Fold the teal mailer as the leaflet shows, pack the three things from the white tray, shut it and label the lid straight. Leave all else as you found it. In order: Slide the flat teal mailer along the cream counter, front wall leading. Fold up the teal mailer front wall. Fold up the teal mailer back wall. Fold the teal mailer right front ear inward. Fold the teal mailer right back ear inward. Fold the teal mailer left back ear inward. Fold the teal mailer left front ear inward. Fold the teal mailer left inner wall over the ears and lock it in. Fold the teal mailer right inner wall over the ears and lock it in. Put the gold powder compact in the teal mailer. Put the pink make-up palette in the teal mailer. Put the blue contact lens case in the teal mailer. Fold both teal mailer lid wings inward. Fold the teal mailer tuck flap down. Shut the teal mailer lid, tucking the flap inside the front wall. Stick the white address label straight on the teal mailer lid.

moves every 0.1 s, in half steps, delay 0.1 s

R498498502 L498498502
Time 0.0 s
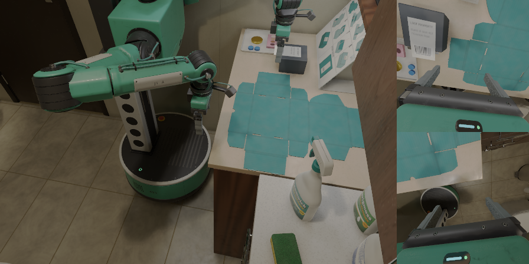C549 R497680419500600500478500402110e409615388 L573673502500600500478500402110e561630594

B499497500
B497490499
B493480498
B489469497
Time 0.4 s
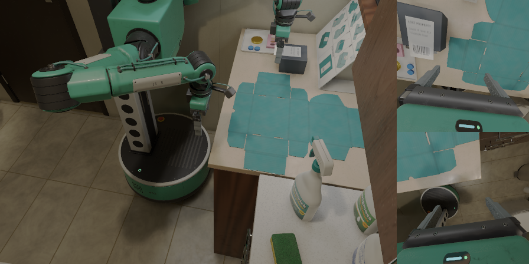C549 R495680416500600500478500403110e407615385 L571673499500600500478500402110e559630589

B486459497
B483452496
B481446495
B479441495
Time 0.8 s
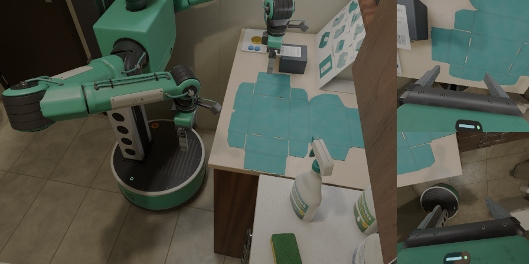C549 R482680397500600500476500403110e394615368 L559673479500600500477500403110e548630570

B478437495
B478436494
B478435494
B478437494
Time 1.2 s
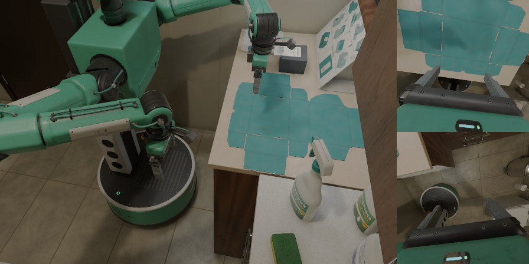C549 R464680371500600500475500403110e376615344 L542673452500600500475500403110e534630544

B479440495
B481446495
B483452496
B486460496
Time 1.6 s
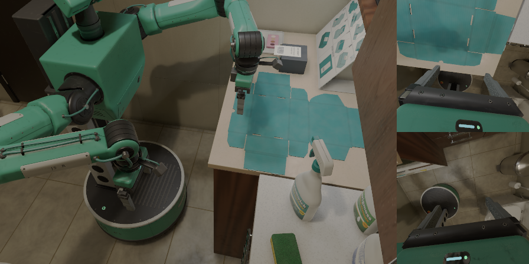C549 R450680352500600500474500404110e363615328 L529673432500600500474500403110e523630527

B490469497
B493480498
B496490499
hold
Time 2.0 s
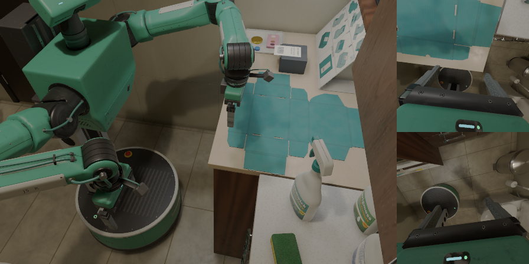C549 R442680341500600500473500404110e353614316 L522673420500600500473500404110e515630513

hold
hold
hold
hold
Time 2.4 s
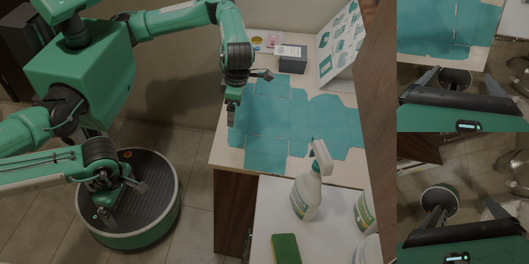C549 R442680342500600500473500404110e353615316 L522673421500600500473500404110e515630513

hold
hold
hold
L498498502
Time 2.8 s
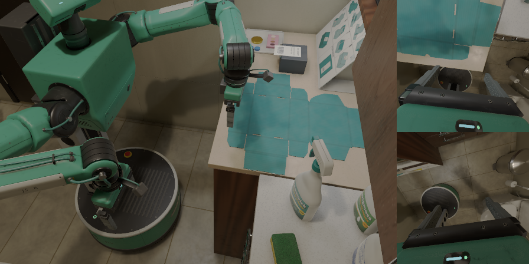C549 R442680342500600500473500404110e353615316 L522673420500600500473500404110e515630513

L494498499495496503500
L491500494491492506500
L485500491486488512500e502504511
L480498486483482517500e502502513
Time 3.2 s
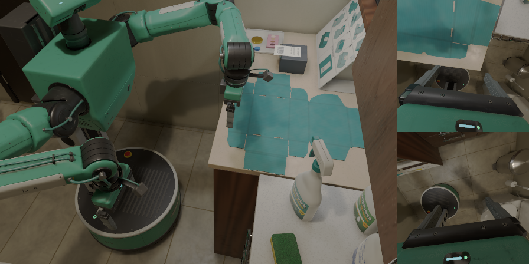C549 R442680341500600500473500404110e353615316 L520673419496600494478493403110e515631514

L477494479477476522500e503506517
L474490475472472527500e505516525
L473482472469466533500e505516529
L471474470468460541500e503516535
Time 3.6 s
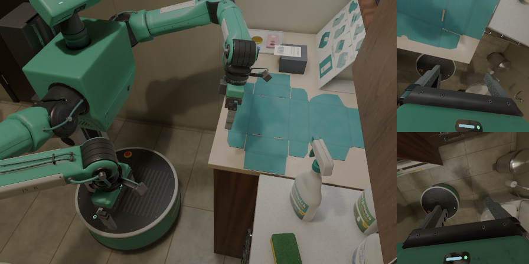C549 R442680341500600500473500404110e353615316 L515671413480594473502473404110e516633520

L471462468466454549500e504524542
L478448467465448556500e504524544
L486434469465444565500e501522547
L497422473466440571500e500526551
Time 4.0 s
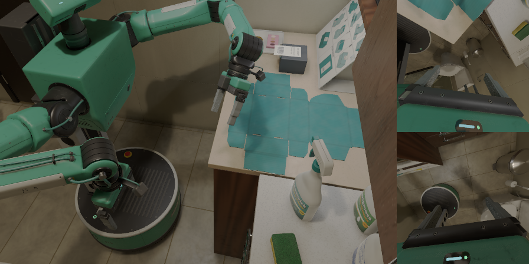C549 R442680342500600500473500404110e353615316 L511661406462571441549462422110e517637529

L514410480467438579500e500532553
L534400490467436589500e498532555
L557398503467438598500e493526560
L576396517466438603500
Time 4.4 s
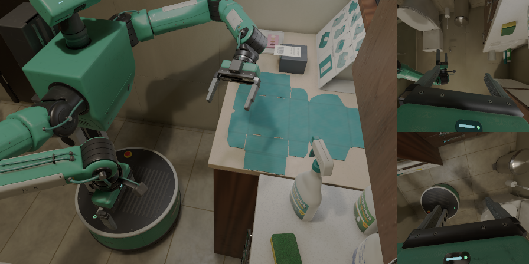C549 R442680342500600500473500404110e353615316 L517641403464529411592496462110e516642541

L597404535467438608500
L616418555466440614500
L631438574464442615500
L642462590462444617500
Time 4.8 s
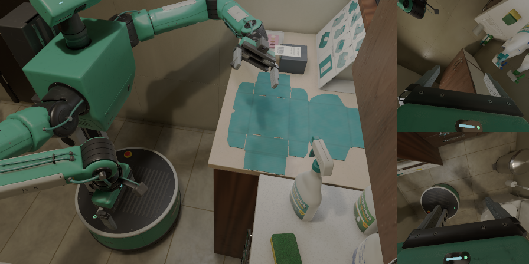C549 R442680342500600500473500404110e353615316 L541624413501489401575566494110e513648555

L643486607459446618500
L633508617458448616500
L617524622456450612500
L597542622456452606500
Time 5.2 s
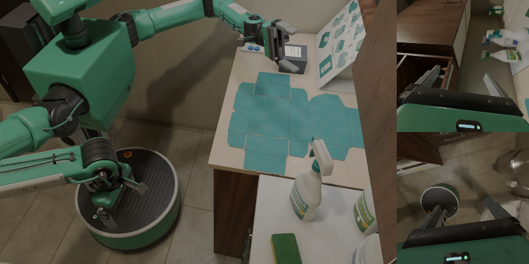C549 R442680342500600500473500404110e353615316 L570625436551484415503598483110e508651567

L580560625454450601500
Re502500498 L560574623457450596500e476516540
L540584622459450588500e474504538
L521586616462450580500
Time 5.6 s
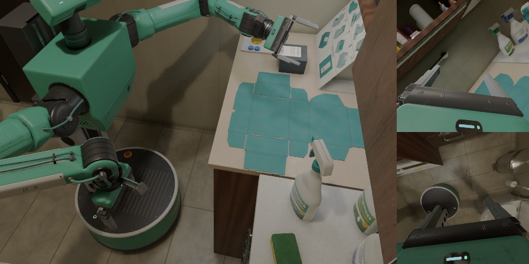C549 R442680342500600500473500404110e353615316 L584640462581509442453569446110e502655577

L502588608467452575500
L489586600470454570500
L477580589474456560500
L471572580480460553500e481500523
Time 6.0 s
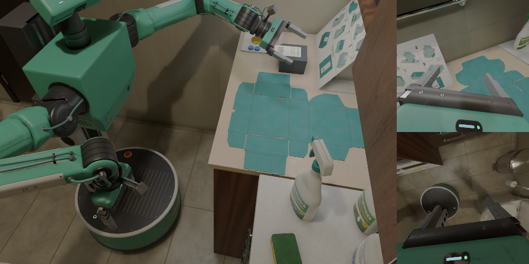C549 R442680342500600500473500404110e353615316 L583658483584542464451527417110e497657584

L464564571485464548500
L462552560488466541500
L464542550492472533500
L468534541493478527500
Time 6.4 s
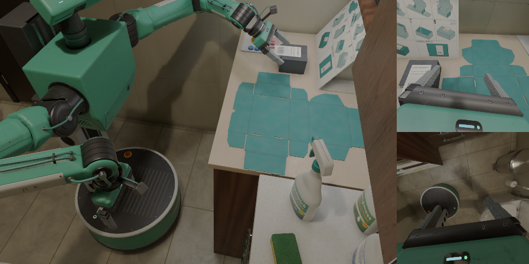C549 R442680342500600500473500404110e353615316 L576670495576561477466507406110e494657588

L476524532496482520500
L482514521497488514500
L490506510499494508500
hold
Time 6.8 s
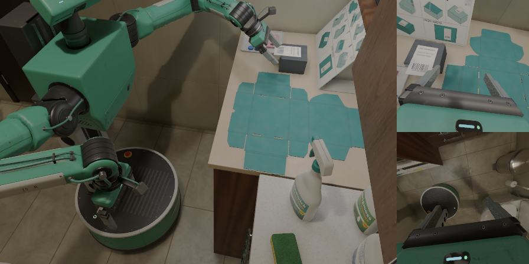C549 R442680342500600500473500404110e353615316 L572675501569571484477500403110e492657590

hold
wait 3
L496496501
hold
hold
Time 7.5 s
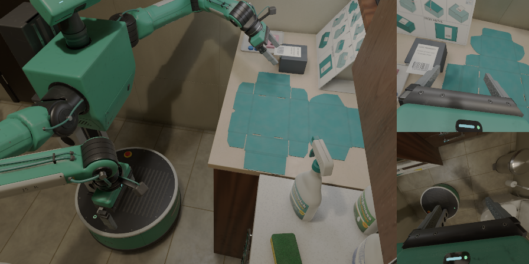C549 R442680342500600500473500404110e353615316 L572674501569571484477500403110e492657590

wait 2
R498500500
R501500496500502498500e499510496
R505502493501504494500e498524491
R508506489503506493500e496534487
R510510488504506491500e497540485
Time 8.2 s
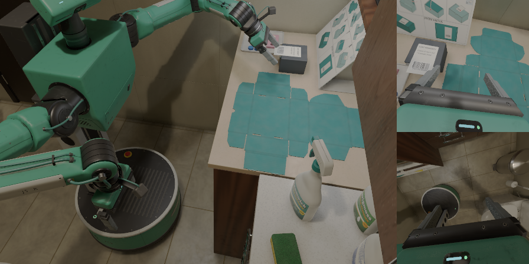C549 R443681341503600500471501404110e352619314 L571674501569571484477500403110e492657590

R517512487504508489500e497548483
R521514488504508489500e502558480
R527516487505510487500e506566479
R535518488505510485500e515576476
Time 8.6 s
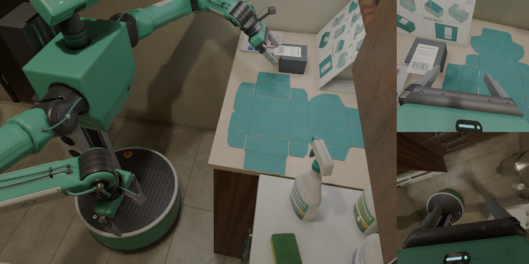C549 R447684338511599504466507406110e351630311 L571674501569571484477500403110e492657590

R542520492507508485500e519580475
R549520497507506483500e533588476
R558520503505506483500e541590475
R569518511505506483500e557584478
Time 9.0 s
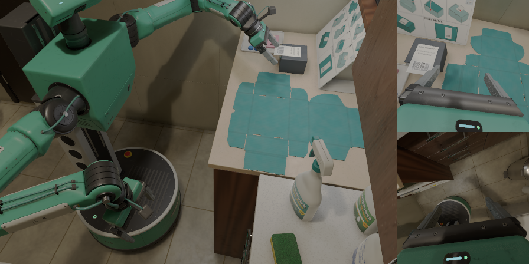C549 R455688336521598507462515409110e355643307 L571674501569571484477500403110e492657590

R576516518503504484500e571582479
R582510528503502484500e581570483
R590506540501500484500e596564490
R597498549499498484500e605552494
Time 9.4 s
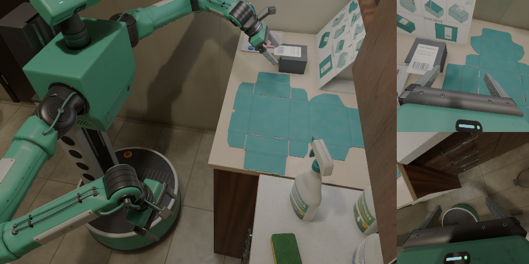C549 R474692340534594510461523411110e374663302 L571674501569571484477500403110e492657590

R597494559499498485500e610538499
R597486569497496485500e621524507
R597480579495496485500e626514514
R591476587492496486500e626496520
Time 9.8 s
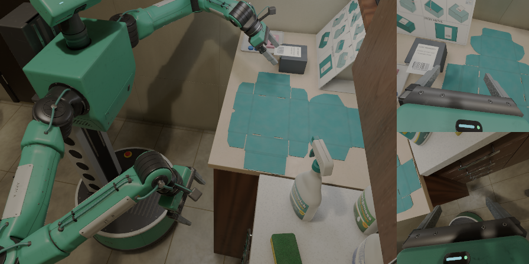C549 R493691351542590509465525410110e392668302 L571674501569571484477500403110e492657590

R586472594490496488500e627480526
R580468595486494487500e622468533
R570466593485496485500e613456540
R560464589485496485500e604452544
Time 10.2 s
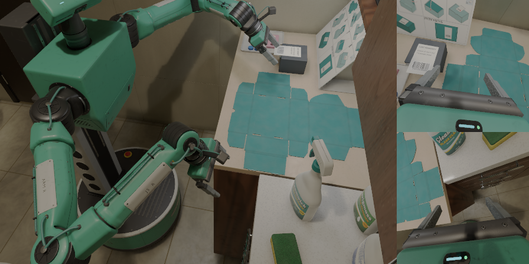C549 R514685372550586503471520406110e425661310 L572674501569571484477500403110e491657590

R551464583485496485500e593448546
R547464576483496484500e580440548
R540466569483498484500e570442548
R531468561484498487500e560444548
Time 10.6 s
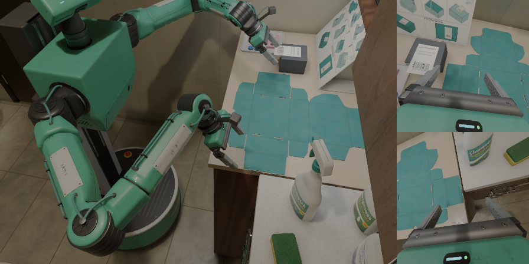C549 R526678389559580494475511404110e442649320 L572675501569571484477500403110e491657590

R525470552486498487500e547452542
R520474543488498488500e538458538
R516478534490498490500e529462532
R511480527491498492500e521468526
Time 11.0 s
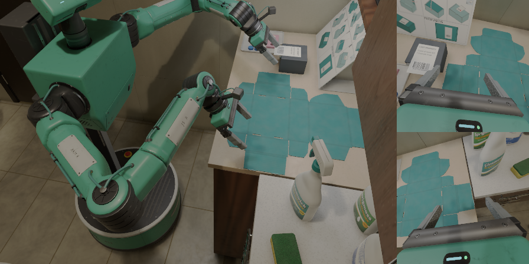C549 R532672400566574487477503403110e451639328 L572674502569571484477500403110e491657590

R505486517493500495500e515478519
R502492509
hold
hold
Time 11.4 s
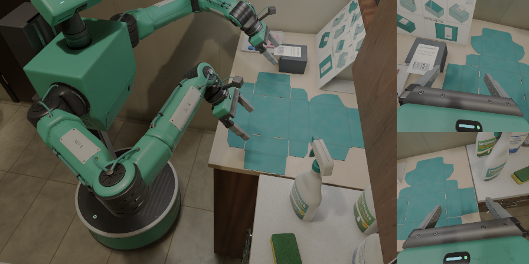C549 R534670404568571484477500403110e453636331 L572675502569571484477500403110e491657590

hold
hold
R496498499
R494498499500500498500
hold
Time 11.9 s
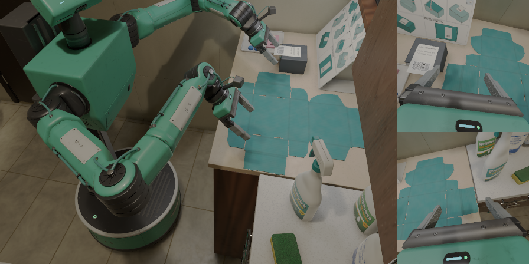C549 R533670404568571484477500403110e453636331 L572675502569571484477500403110e491657590

R496498497
hold
hold
R542510492500500500460 L532502492500500500460
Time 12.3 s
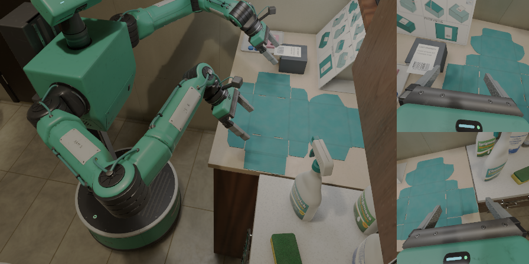C549 R533670404569571484477500403110e452636330 L572675502569571484477500403110e491657590

R590524485500500500460 L564510484500500498460
R612538480500500500460e537528531 L577526480500498500460
R607544482500500500460e534522533 L571538481500498500460
R594554485500498498460 L554552486500500498460e522514472
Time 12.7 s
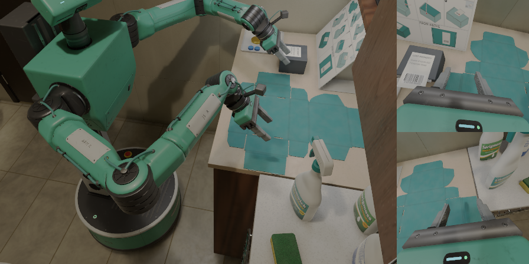C549 R554677400568571484477500403045e459641336 L587680498569571484478500403039e498660583

R582570487500498498460 L538564491500500498461e514524478
R571584489500500500473 L530572493e509530483
R559588491 L524572492e510530481
R534560494 L515546495
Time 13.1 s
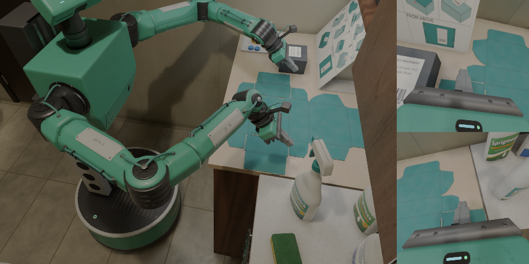C549 R570694397568572484477500403000e465650342 L594695496569571484478500403000e500665579

hold
L494496499
hold
hold
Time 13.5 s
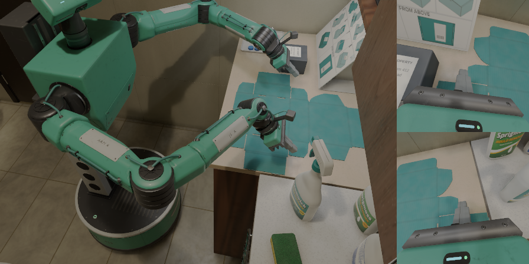C549 R571697397568571484477500403000e466651343 L595697496569571484478500403000e500666579

hold
R500500500 L498498498
L498498498
hold
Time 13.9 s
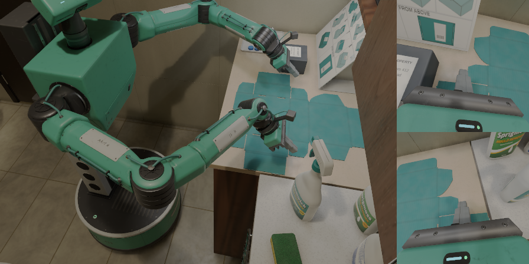C549 R572697397568571484477500403000e466652343 L595697496569571484478500403000e500666578

hold
hold
R501540494 L502536500
R504576491 L504572503
R503572493 L504568503
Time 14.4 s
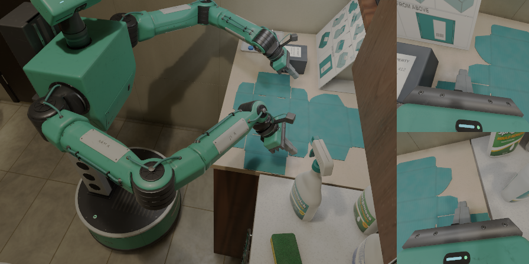C549 R572703397568571484477500403000e466653343 L595702496569571484478500403000e500667578

R498536498 L500534500
R484512501 L485510501
R471506503 L471508505
R449508509e487500481 L447510510e481498527
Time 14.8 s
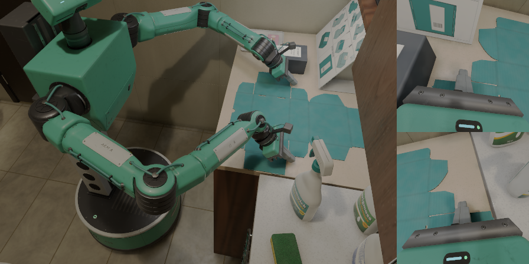C549 R571709396569570484477500403000e465659342 L595709497570569484478500402000e499671579

R430508515e482498476 L426510514e473494538
R415508517e477502471 L413510518
R419508517e480504476 L417510519
R424508516e482502478 L423510518
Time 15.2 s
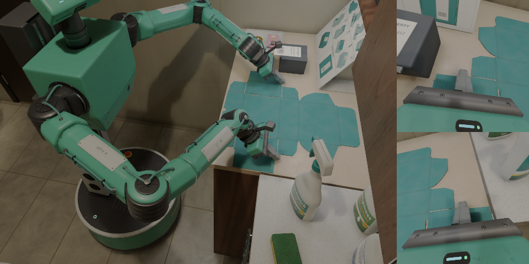C549 R556709400570570484477500403000e461659336 L580708500571569484478500403000e492669588

R428506515e483502481 L428508515
R453492509e490494488 L453492509
R480470508e498484498 L479474502e497498504
R486444530506502503500e510472512 L488458488e509488494
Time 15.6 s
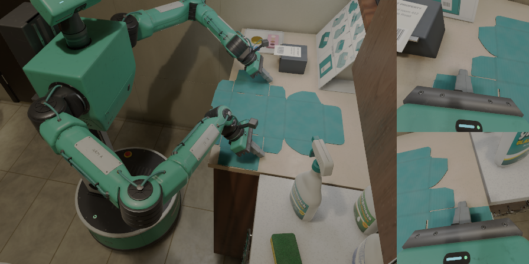C549 R547708402569571484477500403000e458658334 L571708502570570484478500403000e488669593

R471430558513506505500 L478454475
R454450562529514508500 L471454468501500504500
R447476553542520512500 L471462462502500509500
R445498541550524514500 L472476452503500515500
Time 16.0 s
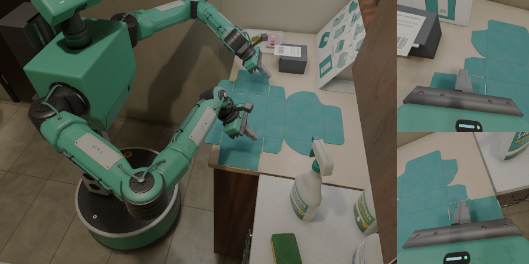C549 R541697413565575490470514406000e461654337 L567699498568572484478500403000e490666591

R448502537552526514500e488534488 L474488446506500522500
R448504537552524514500e483534483 L475498448507500528500
R448502539550524514500 L477502451507500530500
R448502539550524514500 L477504451507500528500
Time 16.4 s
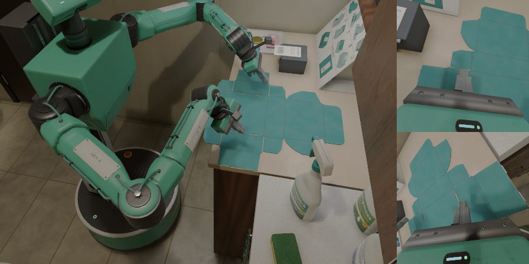C549 R530698421557582509451543424000e458660334 L561697487555583488478500403000e498664581

R448500539550524514500 L477504451507500528500e537492442
R448500537552524514500 L475504450507500530500e536492440
R448500537552524514500 L477504451507500530500e534490439
R450502537550524514500 L477504451507500528500e533498433
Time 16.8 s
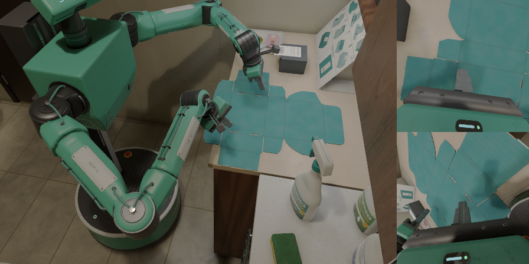C549 R520698430553580530435560454000e454670331 L557698476536593492478500403000e506663569

R450498539550524514500 L477500449507500528500e528500436
R450496539550524514500 L475500450505500527500e527498432
R450496537552524514500 L477502451505500527500
R452498536552524514500 L476504453507500528500
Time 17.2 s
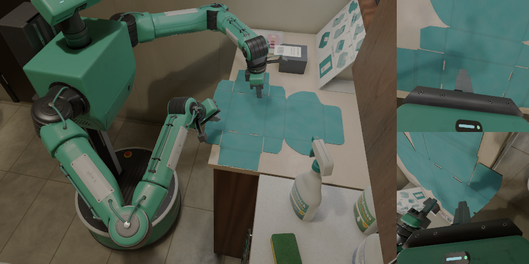C549 R509698438552570549424564491000e448682329 L552699466516599496478500403000e512662556

R457496535547522511500e462580507 L478500455505500525500
R471496523531514508500e473560511 L485500471503500517500
R488496510 L494498491
R497498504
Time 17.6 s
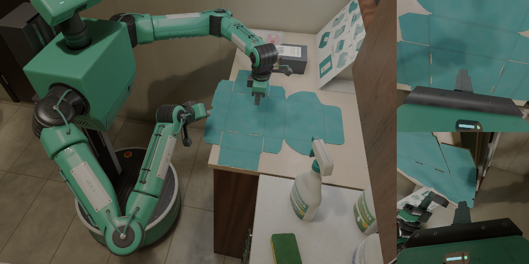C549 R502697443555558560420557519000e441697330 L549700458500600500478500403000e516662544

L498500502500500500500
R500502500500500498540 L500502500500500500540
R502518502500500498540 L500516500500500500540
R505536507500500500540e489538514 L498532500500500500540
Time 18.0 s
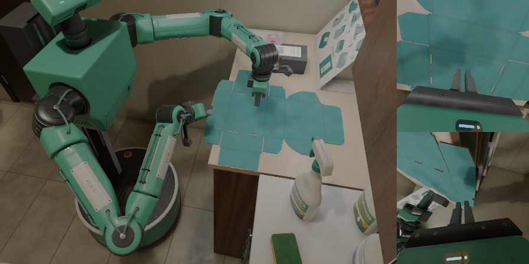C549 R503698444555558560420557519019e440697330 L549700458500600500478500403021e516662544

R506546511500500500540e485554524 L498540500500500500538
R506546511e484548521 L498538500
R511538506 L498528502
R518530501 L498518502
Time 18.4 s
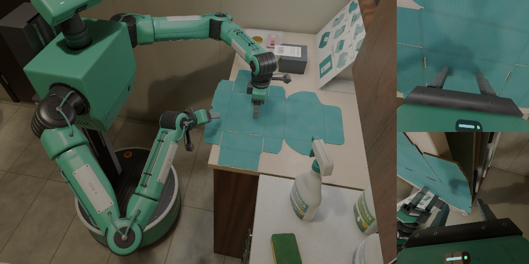C549 R505709445555558560420557518070e437707334 L549709458500600500478500403070e515667544

R527518499 L498514500
R529504495 L498514500
R523478494499500504500
R517454495500500508500
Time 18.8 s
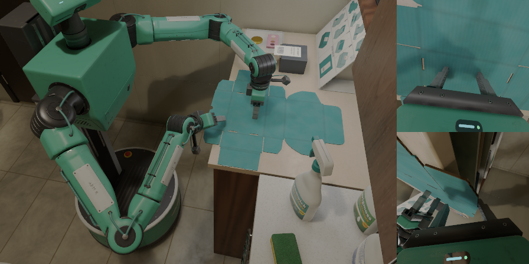C549 R510711445555558560420557518070e437708335 L549710458501600500478500403070e515667544

R523446496504502513500
R534452494504502519500
R542462492505500525500
R547472491505500529500e539460509
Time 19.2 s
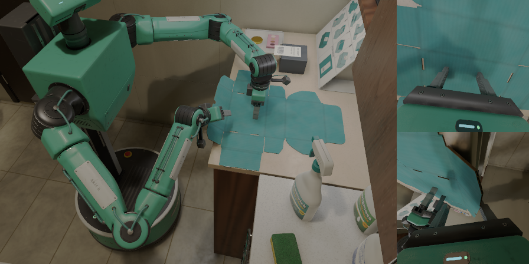C549 R514701444548563561414546520071e444702335 L549710458501600500478500402070e515667544

R545480490506502532500
R540488491508502532500
R536498493508500534500
R534502492506500534500
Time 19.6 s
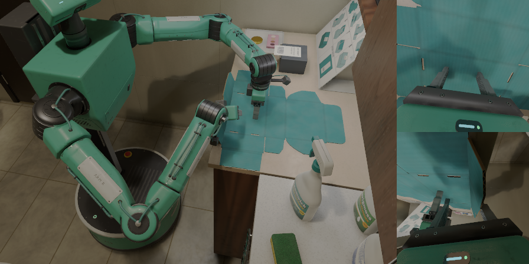C549 R523698442532569565405524522070e451695338 L549710458501600500478500402070e515667544

R536506491506502534500
R540512491508502534500
R547520489507502528500
R545526488504500519500
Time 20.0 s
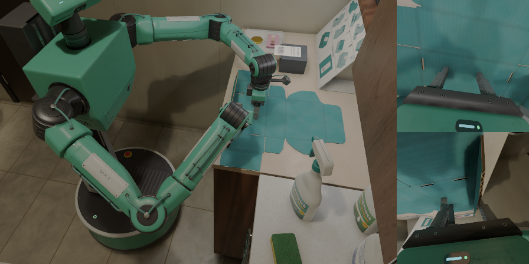C549 R532701440513571570403496522071e458694345 L549710458501600499478500402070e515667544

R530518493502502511500
R509506498500502502500
R481498503498502489500
R456496508495502483500
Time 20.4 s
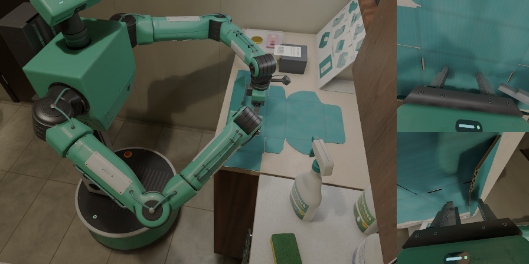C549 R534702439511570570403493522070e459694347 L549710458501600499478500402070e515667544

R439496513494500478500
R436496514494500478500e469506468
R436494514496500479500e473504472
R441492513496500481500e476504475
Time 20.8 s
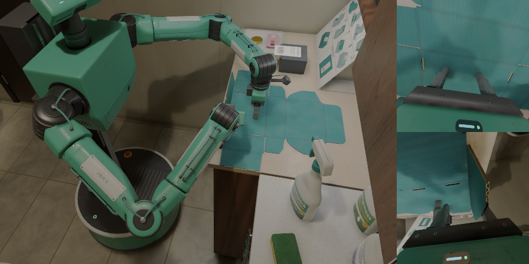C549 R521701442522570567403509523070e452696340 L549710458501600499478500402070e515667544

R462494509
hold
hold
hold
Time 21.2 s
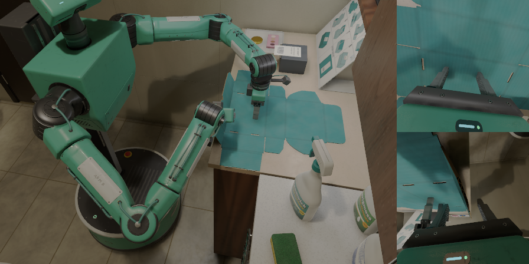C549 R516701443525570566404513523070e451696338 L549710458501600499478500402070e515667544

R498500500500500498460 L496514501502502500475
R498500500500500498460
R500500500500500500460
R500498500500500500462
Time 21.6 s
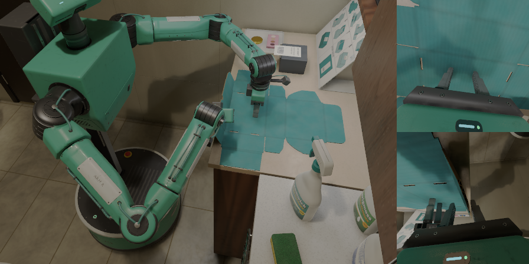C549 R516701443526570567404514523020e450696338 L549710457501600499478500403046e515667544

hold
R496500501500498502500
L503508507
L518472512
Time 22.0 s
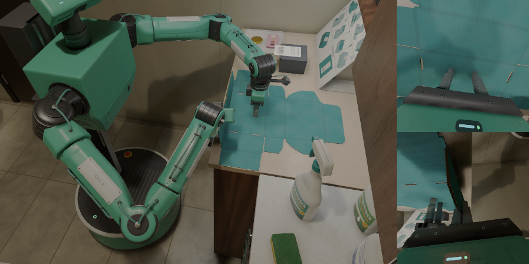C549 R517701443526570567404515522003e450696338 L549710457500600500478500403045e515667544

L535432519498500502500
L537408517486504508500e500460510
R493500497 L533414520473508515500
R472500474 L523436519461510521500
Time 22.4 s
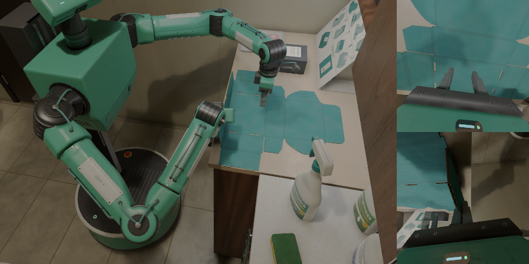C549 R516701443525570567403514522003e450696338 L556694461494599490475489404045e515661546

R453500446500502500500 L515462517454510526500
R442500430 L508474514452512528500
R439500427502502502500 L506478513452512528500
R440500430502502502500 L503480515454512526500
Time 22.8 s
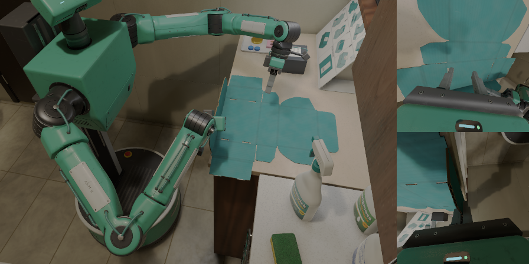C549 R505700430526570566404514523003e437696326 L559688465473587459473453416045e513667552

R445500435502502500500 L505482515454512526500
R464492454511502498500 L505480515452512528500
R484484475521502498500 L505480517452512528500
R494478487527500495500 L507478518454512528500e497530483
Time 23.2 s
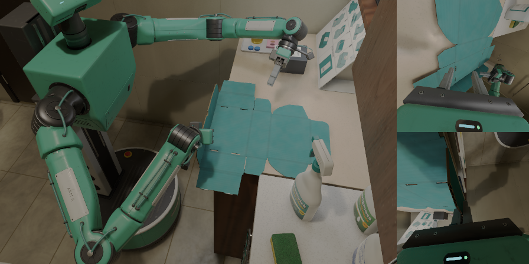C549 R498699420528565571404514525003e423696318 L561684468453561436479422441045e511676553

R496478487527500495500 L506480520454512528500e500526478
R494478487527502495500 L505496517457510524500
R496482487525502495500 L503516515466508520500
R498488491 L500514510479506512500
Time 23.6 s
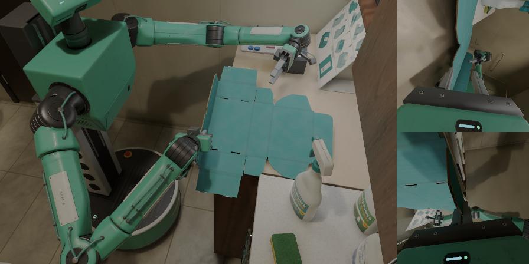C549 R497695417530549582405513528003e413699316 L562683472440530426491406468045e511682549

R498494498506500499500 L499504504
R498498502
hold
hold
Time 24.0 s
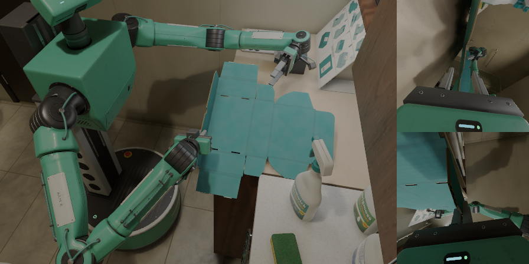C549 R497694417531547583405512528003e412700316 L563684472438526426493404472045e511683548

hold
R497498504 L496498501
R495498503 L495498503
R495498503
hold
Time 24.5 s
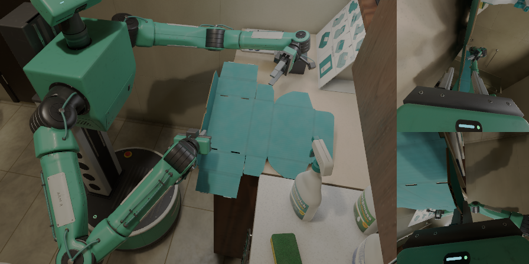C549 R497694417531547583405512528003e412700316 L562684473438526426493404472045e511683548

hold
L485506471
L475516440
L473522426
L478522425
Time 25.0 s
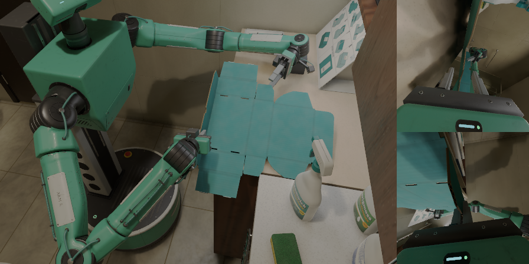C549 R497694417531547583405512528003e412700316 L560686467438527426493404471045e511686547

L481522429e505512462
L483518440e504508468
L487512451e504506470
L489510459e503506472
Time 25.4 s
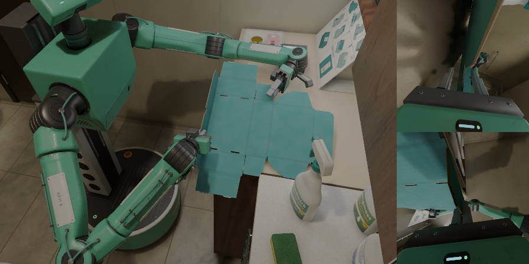C549 R497694417530547583405512528003e412700316 L556691451438527426493404471045e511689539

Re502496498 L492506476
hold
L490502488
R498498502502498498500
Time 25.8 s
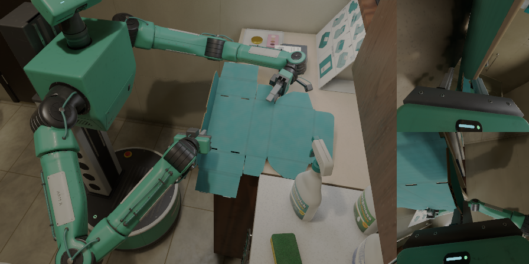C549 R497694418531547582405512528003e412699316 L556692448440527424493404472045e511690539

L490502490502506502460
L490502490502506502460
L490502490500506502461
hold
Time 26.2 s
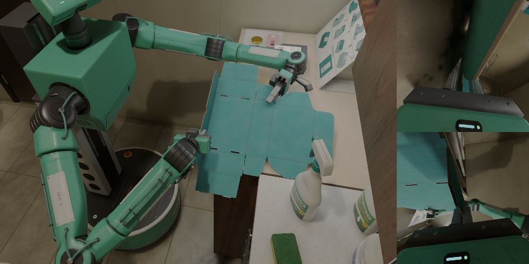C549 R497694418531547582405513529003e412699316 L556692448441527424493404471017e511690539

hold
hold
R498498500 L490502490500508498500
R506500501498498502500 L496502487492514478500
R514504501494498501500 L503502486484520458500
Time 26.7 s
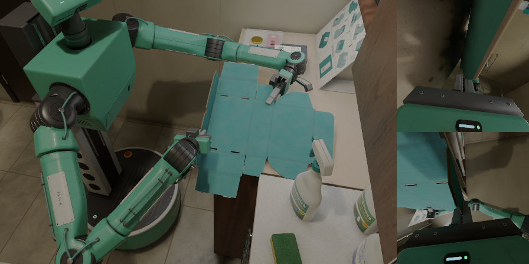C549 R497694418531547583405513529003e412699316 L556692448441527424493404472003e511690539

R520506500490498500500 L507504487479522447500
R522506502490498500500 L505502493478520443500
R525506507488498500500 L506506501476518443500e502492498
R527506507486498499500 L507512505474516442500
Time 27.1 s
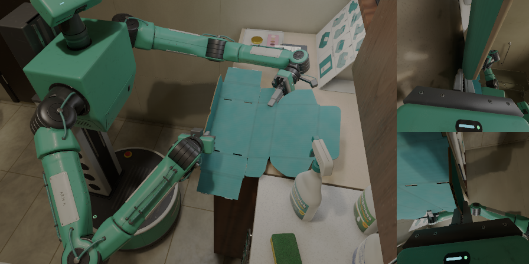C549 R500696417530553579405511528003e417698317 L559692445443536426458410489003e512689536

R531508506486496499500 L507518505474514442500
R530508504486498499500 L506520503475512440500
R528510503486498499500 L501522504477510441500
R524510504486498499500 L497526506476508443500e482526531
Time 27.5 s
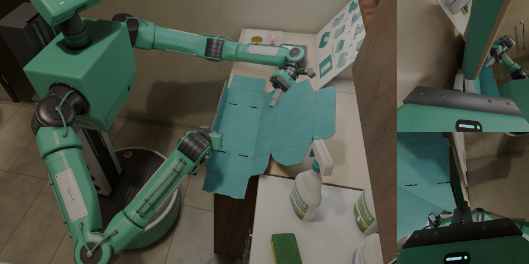C549 R507699418528563572404512527003e427695320 L561695446455541421422438512003e509693541

R521508506486496497500 L493526507479506441500
R517508507488496498500 L489526506481504439500
L481518504487502439500
R504502503498496498500 L477512502493500440500
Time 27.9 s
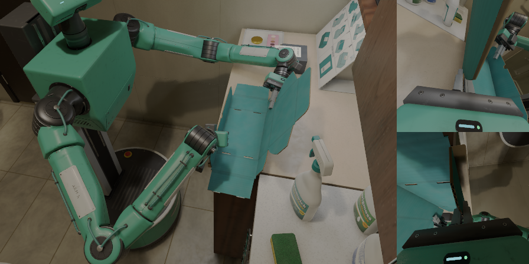C549 R510700418527570566404513525003e432693322 L561698448470539413405477522003e503701550

R504500503 L484510501502500460500
L492512499507500483500
hold
hold
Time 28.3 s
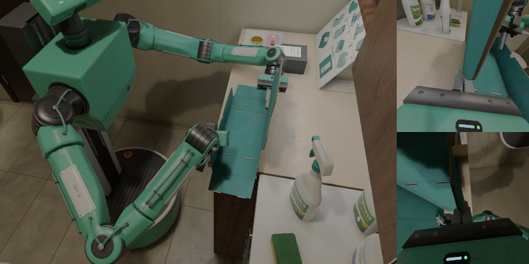C549 R510700418527570566404513525003e432693322 L558698449479540411403500523003e500704553

R501500504498496498513
hold
hold
hold
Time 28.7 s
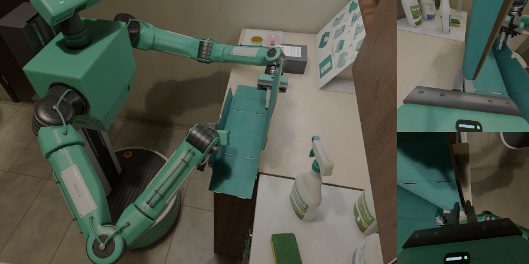C549 R511701419527570566404514524016e433693322 L558698449479540411403500523003e500704553

R495494493500500500500
R486466467
R473438440499498496500
R461442436494488477500 L498514498511498496500
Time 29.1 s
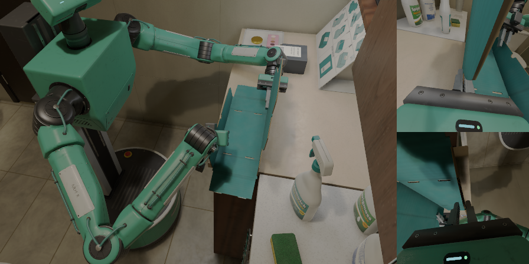C549 R509696415527570566404514524016e431692321 L558698449479540411403500523003e500703553

R455466449488478457500 L498514498513498496500
R455484461484474444500 L498516498515498495500
R455490467483472440500
R455494471483470440500 L497516495517500495500
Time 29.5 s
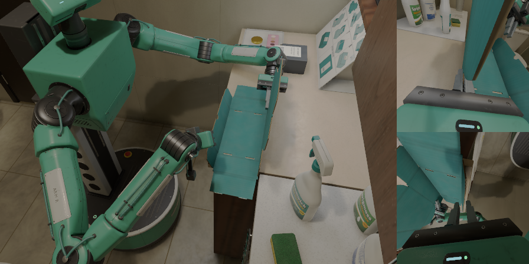C549 R499689403541565564414551504016e412687311 L558698449479540411403500523003e500703553

R455494471483470440500 L497518495517500495500
R454496473485472440500
R459504478485472440500 L498516500517498495500
R479540492483472440500
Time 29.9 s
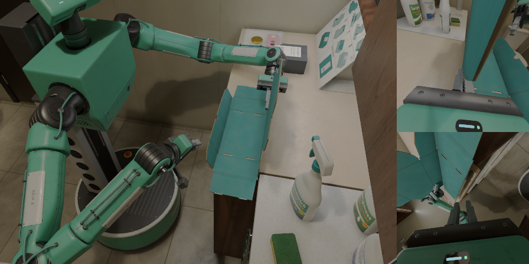C549 R489689398553552567446582480016e389683306 L558698448479541411403500523003e501703553

R502572502484474444500e454518506
R525572507491482464500
R546548503497492485500
R574516494498490498500
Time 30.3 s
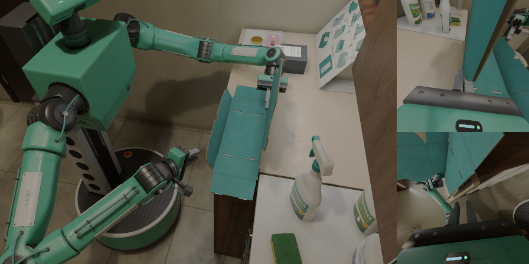C549 R494702398557542571473591468016e386690308 L558698448479541411403500523003e501703553

R596490490498484500500
R592478518500478500500
R573476555500476500500
R545484576498476500500
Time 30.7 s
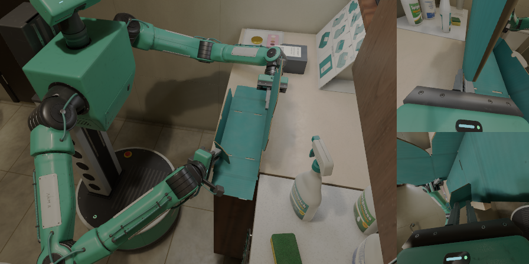C549 R512699402546542578478591464016e409700315 L558698448479542411403500523003e501703553

R518496579498480500500
R495510570500486500500
R484514554500490500500
R484510530
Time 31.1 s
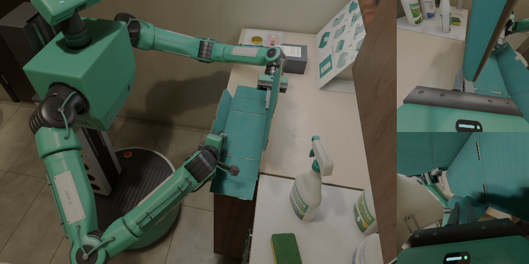C549 R513700416537543583483590461016e419704322 L558698448479542411403500523003e501703553

R497504507
R527506475500494500500
R556510443500490500500
R563508414500488500500 L500516498
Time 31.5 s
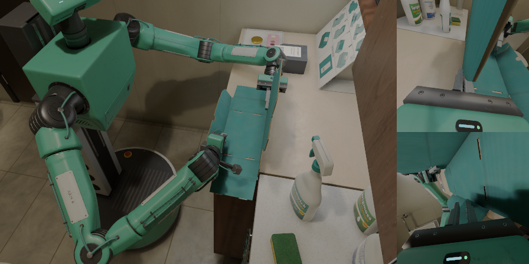C549 R518702412533543584484590460016e422705323 L558698448479542411403500523003e501703553

R555502394500490500500 L500516498517500495500
R549498379500490500500e519478496
R548498377500490500500e527474497
R556498386500492500500
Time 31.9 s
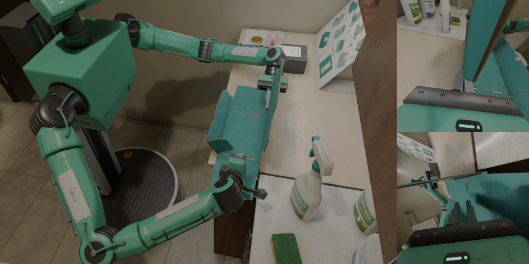C549 R528702391526542587487591460016e425702323 L558698448479542412403500523003e501703553

R567500405 L498516498518498493500
R577500447
R574500498498500500500 L496516499
R540500544
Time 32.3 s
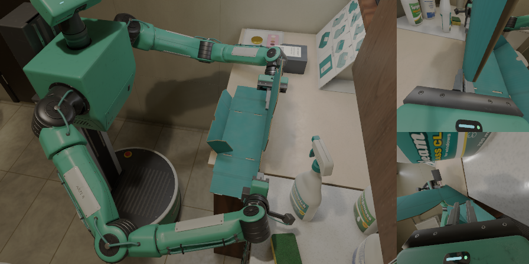C549 R544703376523542588489591460016e440697329 L558698448480542412403500522003e501703553

R495500568498504500500 L498516500517500495500
R449502564498522500500e437526470
R425502551500538500500
R432502558500550500500
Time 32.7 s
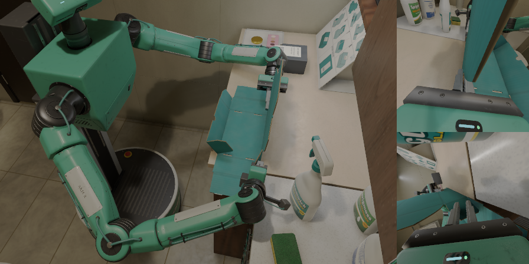C549 R538703388536543583483590460016e429701324 L558698448479542412403500523003e501703553

R459500578502552500500
R490498586502544500500
R516498578502532498500
R539496560502520498500
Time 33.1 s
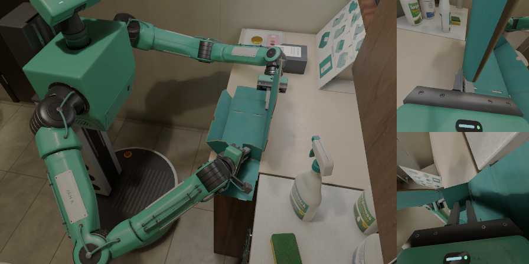C549 R534703403559543568472590467016e422701321 L558698448479543412403500523003e501703553

R547498542500512500500
R533498520
R509494506500502500500
R490466498
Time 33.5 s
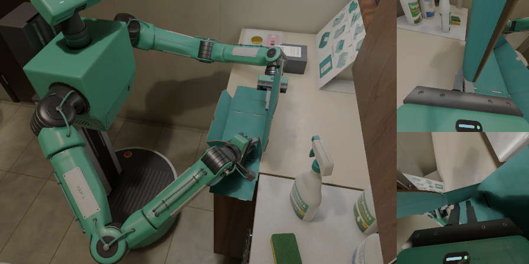C549 R541703410564543564470590470016e431703326 L558698448479543412403500523003e501703553

R480434498
R476418499
R475426501e509464485
R484452499
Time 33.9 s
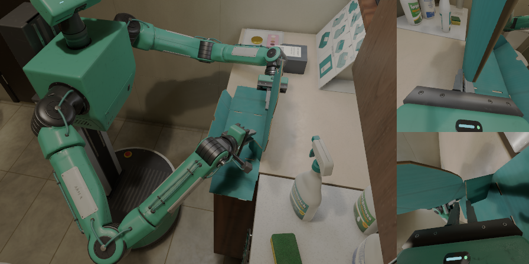C549 R537688410565542563470591470016e432697324 L558698448479543412403500523003e501703553

R494482499
hold
hold
hold
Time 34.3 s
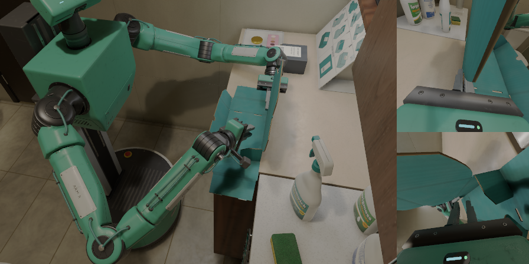C549 R536686410564542564470591470016e432695323 L558698448479543412403500523003e501703553

hold
R500500498
hold
hold
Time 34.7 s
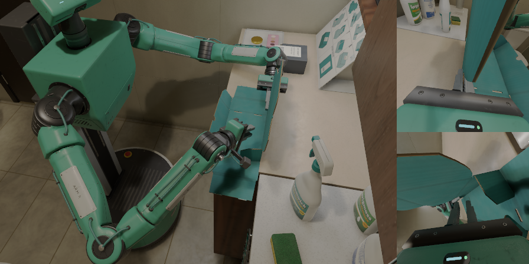C549 R537686410564542564470591470016e432695323 L558698448479543412403500523003e501703553

hold
R485504495474498499524
R469508490449498499500
R463506489439498499500
R463508489439498499500
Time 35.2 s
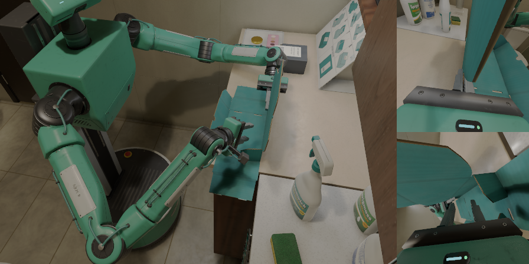C549 R533687409564556553471581450040e435688321 L558698448479543412403500523003e501703553

R466506487439498499500
R466506485437498498500
R466504485437498498500
R466502487439498499500
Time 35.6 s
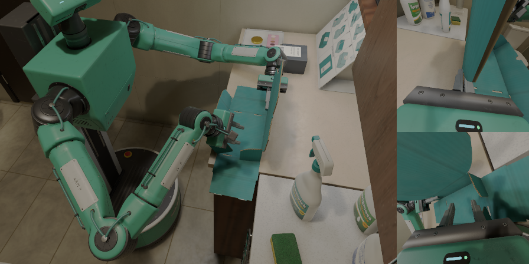C549 R525688406564573524472551419040e441678322 L558698448479543412403500523003e501703553

R464500485439498499500e539448518
R466504485441498499500e537452517
R474522487449498499500
R483546491464498499500
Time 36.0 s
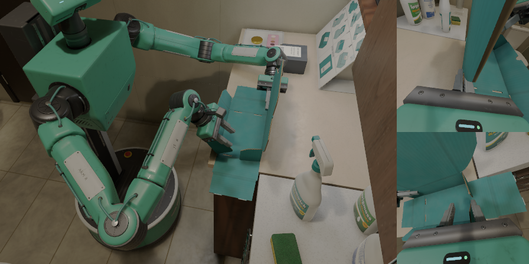C549 R518689404565576492474512404040e449669326 L558698448479543412403500523003e501703553

R493562493482500501500
R503570496494500501500
R515556495
R526536493e498512502
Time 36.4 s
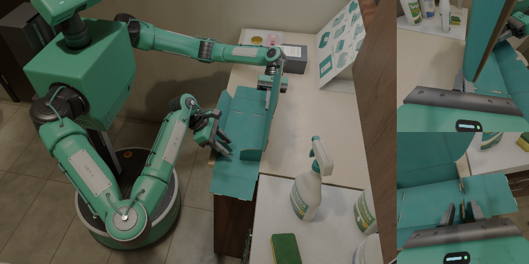C549 R518702403565574483475500403040e449675327 L558698448479543412403500523003e501703553

R534518490
R536508491
R536510493
R538514493
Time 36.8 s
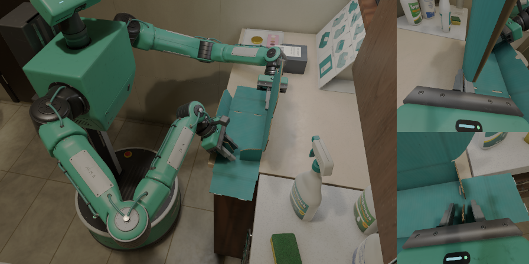C549 R525705401564575483475500403040e449675328 L558698448480543412403501523003e501703553

R538516493
R534516494
R521514498
R506510499
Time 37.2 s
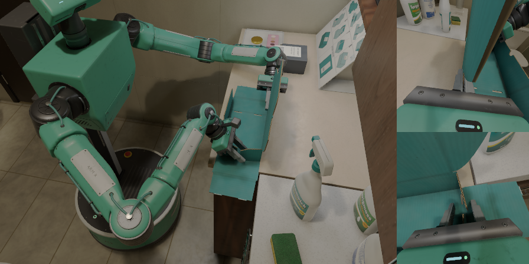C549 R532706400563576484475500403040e451675329 L558698448479543412403500523003e501703553

hold
hold
R502510498498502498460
hold
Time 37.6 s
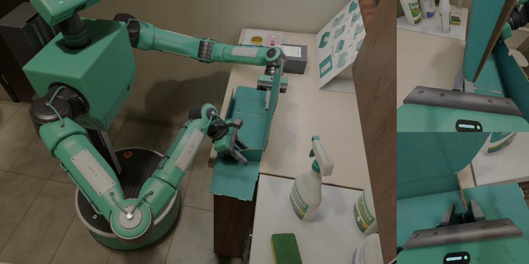C549 R532706400564575484475500403028e451675329 L558698448479543412403500523003e501703553

hold
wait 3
R502506500
R500502502
R500500502
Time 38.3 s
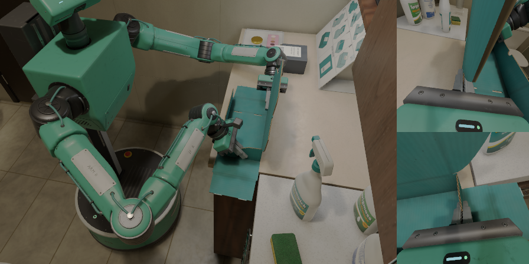C549 R532706399563576483474500403003e451675329 L558698448479543412403500523003e501703553

hold
hold
L500516502517498495513
hold
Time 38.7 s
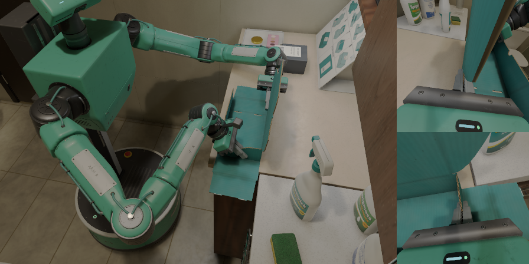C549 R532706399563576483474500403003e451675329 L558699448480544412403500523013e501703553

hold
L496500499509500498500
L502486523
L512462563e502470533
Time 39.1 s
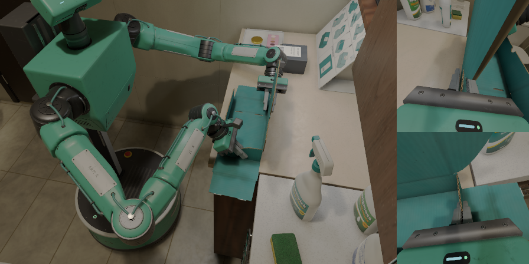C549 R532706399564575483474500403003e451675329 L558700449480548415403500522016e502701554

L520448585504494509500
L523454574507486528500
L522470543510478545500
L521480516512472557500
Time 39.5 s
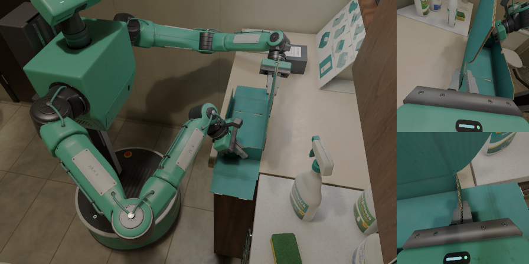C549 R532706400564575483474500403003e451675329 L563691464480548415403482513016e502694561

L520488504512468563500
L520490500514466564500
L518488501514468564500e514476488
L518486501512468565500e514476488
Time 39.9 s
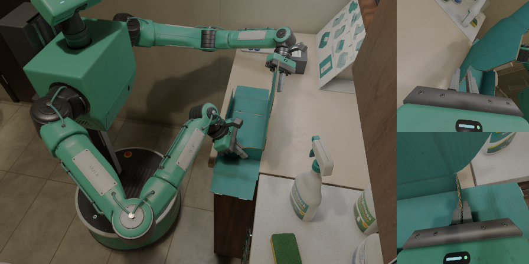C549 R532706400564575483474500403003e451675329 L568688464477547414422439487016e505690559

L518492501512466565500
L516500499514466564500
L509524496514468564500
L498558489512468563500
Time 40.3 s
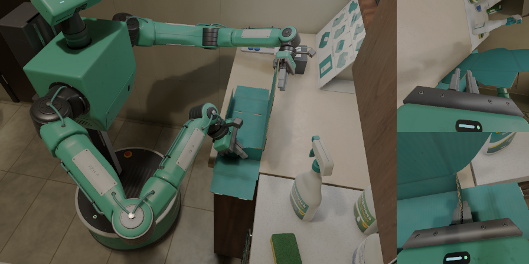C549 R532706400564575483474500403003e451675329 L572689464477544413464413466016e506688557

L481572490509474551500
L463558493505486525500e477530524
L441532501501486506500e463524556
L419512507500470500500
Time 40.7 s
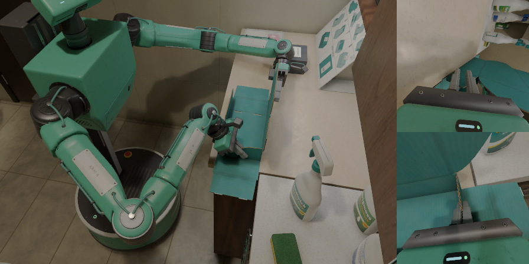C549 R532706400563576483474500403003e451675329 L565702463479542412491409459016e501694564

L413502496500456498500
L419498464502448498500
L437498435500452500500
L462498423498462500500
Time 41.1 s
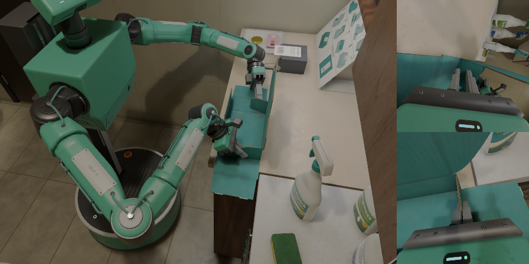C549 R532706400564575484475500403003e451675329 L549702457511543410505410457016e490694581

L490498423498474500500
L515496430498484500500
L522496449500490500500
L513498476
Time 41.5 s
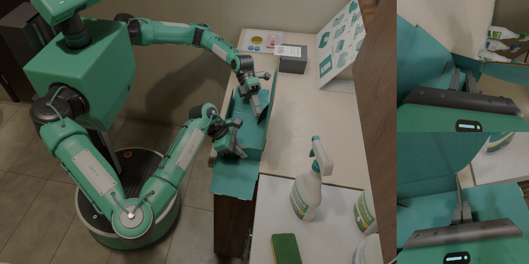C549 R532706400563576483474500403003e451675329 L550702444523542412510409459016e494695575

L488498508500502500500
L462496540500506500500
L450496572500508500500
L451496595500508500500
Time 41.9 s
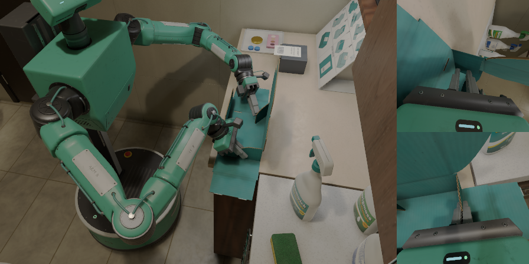C549 R532706400563576483474500403003e451675329 L546701448522542412510409459016e493694576

L457498610500510500500e431464593
L461498619500510500500
L456500616500508500500
L441500609
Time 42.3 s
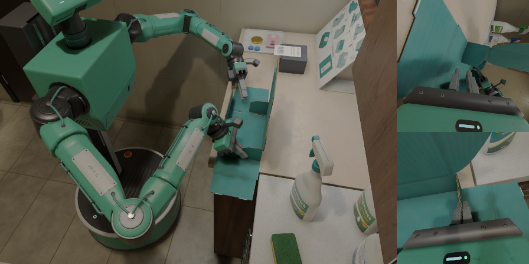C549 R532706400563575483475500403003e451675329 L536702474516542411507409458016e474685600

L425500575500504500500
L413498528
L433500479
L478500443
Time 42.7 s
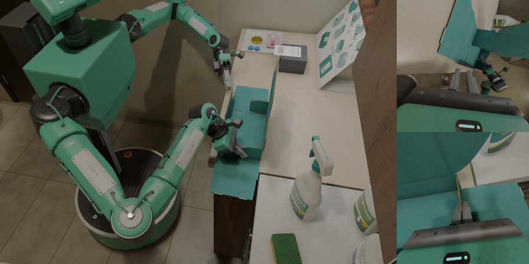C549 R532706400564575483474500403003e451675329 L520702482515542411506409458016e463675609

L529500432500504500500
L568498442500512500500
L574496443500520500500e578560423
L552494429500524500500e582550412
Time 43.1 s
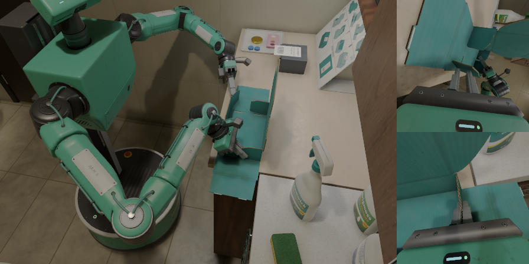C549 R532706400563576482473500404003e451675330 L531702469507542410503409458016e477688596

L519494420500524500500e571540416
L493496421500522500500e555532427
L468498435500516500500e534520449
L447500449500512500500
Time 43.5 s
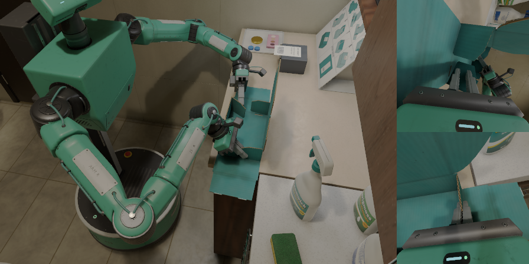C549 R533706400563575483474500403003e452675330 L533701455494542410497409458016e487694584

L449500466500508500500
L470500484
L496482497
L512450500
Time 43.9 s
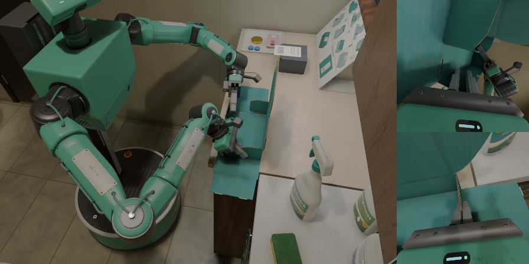C549 R533706400564575483475500403003e451675329 L525701449489542410495409458016e490695580

L520424500
L523418498
L516434499
L506468499
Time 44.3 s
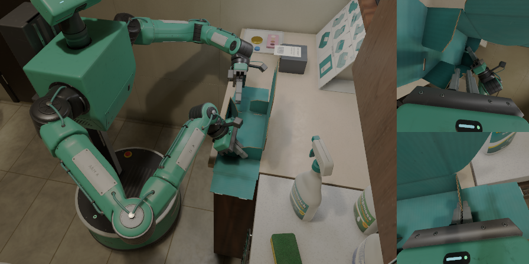C549 R532706400563575483474500403003e451675330 L530686449489542410495409458016e494690577

hold
hold
hold
hold
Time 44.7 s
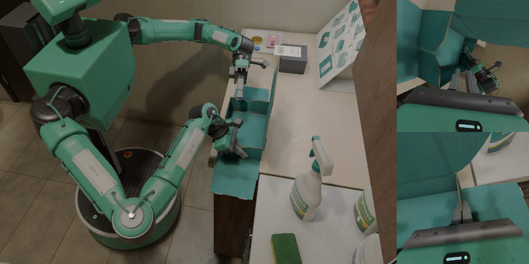C549 R532706400563575483474500403003e451675330 L530685449489542410495409458016e495690577

L498500498
hold
hold
hold
L520502546498494498524
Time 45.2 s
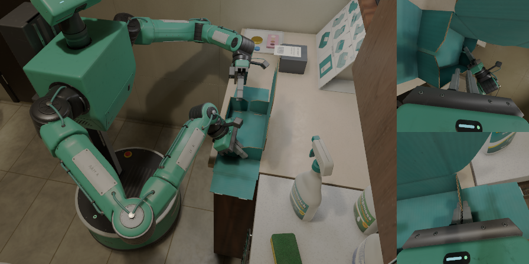C549 R532706400563575483474500403003e451675330 L530685449489542410495409458016e495690577

L541508593496490499500e455488563
L553510620496486499500
L551510616498486500500
L550508613498488500500
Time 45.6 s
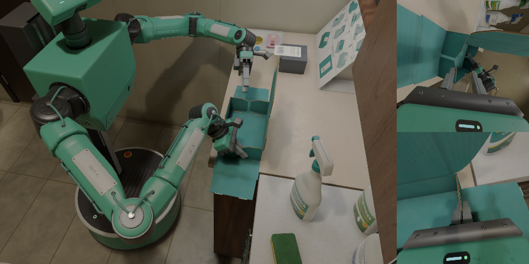C549 R532706400564575483474500403003e451675329 L540687471498540409498408460040e484687591

L550510611496488501500
L552512614496486501500
L547520607498486500500
R498500498503500496500 L535548582498490500500e469498523
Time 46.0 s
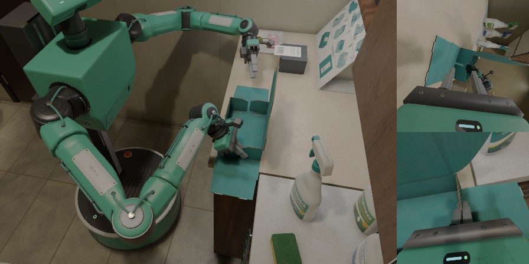C549 R532706400563575483474500403003e451675329 L550690492505538408502408462040e476685598

R497498495507500495500 L524574554498494500500e480512508
R497494495518500493500 L512556525
R497488493529500489500e463510471 L501520506
R496484491532500490500 L496498497
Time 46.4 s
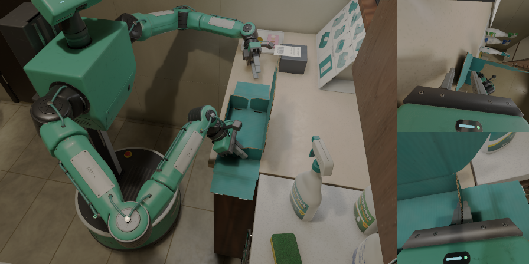C549 R532705399566574492474512404003e447677326 L555701502509537407503407463040e470686602

R496486491528500491500
R496492497517500495500 L498498498
R498496500
hold
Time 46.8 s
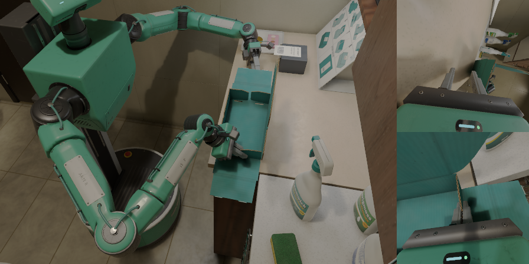C549 R532704398569572501475525407003e442679322 L555701502509537408503407463040e471686602

hold
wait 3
L496496497
hold
hold
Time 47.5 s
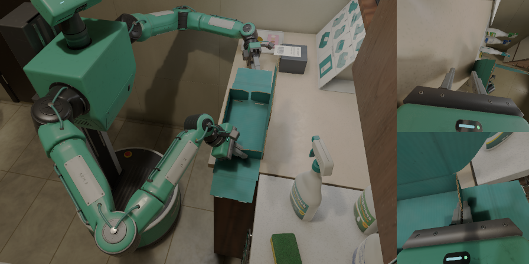C549 R532704398569572501475525407003e442678322 L555701502509537408503407463040e471686602

L498496500
hold
L493498482
L485502452
L479502429
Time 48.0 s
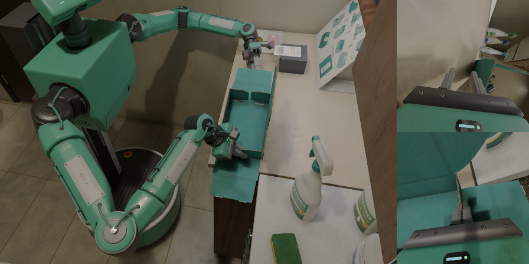C549 R532704398569572501475525407003e442678322 L554701499509537408503407463040e472687600

L480502423
R498502500492500500500 L480500425
R499508504475500505500 L481498431
R500510508466500508500 L482494435e527506475
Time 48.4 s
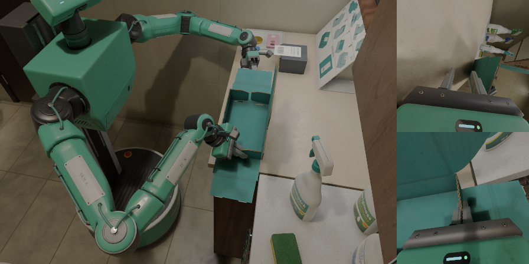C549 R532704398569573499475523406003e442678323 L551701485509537408503407463040e475690597

R500510508468500508500 L483490438
R499508504477500506500 L479482437
R498506502487498502500 L479476437
L481470437
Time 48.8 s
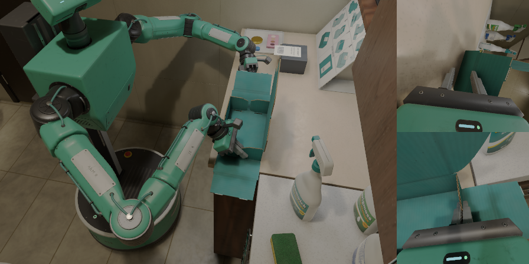C549 R533706400563576483474500403003e451675329 L547699471509537407504407463040e482691590

L483470440
L487472442511498494500
L495478450528498483500
L499486461540498473500
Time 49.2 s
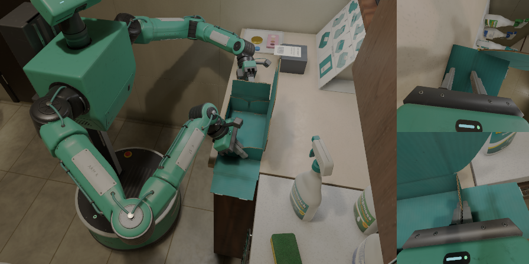C549 R532706400564575484475501403003e451675329 L544694459511542410501409458039e490688584

L495500473546498472500
L494506480546496472500
L497510485546496472500
L496514489546498472500e542464453
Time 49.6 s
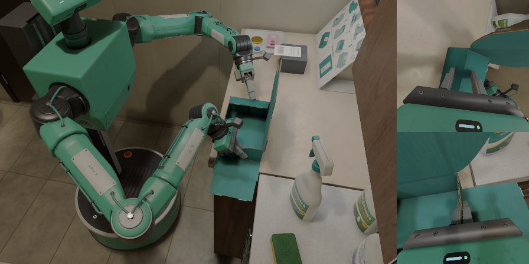C549 R532706399563576483474500403003e451675329 L544693454524564427485428432040e499679577

L498514491548498472500
L499514496548496472500
L501512496546496472500
L500512498546496472500
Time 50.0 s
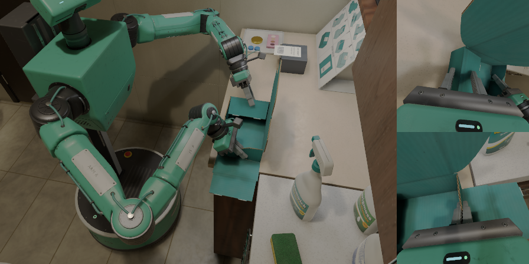C549 R532706399563575483474500403003e451675329 L544695452540578452476458412040e506673566

L500512500546496472500
L502514502546496472500
L504514503546496472500
L509516508539498477500e520478449
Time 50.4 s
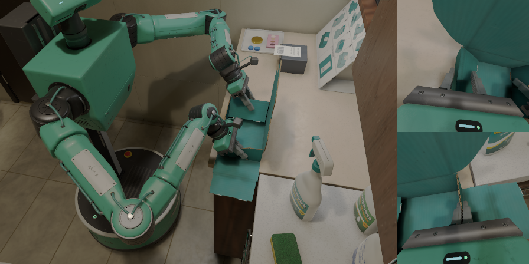C549 R532706399563575483474500403003e451675329 L544697452558578479473494404040e513668553

L516518513527498485500
L523518517518498489500
L523518517516498493500
L518514514511498494500
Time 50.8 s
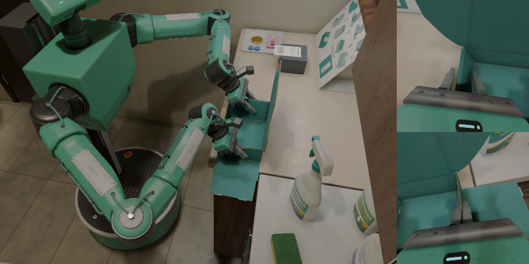C549 R532706399563575483474500403003e451675329 L548701454567574494475515404040e514666549

hold
hold
hold
L507506507504500501460
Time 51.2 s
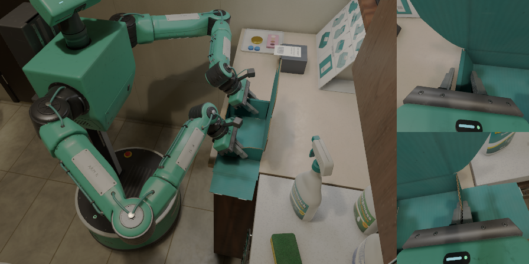C549 R532706400563575483474500403003e452675330 L549701454569573496475518405041e514666549

hold
hold
hold
L503508505504496499500
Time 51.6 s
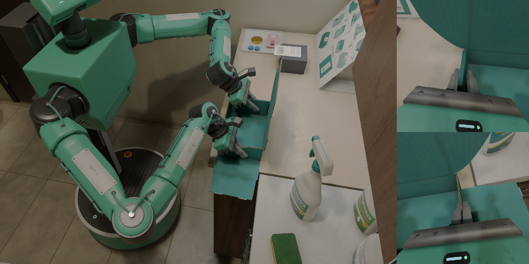C549 R532706400563575483474500403003e452675330 L549701455568573494474517405016e514666550

L502504502
L502502502
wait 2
R500498500499498496507 L502508502506496499507
R500494502 L502514502
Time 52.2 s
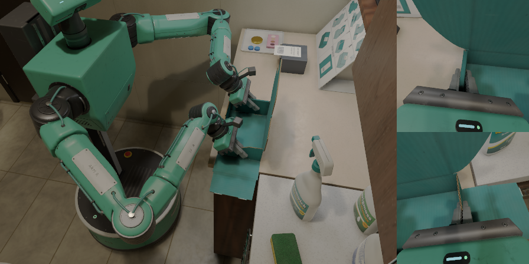C549 R532706400563575483474500403003e452675330 L549701455568573494474516405015e514666551

R500494502 L502520502506496499507
R500494502500498498500 L502526500504498499507
L500528500502498498507
L500530500504498501507
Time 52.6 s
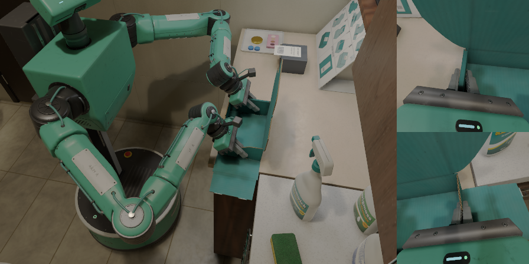C549 R533705400564575483474500403003e452675330 L550703455569572495475518405018e514667550

R498496502500498498507 L498530500504498501500
L500532500504498499507
L500530500
L500524500503498496507
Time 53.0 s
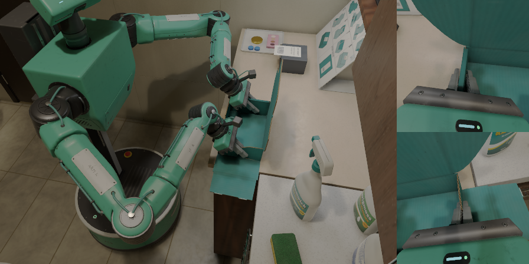C549 R533705400564575483474500403003e452675330 L550704455568574496475518405019e514668550

R500496502 L500510500
L500496500e503494496
L500494500e503492496
hold
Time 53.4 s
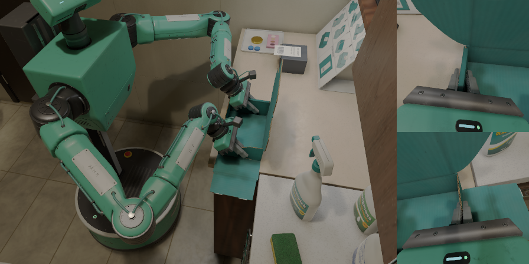C549 R533705400565574483475500403003e451675329 L550704455568574496475518405019e514667550

L498496500
hold
R496498501502500502537 L498498500502498498490
hold
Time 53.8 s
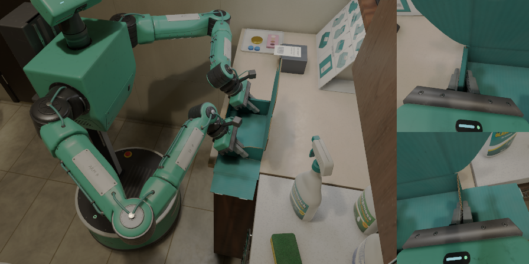C549 R533705400565574483475500403003e451675329 L550704455568573496475518405019e514666550

hold
L502502502505498495492
R498492500 L502502502507498495492
R483452503 L502504502507498495492
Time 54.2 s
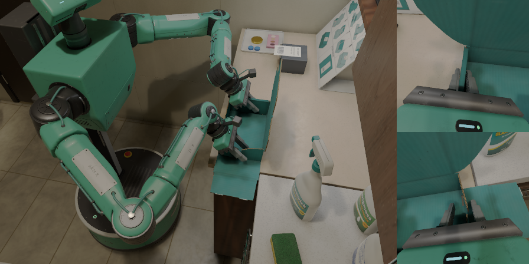C549 R533705400564575483475500403040e451675329 L549703455567574494475516405015e514667550

R465414502502498500500e500458492
R459410482516498503500e472458466
R463434460531498506500
R473470438548496507500 L502502502
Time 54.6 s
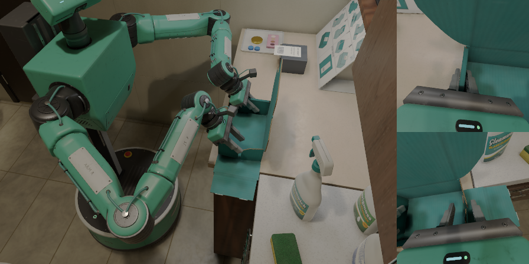C549 R526690398564576490476507403040e445668323 L549703455567574494474515404015e514667551

R482496425557496509500
R483510417561496510500
R485508418561496510500
R485506420559496509500
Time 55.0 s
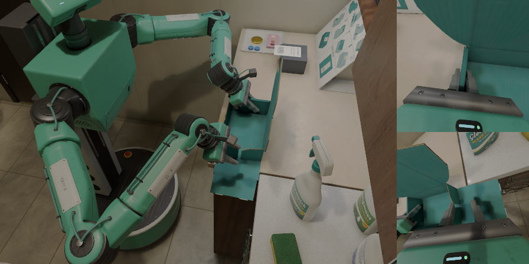C549 R522689382559577524477544413040e420674310 L549703455566574494474515405015e514667551

R485502420559496509500
R485502420561496510500
R485508420561496510500e435516490
R487532428553496508500
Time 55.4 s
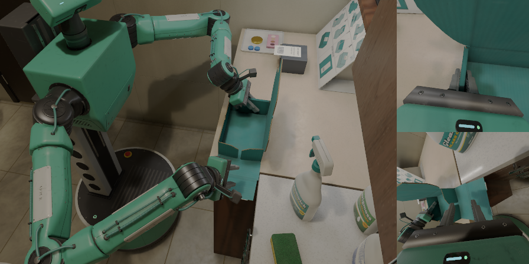C549 R519690365553563557475576440040e402677305 L549703455566574494474515405015e514667551

R489562441544496506500
R494592468526498503500
R498610491
R500620502502500500500
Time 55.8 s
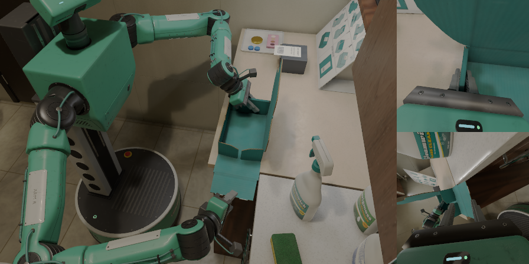C549 R517705354550547573474588461040e397686307 L549703455566574494474515405015e514667551

R500614508
R504574531
R512526557e523512508
R515504572e529508508
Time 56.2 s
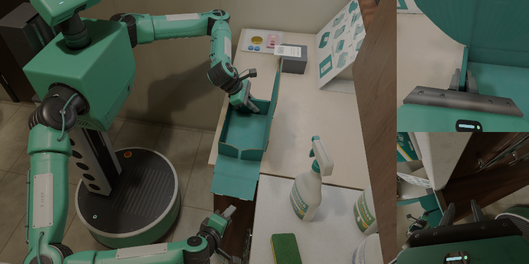C549 R518724358550547573473588462040e398693310 L549703454566575494474515405015e514667551

R516496566
R509474547502500498500
R504446521505500497500
R500434508505500497500
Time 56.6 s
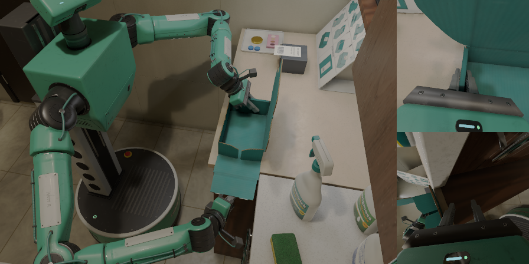C549 R521721369550546573474589462040e402693310 L549703454566575493474515405015e514667551

R500434508505500497500
R503440519507500495500
R507444530507500495500
R508450542507500495500e520492502
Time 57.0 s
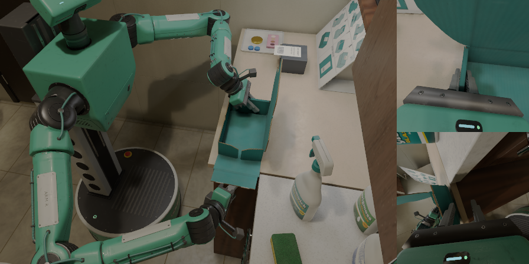C549 R521708372552541575477591466040e403691310 L549703454567574493474515405015e514667551

R509458547505500497500e526494505
R510470553e531502508
R513478558e537504511
R513478559e539502511
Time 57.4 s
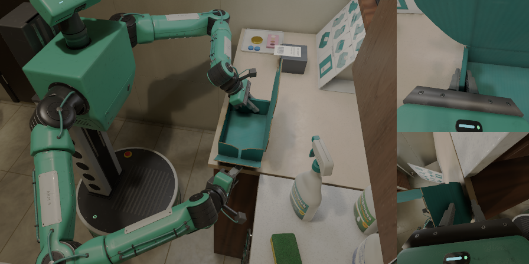C549 R524701380552538576478592469040e407690310 L549703455566574494474515405015e514667551

R512472557500500498500e539498511
R512472557e541492510
R514472556496500499500e545488511
R517478550478500498500
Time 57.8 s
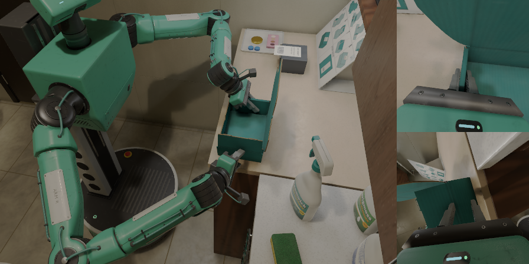C549 R527696392553538576479593469040e414689312 L549703454567574493474515405015e514667551

R518484542460502498500
R512492531450502497500
R506502523446502496500
R501510515446502496500
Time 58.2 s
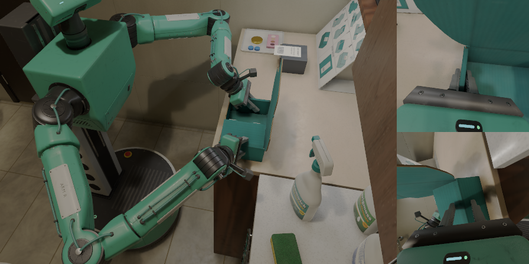C549 R531692401555557562480580444040e428678314 L550703455566574494475515404015e514667551

R502512509446504496500
R500514508445504498500
R500514508445504498500
R503516507445502498500e556462529
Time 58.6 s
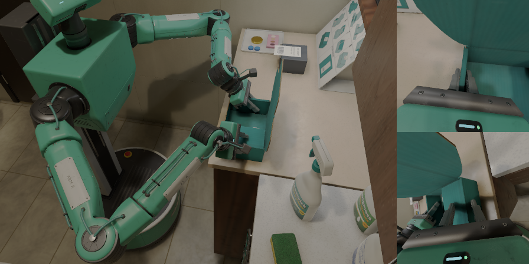C549 R531694403558574534479554418040e439670318 L550703455566575494475515404015e514667551

R503516505447502498500
R502516502447504498500
R502516500446504496500
R503516496446502496500
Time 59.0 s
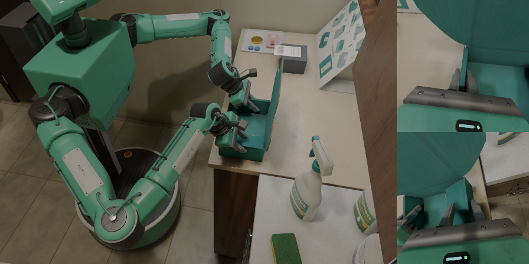C549 R532696404560580502478519404041e451663326 L550703455566575494475515404015e514667551

R501518492449502499500
R505520483462502499500
R511520476476502499500e514490513
R511520472482502501500
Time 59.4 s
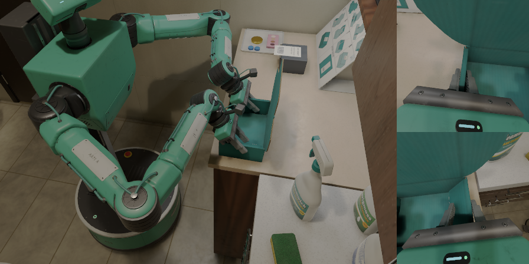C549 R533699402561575477477489403040e457659332 L550703455566575494475515404015e514667551

R513518474484502499500
R507510483490502500500
hold
R500506492
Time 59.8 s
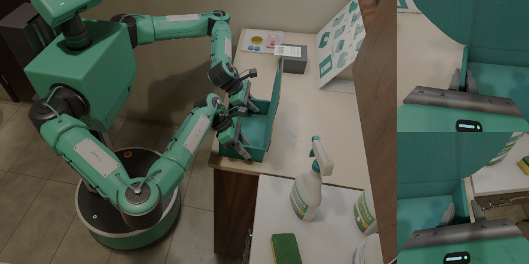C549 R535702399561573470476481405041e458659333 L549703455566575494474515404015e514667550

hold
R500506492498502500460
hold
hold
R498504489498502502500
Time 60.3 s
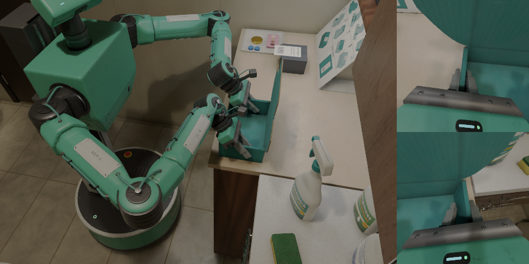C549 R535702399562573471476483404025e457659333 L549704454566575493474514404015e514668551

R499506496495502503500
R498504498
R498502498
hold
hold
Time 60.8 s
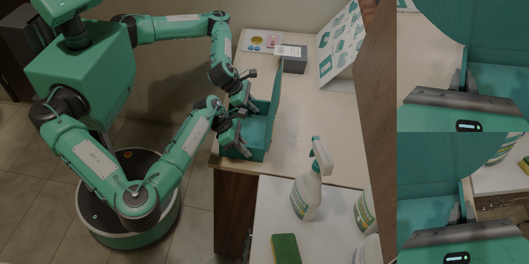C549 R535701398563573473477484404015e457659332 L550704455566575493474514404015e514668551

R498508498493504503507 L499498504510498492507
R498514498
R498520498493504503507 L502498502507498493507
R496524497496502501507 L502498500503498494507
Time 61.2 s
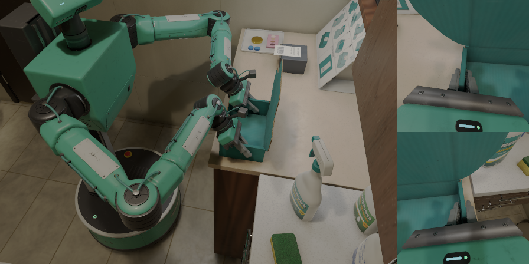C549 R535702398562573471476482404017e457659333 L549704455567574495474517405017e514667550

R498528498497502504507
R498530498497502504507
R498528498496502501507
R498530500
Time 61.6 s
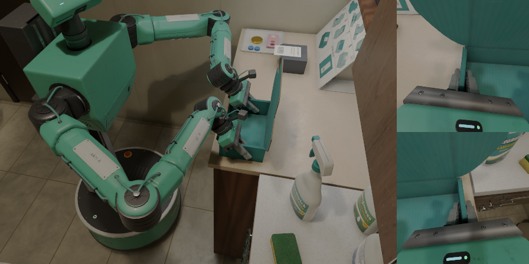C549 R535704398562573472477483404018e457661333 L549704455567574495474517405017e514667550

hold
R498522500496502501507
R498508500496502499500
R498494498
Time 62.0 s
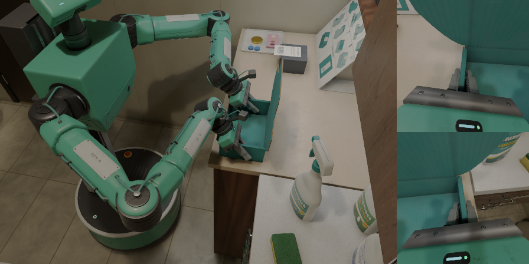C549 R535705398561574471477482404018e457661333 L550704455567574495474517405017e514667550

R500490500
R498492500
hold
hold
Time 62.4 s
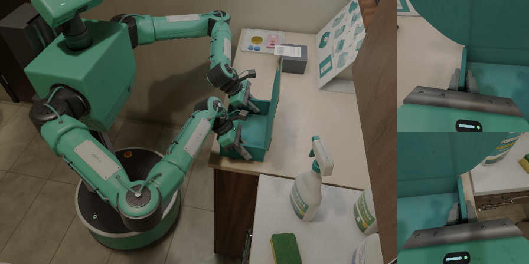C549 R535704398561573471476482405018e457661333 L550703455568573494475517405017e514667550

R498496500496502499522 L500502502506498499533
hold
R498498502498500500500
hold
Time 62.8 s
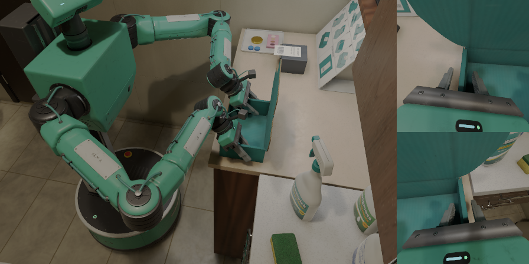C549 R535704398561573470476481405040e458661333 L550703455568573496475519405050e514667550

R496494499 L494494499
R487464502e502476500 L475458501e501502494
R478430506e500460498 L454416506500498500500e505462497
R472410507500498500500e495456493 L449400521500498502500e502442511
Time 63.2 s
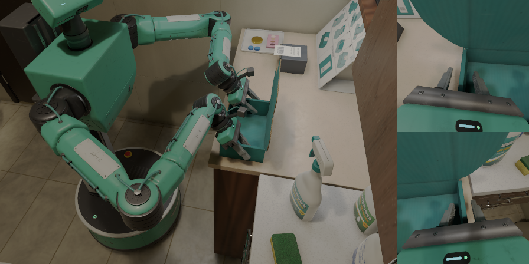C549 R533696399561573470476481405040e457656333 L545695455568573497475519405050e515664549

R473412501500490500500e486460487 L460410541499496506500e495450528
R486420487504472503500e460468462 L486446573497492514500e483476560
R496430477505454505500e436478443 L511478602496488520500e463496589
R500436467507442505500 L525496617496486522500
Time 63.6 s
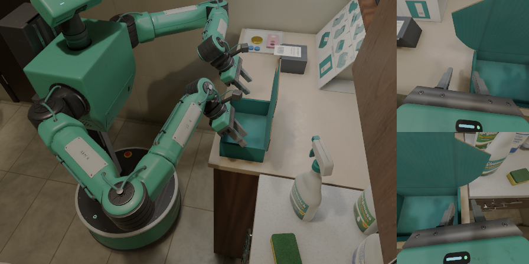C549 R530681397564574480490482402040e453650329 L541683466563577498478516404050e513657556

R500440467507438503500 L524498619496486522500
R500440465507438503500 L525498617496488522500
R498442465507438503500 L525498615496488524500
R498444467507440503500e470506484 L525498615497486524500e448492571
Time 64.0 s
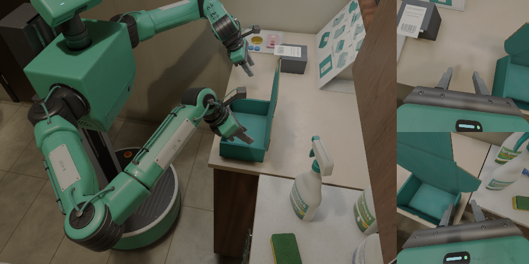C549 R530667389562577517539488409040e434649315 L548683494548588501486509401050e499659581

R500446467507440503500e478504488 L525498615498486522500
R506456469507438503500e494506497 L523496616496488522500
R514468470507436503500 L523498616496488522500
R529486475507438503500 L525496615496486522500
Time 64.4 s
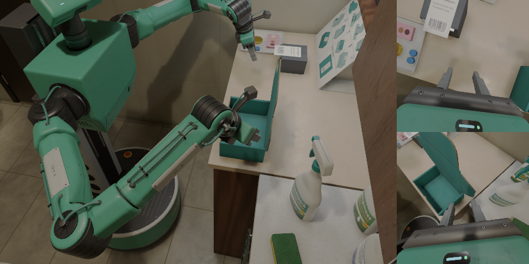C549 R532658382545577546575495434040e432650314 L553682519533594502494505400050e488658594

R543506478507438503500 L525498613496486522500
R553522478505438505500 L523496614496488522500e473492525
R554526482506444503500 L521496612498488520500e480490519
R534518490504464501500 L523494614498486520500e490494510
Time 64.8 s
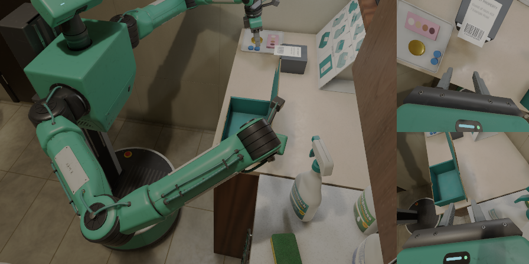C549 R542661378518574564596500473040e448654324 L559682543517599502503501400050e482656600

L521496612498488522500e497498504
L520500612496488520500e500498502
L518510609497490516500e502500500
R498500498498500500500 L516532607500494510500e495504507
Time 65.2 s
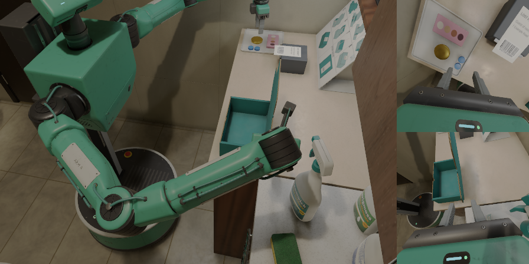C549 R544662377514574566598500478040e450654326 L564683567502600499511499401050e480656601

L513544594
L507532560
hold
hold
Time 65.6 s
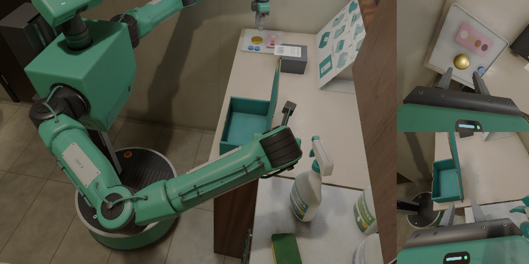C549 R544662378514575565598500479040e450654326 L566690581500600500512500401050e478657603

hold
hold
hold
R496498499
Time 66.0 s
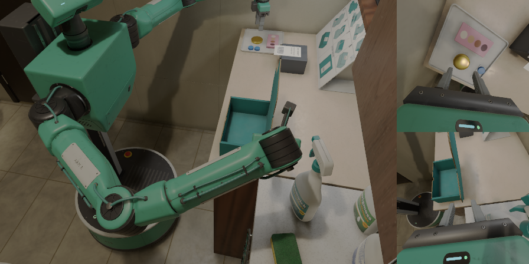C549 R544662377514575565598500479040e450654326 L566690581500600500512500401050e478657603

R494498499
hold
hold
hold
L497530504500498500533
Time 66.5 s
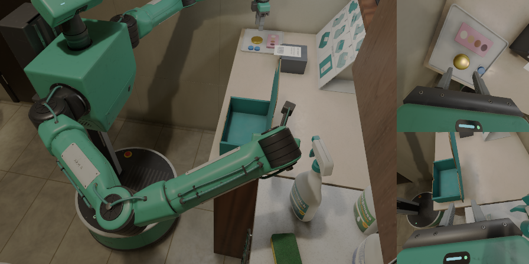C549 R544662377514575565598500479040e450654326 L566690580500600500512500401050e478657603

L497562507
R498498500 L497572507500500500500
L497564504
L496550501
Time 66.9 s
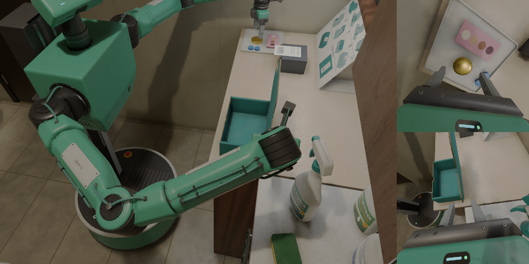C549 R544662377514575565598500479040e450654326 L566702582500600500512500401083e476660604

L496538499
L496518497
L498504498
hold
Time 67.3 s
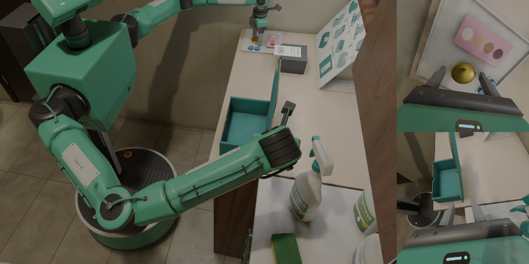C549 R544662377514575565598500479040e450654326 L566709582500600500512500401083e475662604

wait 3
L496498499500500500469
hold
hold
L498496498
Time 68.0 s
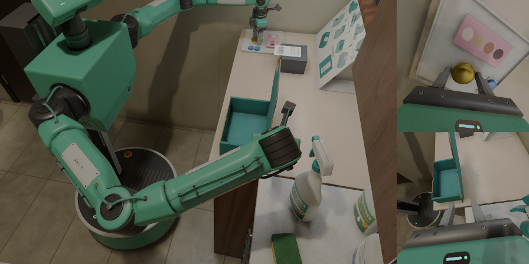C549 R544662377514575565598500479040e450654326 L566709582500600500512500401057e475662604

L498474498
L498426498500500500494
L497386495
L495374485500502500500e523470486
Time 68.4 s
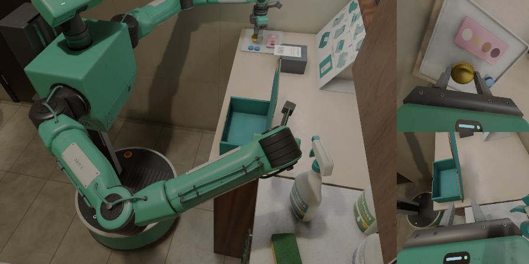C549 R544662378514575565598500479040e450654326 L566699582500600500512500401056e476659603

L489396461500504500500e524474482
L482430423500506500500e522482482
L475466394500510500500
L471484383500512500500
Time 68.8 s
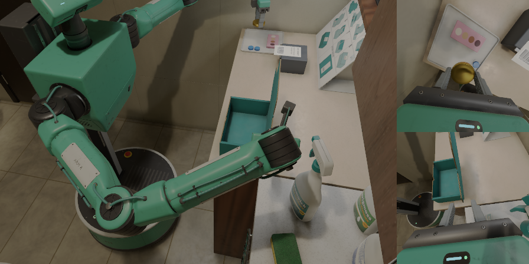C549 R544662377514575565598500479040e450654326 L563681571500600500509500400056e480655601

L470496378500512500500
L470500378500510500500
L471500376500512502500e541502465
L472498379498512502500e544500460
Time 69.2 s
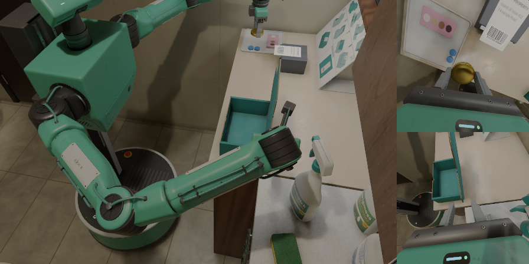C549 R544662377514575565598500479040e450654326 L558680548501600501501501400056e485656597

L473498377498512500500e547496456
Re503500505 L470498378500510500500e543482453
L470498380500510500500e547478446
L472498381500512500500e545476443
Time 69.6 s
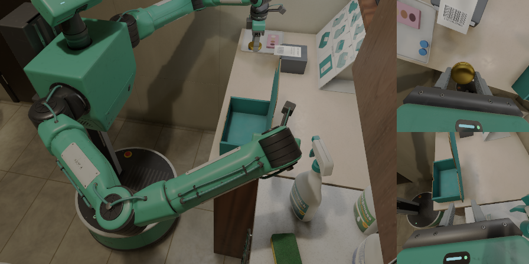C549 R544662377514575565598500479040e450654326 L552681519500600501492501400056e496653586

L472498379498512500500e546478438
L472498381498512500500e548480428
L472500381500510500500
L474498379500510500500
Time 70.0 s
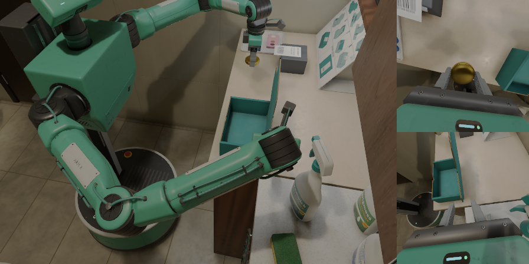C549 R544662377514575565598500479040e450653326 L547681497500600500484500401056e503649576

L480498380498508500500
L484498379498506500500
L489498378e536488395
L493498378
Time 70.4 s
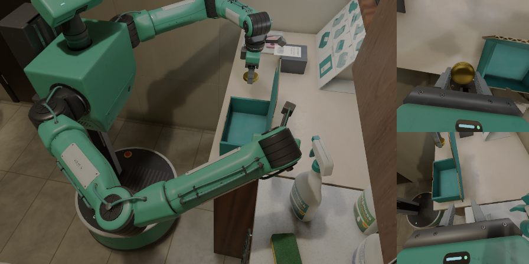C549 R544662377514575565598500479040e450653326 L542681468500600500478500402056e514647551

L494504381
L495518389
L496542414
L498570455
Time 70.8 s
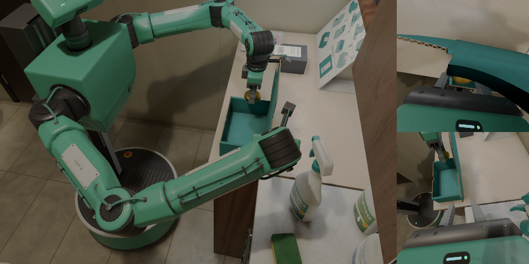C549 R544662377514574565598500479040e450654326 L541683443500600500478500402056e518648530

L498590487e504546489
L500594502e501546504
L499582504e501538504
L497560504
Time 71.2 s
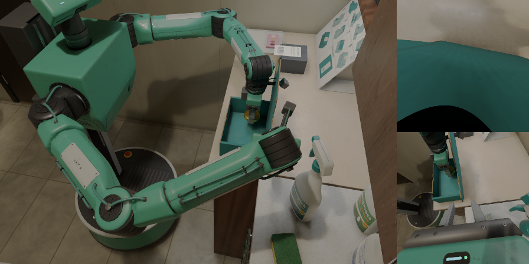C549 R544662377514574565598500479040e450653325 L541700439500600500478500402056e518655529

L500534502
hold
L497502504
hold
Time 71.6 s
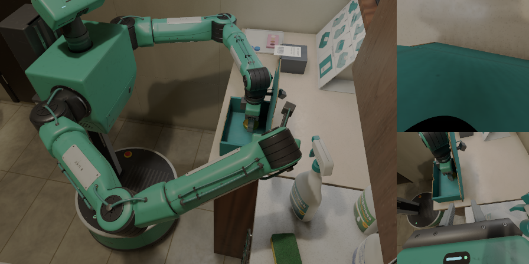C549 R544662377514574565598500479040e450654326 L541709439500600500478500402056e518660529

hold
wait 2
L499498504
hold
hold
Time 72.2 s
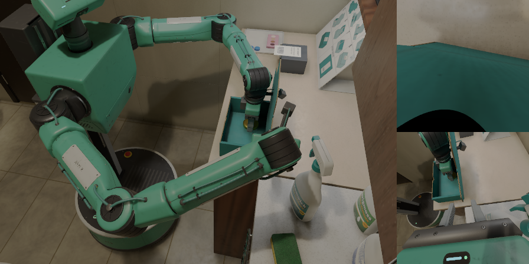C549 R544662377514574565598500479040e450654326 L541709439500600500478500402056e518660530

hold
L498498502500500500513
hold
hold
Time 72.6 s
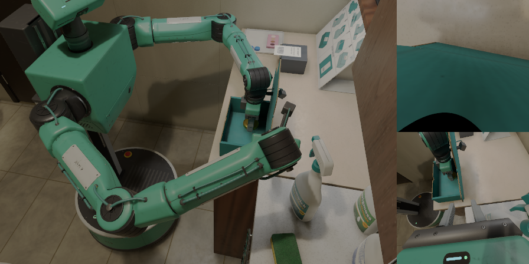C549 R544662377514574565598500479040e450654326 L541709440500600500478500402069e518660530

hold
L498476502
L498426502
L499386504
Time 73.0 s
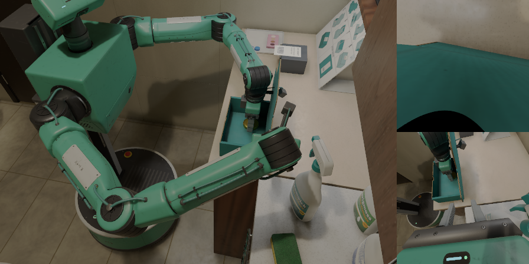C549 R544662377514574565598500479040e450654326 L541703440500600500478500402069e518657530

L500376512e496436497
L499396536e494448519
L501434580e490474561
L503474613e484496597
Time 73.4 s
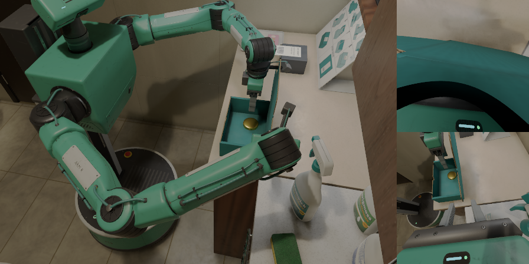C549 R544662377514574565598500479040e450654326 L541682447500600500478500402069e517646536

L504492629
L506496629500496500500
L513498625500488500500
L521498624502476500500
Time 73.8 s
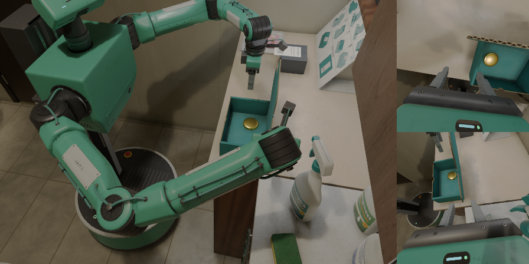C549 R544662377514574565598500479040e450654326 L543681471501600499480500402069e513648554

L532500620502462500500
L541500618500450500500e465500567
L545500616500444500500
L545498616500442500500
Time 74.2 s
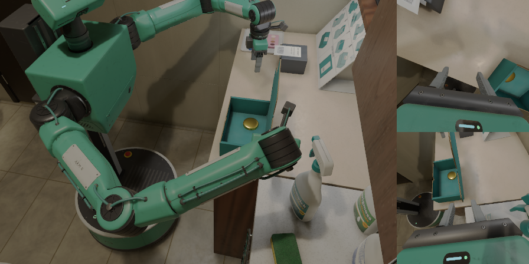C549 R544662377514574565598500479040e450654326 L552681500500600500516500401069e503649576

L545500614500442500500
L549500615502440500500
L547500615502440500500e478500528
L546498613502440498500e476496528
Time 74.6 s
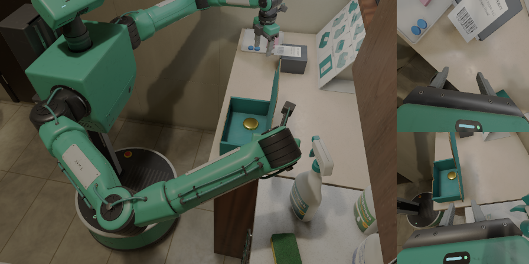C549 R544662377514575565598500479040e450654326 L563681524500600500556500417069e496651585

L547498615500440498500e484498519
L546498613500442498500e487500514
L548498613500442498500e497500506
L548500613502444498500e500498500
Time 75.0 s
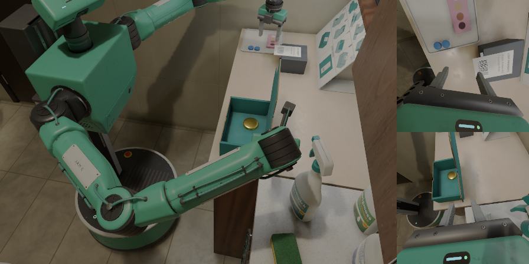C549 R544662377514575565598500479040e450654326 L574681549500600499586499449069e492650589

L544508612502450500500e503500494
L542520612500460500500e510504490
L537538605500476498500e512510490
L527544583502490498500e510512490
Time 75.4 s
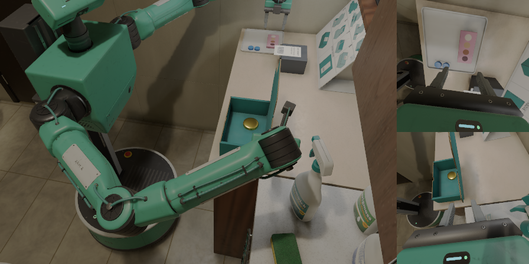C549 R544662377514575565598500479040e450654326 L583686573500600499597500477069e493651589

L513526541
hold
L497496495
hold
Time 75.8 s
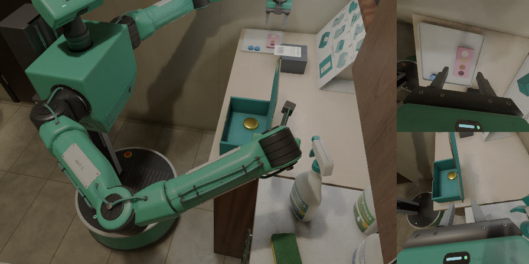C549 R544662377514575565598500479040e450654326 L585690578500600500597500478069e493652588

hold
hold
L499498496
L497496493
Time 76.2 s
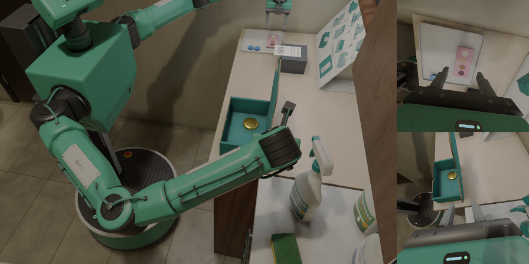C549 R544662377514575565598500479040e450654326 L585690578500600500597500477069e493652588

L497496495
hold
hold
L496530497500500500496
L494562497
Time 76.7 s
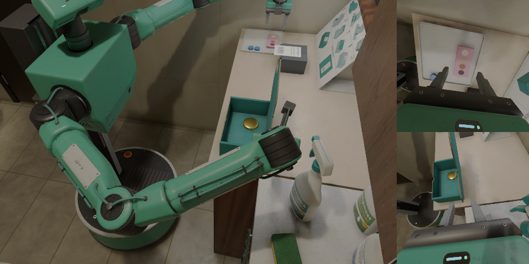C549 R544662377514575565598500479040e450654326 L585690578500600500597500477069e493653589

L494572499
L496564501
L496550499
L496536497
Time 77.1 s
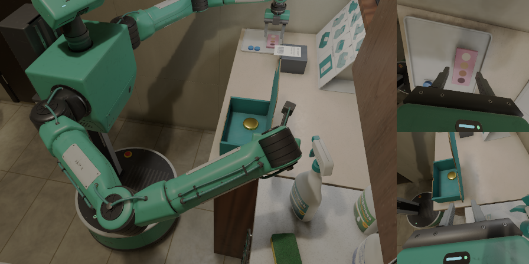C549 R544662377514575565598500479040e450654326 L584704578500600500597500477065e492657590

L498518498
hold
hold
hold
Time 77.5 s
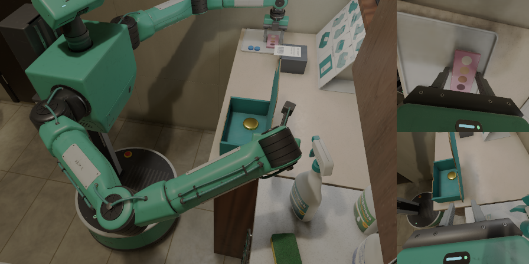C549 R544662377514575565598500479040e450654326 L584709577500600500597500477065e492659590

hold
L498498498500500500482
hold
L496496499
L496496499
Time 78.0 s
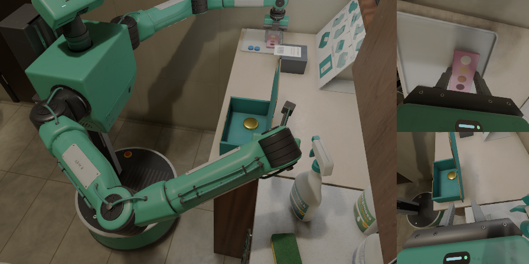C549 R544662377514575565598500479040e450654326 L585709577500600500597500477054e492660590

L496488499
Re505498505 L498446498e507476493
L498398498500500498490
L494372489500504498500
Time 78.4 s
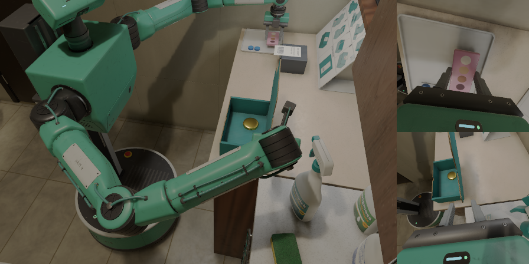C549 R544662378514575565598500479040e450654326 L585699578500600500597500477054e492655590

L485382473500510500500
L473418440500526502500
L460454409500542500500e498486502
L453480391500550500500e495494503
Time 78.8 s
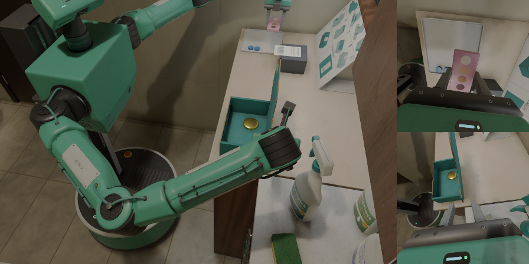C549 R544662377514575565598500479040e450654326 L580681566501600500592499460054e492650590

L450492387500550502500
L449498382500552502500
L451500383500552502500
L449502382498552500500
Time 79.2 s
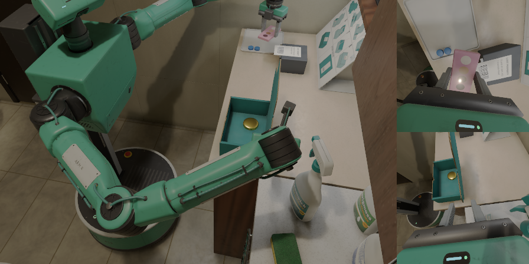C549 R544662377514575565598500479040e450654326 L571680545501600501574500433054e492650589

L449502382498552500500e523498474
L451500385500552502500e529494465
L451498383500552502500e532492459
L449500382500552500500
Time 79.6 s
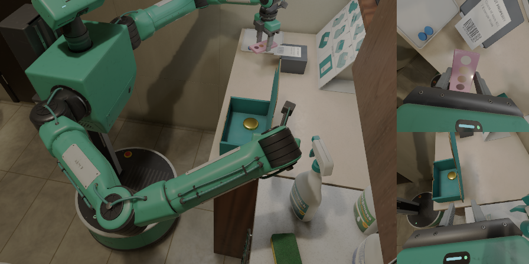C549 R544662377514575565598500479040e450654326 L559680517500600500539500408054e497649583

L451498385498552500500
L451500385498552502500
L453498385500550502500
L453498383500548500500e540494428
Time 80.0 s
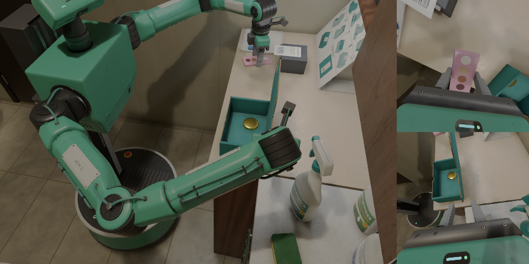C549 R544662377514575565598500479040e450654326 L549681493500600500502500400054e505649571

L455498384500540500500e540490420
L463498383498528500500e539494412
L470498380498518500500e536494405
L476500381e531492400
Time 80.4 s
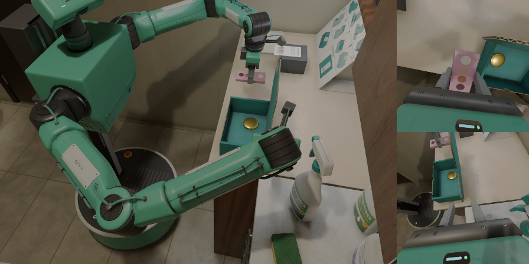C549 R544662377514575565598500479040e450654326 L541681468500600500479500402054e513647554

L478498380
L478496378
L478498380
L478500380
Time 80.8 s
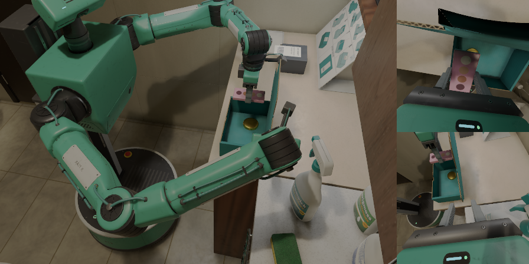C549 R544662377514574565598500479040e450654326 L537681442500600500478500402054e517646530

L480502380e502492382
L481512386e496498391
L482526401e492506401
L489558439
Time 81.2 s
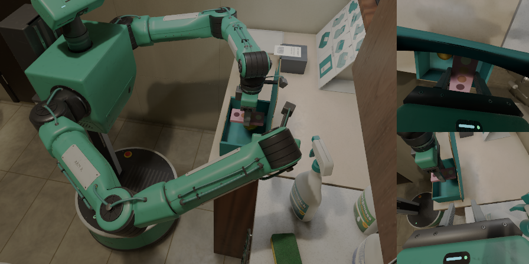C549 R544662377514574565598500479040e450654326 L533684417500600500478500402054e517645507

L496584477
L500596500
L499588506
L497568504
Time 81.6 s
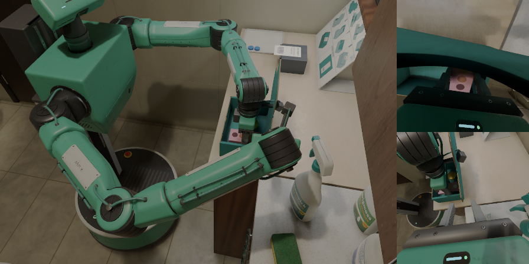C549 R544662377514575565598500479040e450654326 L533702414500600500479500402054e517656506

L498546502e500522498
L500522502
hold
hold
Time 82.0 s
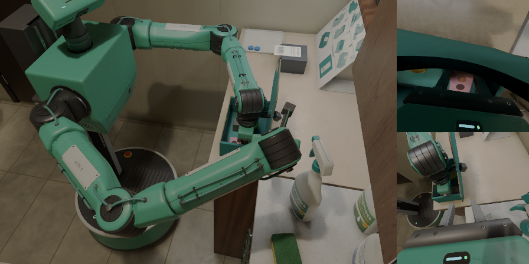C549 R544662377514574565598500479040e450654326 L533709414500600500478500402054e517658506

L497496504
L497498504500500500511
hold
L500498502
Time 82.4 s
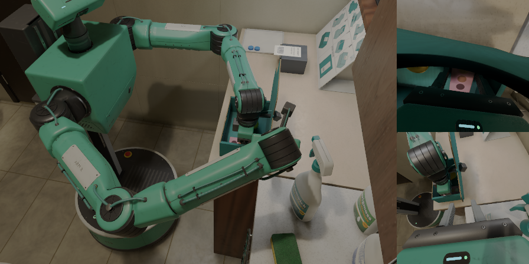C549 R544662377514574565598500479040e450654326 L533709414500600500478500402065e517658506

hold
L498488502
L498446502
L499398504
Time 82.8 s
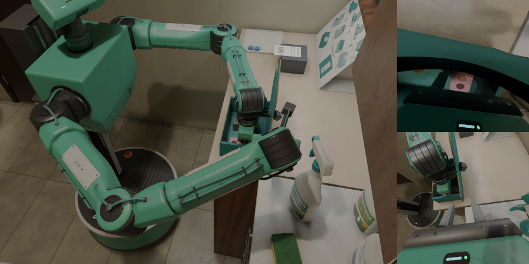C549 R544662377514574565598500479040e450654326 L533705414500600500478500402065e517656506

L500374510e496438499
L499382524e496438509
L508422565e502464551
L515462603e508490589
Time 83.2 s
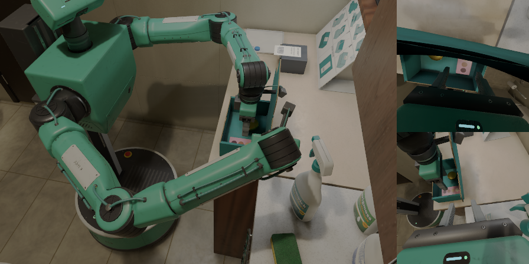C549 R543662377514574565598500479040e450654326 L533682419500600500478500402065e517645510

L521488626e505504611
L518496630
L517498627
L517498627
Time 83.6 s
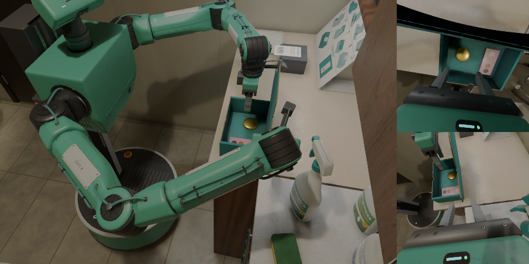C549 R544662377514574565598500479040e450654326 L538681446501600499478500402065e517646535

L519498626e477506608
L519498626502498500500
L519498626502486500500
L519498624500472500500
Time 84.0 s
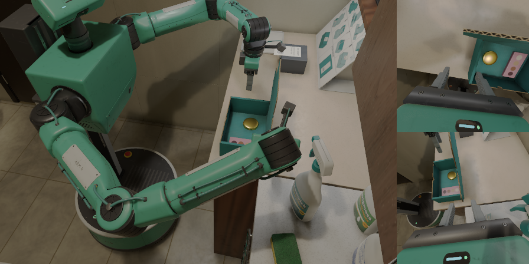C549 R544662377514574565598500479040e450654326 L542681473501600500482500402065e511648558

L520498622500458500500
L518500617502446500500
L520500612502438500500e458502571
L519500605500436500500e457500565
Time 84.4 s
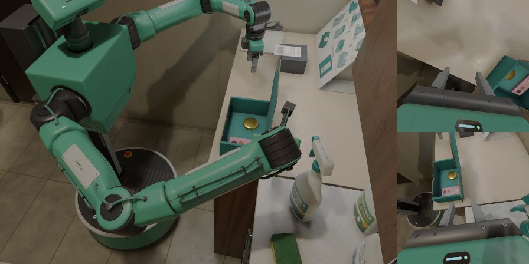C549 R544662377514575565598500479040e450654326 L547681498500600500519500402065e502650576

L519498605500436500500e459500557
L519500605500436500500
L519498605500438500500
L517500605502438500500
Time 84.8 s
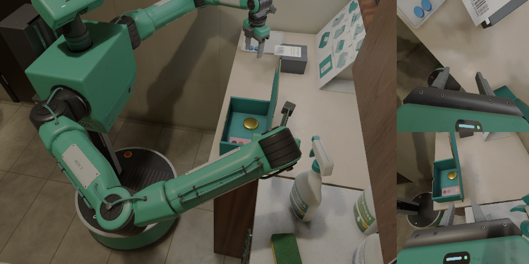C549 R544662377514575565598500479040e450654326 L551681521500600499562499422065e492650589

L517498605502438500500
L519500605502436498500
L518504609500440498500
L518514611500446500500e463506532
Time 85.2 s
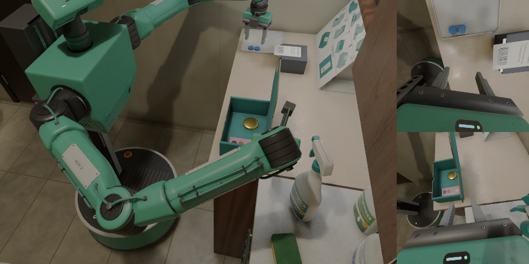C549 R544662377514575565598500479040e450654326 L556682543500600500590500457065e484652598

L518532611500464500500e468506527
L515548601502482500500
L508534563
L502510523
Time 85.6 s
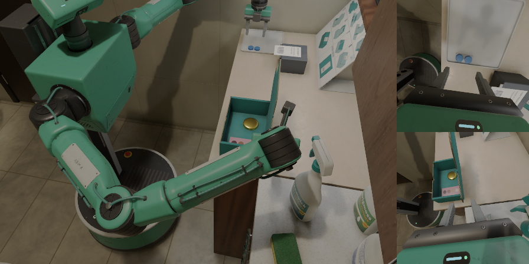C549 R544662378514575565598500479040e450654326 L559690564499600500597500474065e477654603

hold
L497496495500500498500
L498498498
hold
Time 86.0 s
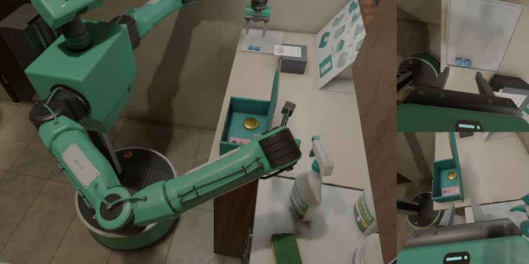C549 R544662377514575565598500479040e450654326 L559690564500600500597500474065e477654603

L498502498500500500518
L496530497
L497558495
L498570498
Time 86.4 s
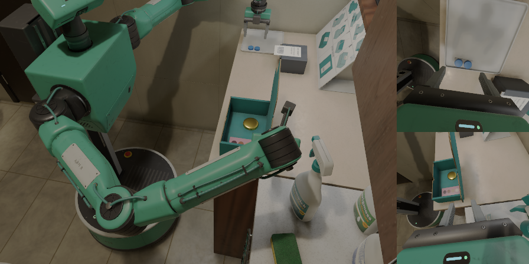C549 R544662377514575565598500479040e450654326 L559696563500600500597500474083e476656604

L498564498
L496552499
L496536499
L498518500
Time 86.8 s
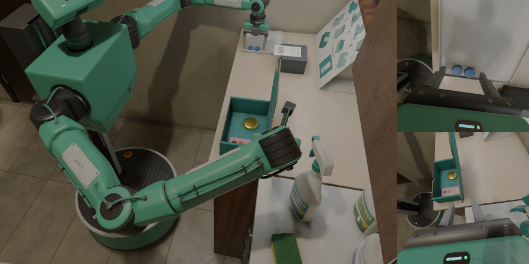C549 R544662377514575565598500479040e450654326 L560707563500600500597500474083e476658604

hold
hold
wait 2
L498496498500500500467
hold
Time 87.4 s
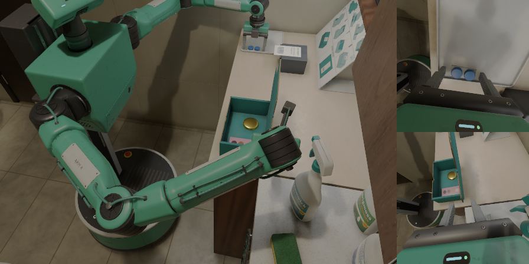C549 R544662377514575565598500479040e450654326 L560709563500600500597500474083e475659604

hold
L496498499
L496490499
L498448500
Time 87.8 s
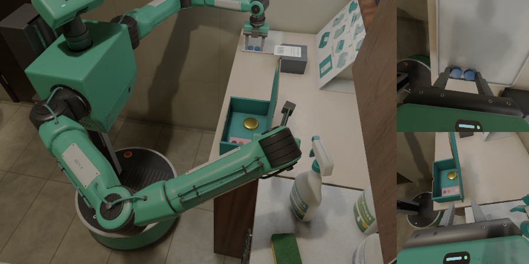C549 R544662377514575565598500479040e450654326 L560709563500600500597500474061e475659604

Re503500505 L498400498e512474492
L496378489500504500500
L493382474500512500500
L487416439502532500500
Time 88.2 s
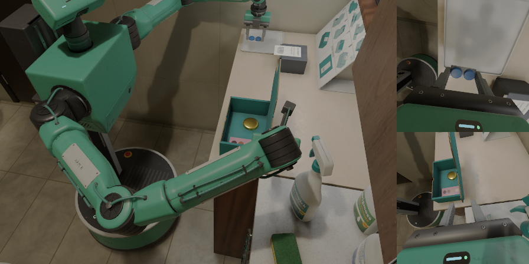C549 R544662377514575565598500479040e450654326 L559692563500600499596499473061e477655603

L479452404502548500500
L475480385500558500500
L476494381498562500500e544490462
L474500379500562500500e547490456
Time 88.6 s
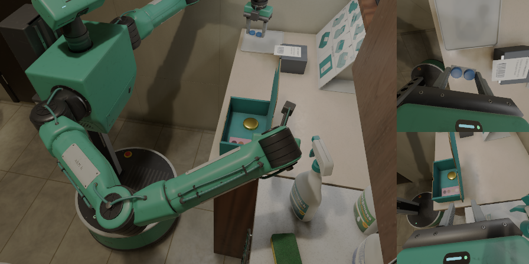C549 R544662377514575565598500479040e450654326 L556680545501600500584500445061e483652598

L474498381500560500500e550492450
L474500381500560502500e551496447
L476500381498562502500e552494441
L476500381498562500500e553494433
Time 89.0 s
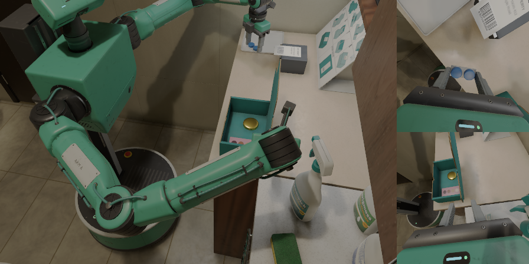C549 R544662377514575565598500479040e450653326 L551680520500600501551500414061e493650588

L476498381500560500500e552498430
L474498381500560500500e551496424
L474498381498558500500e548492420
L471498383498548500500
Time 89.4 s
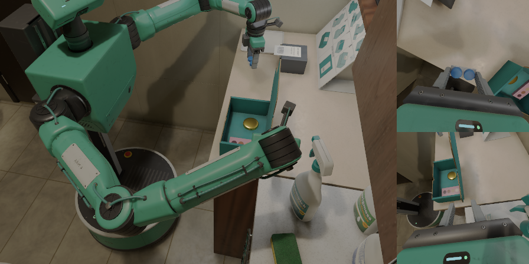C549 R544662377514575565598500479040e450654326 L545681491500600501503501400061e506648570

L467498382500538500500
L461500385500522500500
L457498386498510500500
L452498387e528494404
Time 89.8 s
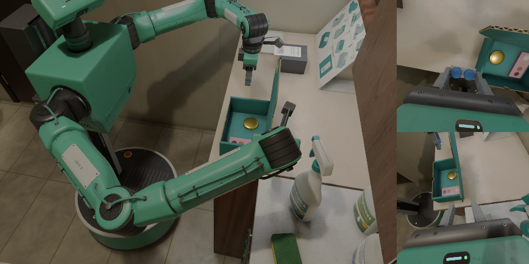C549 R544662377514575565598500479040e450653326 L538681466500600500479500402061e514647551

Re507508505 L452500389e523490403
L455514394500500500500e518498408
L461532407e513508413
L476560443
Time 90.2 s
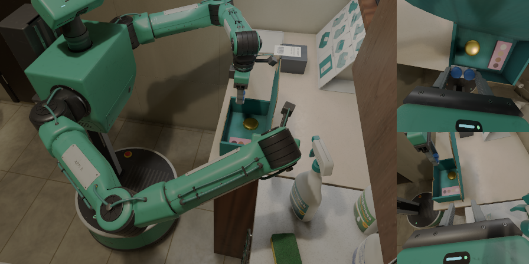C549 R544662377514574565598500479040e450654326 L529683443500600500478500402061e517646531

L490584478
L496592499
L499586506
L499568504
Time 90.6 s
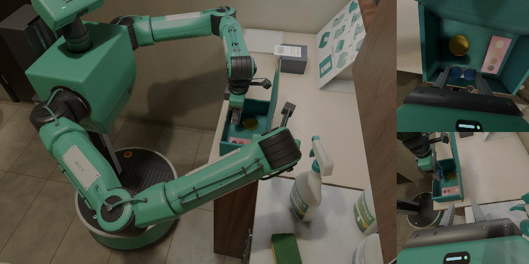C549 R544662377514574565598500479040e450655326 L527700438500600500478500402061e518656530

L498548502
L498522502
hold
hold
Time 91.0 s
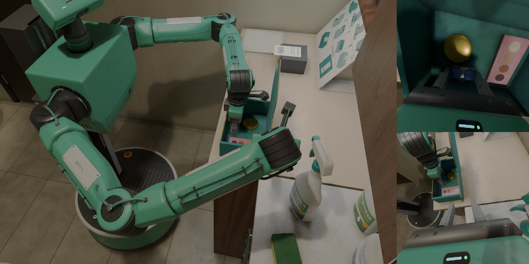C549 R544662377514574565598500479040e450655326 L527709438500600500478500402061e518660530

hold
hold
hold
L499498504
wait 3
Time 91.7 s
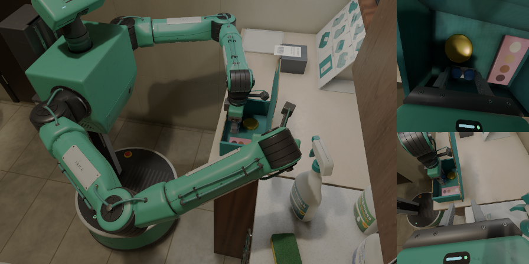C549 R544662377514574565598500479040e450655326 L527709438500600500478500402061e518660531

L498498502500500500511
hold
hold
hold
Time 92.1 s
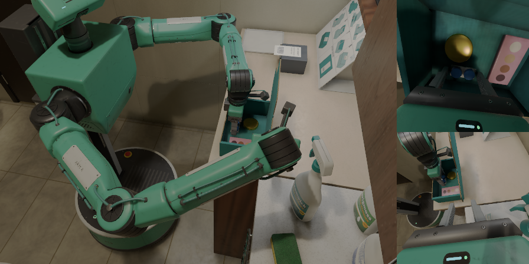C549 R544662377514574565598500479040e450655326 L527709438500600500478500402072e518660531

L500472502
L500422502e501458496
L501386506496504497500e498440502
L506380513493514495500e496442511
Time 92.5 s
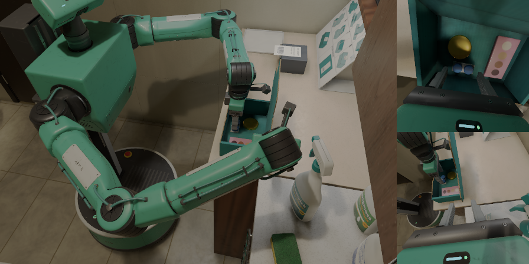C549 R544662377514574565598500479040e450654326 L527695438501600499477499403072e518652531

L516404525489528494500
L528430536482542488500
L534462545476550485500
L536472548474554485500
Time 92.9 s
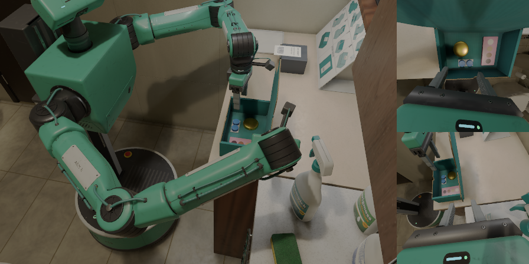C549 R544662377514574565598500479040e450654326 L532680445507599486451491413072e516649542

L534474547474554485500
L532474545474554485500
L532474545475556483500e477526569
L530474544477554483500e476524563
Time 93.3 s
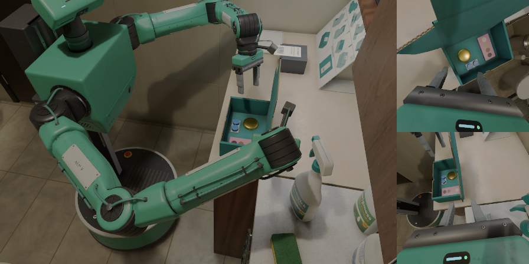C549 R544662377514574565598500479040e450654326 L540675454508593465420485443072e512654558

L530474546477554483500e478528553
L530474546474554485500e479526545
L530472546474556485500
L528472546475554483500
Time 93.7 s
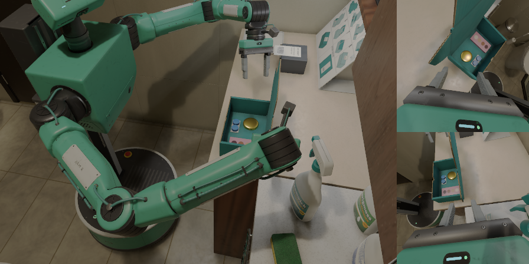C549 R544662377514575565598500479040e450655326 L547669464500585447403488481072e507659569

L533472543475554483500
L542474538476554485500
R499506508 L557480523482542488500
R498522522500502500500 L568492495489524492500
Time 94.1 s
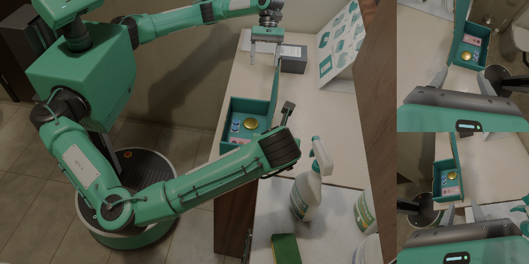C549 R544662377514575565598500479040e450654326 L554664472488576436401497516072e506663571

R498534532 L556510472
R500536533 L524528462e517504463
R502534533 L500540459
R503532535 L489542461
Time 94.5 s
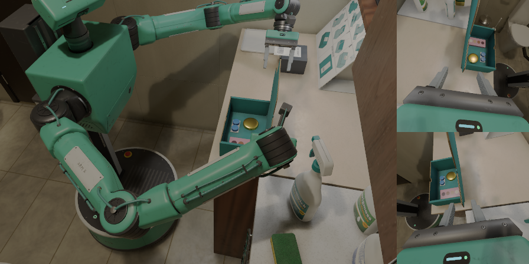C549 R545670385515575565597500478040e451659326 L564669465485574435403500522072e510665561

R503526527 L490534470
R502512513 L495516485
hold
hold
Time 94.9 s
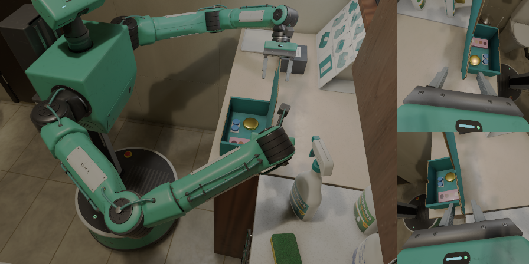C549 R546674388515575565598500478040e452661327 L563674461485575435402500522072e511667560

hold
R498498500500500500460 L498498500500500500460
L498498500500500500460
L498498500500500500460
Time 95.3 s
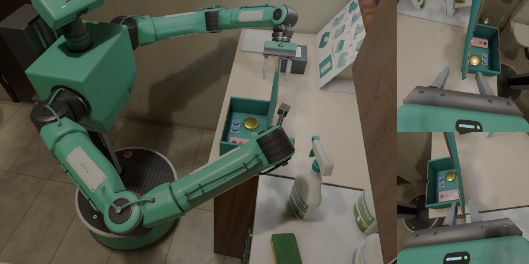C549 R545674388515575565598500478006e452661327 L563674461485574435402500522045e511667560

L498498500500500500460
L498498500500500500474
hold
R493498503500512500500 L492498500500488500500
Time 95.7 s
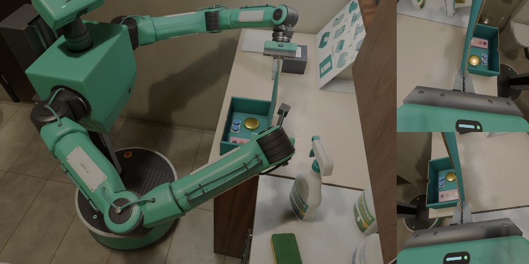C549 R545674388514575565598500478002e452661327 L563674461485574435402500522002e511667560

R487498506500532500500e465496471 L483498503500466500500
R480498508500548498500 L475498501500450500500
R477498512500554498500 L474498499500446500500
R479500512500556500500 L476498497500446500500
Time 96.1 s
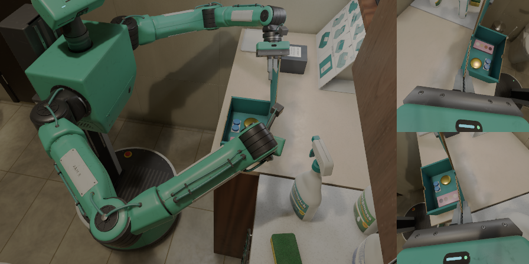C549 R542674389534574557586500449002e443660320 L559674461506574433400501491002e506667569

R481500515500554500500 L479498494500446500500e487480526
R483500515500554500500 L479498492500444500500
R483502517500554500500 L478500490502444500500
R484502519500554500500 L480500490500444500500
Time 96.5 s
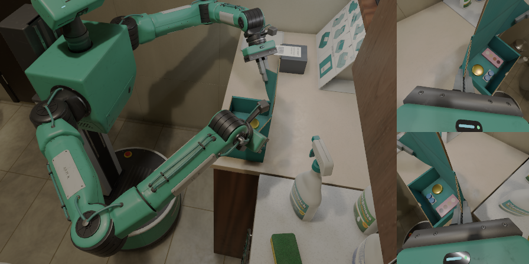C549 R539674392555574539559500419002e437656316 L554674460533574441412501452002e504663574

R486502522498554500500e513474509 L480500488500446500500
R488504522498554498500e523472517 L480500486500446498500
R490504522499552496500 L481502484499446496500
R490506522499552494500 L481502484497446495500
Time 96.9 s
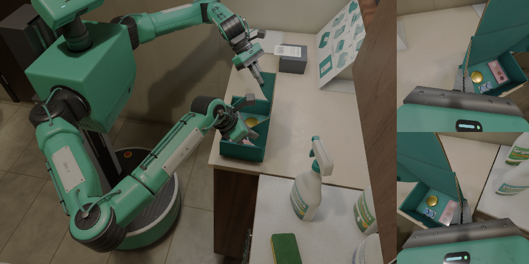C549 R537674396567572517527499404002e439651317 L551674458553572456435502424002e506661571

R492506523501552494500 L483502483497446493500
R491508525502552490500 L483504483496448491500
R489510524501552484500 L481506482492450486500
R486516522501542476500 L478512488490460476500
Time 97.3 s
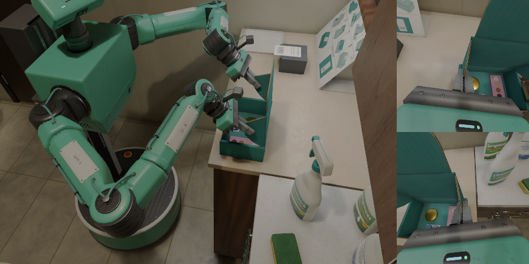C549 R534675401575565486483499402002e451649327 L547675454573565480473500404002e513661555

R481524517499526463500e526522521 L474520495488472465500e512520468
R476530510494510456500 L473526501488488455500
R475534505489500453500 L475530505491500449500
R479530502491496462500 L481526504496506458500
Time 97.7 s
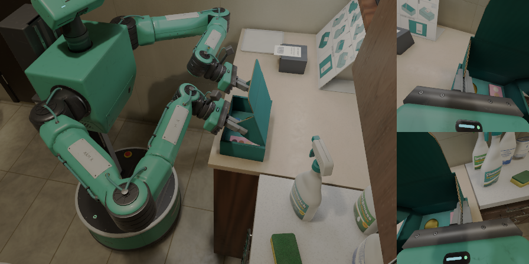C549 R530680404589537475472503404002e454656329 L541680454591537484484496401002e514667552

R490516500495496483500 L489512502500504480500
R496506499
hold
hold
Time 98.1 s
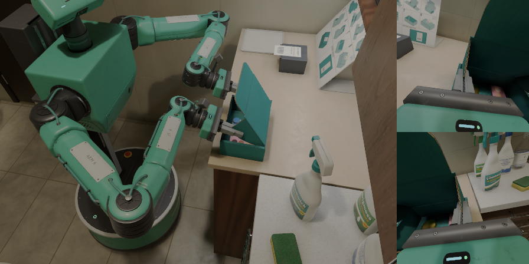C549 R529682404593528475474502404002e453659328 L540682454594529482482497402002e513669553

R498498500500500500500
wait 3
R498498500500500500540
R498498500500500500540
R498498500500500498540
R498498500500500498535
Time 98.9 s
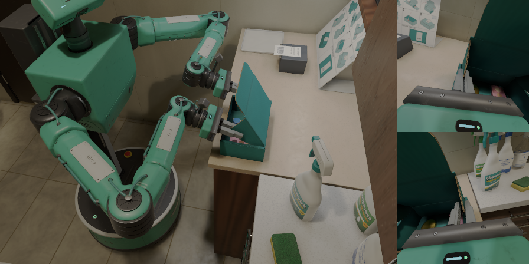C549 R529682404593529475474502404034e453659328 L540682454594530482482497402002e513669553

hold
hold
hold
hold
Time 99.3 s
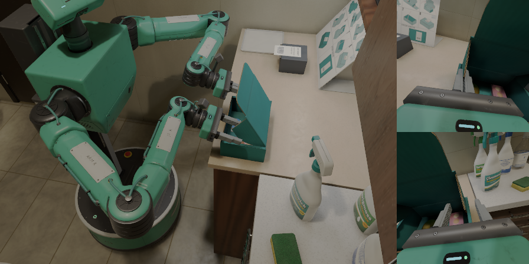C549 R529682404593528475474502404058e453659328 L540682454594530482482497402002e513669553

R486496497502500502500
R455490489
R435476479495496505500e463480469 L498500502499500494500
R444458471484486511500e447450459 L494506501497500485500
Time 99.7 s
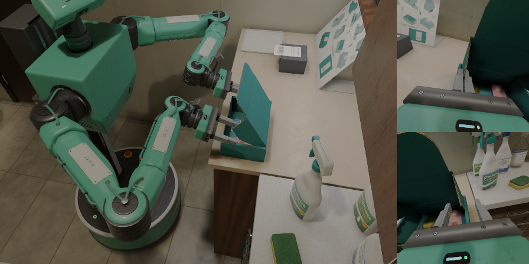C549 R521680401592530476475501403058e449657325 L540682454594529482482497402002e513669553

R469444470472476519500 L491512502496500477500
R493438472463470525500 L491516502497502475500
R509438475460468527500 L493514503498502479500
R515436476460466527500 L495508503
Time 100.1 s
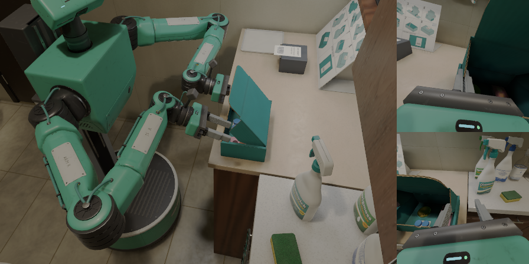C549 R519667395590541486497475403058e436643317 L539685454597513480480498402002e512674554

R513438476460466527500
R511438476458466527500
R512442482458466527500
R515448497458466527500e499444518
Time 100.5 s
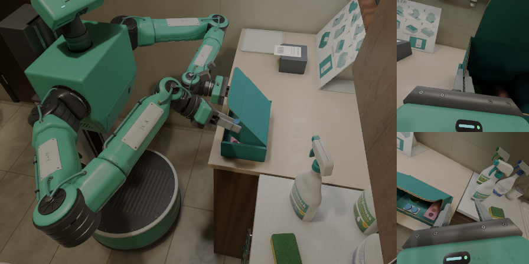C549 R521656391584554493524453415058e429634315 L539686455597512480480498402002e512674554

R519458518458466529500
R523474549458466529500
R528490579458466527500
R530498597458466527500e587448590
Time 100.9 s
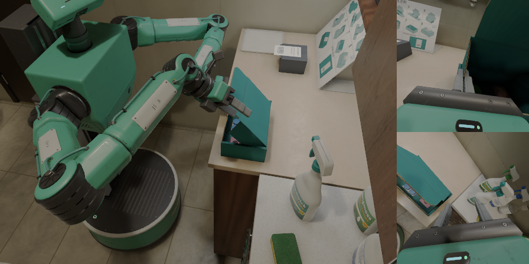C549 R527649399571570494557438446058e437619325 L539686454597513480480498402002e512674554

R531502604458466527500e588448604
R531502604460468527500e583456611
R519504591465472522500
R492506566481484513500
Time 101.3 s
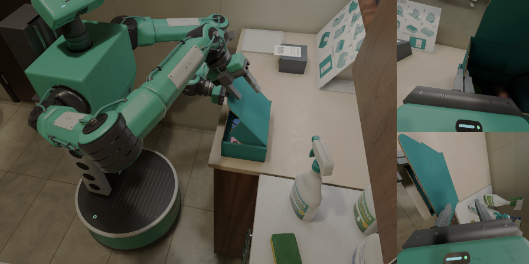C549 R533650421558581488578441479058e454610347 L539686455597513480480498402002e512674554

R466512538
R456522518500500498500
R459536511
R470548507
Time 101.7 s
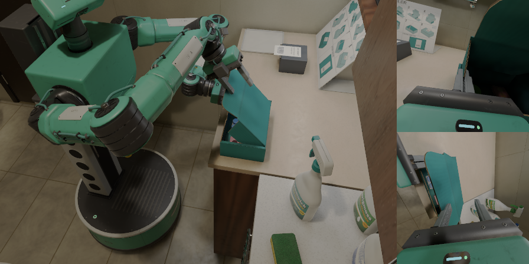C549 R526654427558581487579441483057e455609350 L539686455597511479480497402002e512674554

R483554503502500502500e509520494
R498558500e513522496
R509556496502500509500
R520550494506500523500
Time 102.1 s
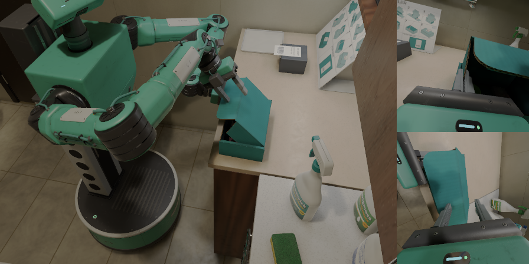C549 R526665427556582487580443482057e458613349 L539686455597511480480498402002e512674554

R522542494508500532500
R522534494507500530500
R520528494506500523500
R518524493504500519500
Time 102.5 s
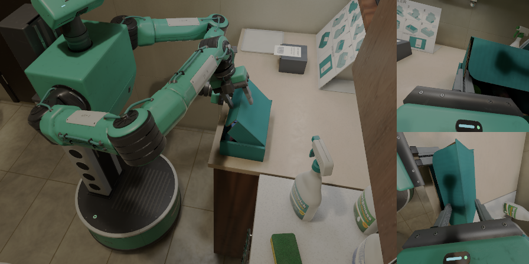C549 R530672426537592491590462480058e462619351 L539686455597513480480498402002e512674554

R513520494505500515500
R507512495502500509500
R503504496
hold
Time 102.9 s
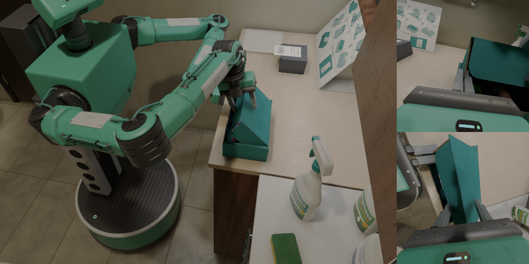C549 R532674426529595493593470480059e464622352 L539686455597513481481498402002e512674554

R500500498500502498500
R500500498
hold
R500500498500500498477
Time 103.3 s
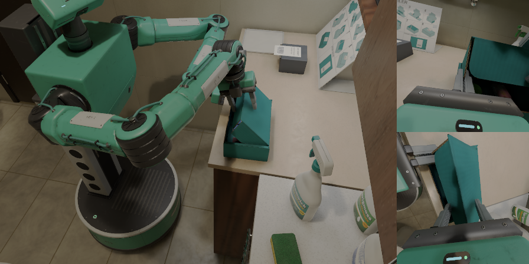C549 R532674426530595493593470479059e464622352 L539686455597513481481498402002e512674554

hold
hold
hold
R496502499500500500497
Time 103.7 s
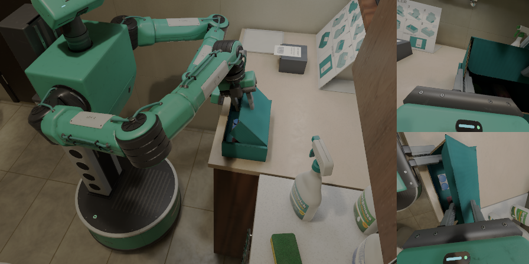C549 R532674425530595493593469479037e464622352 L539686455597513480480498402002e512674554

hold
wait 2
R498498500500500500500
hold
hold
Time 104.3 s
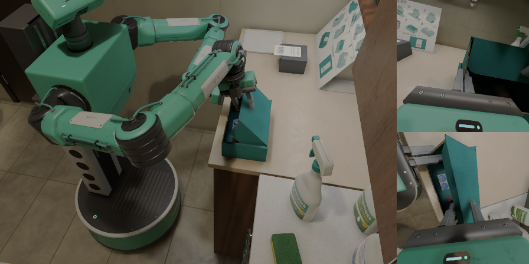C549 R533674425531595493593468479036e464622352 L539686455597513480480498402002e512674554

hold
R496500499500500500503 L498498500500500498514
hold
hold
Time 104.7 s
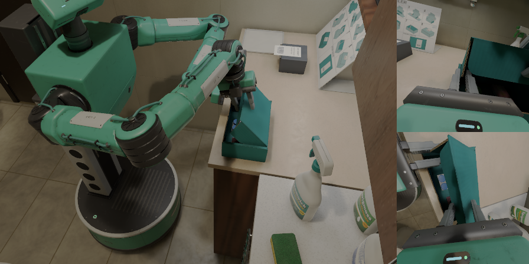C549 R532674425531595493593468479040e464622352 L539686455597512480480498402016e512674554

hold
L492498500
L467494504
L443490512
L437486519e500502492
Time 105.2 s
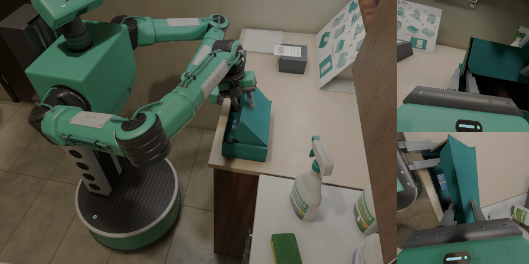C549 R532674425531595493593468479040e464622352 L535685455597512480480498402016e512675553

R496502499500500498500 L450480525504504501500e496488511
R487514502497500485500 L483468533520520504500e478454573
R481526503493500472500 L515460541537536507500e453420631
R479532504492500466500 L527458540545544509500e433412640
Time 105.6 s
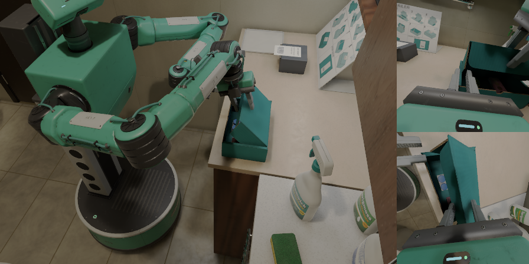C549 R531676426537592491590462480040e463621350 L528680462595516472471507405016e507666567

R481532503493500464500e495498493 L528464526545546509500e429420617
R484532501493500464500e499506496 L529476489545548511500
R484534499492500466500e504512501 L531488457545548511500
R488534500492498466500e509512506 L532494431543546508500
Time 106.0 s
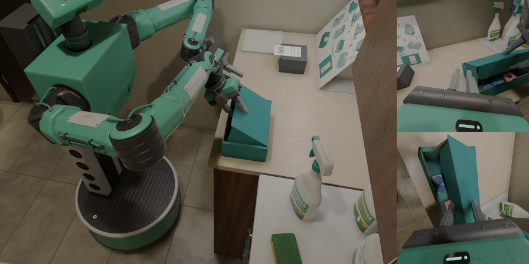C549 R528683427561578486576438483040e462622349 L534674464580535451440533427016e498651582

R490530498494498468500 L529500424541542508500
R492518499497500481500 L521512433535538507500
L512522449528530505500
L499532473518516503500
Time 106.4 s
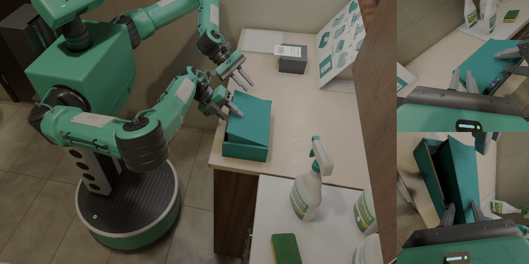C549 R526688427574566484564425485040e464623350 L540675451563552443423545456016e502643575

L489532492
L489522502
L494508501
R498498500
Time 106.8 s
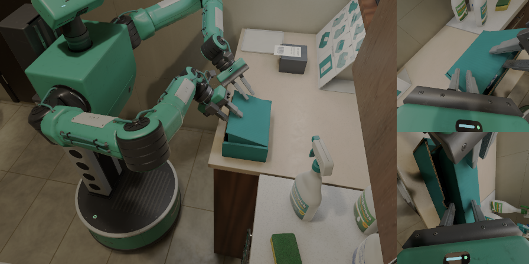C549 R526688427573566483564425485040e464623350 L540681447559557443419547465016e504643571

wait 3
R500498500
hold
hold
R500498498500500500506
hold
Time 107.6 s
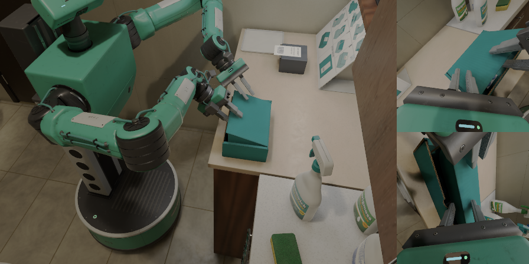C549 R526688427573566483564425485042e464623350 L540681447559557443419547465016e504643571

hold
hold
R494494501
R479480504
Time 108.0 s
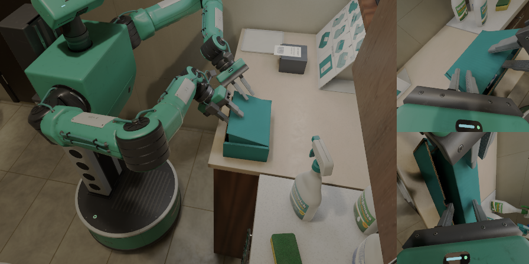C549 R526688427573566483565425485046e464623350 L540681447559557443419547465016e504643571

R462464507
R453456509
R449456509 L496502501
R451458509e485468503 L491514502
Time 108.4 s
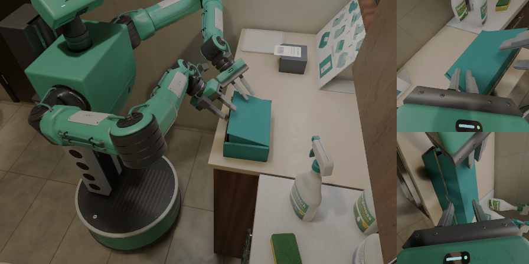C549 R519681429573566484564425485046e462620350 L539681447559557443419547464016e504643571

R458462508 L487524502
R473478505498500500500 L487528502e502508498
R487492502 L489526502e502510500
R498498500 L492524500e502512498
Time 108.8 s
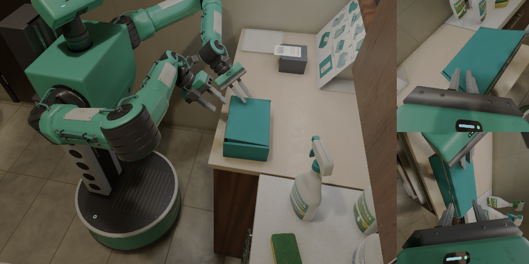C549 R512675430573566483564425486046e459614351 L538686448559557443419547464016e505645571

L494522501
L494514501
hold
hold
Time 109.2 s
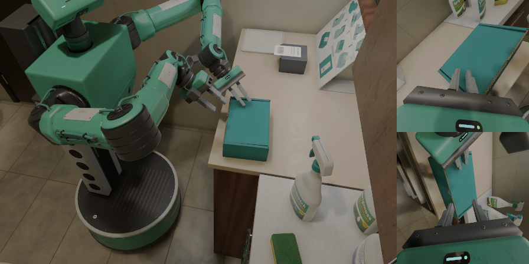C549 R512674430573566483564425486046e459614351 L537689448559556442420548464015e505647571

R501498496502502500490 L497500504502502500515
R509496485514518503500 L501474516505500497500
R519494475526534505500 L507452536508498491500
R524494468531542506500 L525458572514496478500
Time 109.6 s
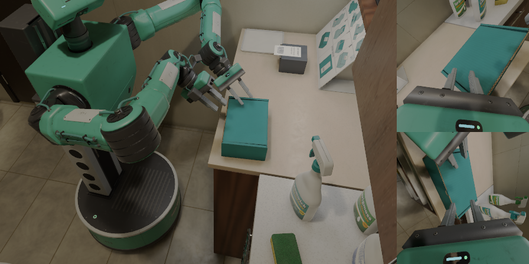C549 R514674427570569480563428471036e459616349 L538684452561556444421551465030e503644575

R524492468533542506500 L535486604522494470500e452502570
R524492470531542506500 L540506624525492464500e443516577
R526494472531544508500 L542508624524492462500e437520576
R526494470531544508500 L540510622523492464500
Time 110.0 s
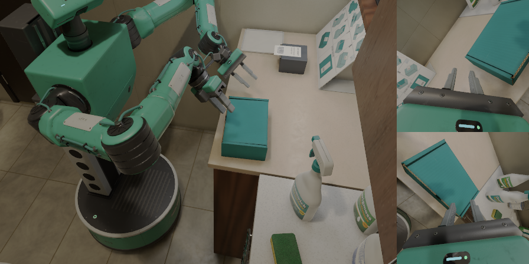C549 R520673421559577477552442437036e459620345 L547684476576547456438574472030e490646591

R526494468533544506500 L540506622525492464500
R524492470531542506500 L540506622525492464500
R524492470531542506500e496518487 L540504622526492462500
R524492472531542506500e496516489 L538506621524492462500
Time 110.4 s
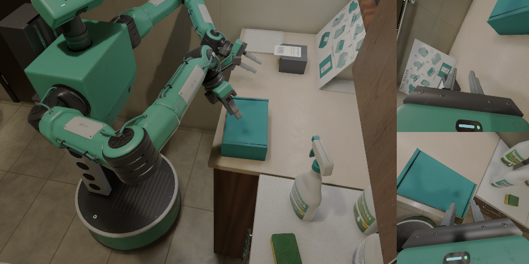C549 R526672415548585480530463412036e458624342 L556685502589532468462591484030e474654605

R524492472531542506500e496518487 L536506619523494464500
R524492472531542506500e498520487 L539506617523494466500
R526494472533544506500e498520487 L540510611520494469500
R526494472533542508500 L541518593514494478500
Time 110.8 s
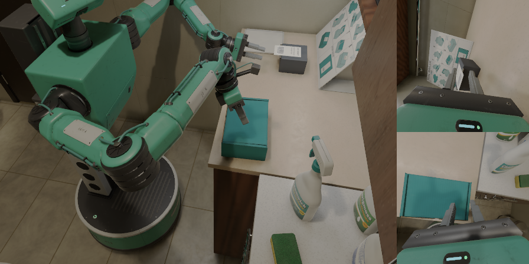C549 R530671410539591486505483402036e458627340 L564687524596515475484599497030e462658612

R525492474529540506500 L541526573509496487500
R516494483518526503500 L527520542
hold
hold
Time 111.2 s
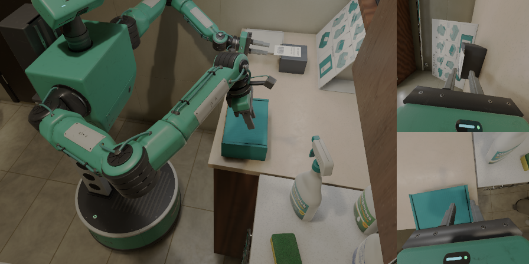C549 R535670405533594494482500402036e457630338 L571692537597509477492600502030e457659614

hold
hold
hold
L498496498
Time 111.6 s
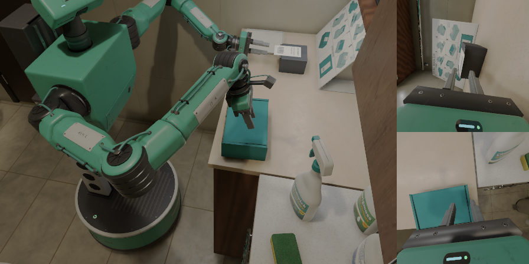C549 R535670405533594493482499402036e457630338 L571692537597508478492600502030e457659614

L499496496
hold
hold
hold
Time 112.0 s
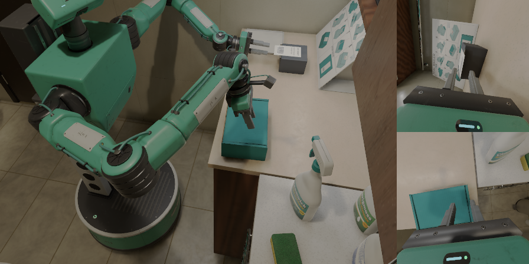C549 R535670405533594493482499402036e457630338 L571692537597508478492600502030e457659614

hold
hold
L513498494
L528500491
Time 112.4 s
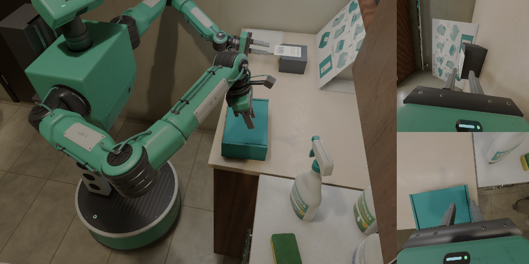C549 R535670405533594493482499402036e457630338 L571692537597508478492600502030e457659614

L534500490
L532498492
R496498499 L530498491e533494486
L526498491e531492486
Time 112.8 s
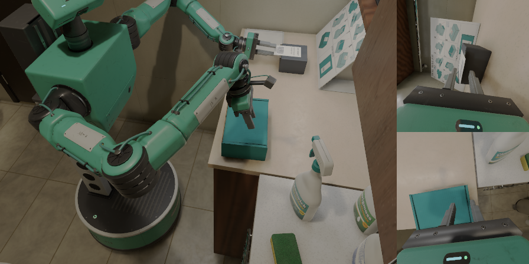C549 R535670405533594493482499402036e457630338 L579692535597508478492600502030e463659612

L516496493
hold
hold
hold
hold
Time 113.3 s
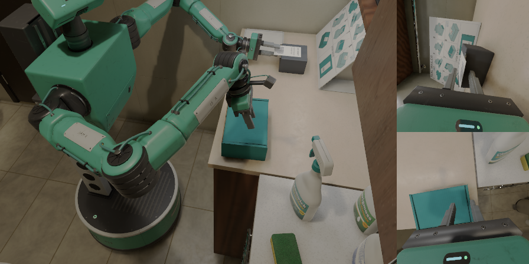C549 R535670405533594493482499402036e457630338 L582692534597508478492600502030e467658610

hold
hold
L498496500500500500470
hold
hold
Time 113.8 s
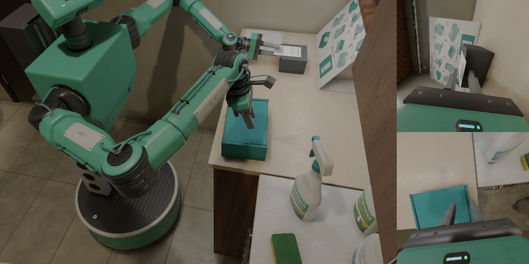C549 R535670405533594493482499402036e457630338 L582692534597509478492600502005e467658610

hold
L488498500
L473488503
L456470508
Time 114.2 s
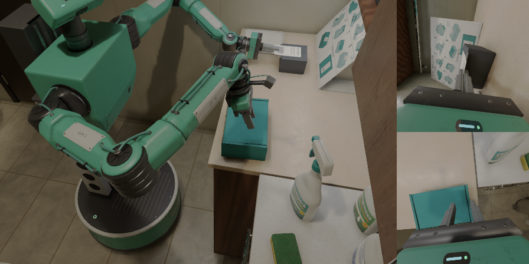C549 R535670405533594493482499402036e457630338 L582691534597508478492600502000e466658610

L445450512
L448444496
L449448468
L449462435
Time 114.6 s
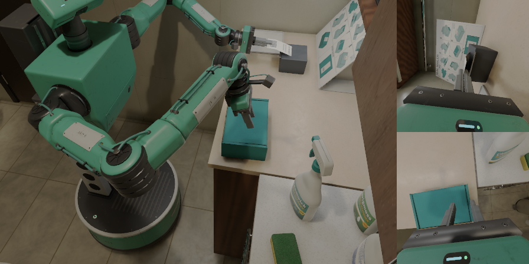C549 R534670406533594493482499402036e457630338 L571682535597508478492600502000e457658614

L449480407500498500500
Re502500502 L448492390e578486462
L449498384e593482449
L451496385500498498500
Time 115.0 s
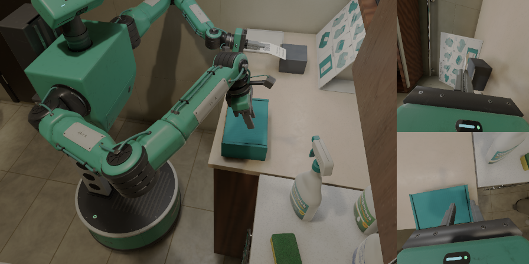C549 R535670405533594493482499402036e457630338 L560678515597509479491600502000e470655608

L449498384
L449498384500498500500e612488405
L448498386e608492394
L449496382500498500500e607496378
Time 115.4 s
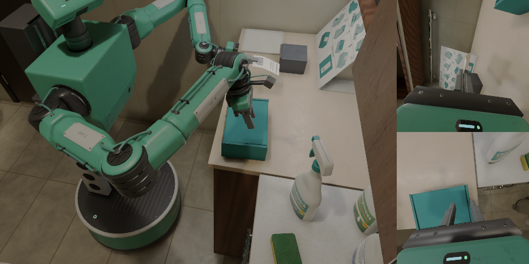C549 R535670405533594493482499402036e457630338 L550678491598508480492600501000e493653589

L451498385e596500368
L448496386500498500500e586502360
L448496386e573506353
L449496384500498498500e562508347
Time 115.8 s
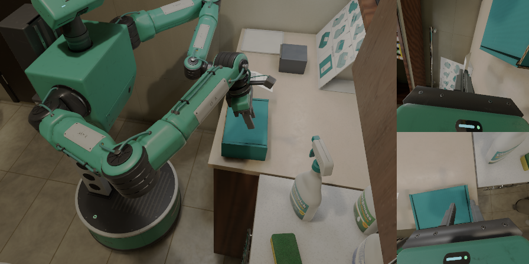C549 R535670405533594493482499402036e457630338 L539678466598509481491600501000e511653560

L449498384e547514348
L452500389500498500500e532514353
L459500394
L468502402
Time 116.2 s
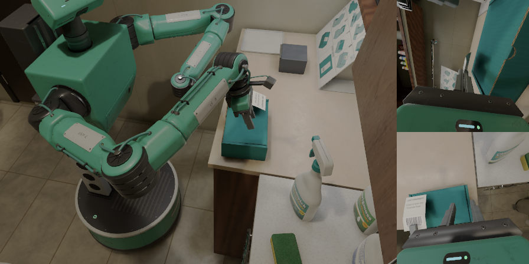C549 R535670405533594493482499402036e457629338 L529678442598508483492600501000e518656528

L476506414
L486504436e499506433
L493500470e498496467
Le499498494
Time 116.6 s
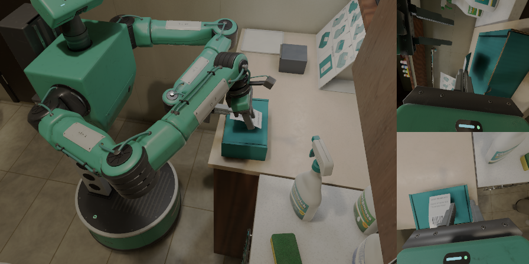C549 R535670405533594494482500402036e457630338 L525679426598508483492600501000e518658513

hold
hold
hold
hold
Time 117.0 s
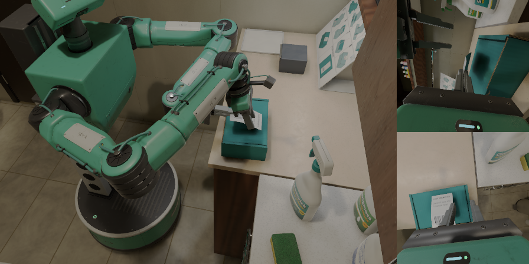C549 R535670405533594493482500402036e457630338 L525679426598508483492600501000e518658513

L499500506
hold
hold
hold
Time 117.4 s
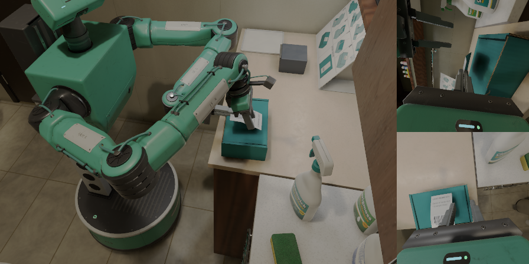C549 R535670405533594494482500402036e457630338 L525679426598508483492600501000e518658514

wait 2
R518512524 L502508500
R538526548 L504518499500498500500
R548534560500498500500 L504524499
R546534556 L500522500
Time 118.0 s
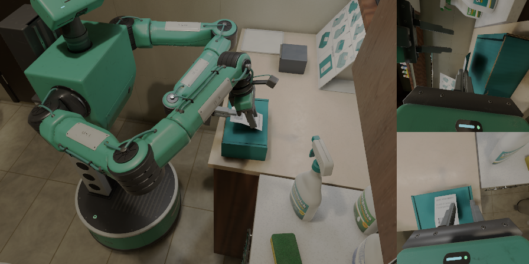C549 R540674411533594494482500402036e464632346 L526682426598509484491600501000e518660513

R536536548 L494520501
R527542540e529520538 L492520500
R516550525e520520524 L494512501
R505552515
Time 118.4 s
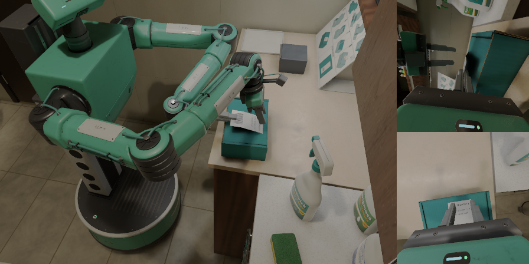C549 R548683421533594494483500401036e470636353 L525687426598509484491600501000e518663512

R499542506
R498526502 L498498500
R498518502
R498518502
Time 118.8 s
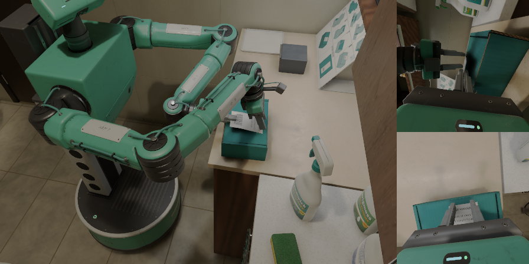C549 R548690422533594494483500401036e471639353 L525687426598509484491600501000e518663512

hold
R498512500
hold
hold
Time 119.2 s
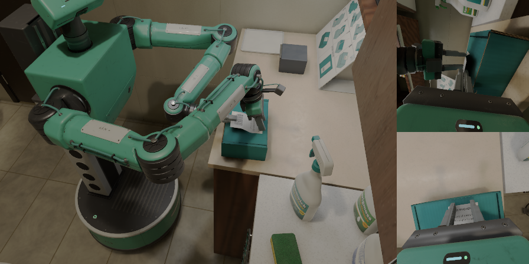C549 R548691422534594494483500401036e471640353 L525687426598509484491600501000e518663512

L500498502
hold
hold
hold
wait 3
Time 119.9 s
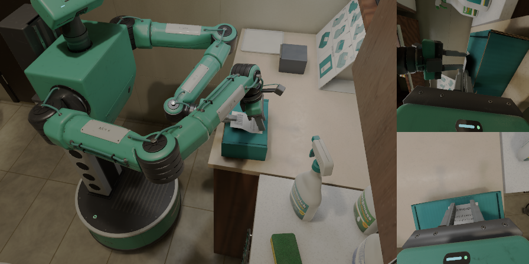C549 R548691422534594494483500402036e471640353 L526687426598509484492600501000e518663512

hold
R500510500 L500500500500500500514
R500508500
R500506500
L498498502
L487496504
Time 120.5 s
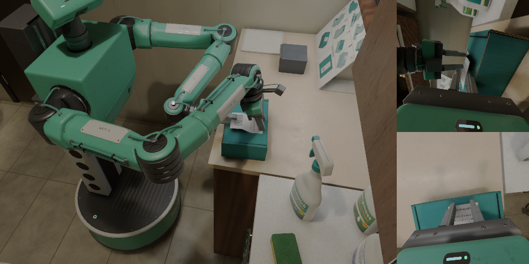C549 R548691422534594494483500401036e471640353 L526687426598509484491600501014e518663512

L476496499500502500500e496534497
L468498498e488614512
L465498503e470666517
L474498509e460658517
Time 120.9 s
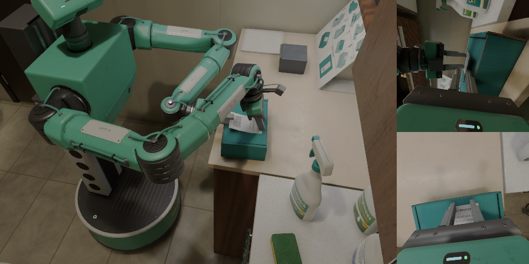C549 R548691422534594494483500401036e471640353 L521687426598509483491600502014e515682514

L463498511e447646502
L447500510e433644489
L455524510500498498500e428632494
R498506500 L478552506e432608514
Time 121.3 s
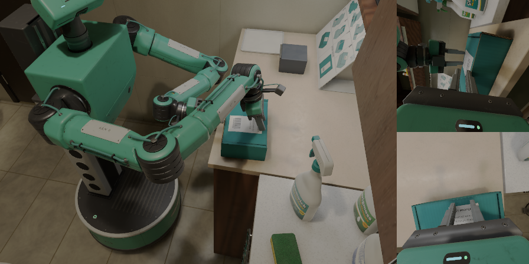C549 R548691422534594494483500401036e471640353 L512687428598509483491600501014e503711513

R485506501 L504554501e445580524
R464508505 L521534498e459554523
R448508508 L519514497e477528514
R444508508 L508504500e490512508
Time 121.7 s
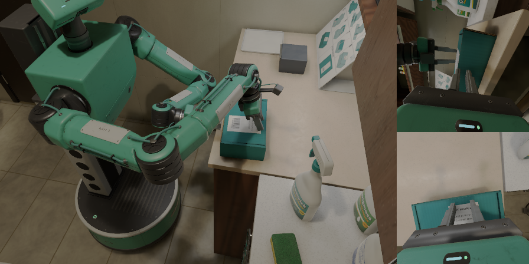C549 R544691423534594494483500402036e469640351 L514696428598508484492600501015e494724517

R444508508
R444508508
R441508509
R443508510
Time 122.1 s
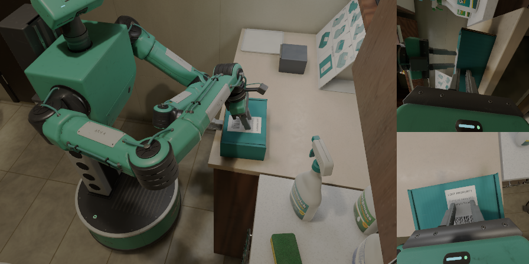C549 R534692424535593494482500402036e467639347 L514697428598508484492600502014e493724517

R443508510
R441508509e493494493
R456506508e495498493
R477506504e500500500
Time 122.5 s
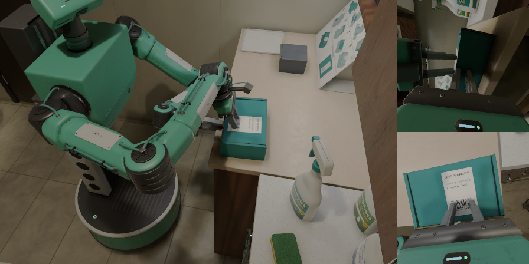C549 R525692426536593494482500402036e465638345 L514697428598508484492600502014e493724517

Re502506500
hold
R496504501499500504504 L502500500500500500526
R496486501
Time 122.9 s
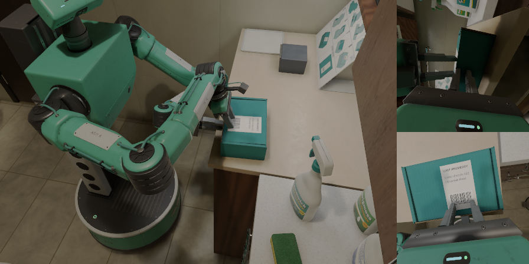C549 R522692426534594494483500402037e465638345 L514697428598508484492600502014e493724517

R496458499 L502498500
R495432483 L491484515500506500500e491510515
R491422460 L479466535500514500500e475528536
R488422437 L486452554500524500500e472528574
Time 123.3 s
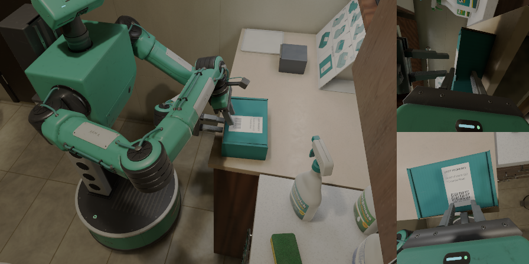C549 R521683424533594494483500402040e462633342 L514695430598509481492600502040e491727521

R486426424 L505442568498534500500e494494617
R485428418 L524442580498540500500
R485430418e442478450 L533446586500540500500
R489450441 L538458587500538500500
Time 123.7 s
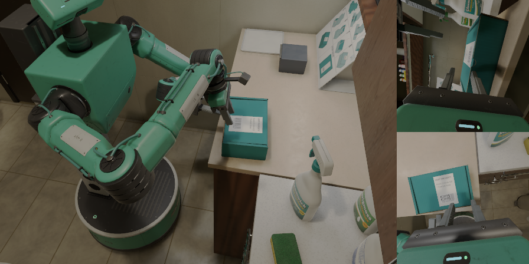C549 R519667407533594494483500401040e450628331 L516684445590509457492600504040e491720551

R493478474 L543468585500534500500
L549476587500534500500
L551476587498534500500
L535482564498524500500
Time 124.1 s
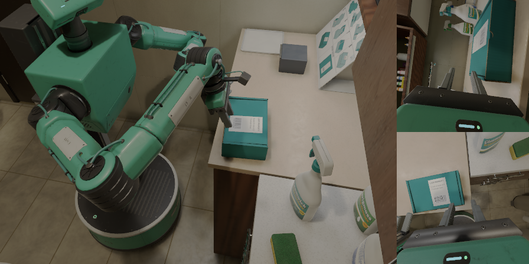C549 R518663402533594494483500401040e447627330 L526677463576509436493600506040e480696591

R498498500 L513490529
hold
hold
hold
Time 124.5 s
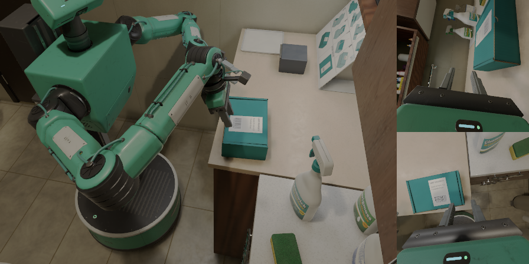C549 R518663402533594494483500402040e448627330 L529676469571508430494600506040e476691597

hold
hold
R496498501 L496498497
hold
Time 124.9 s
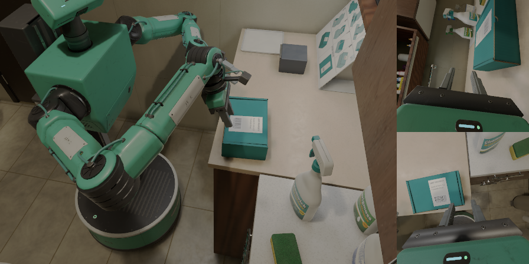C549 R518663402533594494483500402040e448627330 L529676469571508430494600506040e476691597

hold
hold
hold
hold
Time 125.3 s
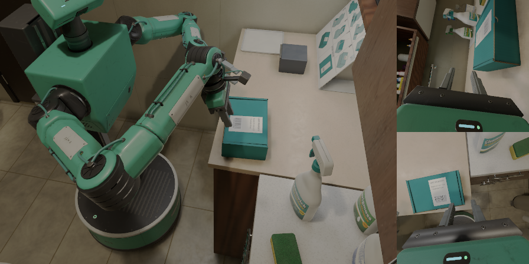C549 R517663402533594494483500402040e448627330 L529676468571508430494600506040e477691596

hold
hold
hold
hold
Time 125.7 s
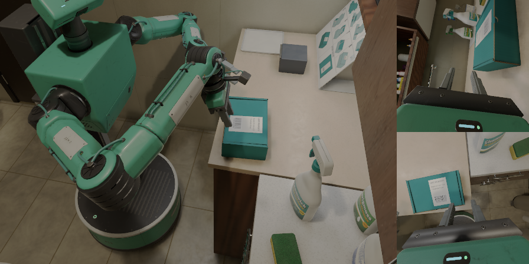C549 R517663402533594494483500402040e448627330 L529676468571508430494600506040e477691596

done
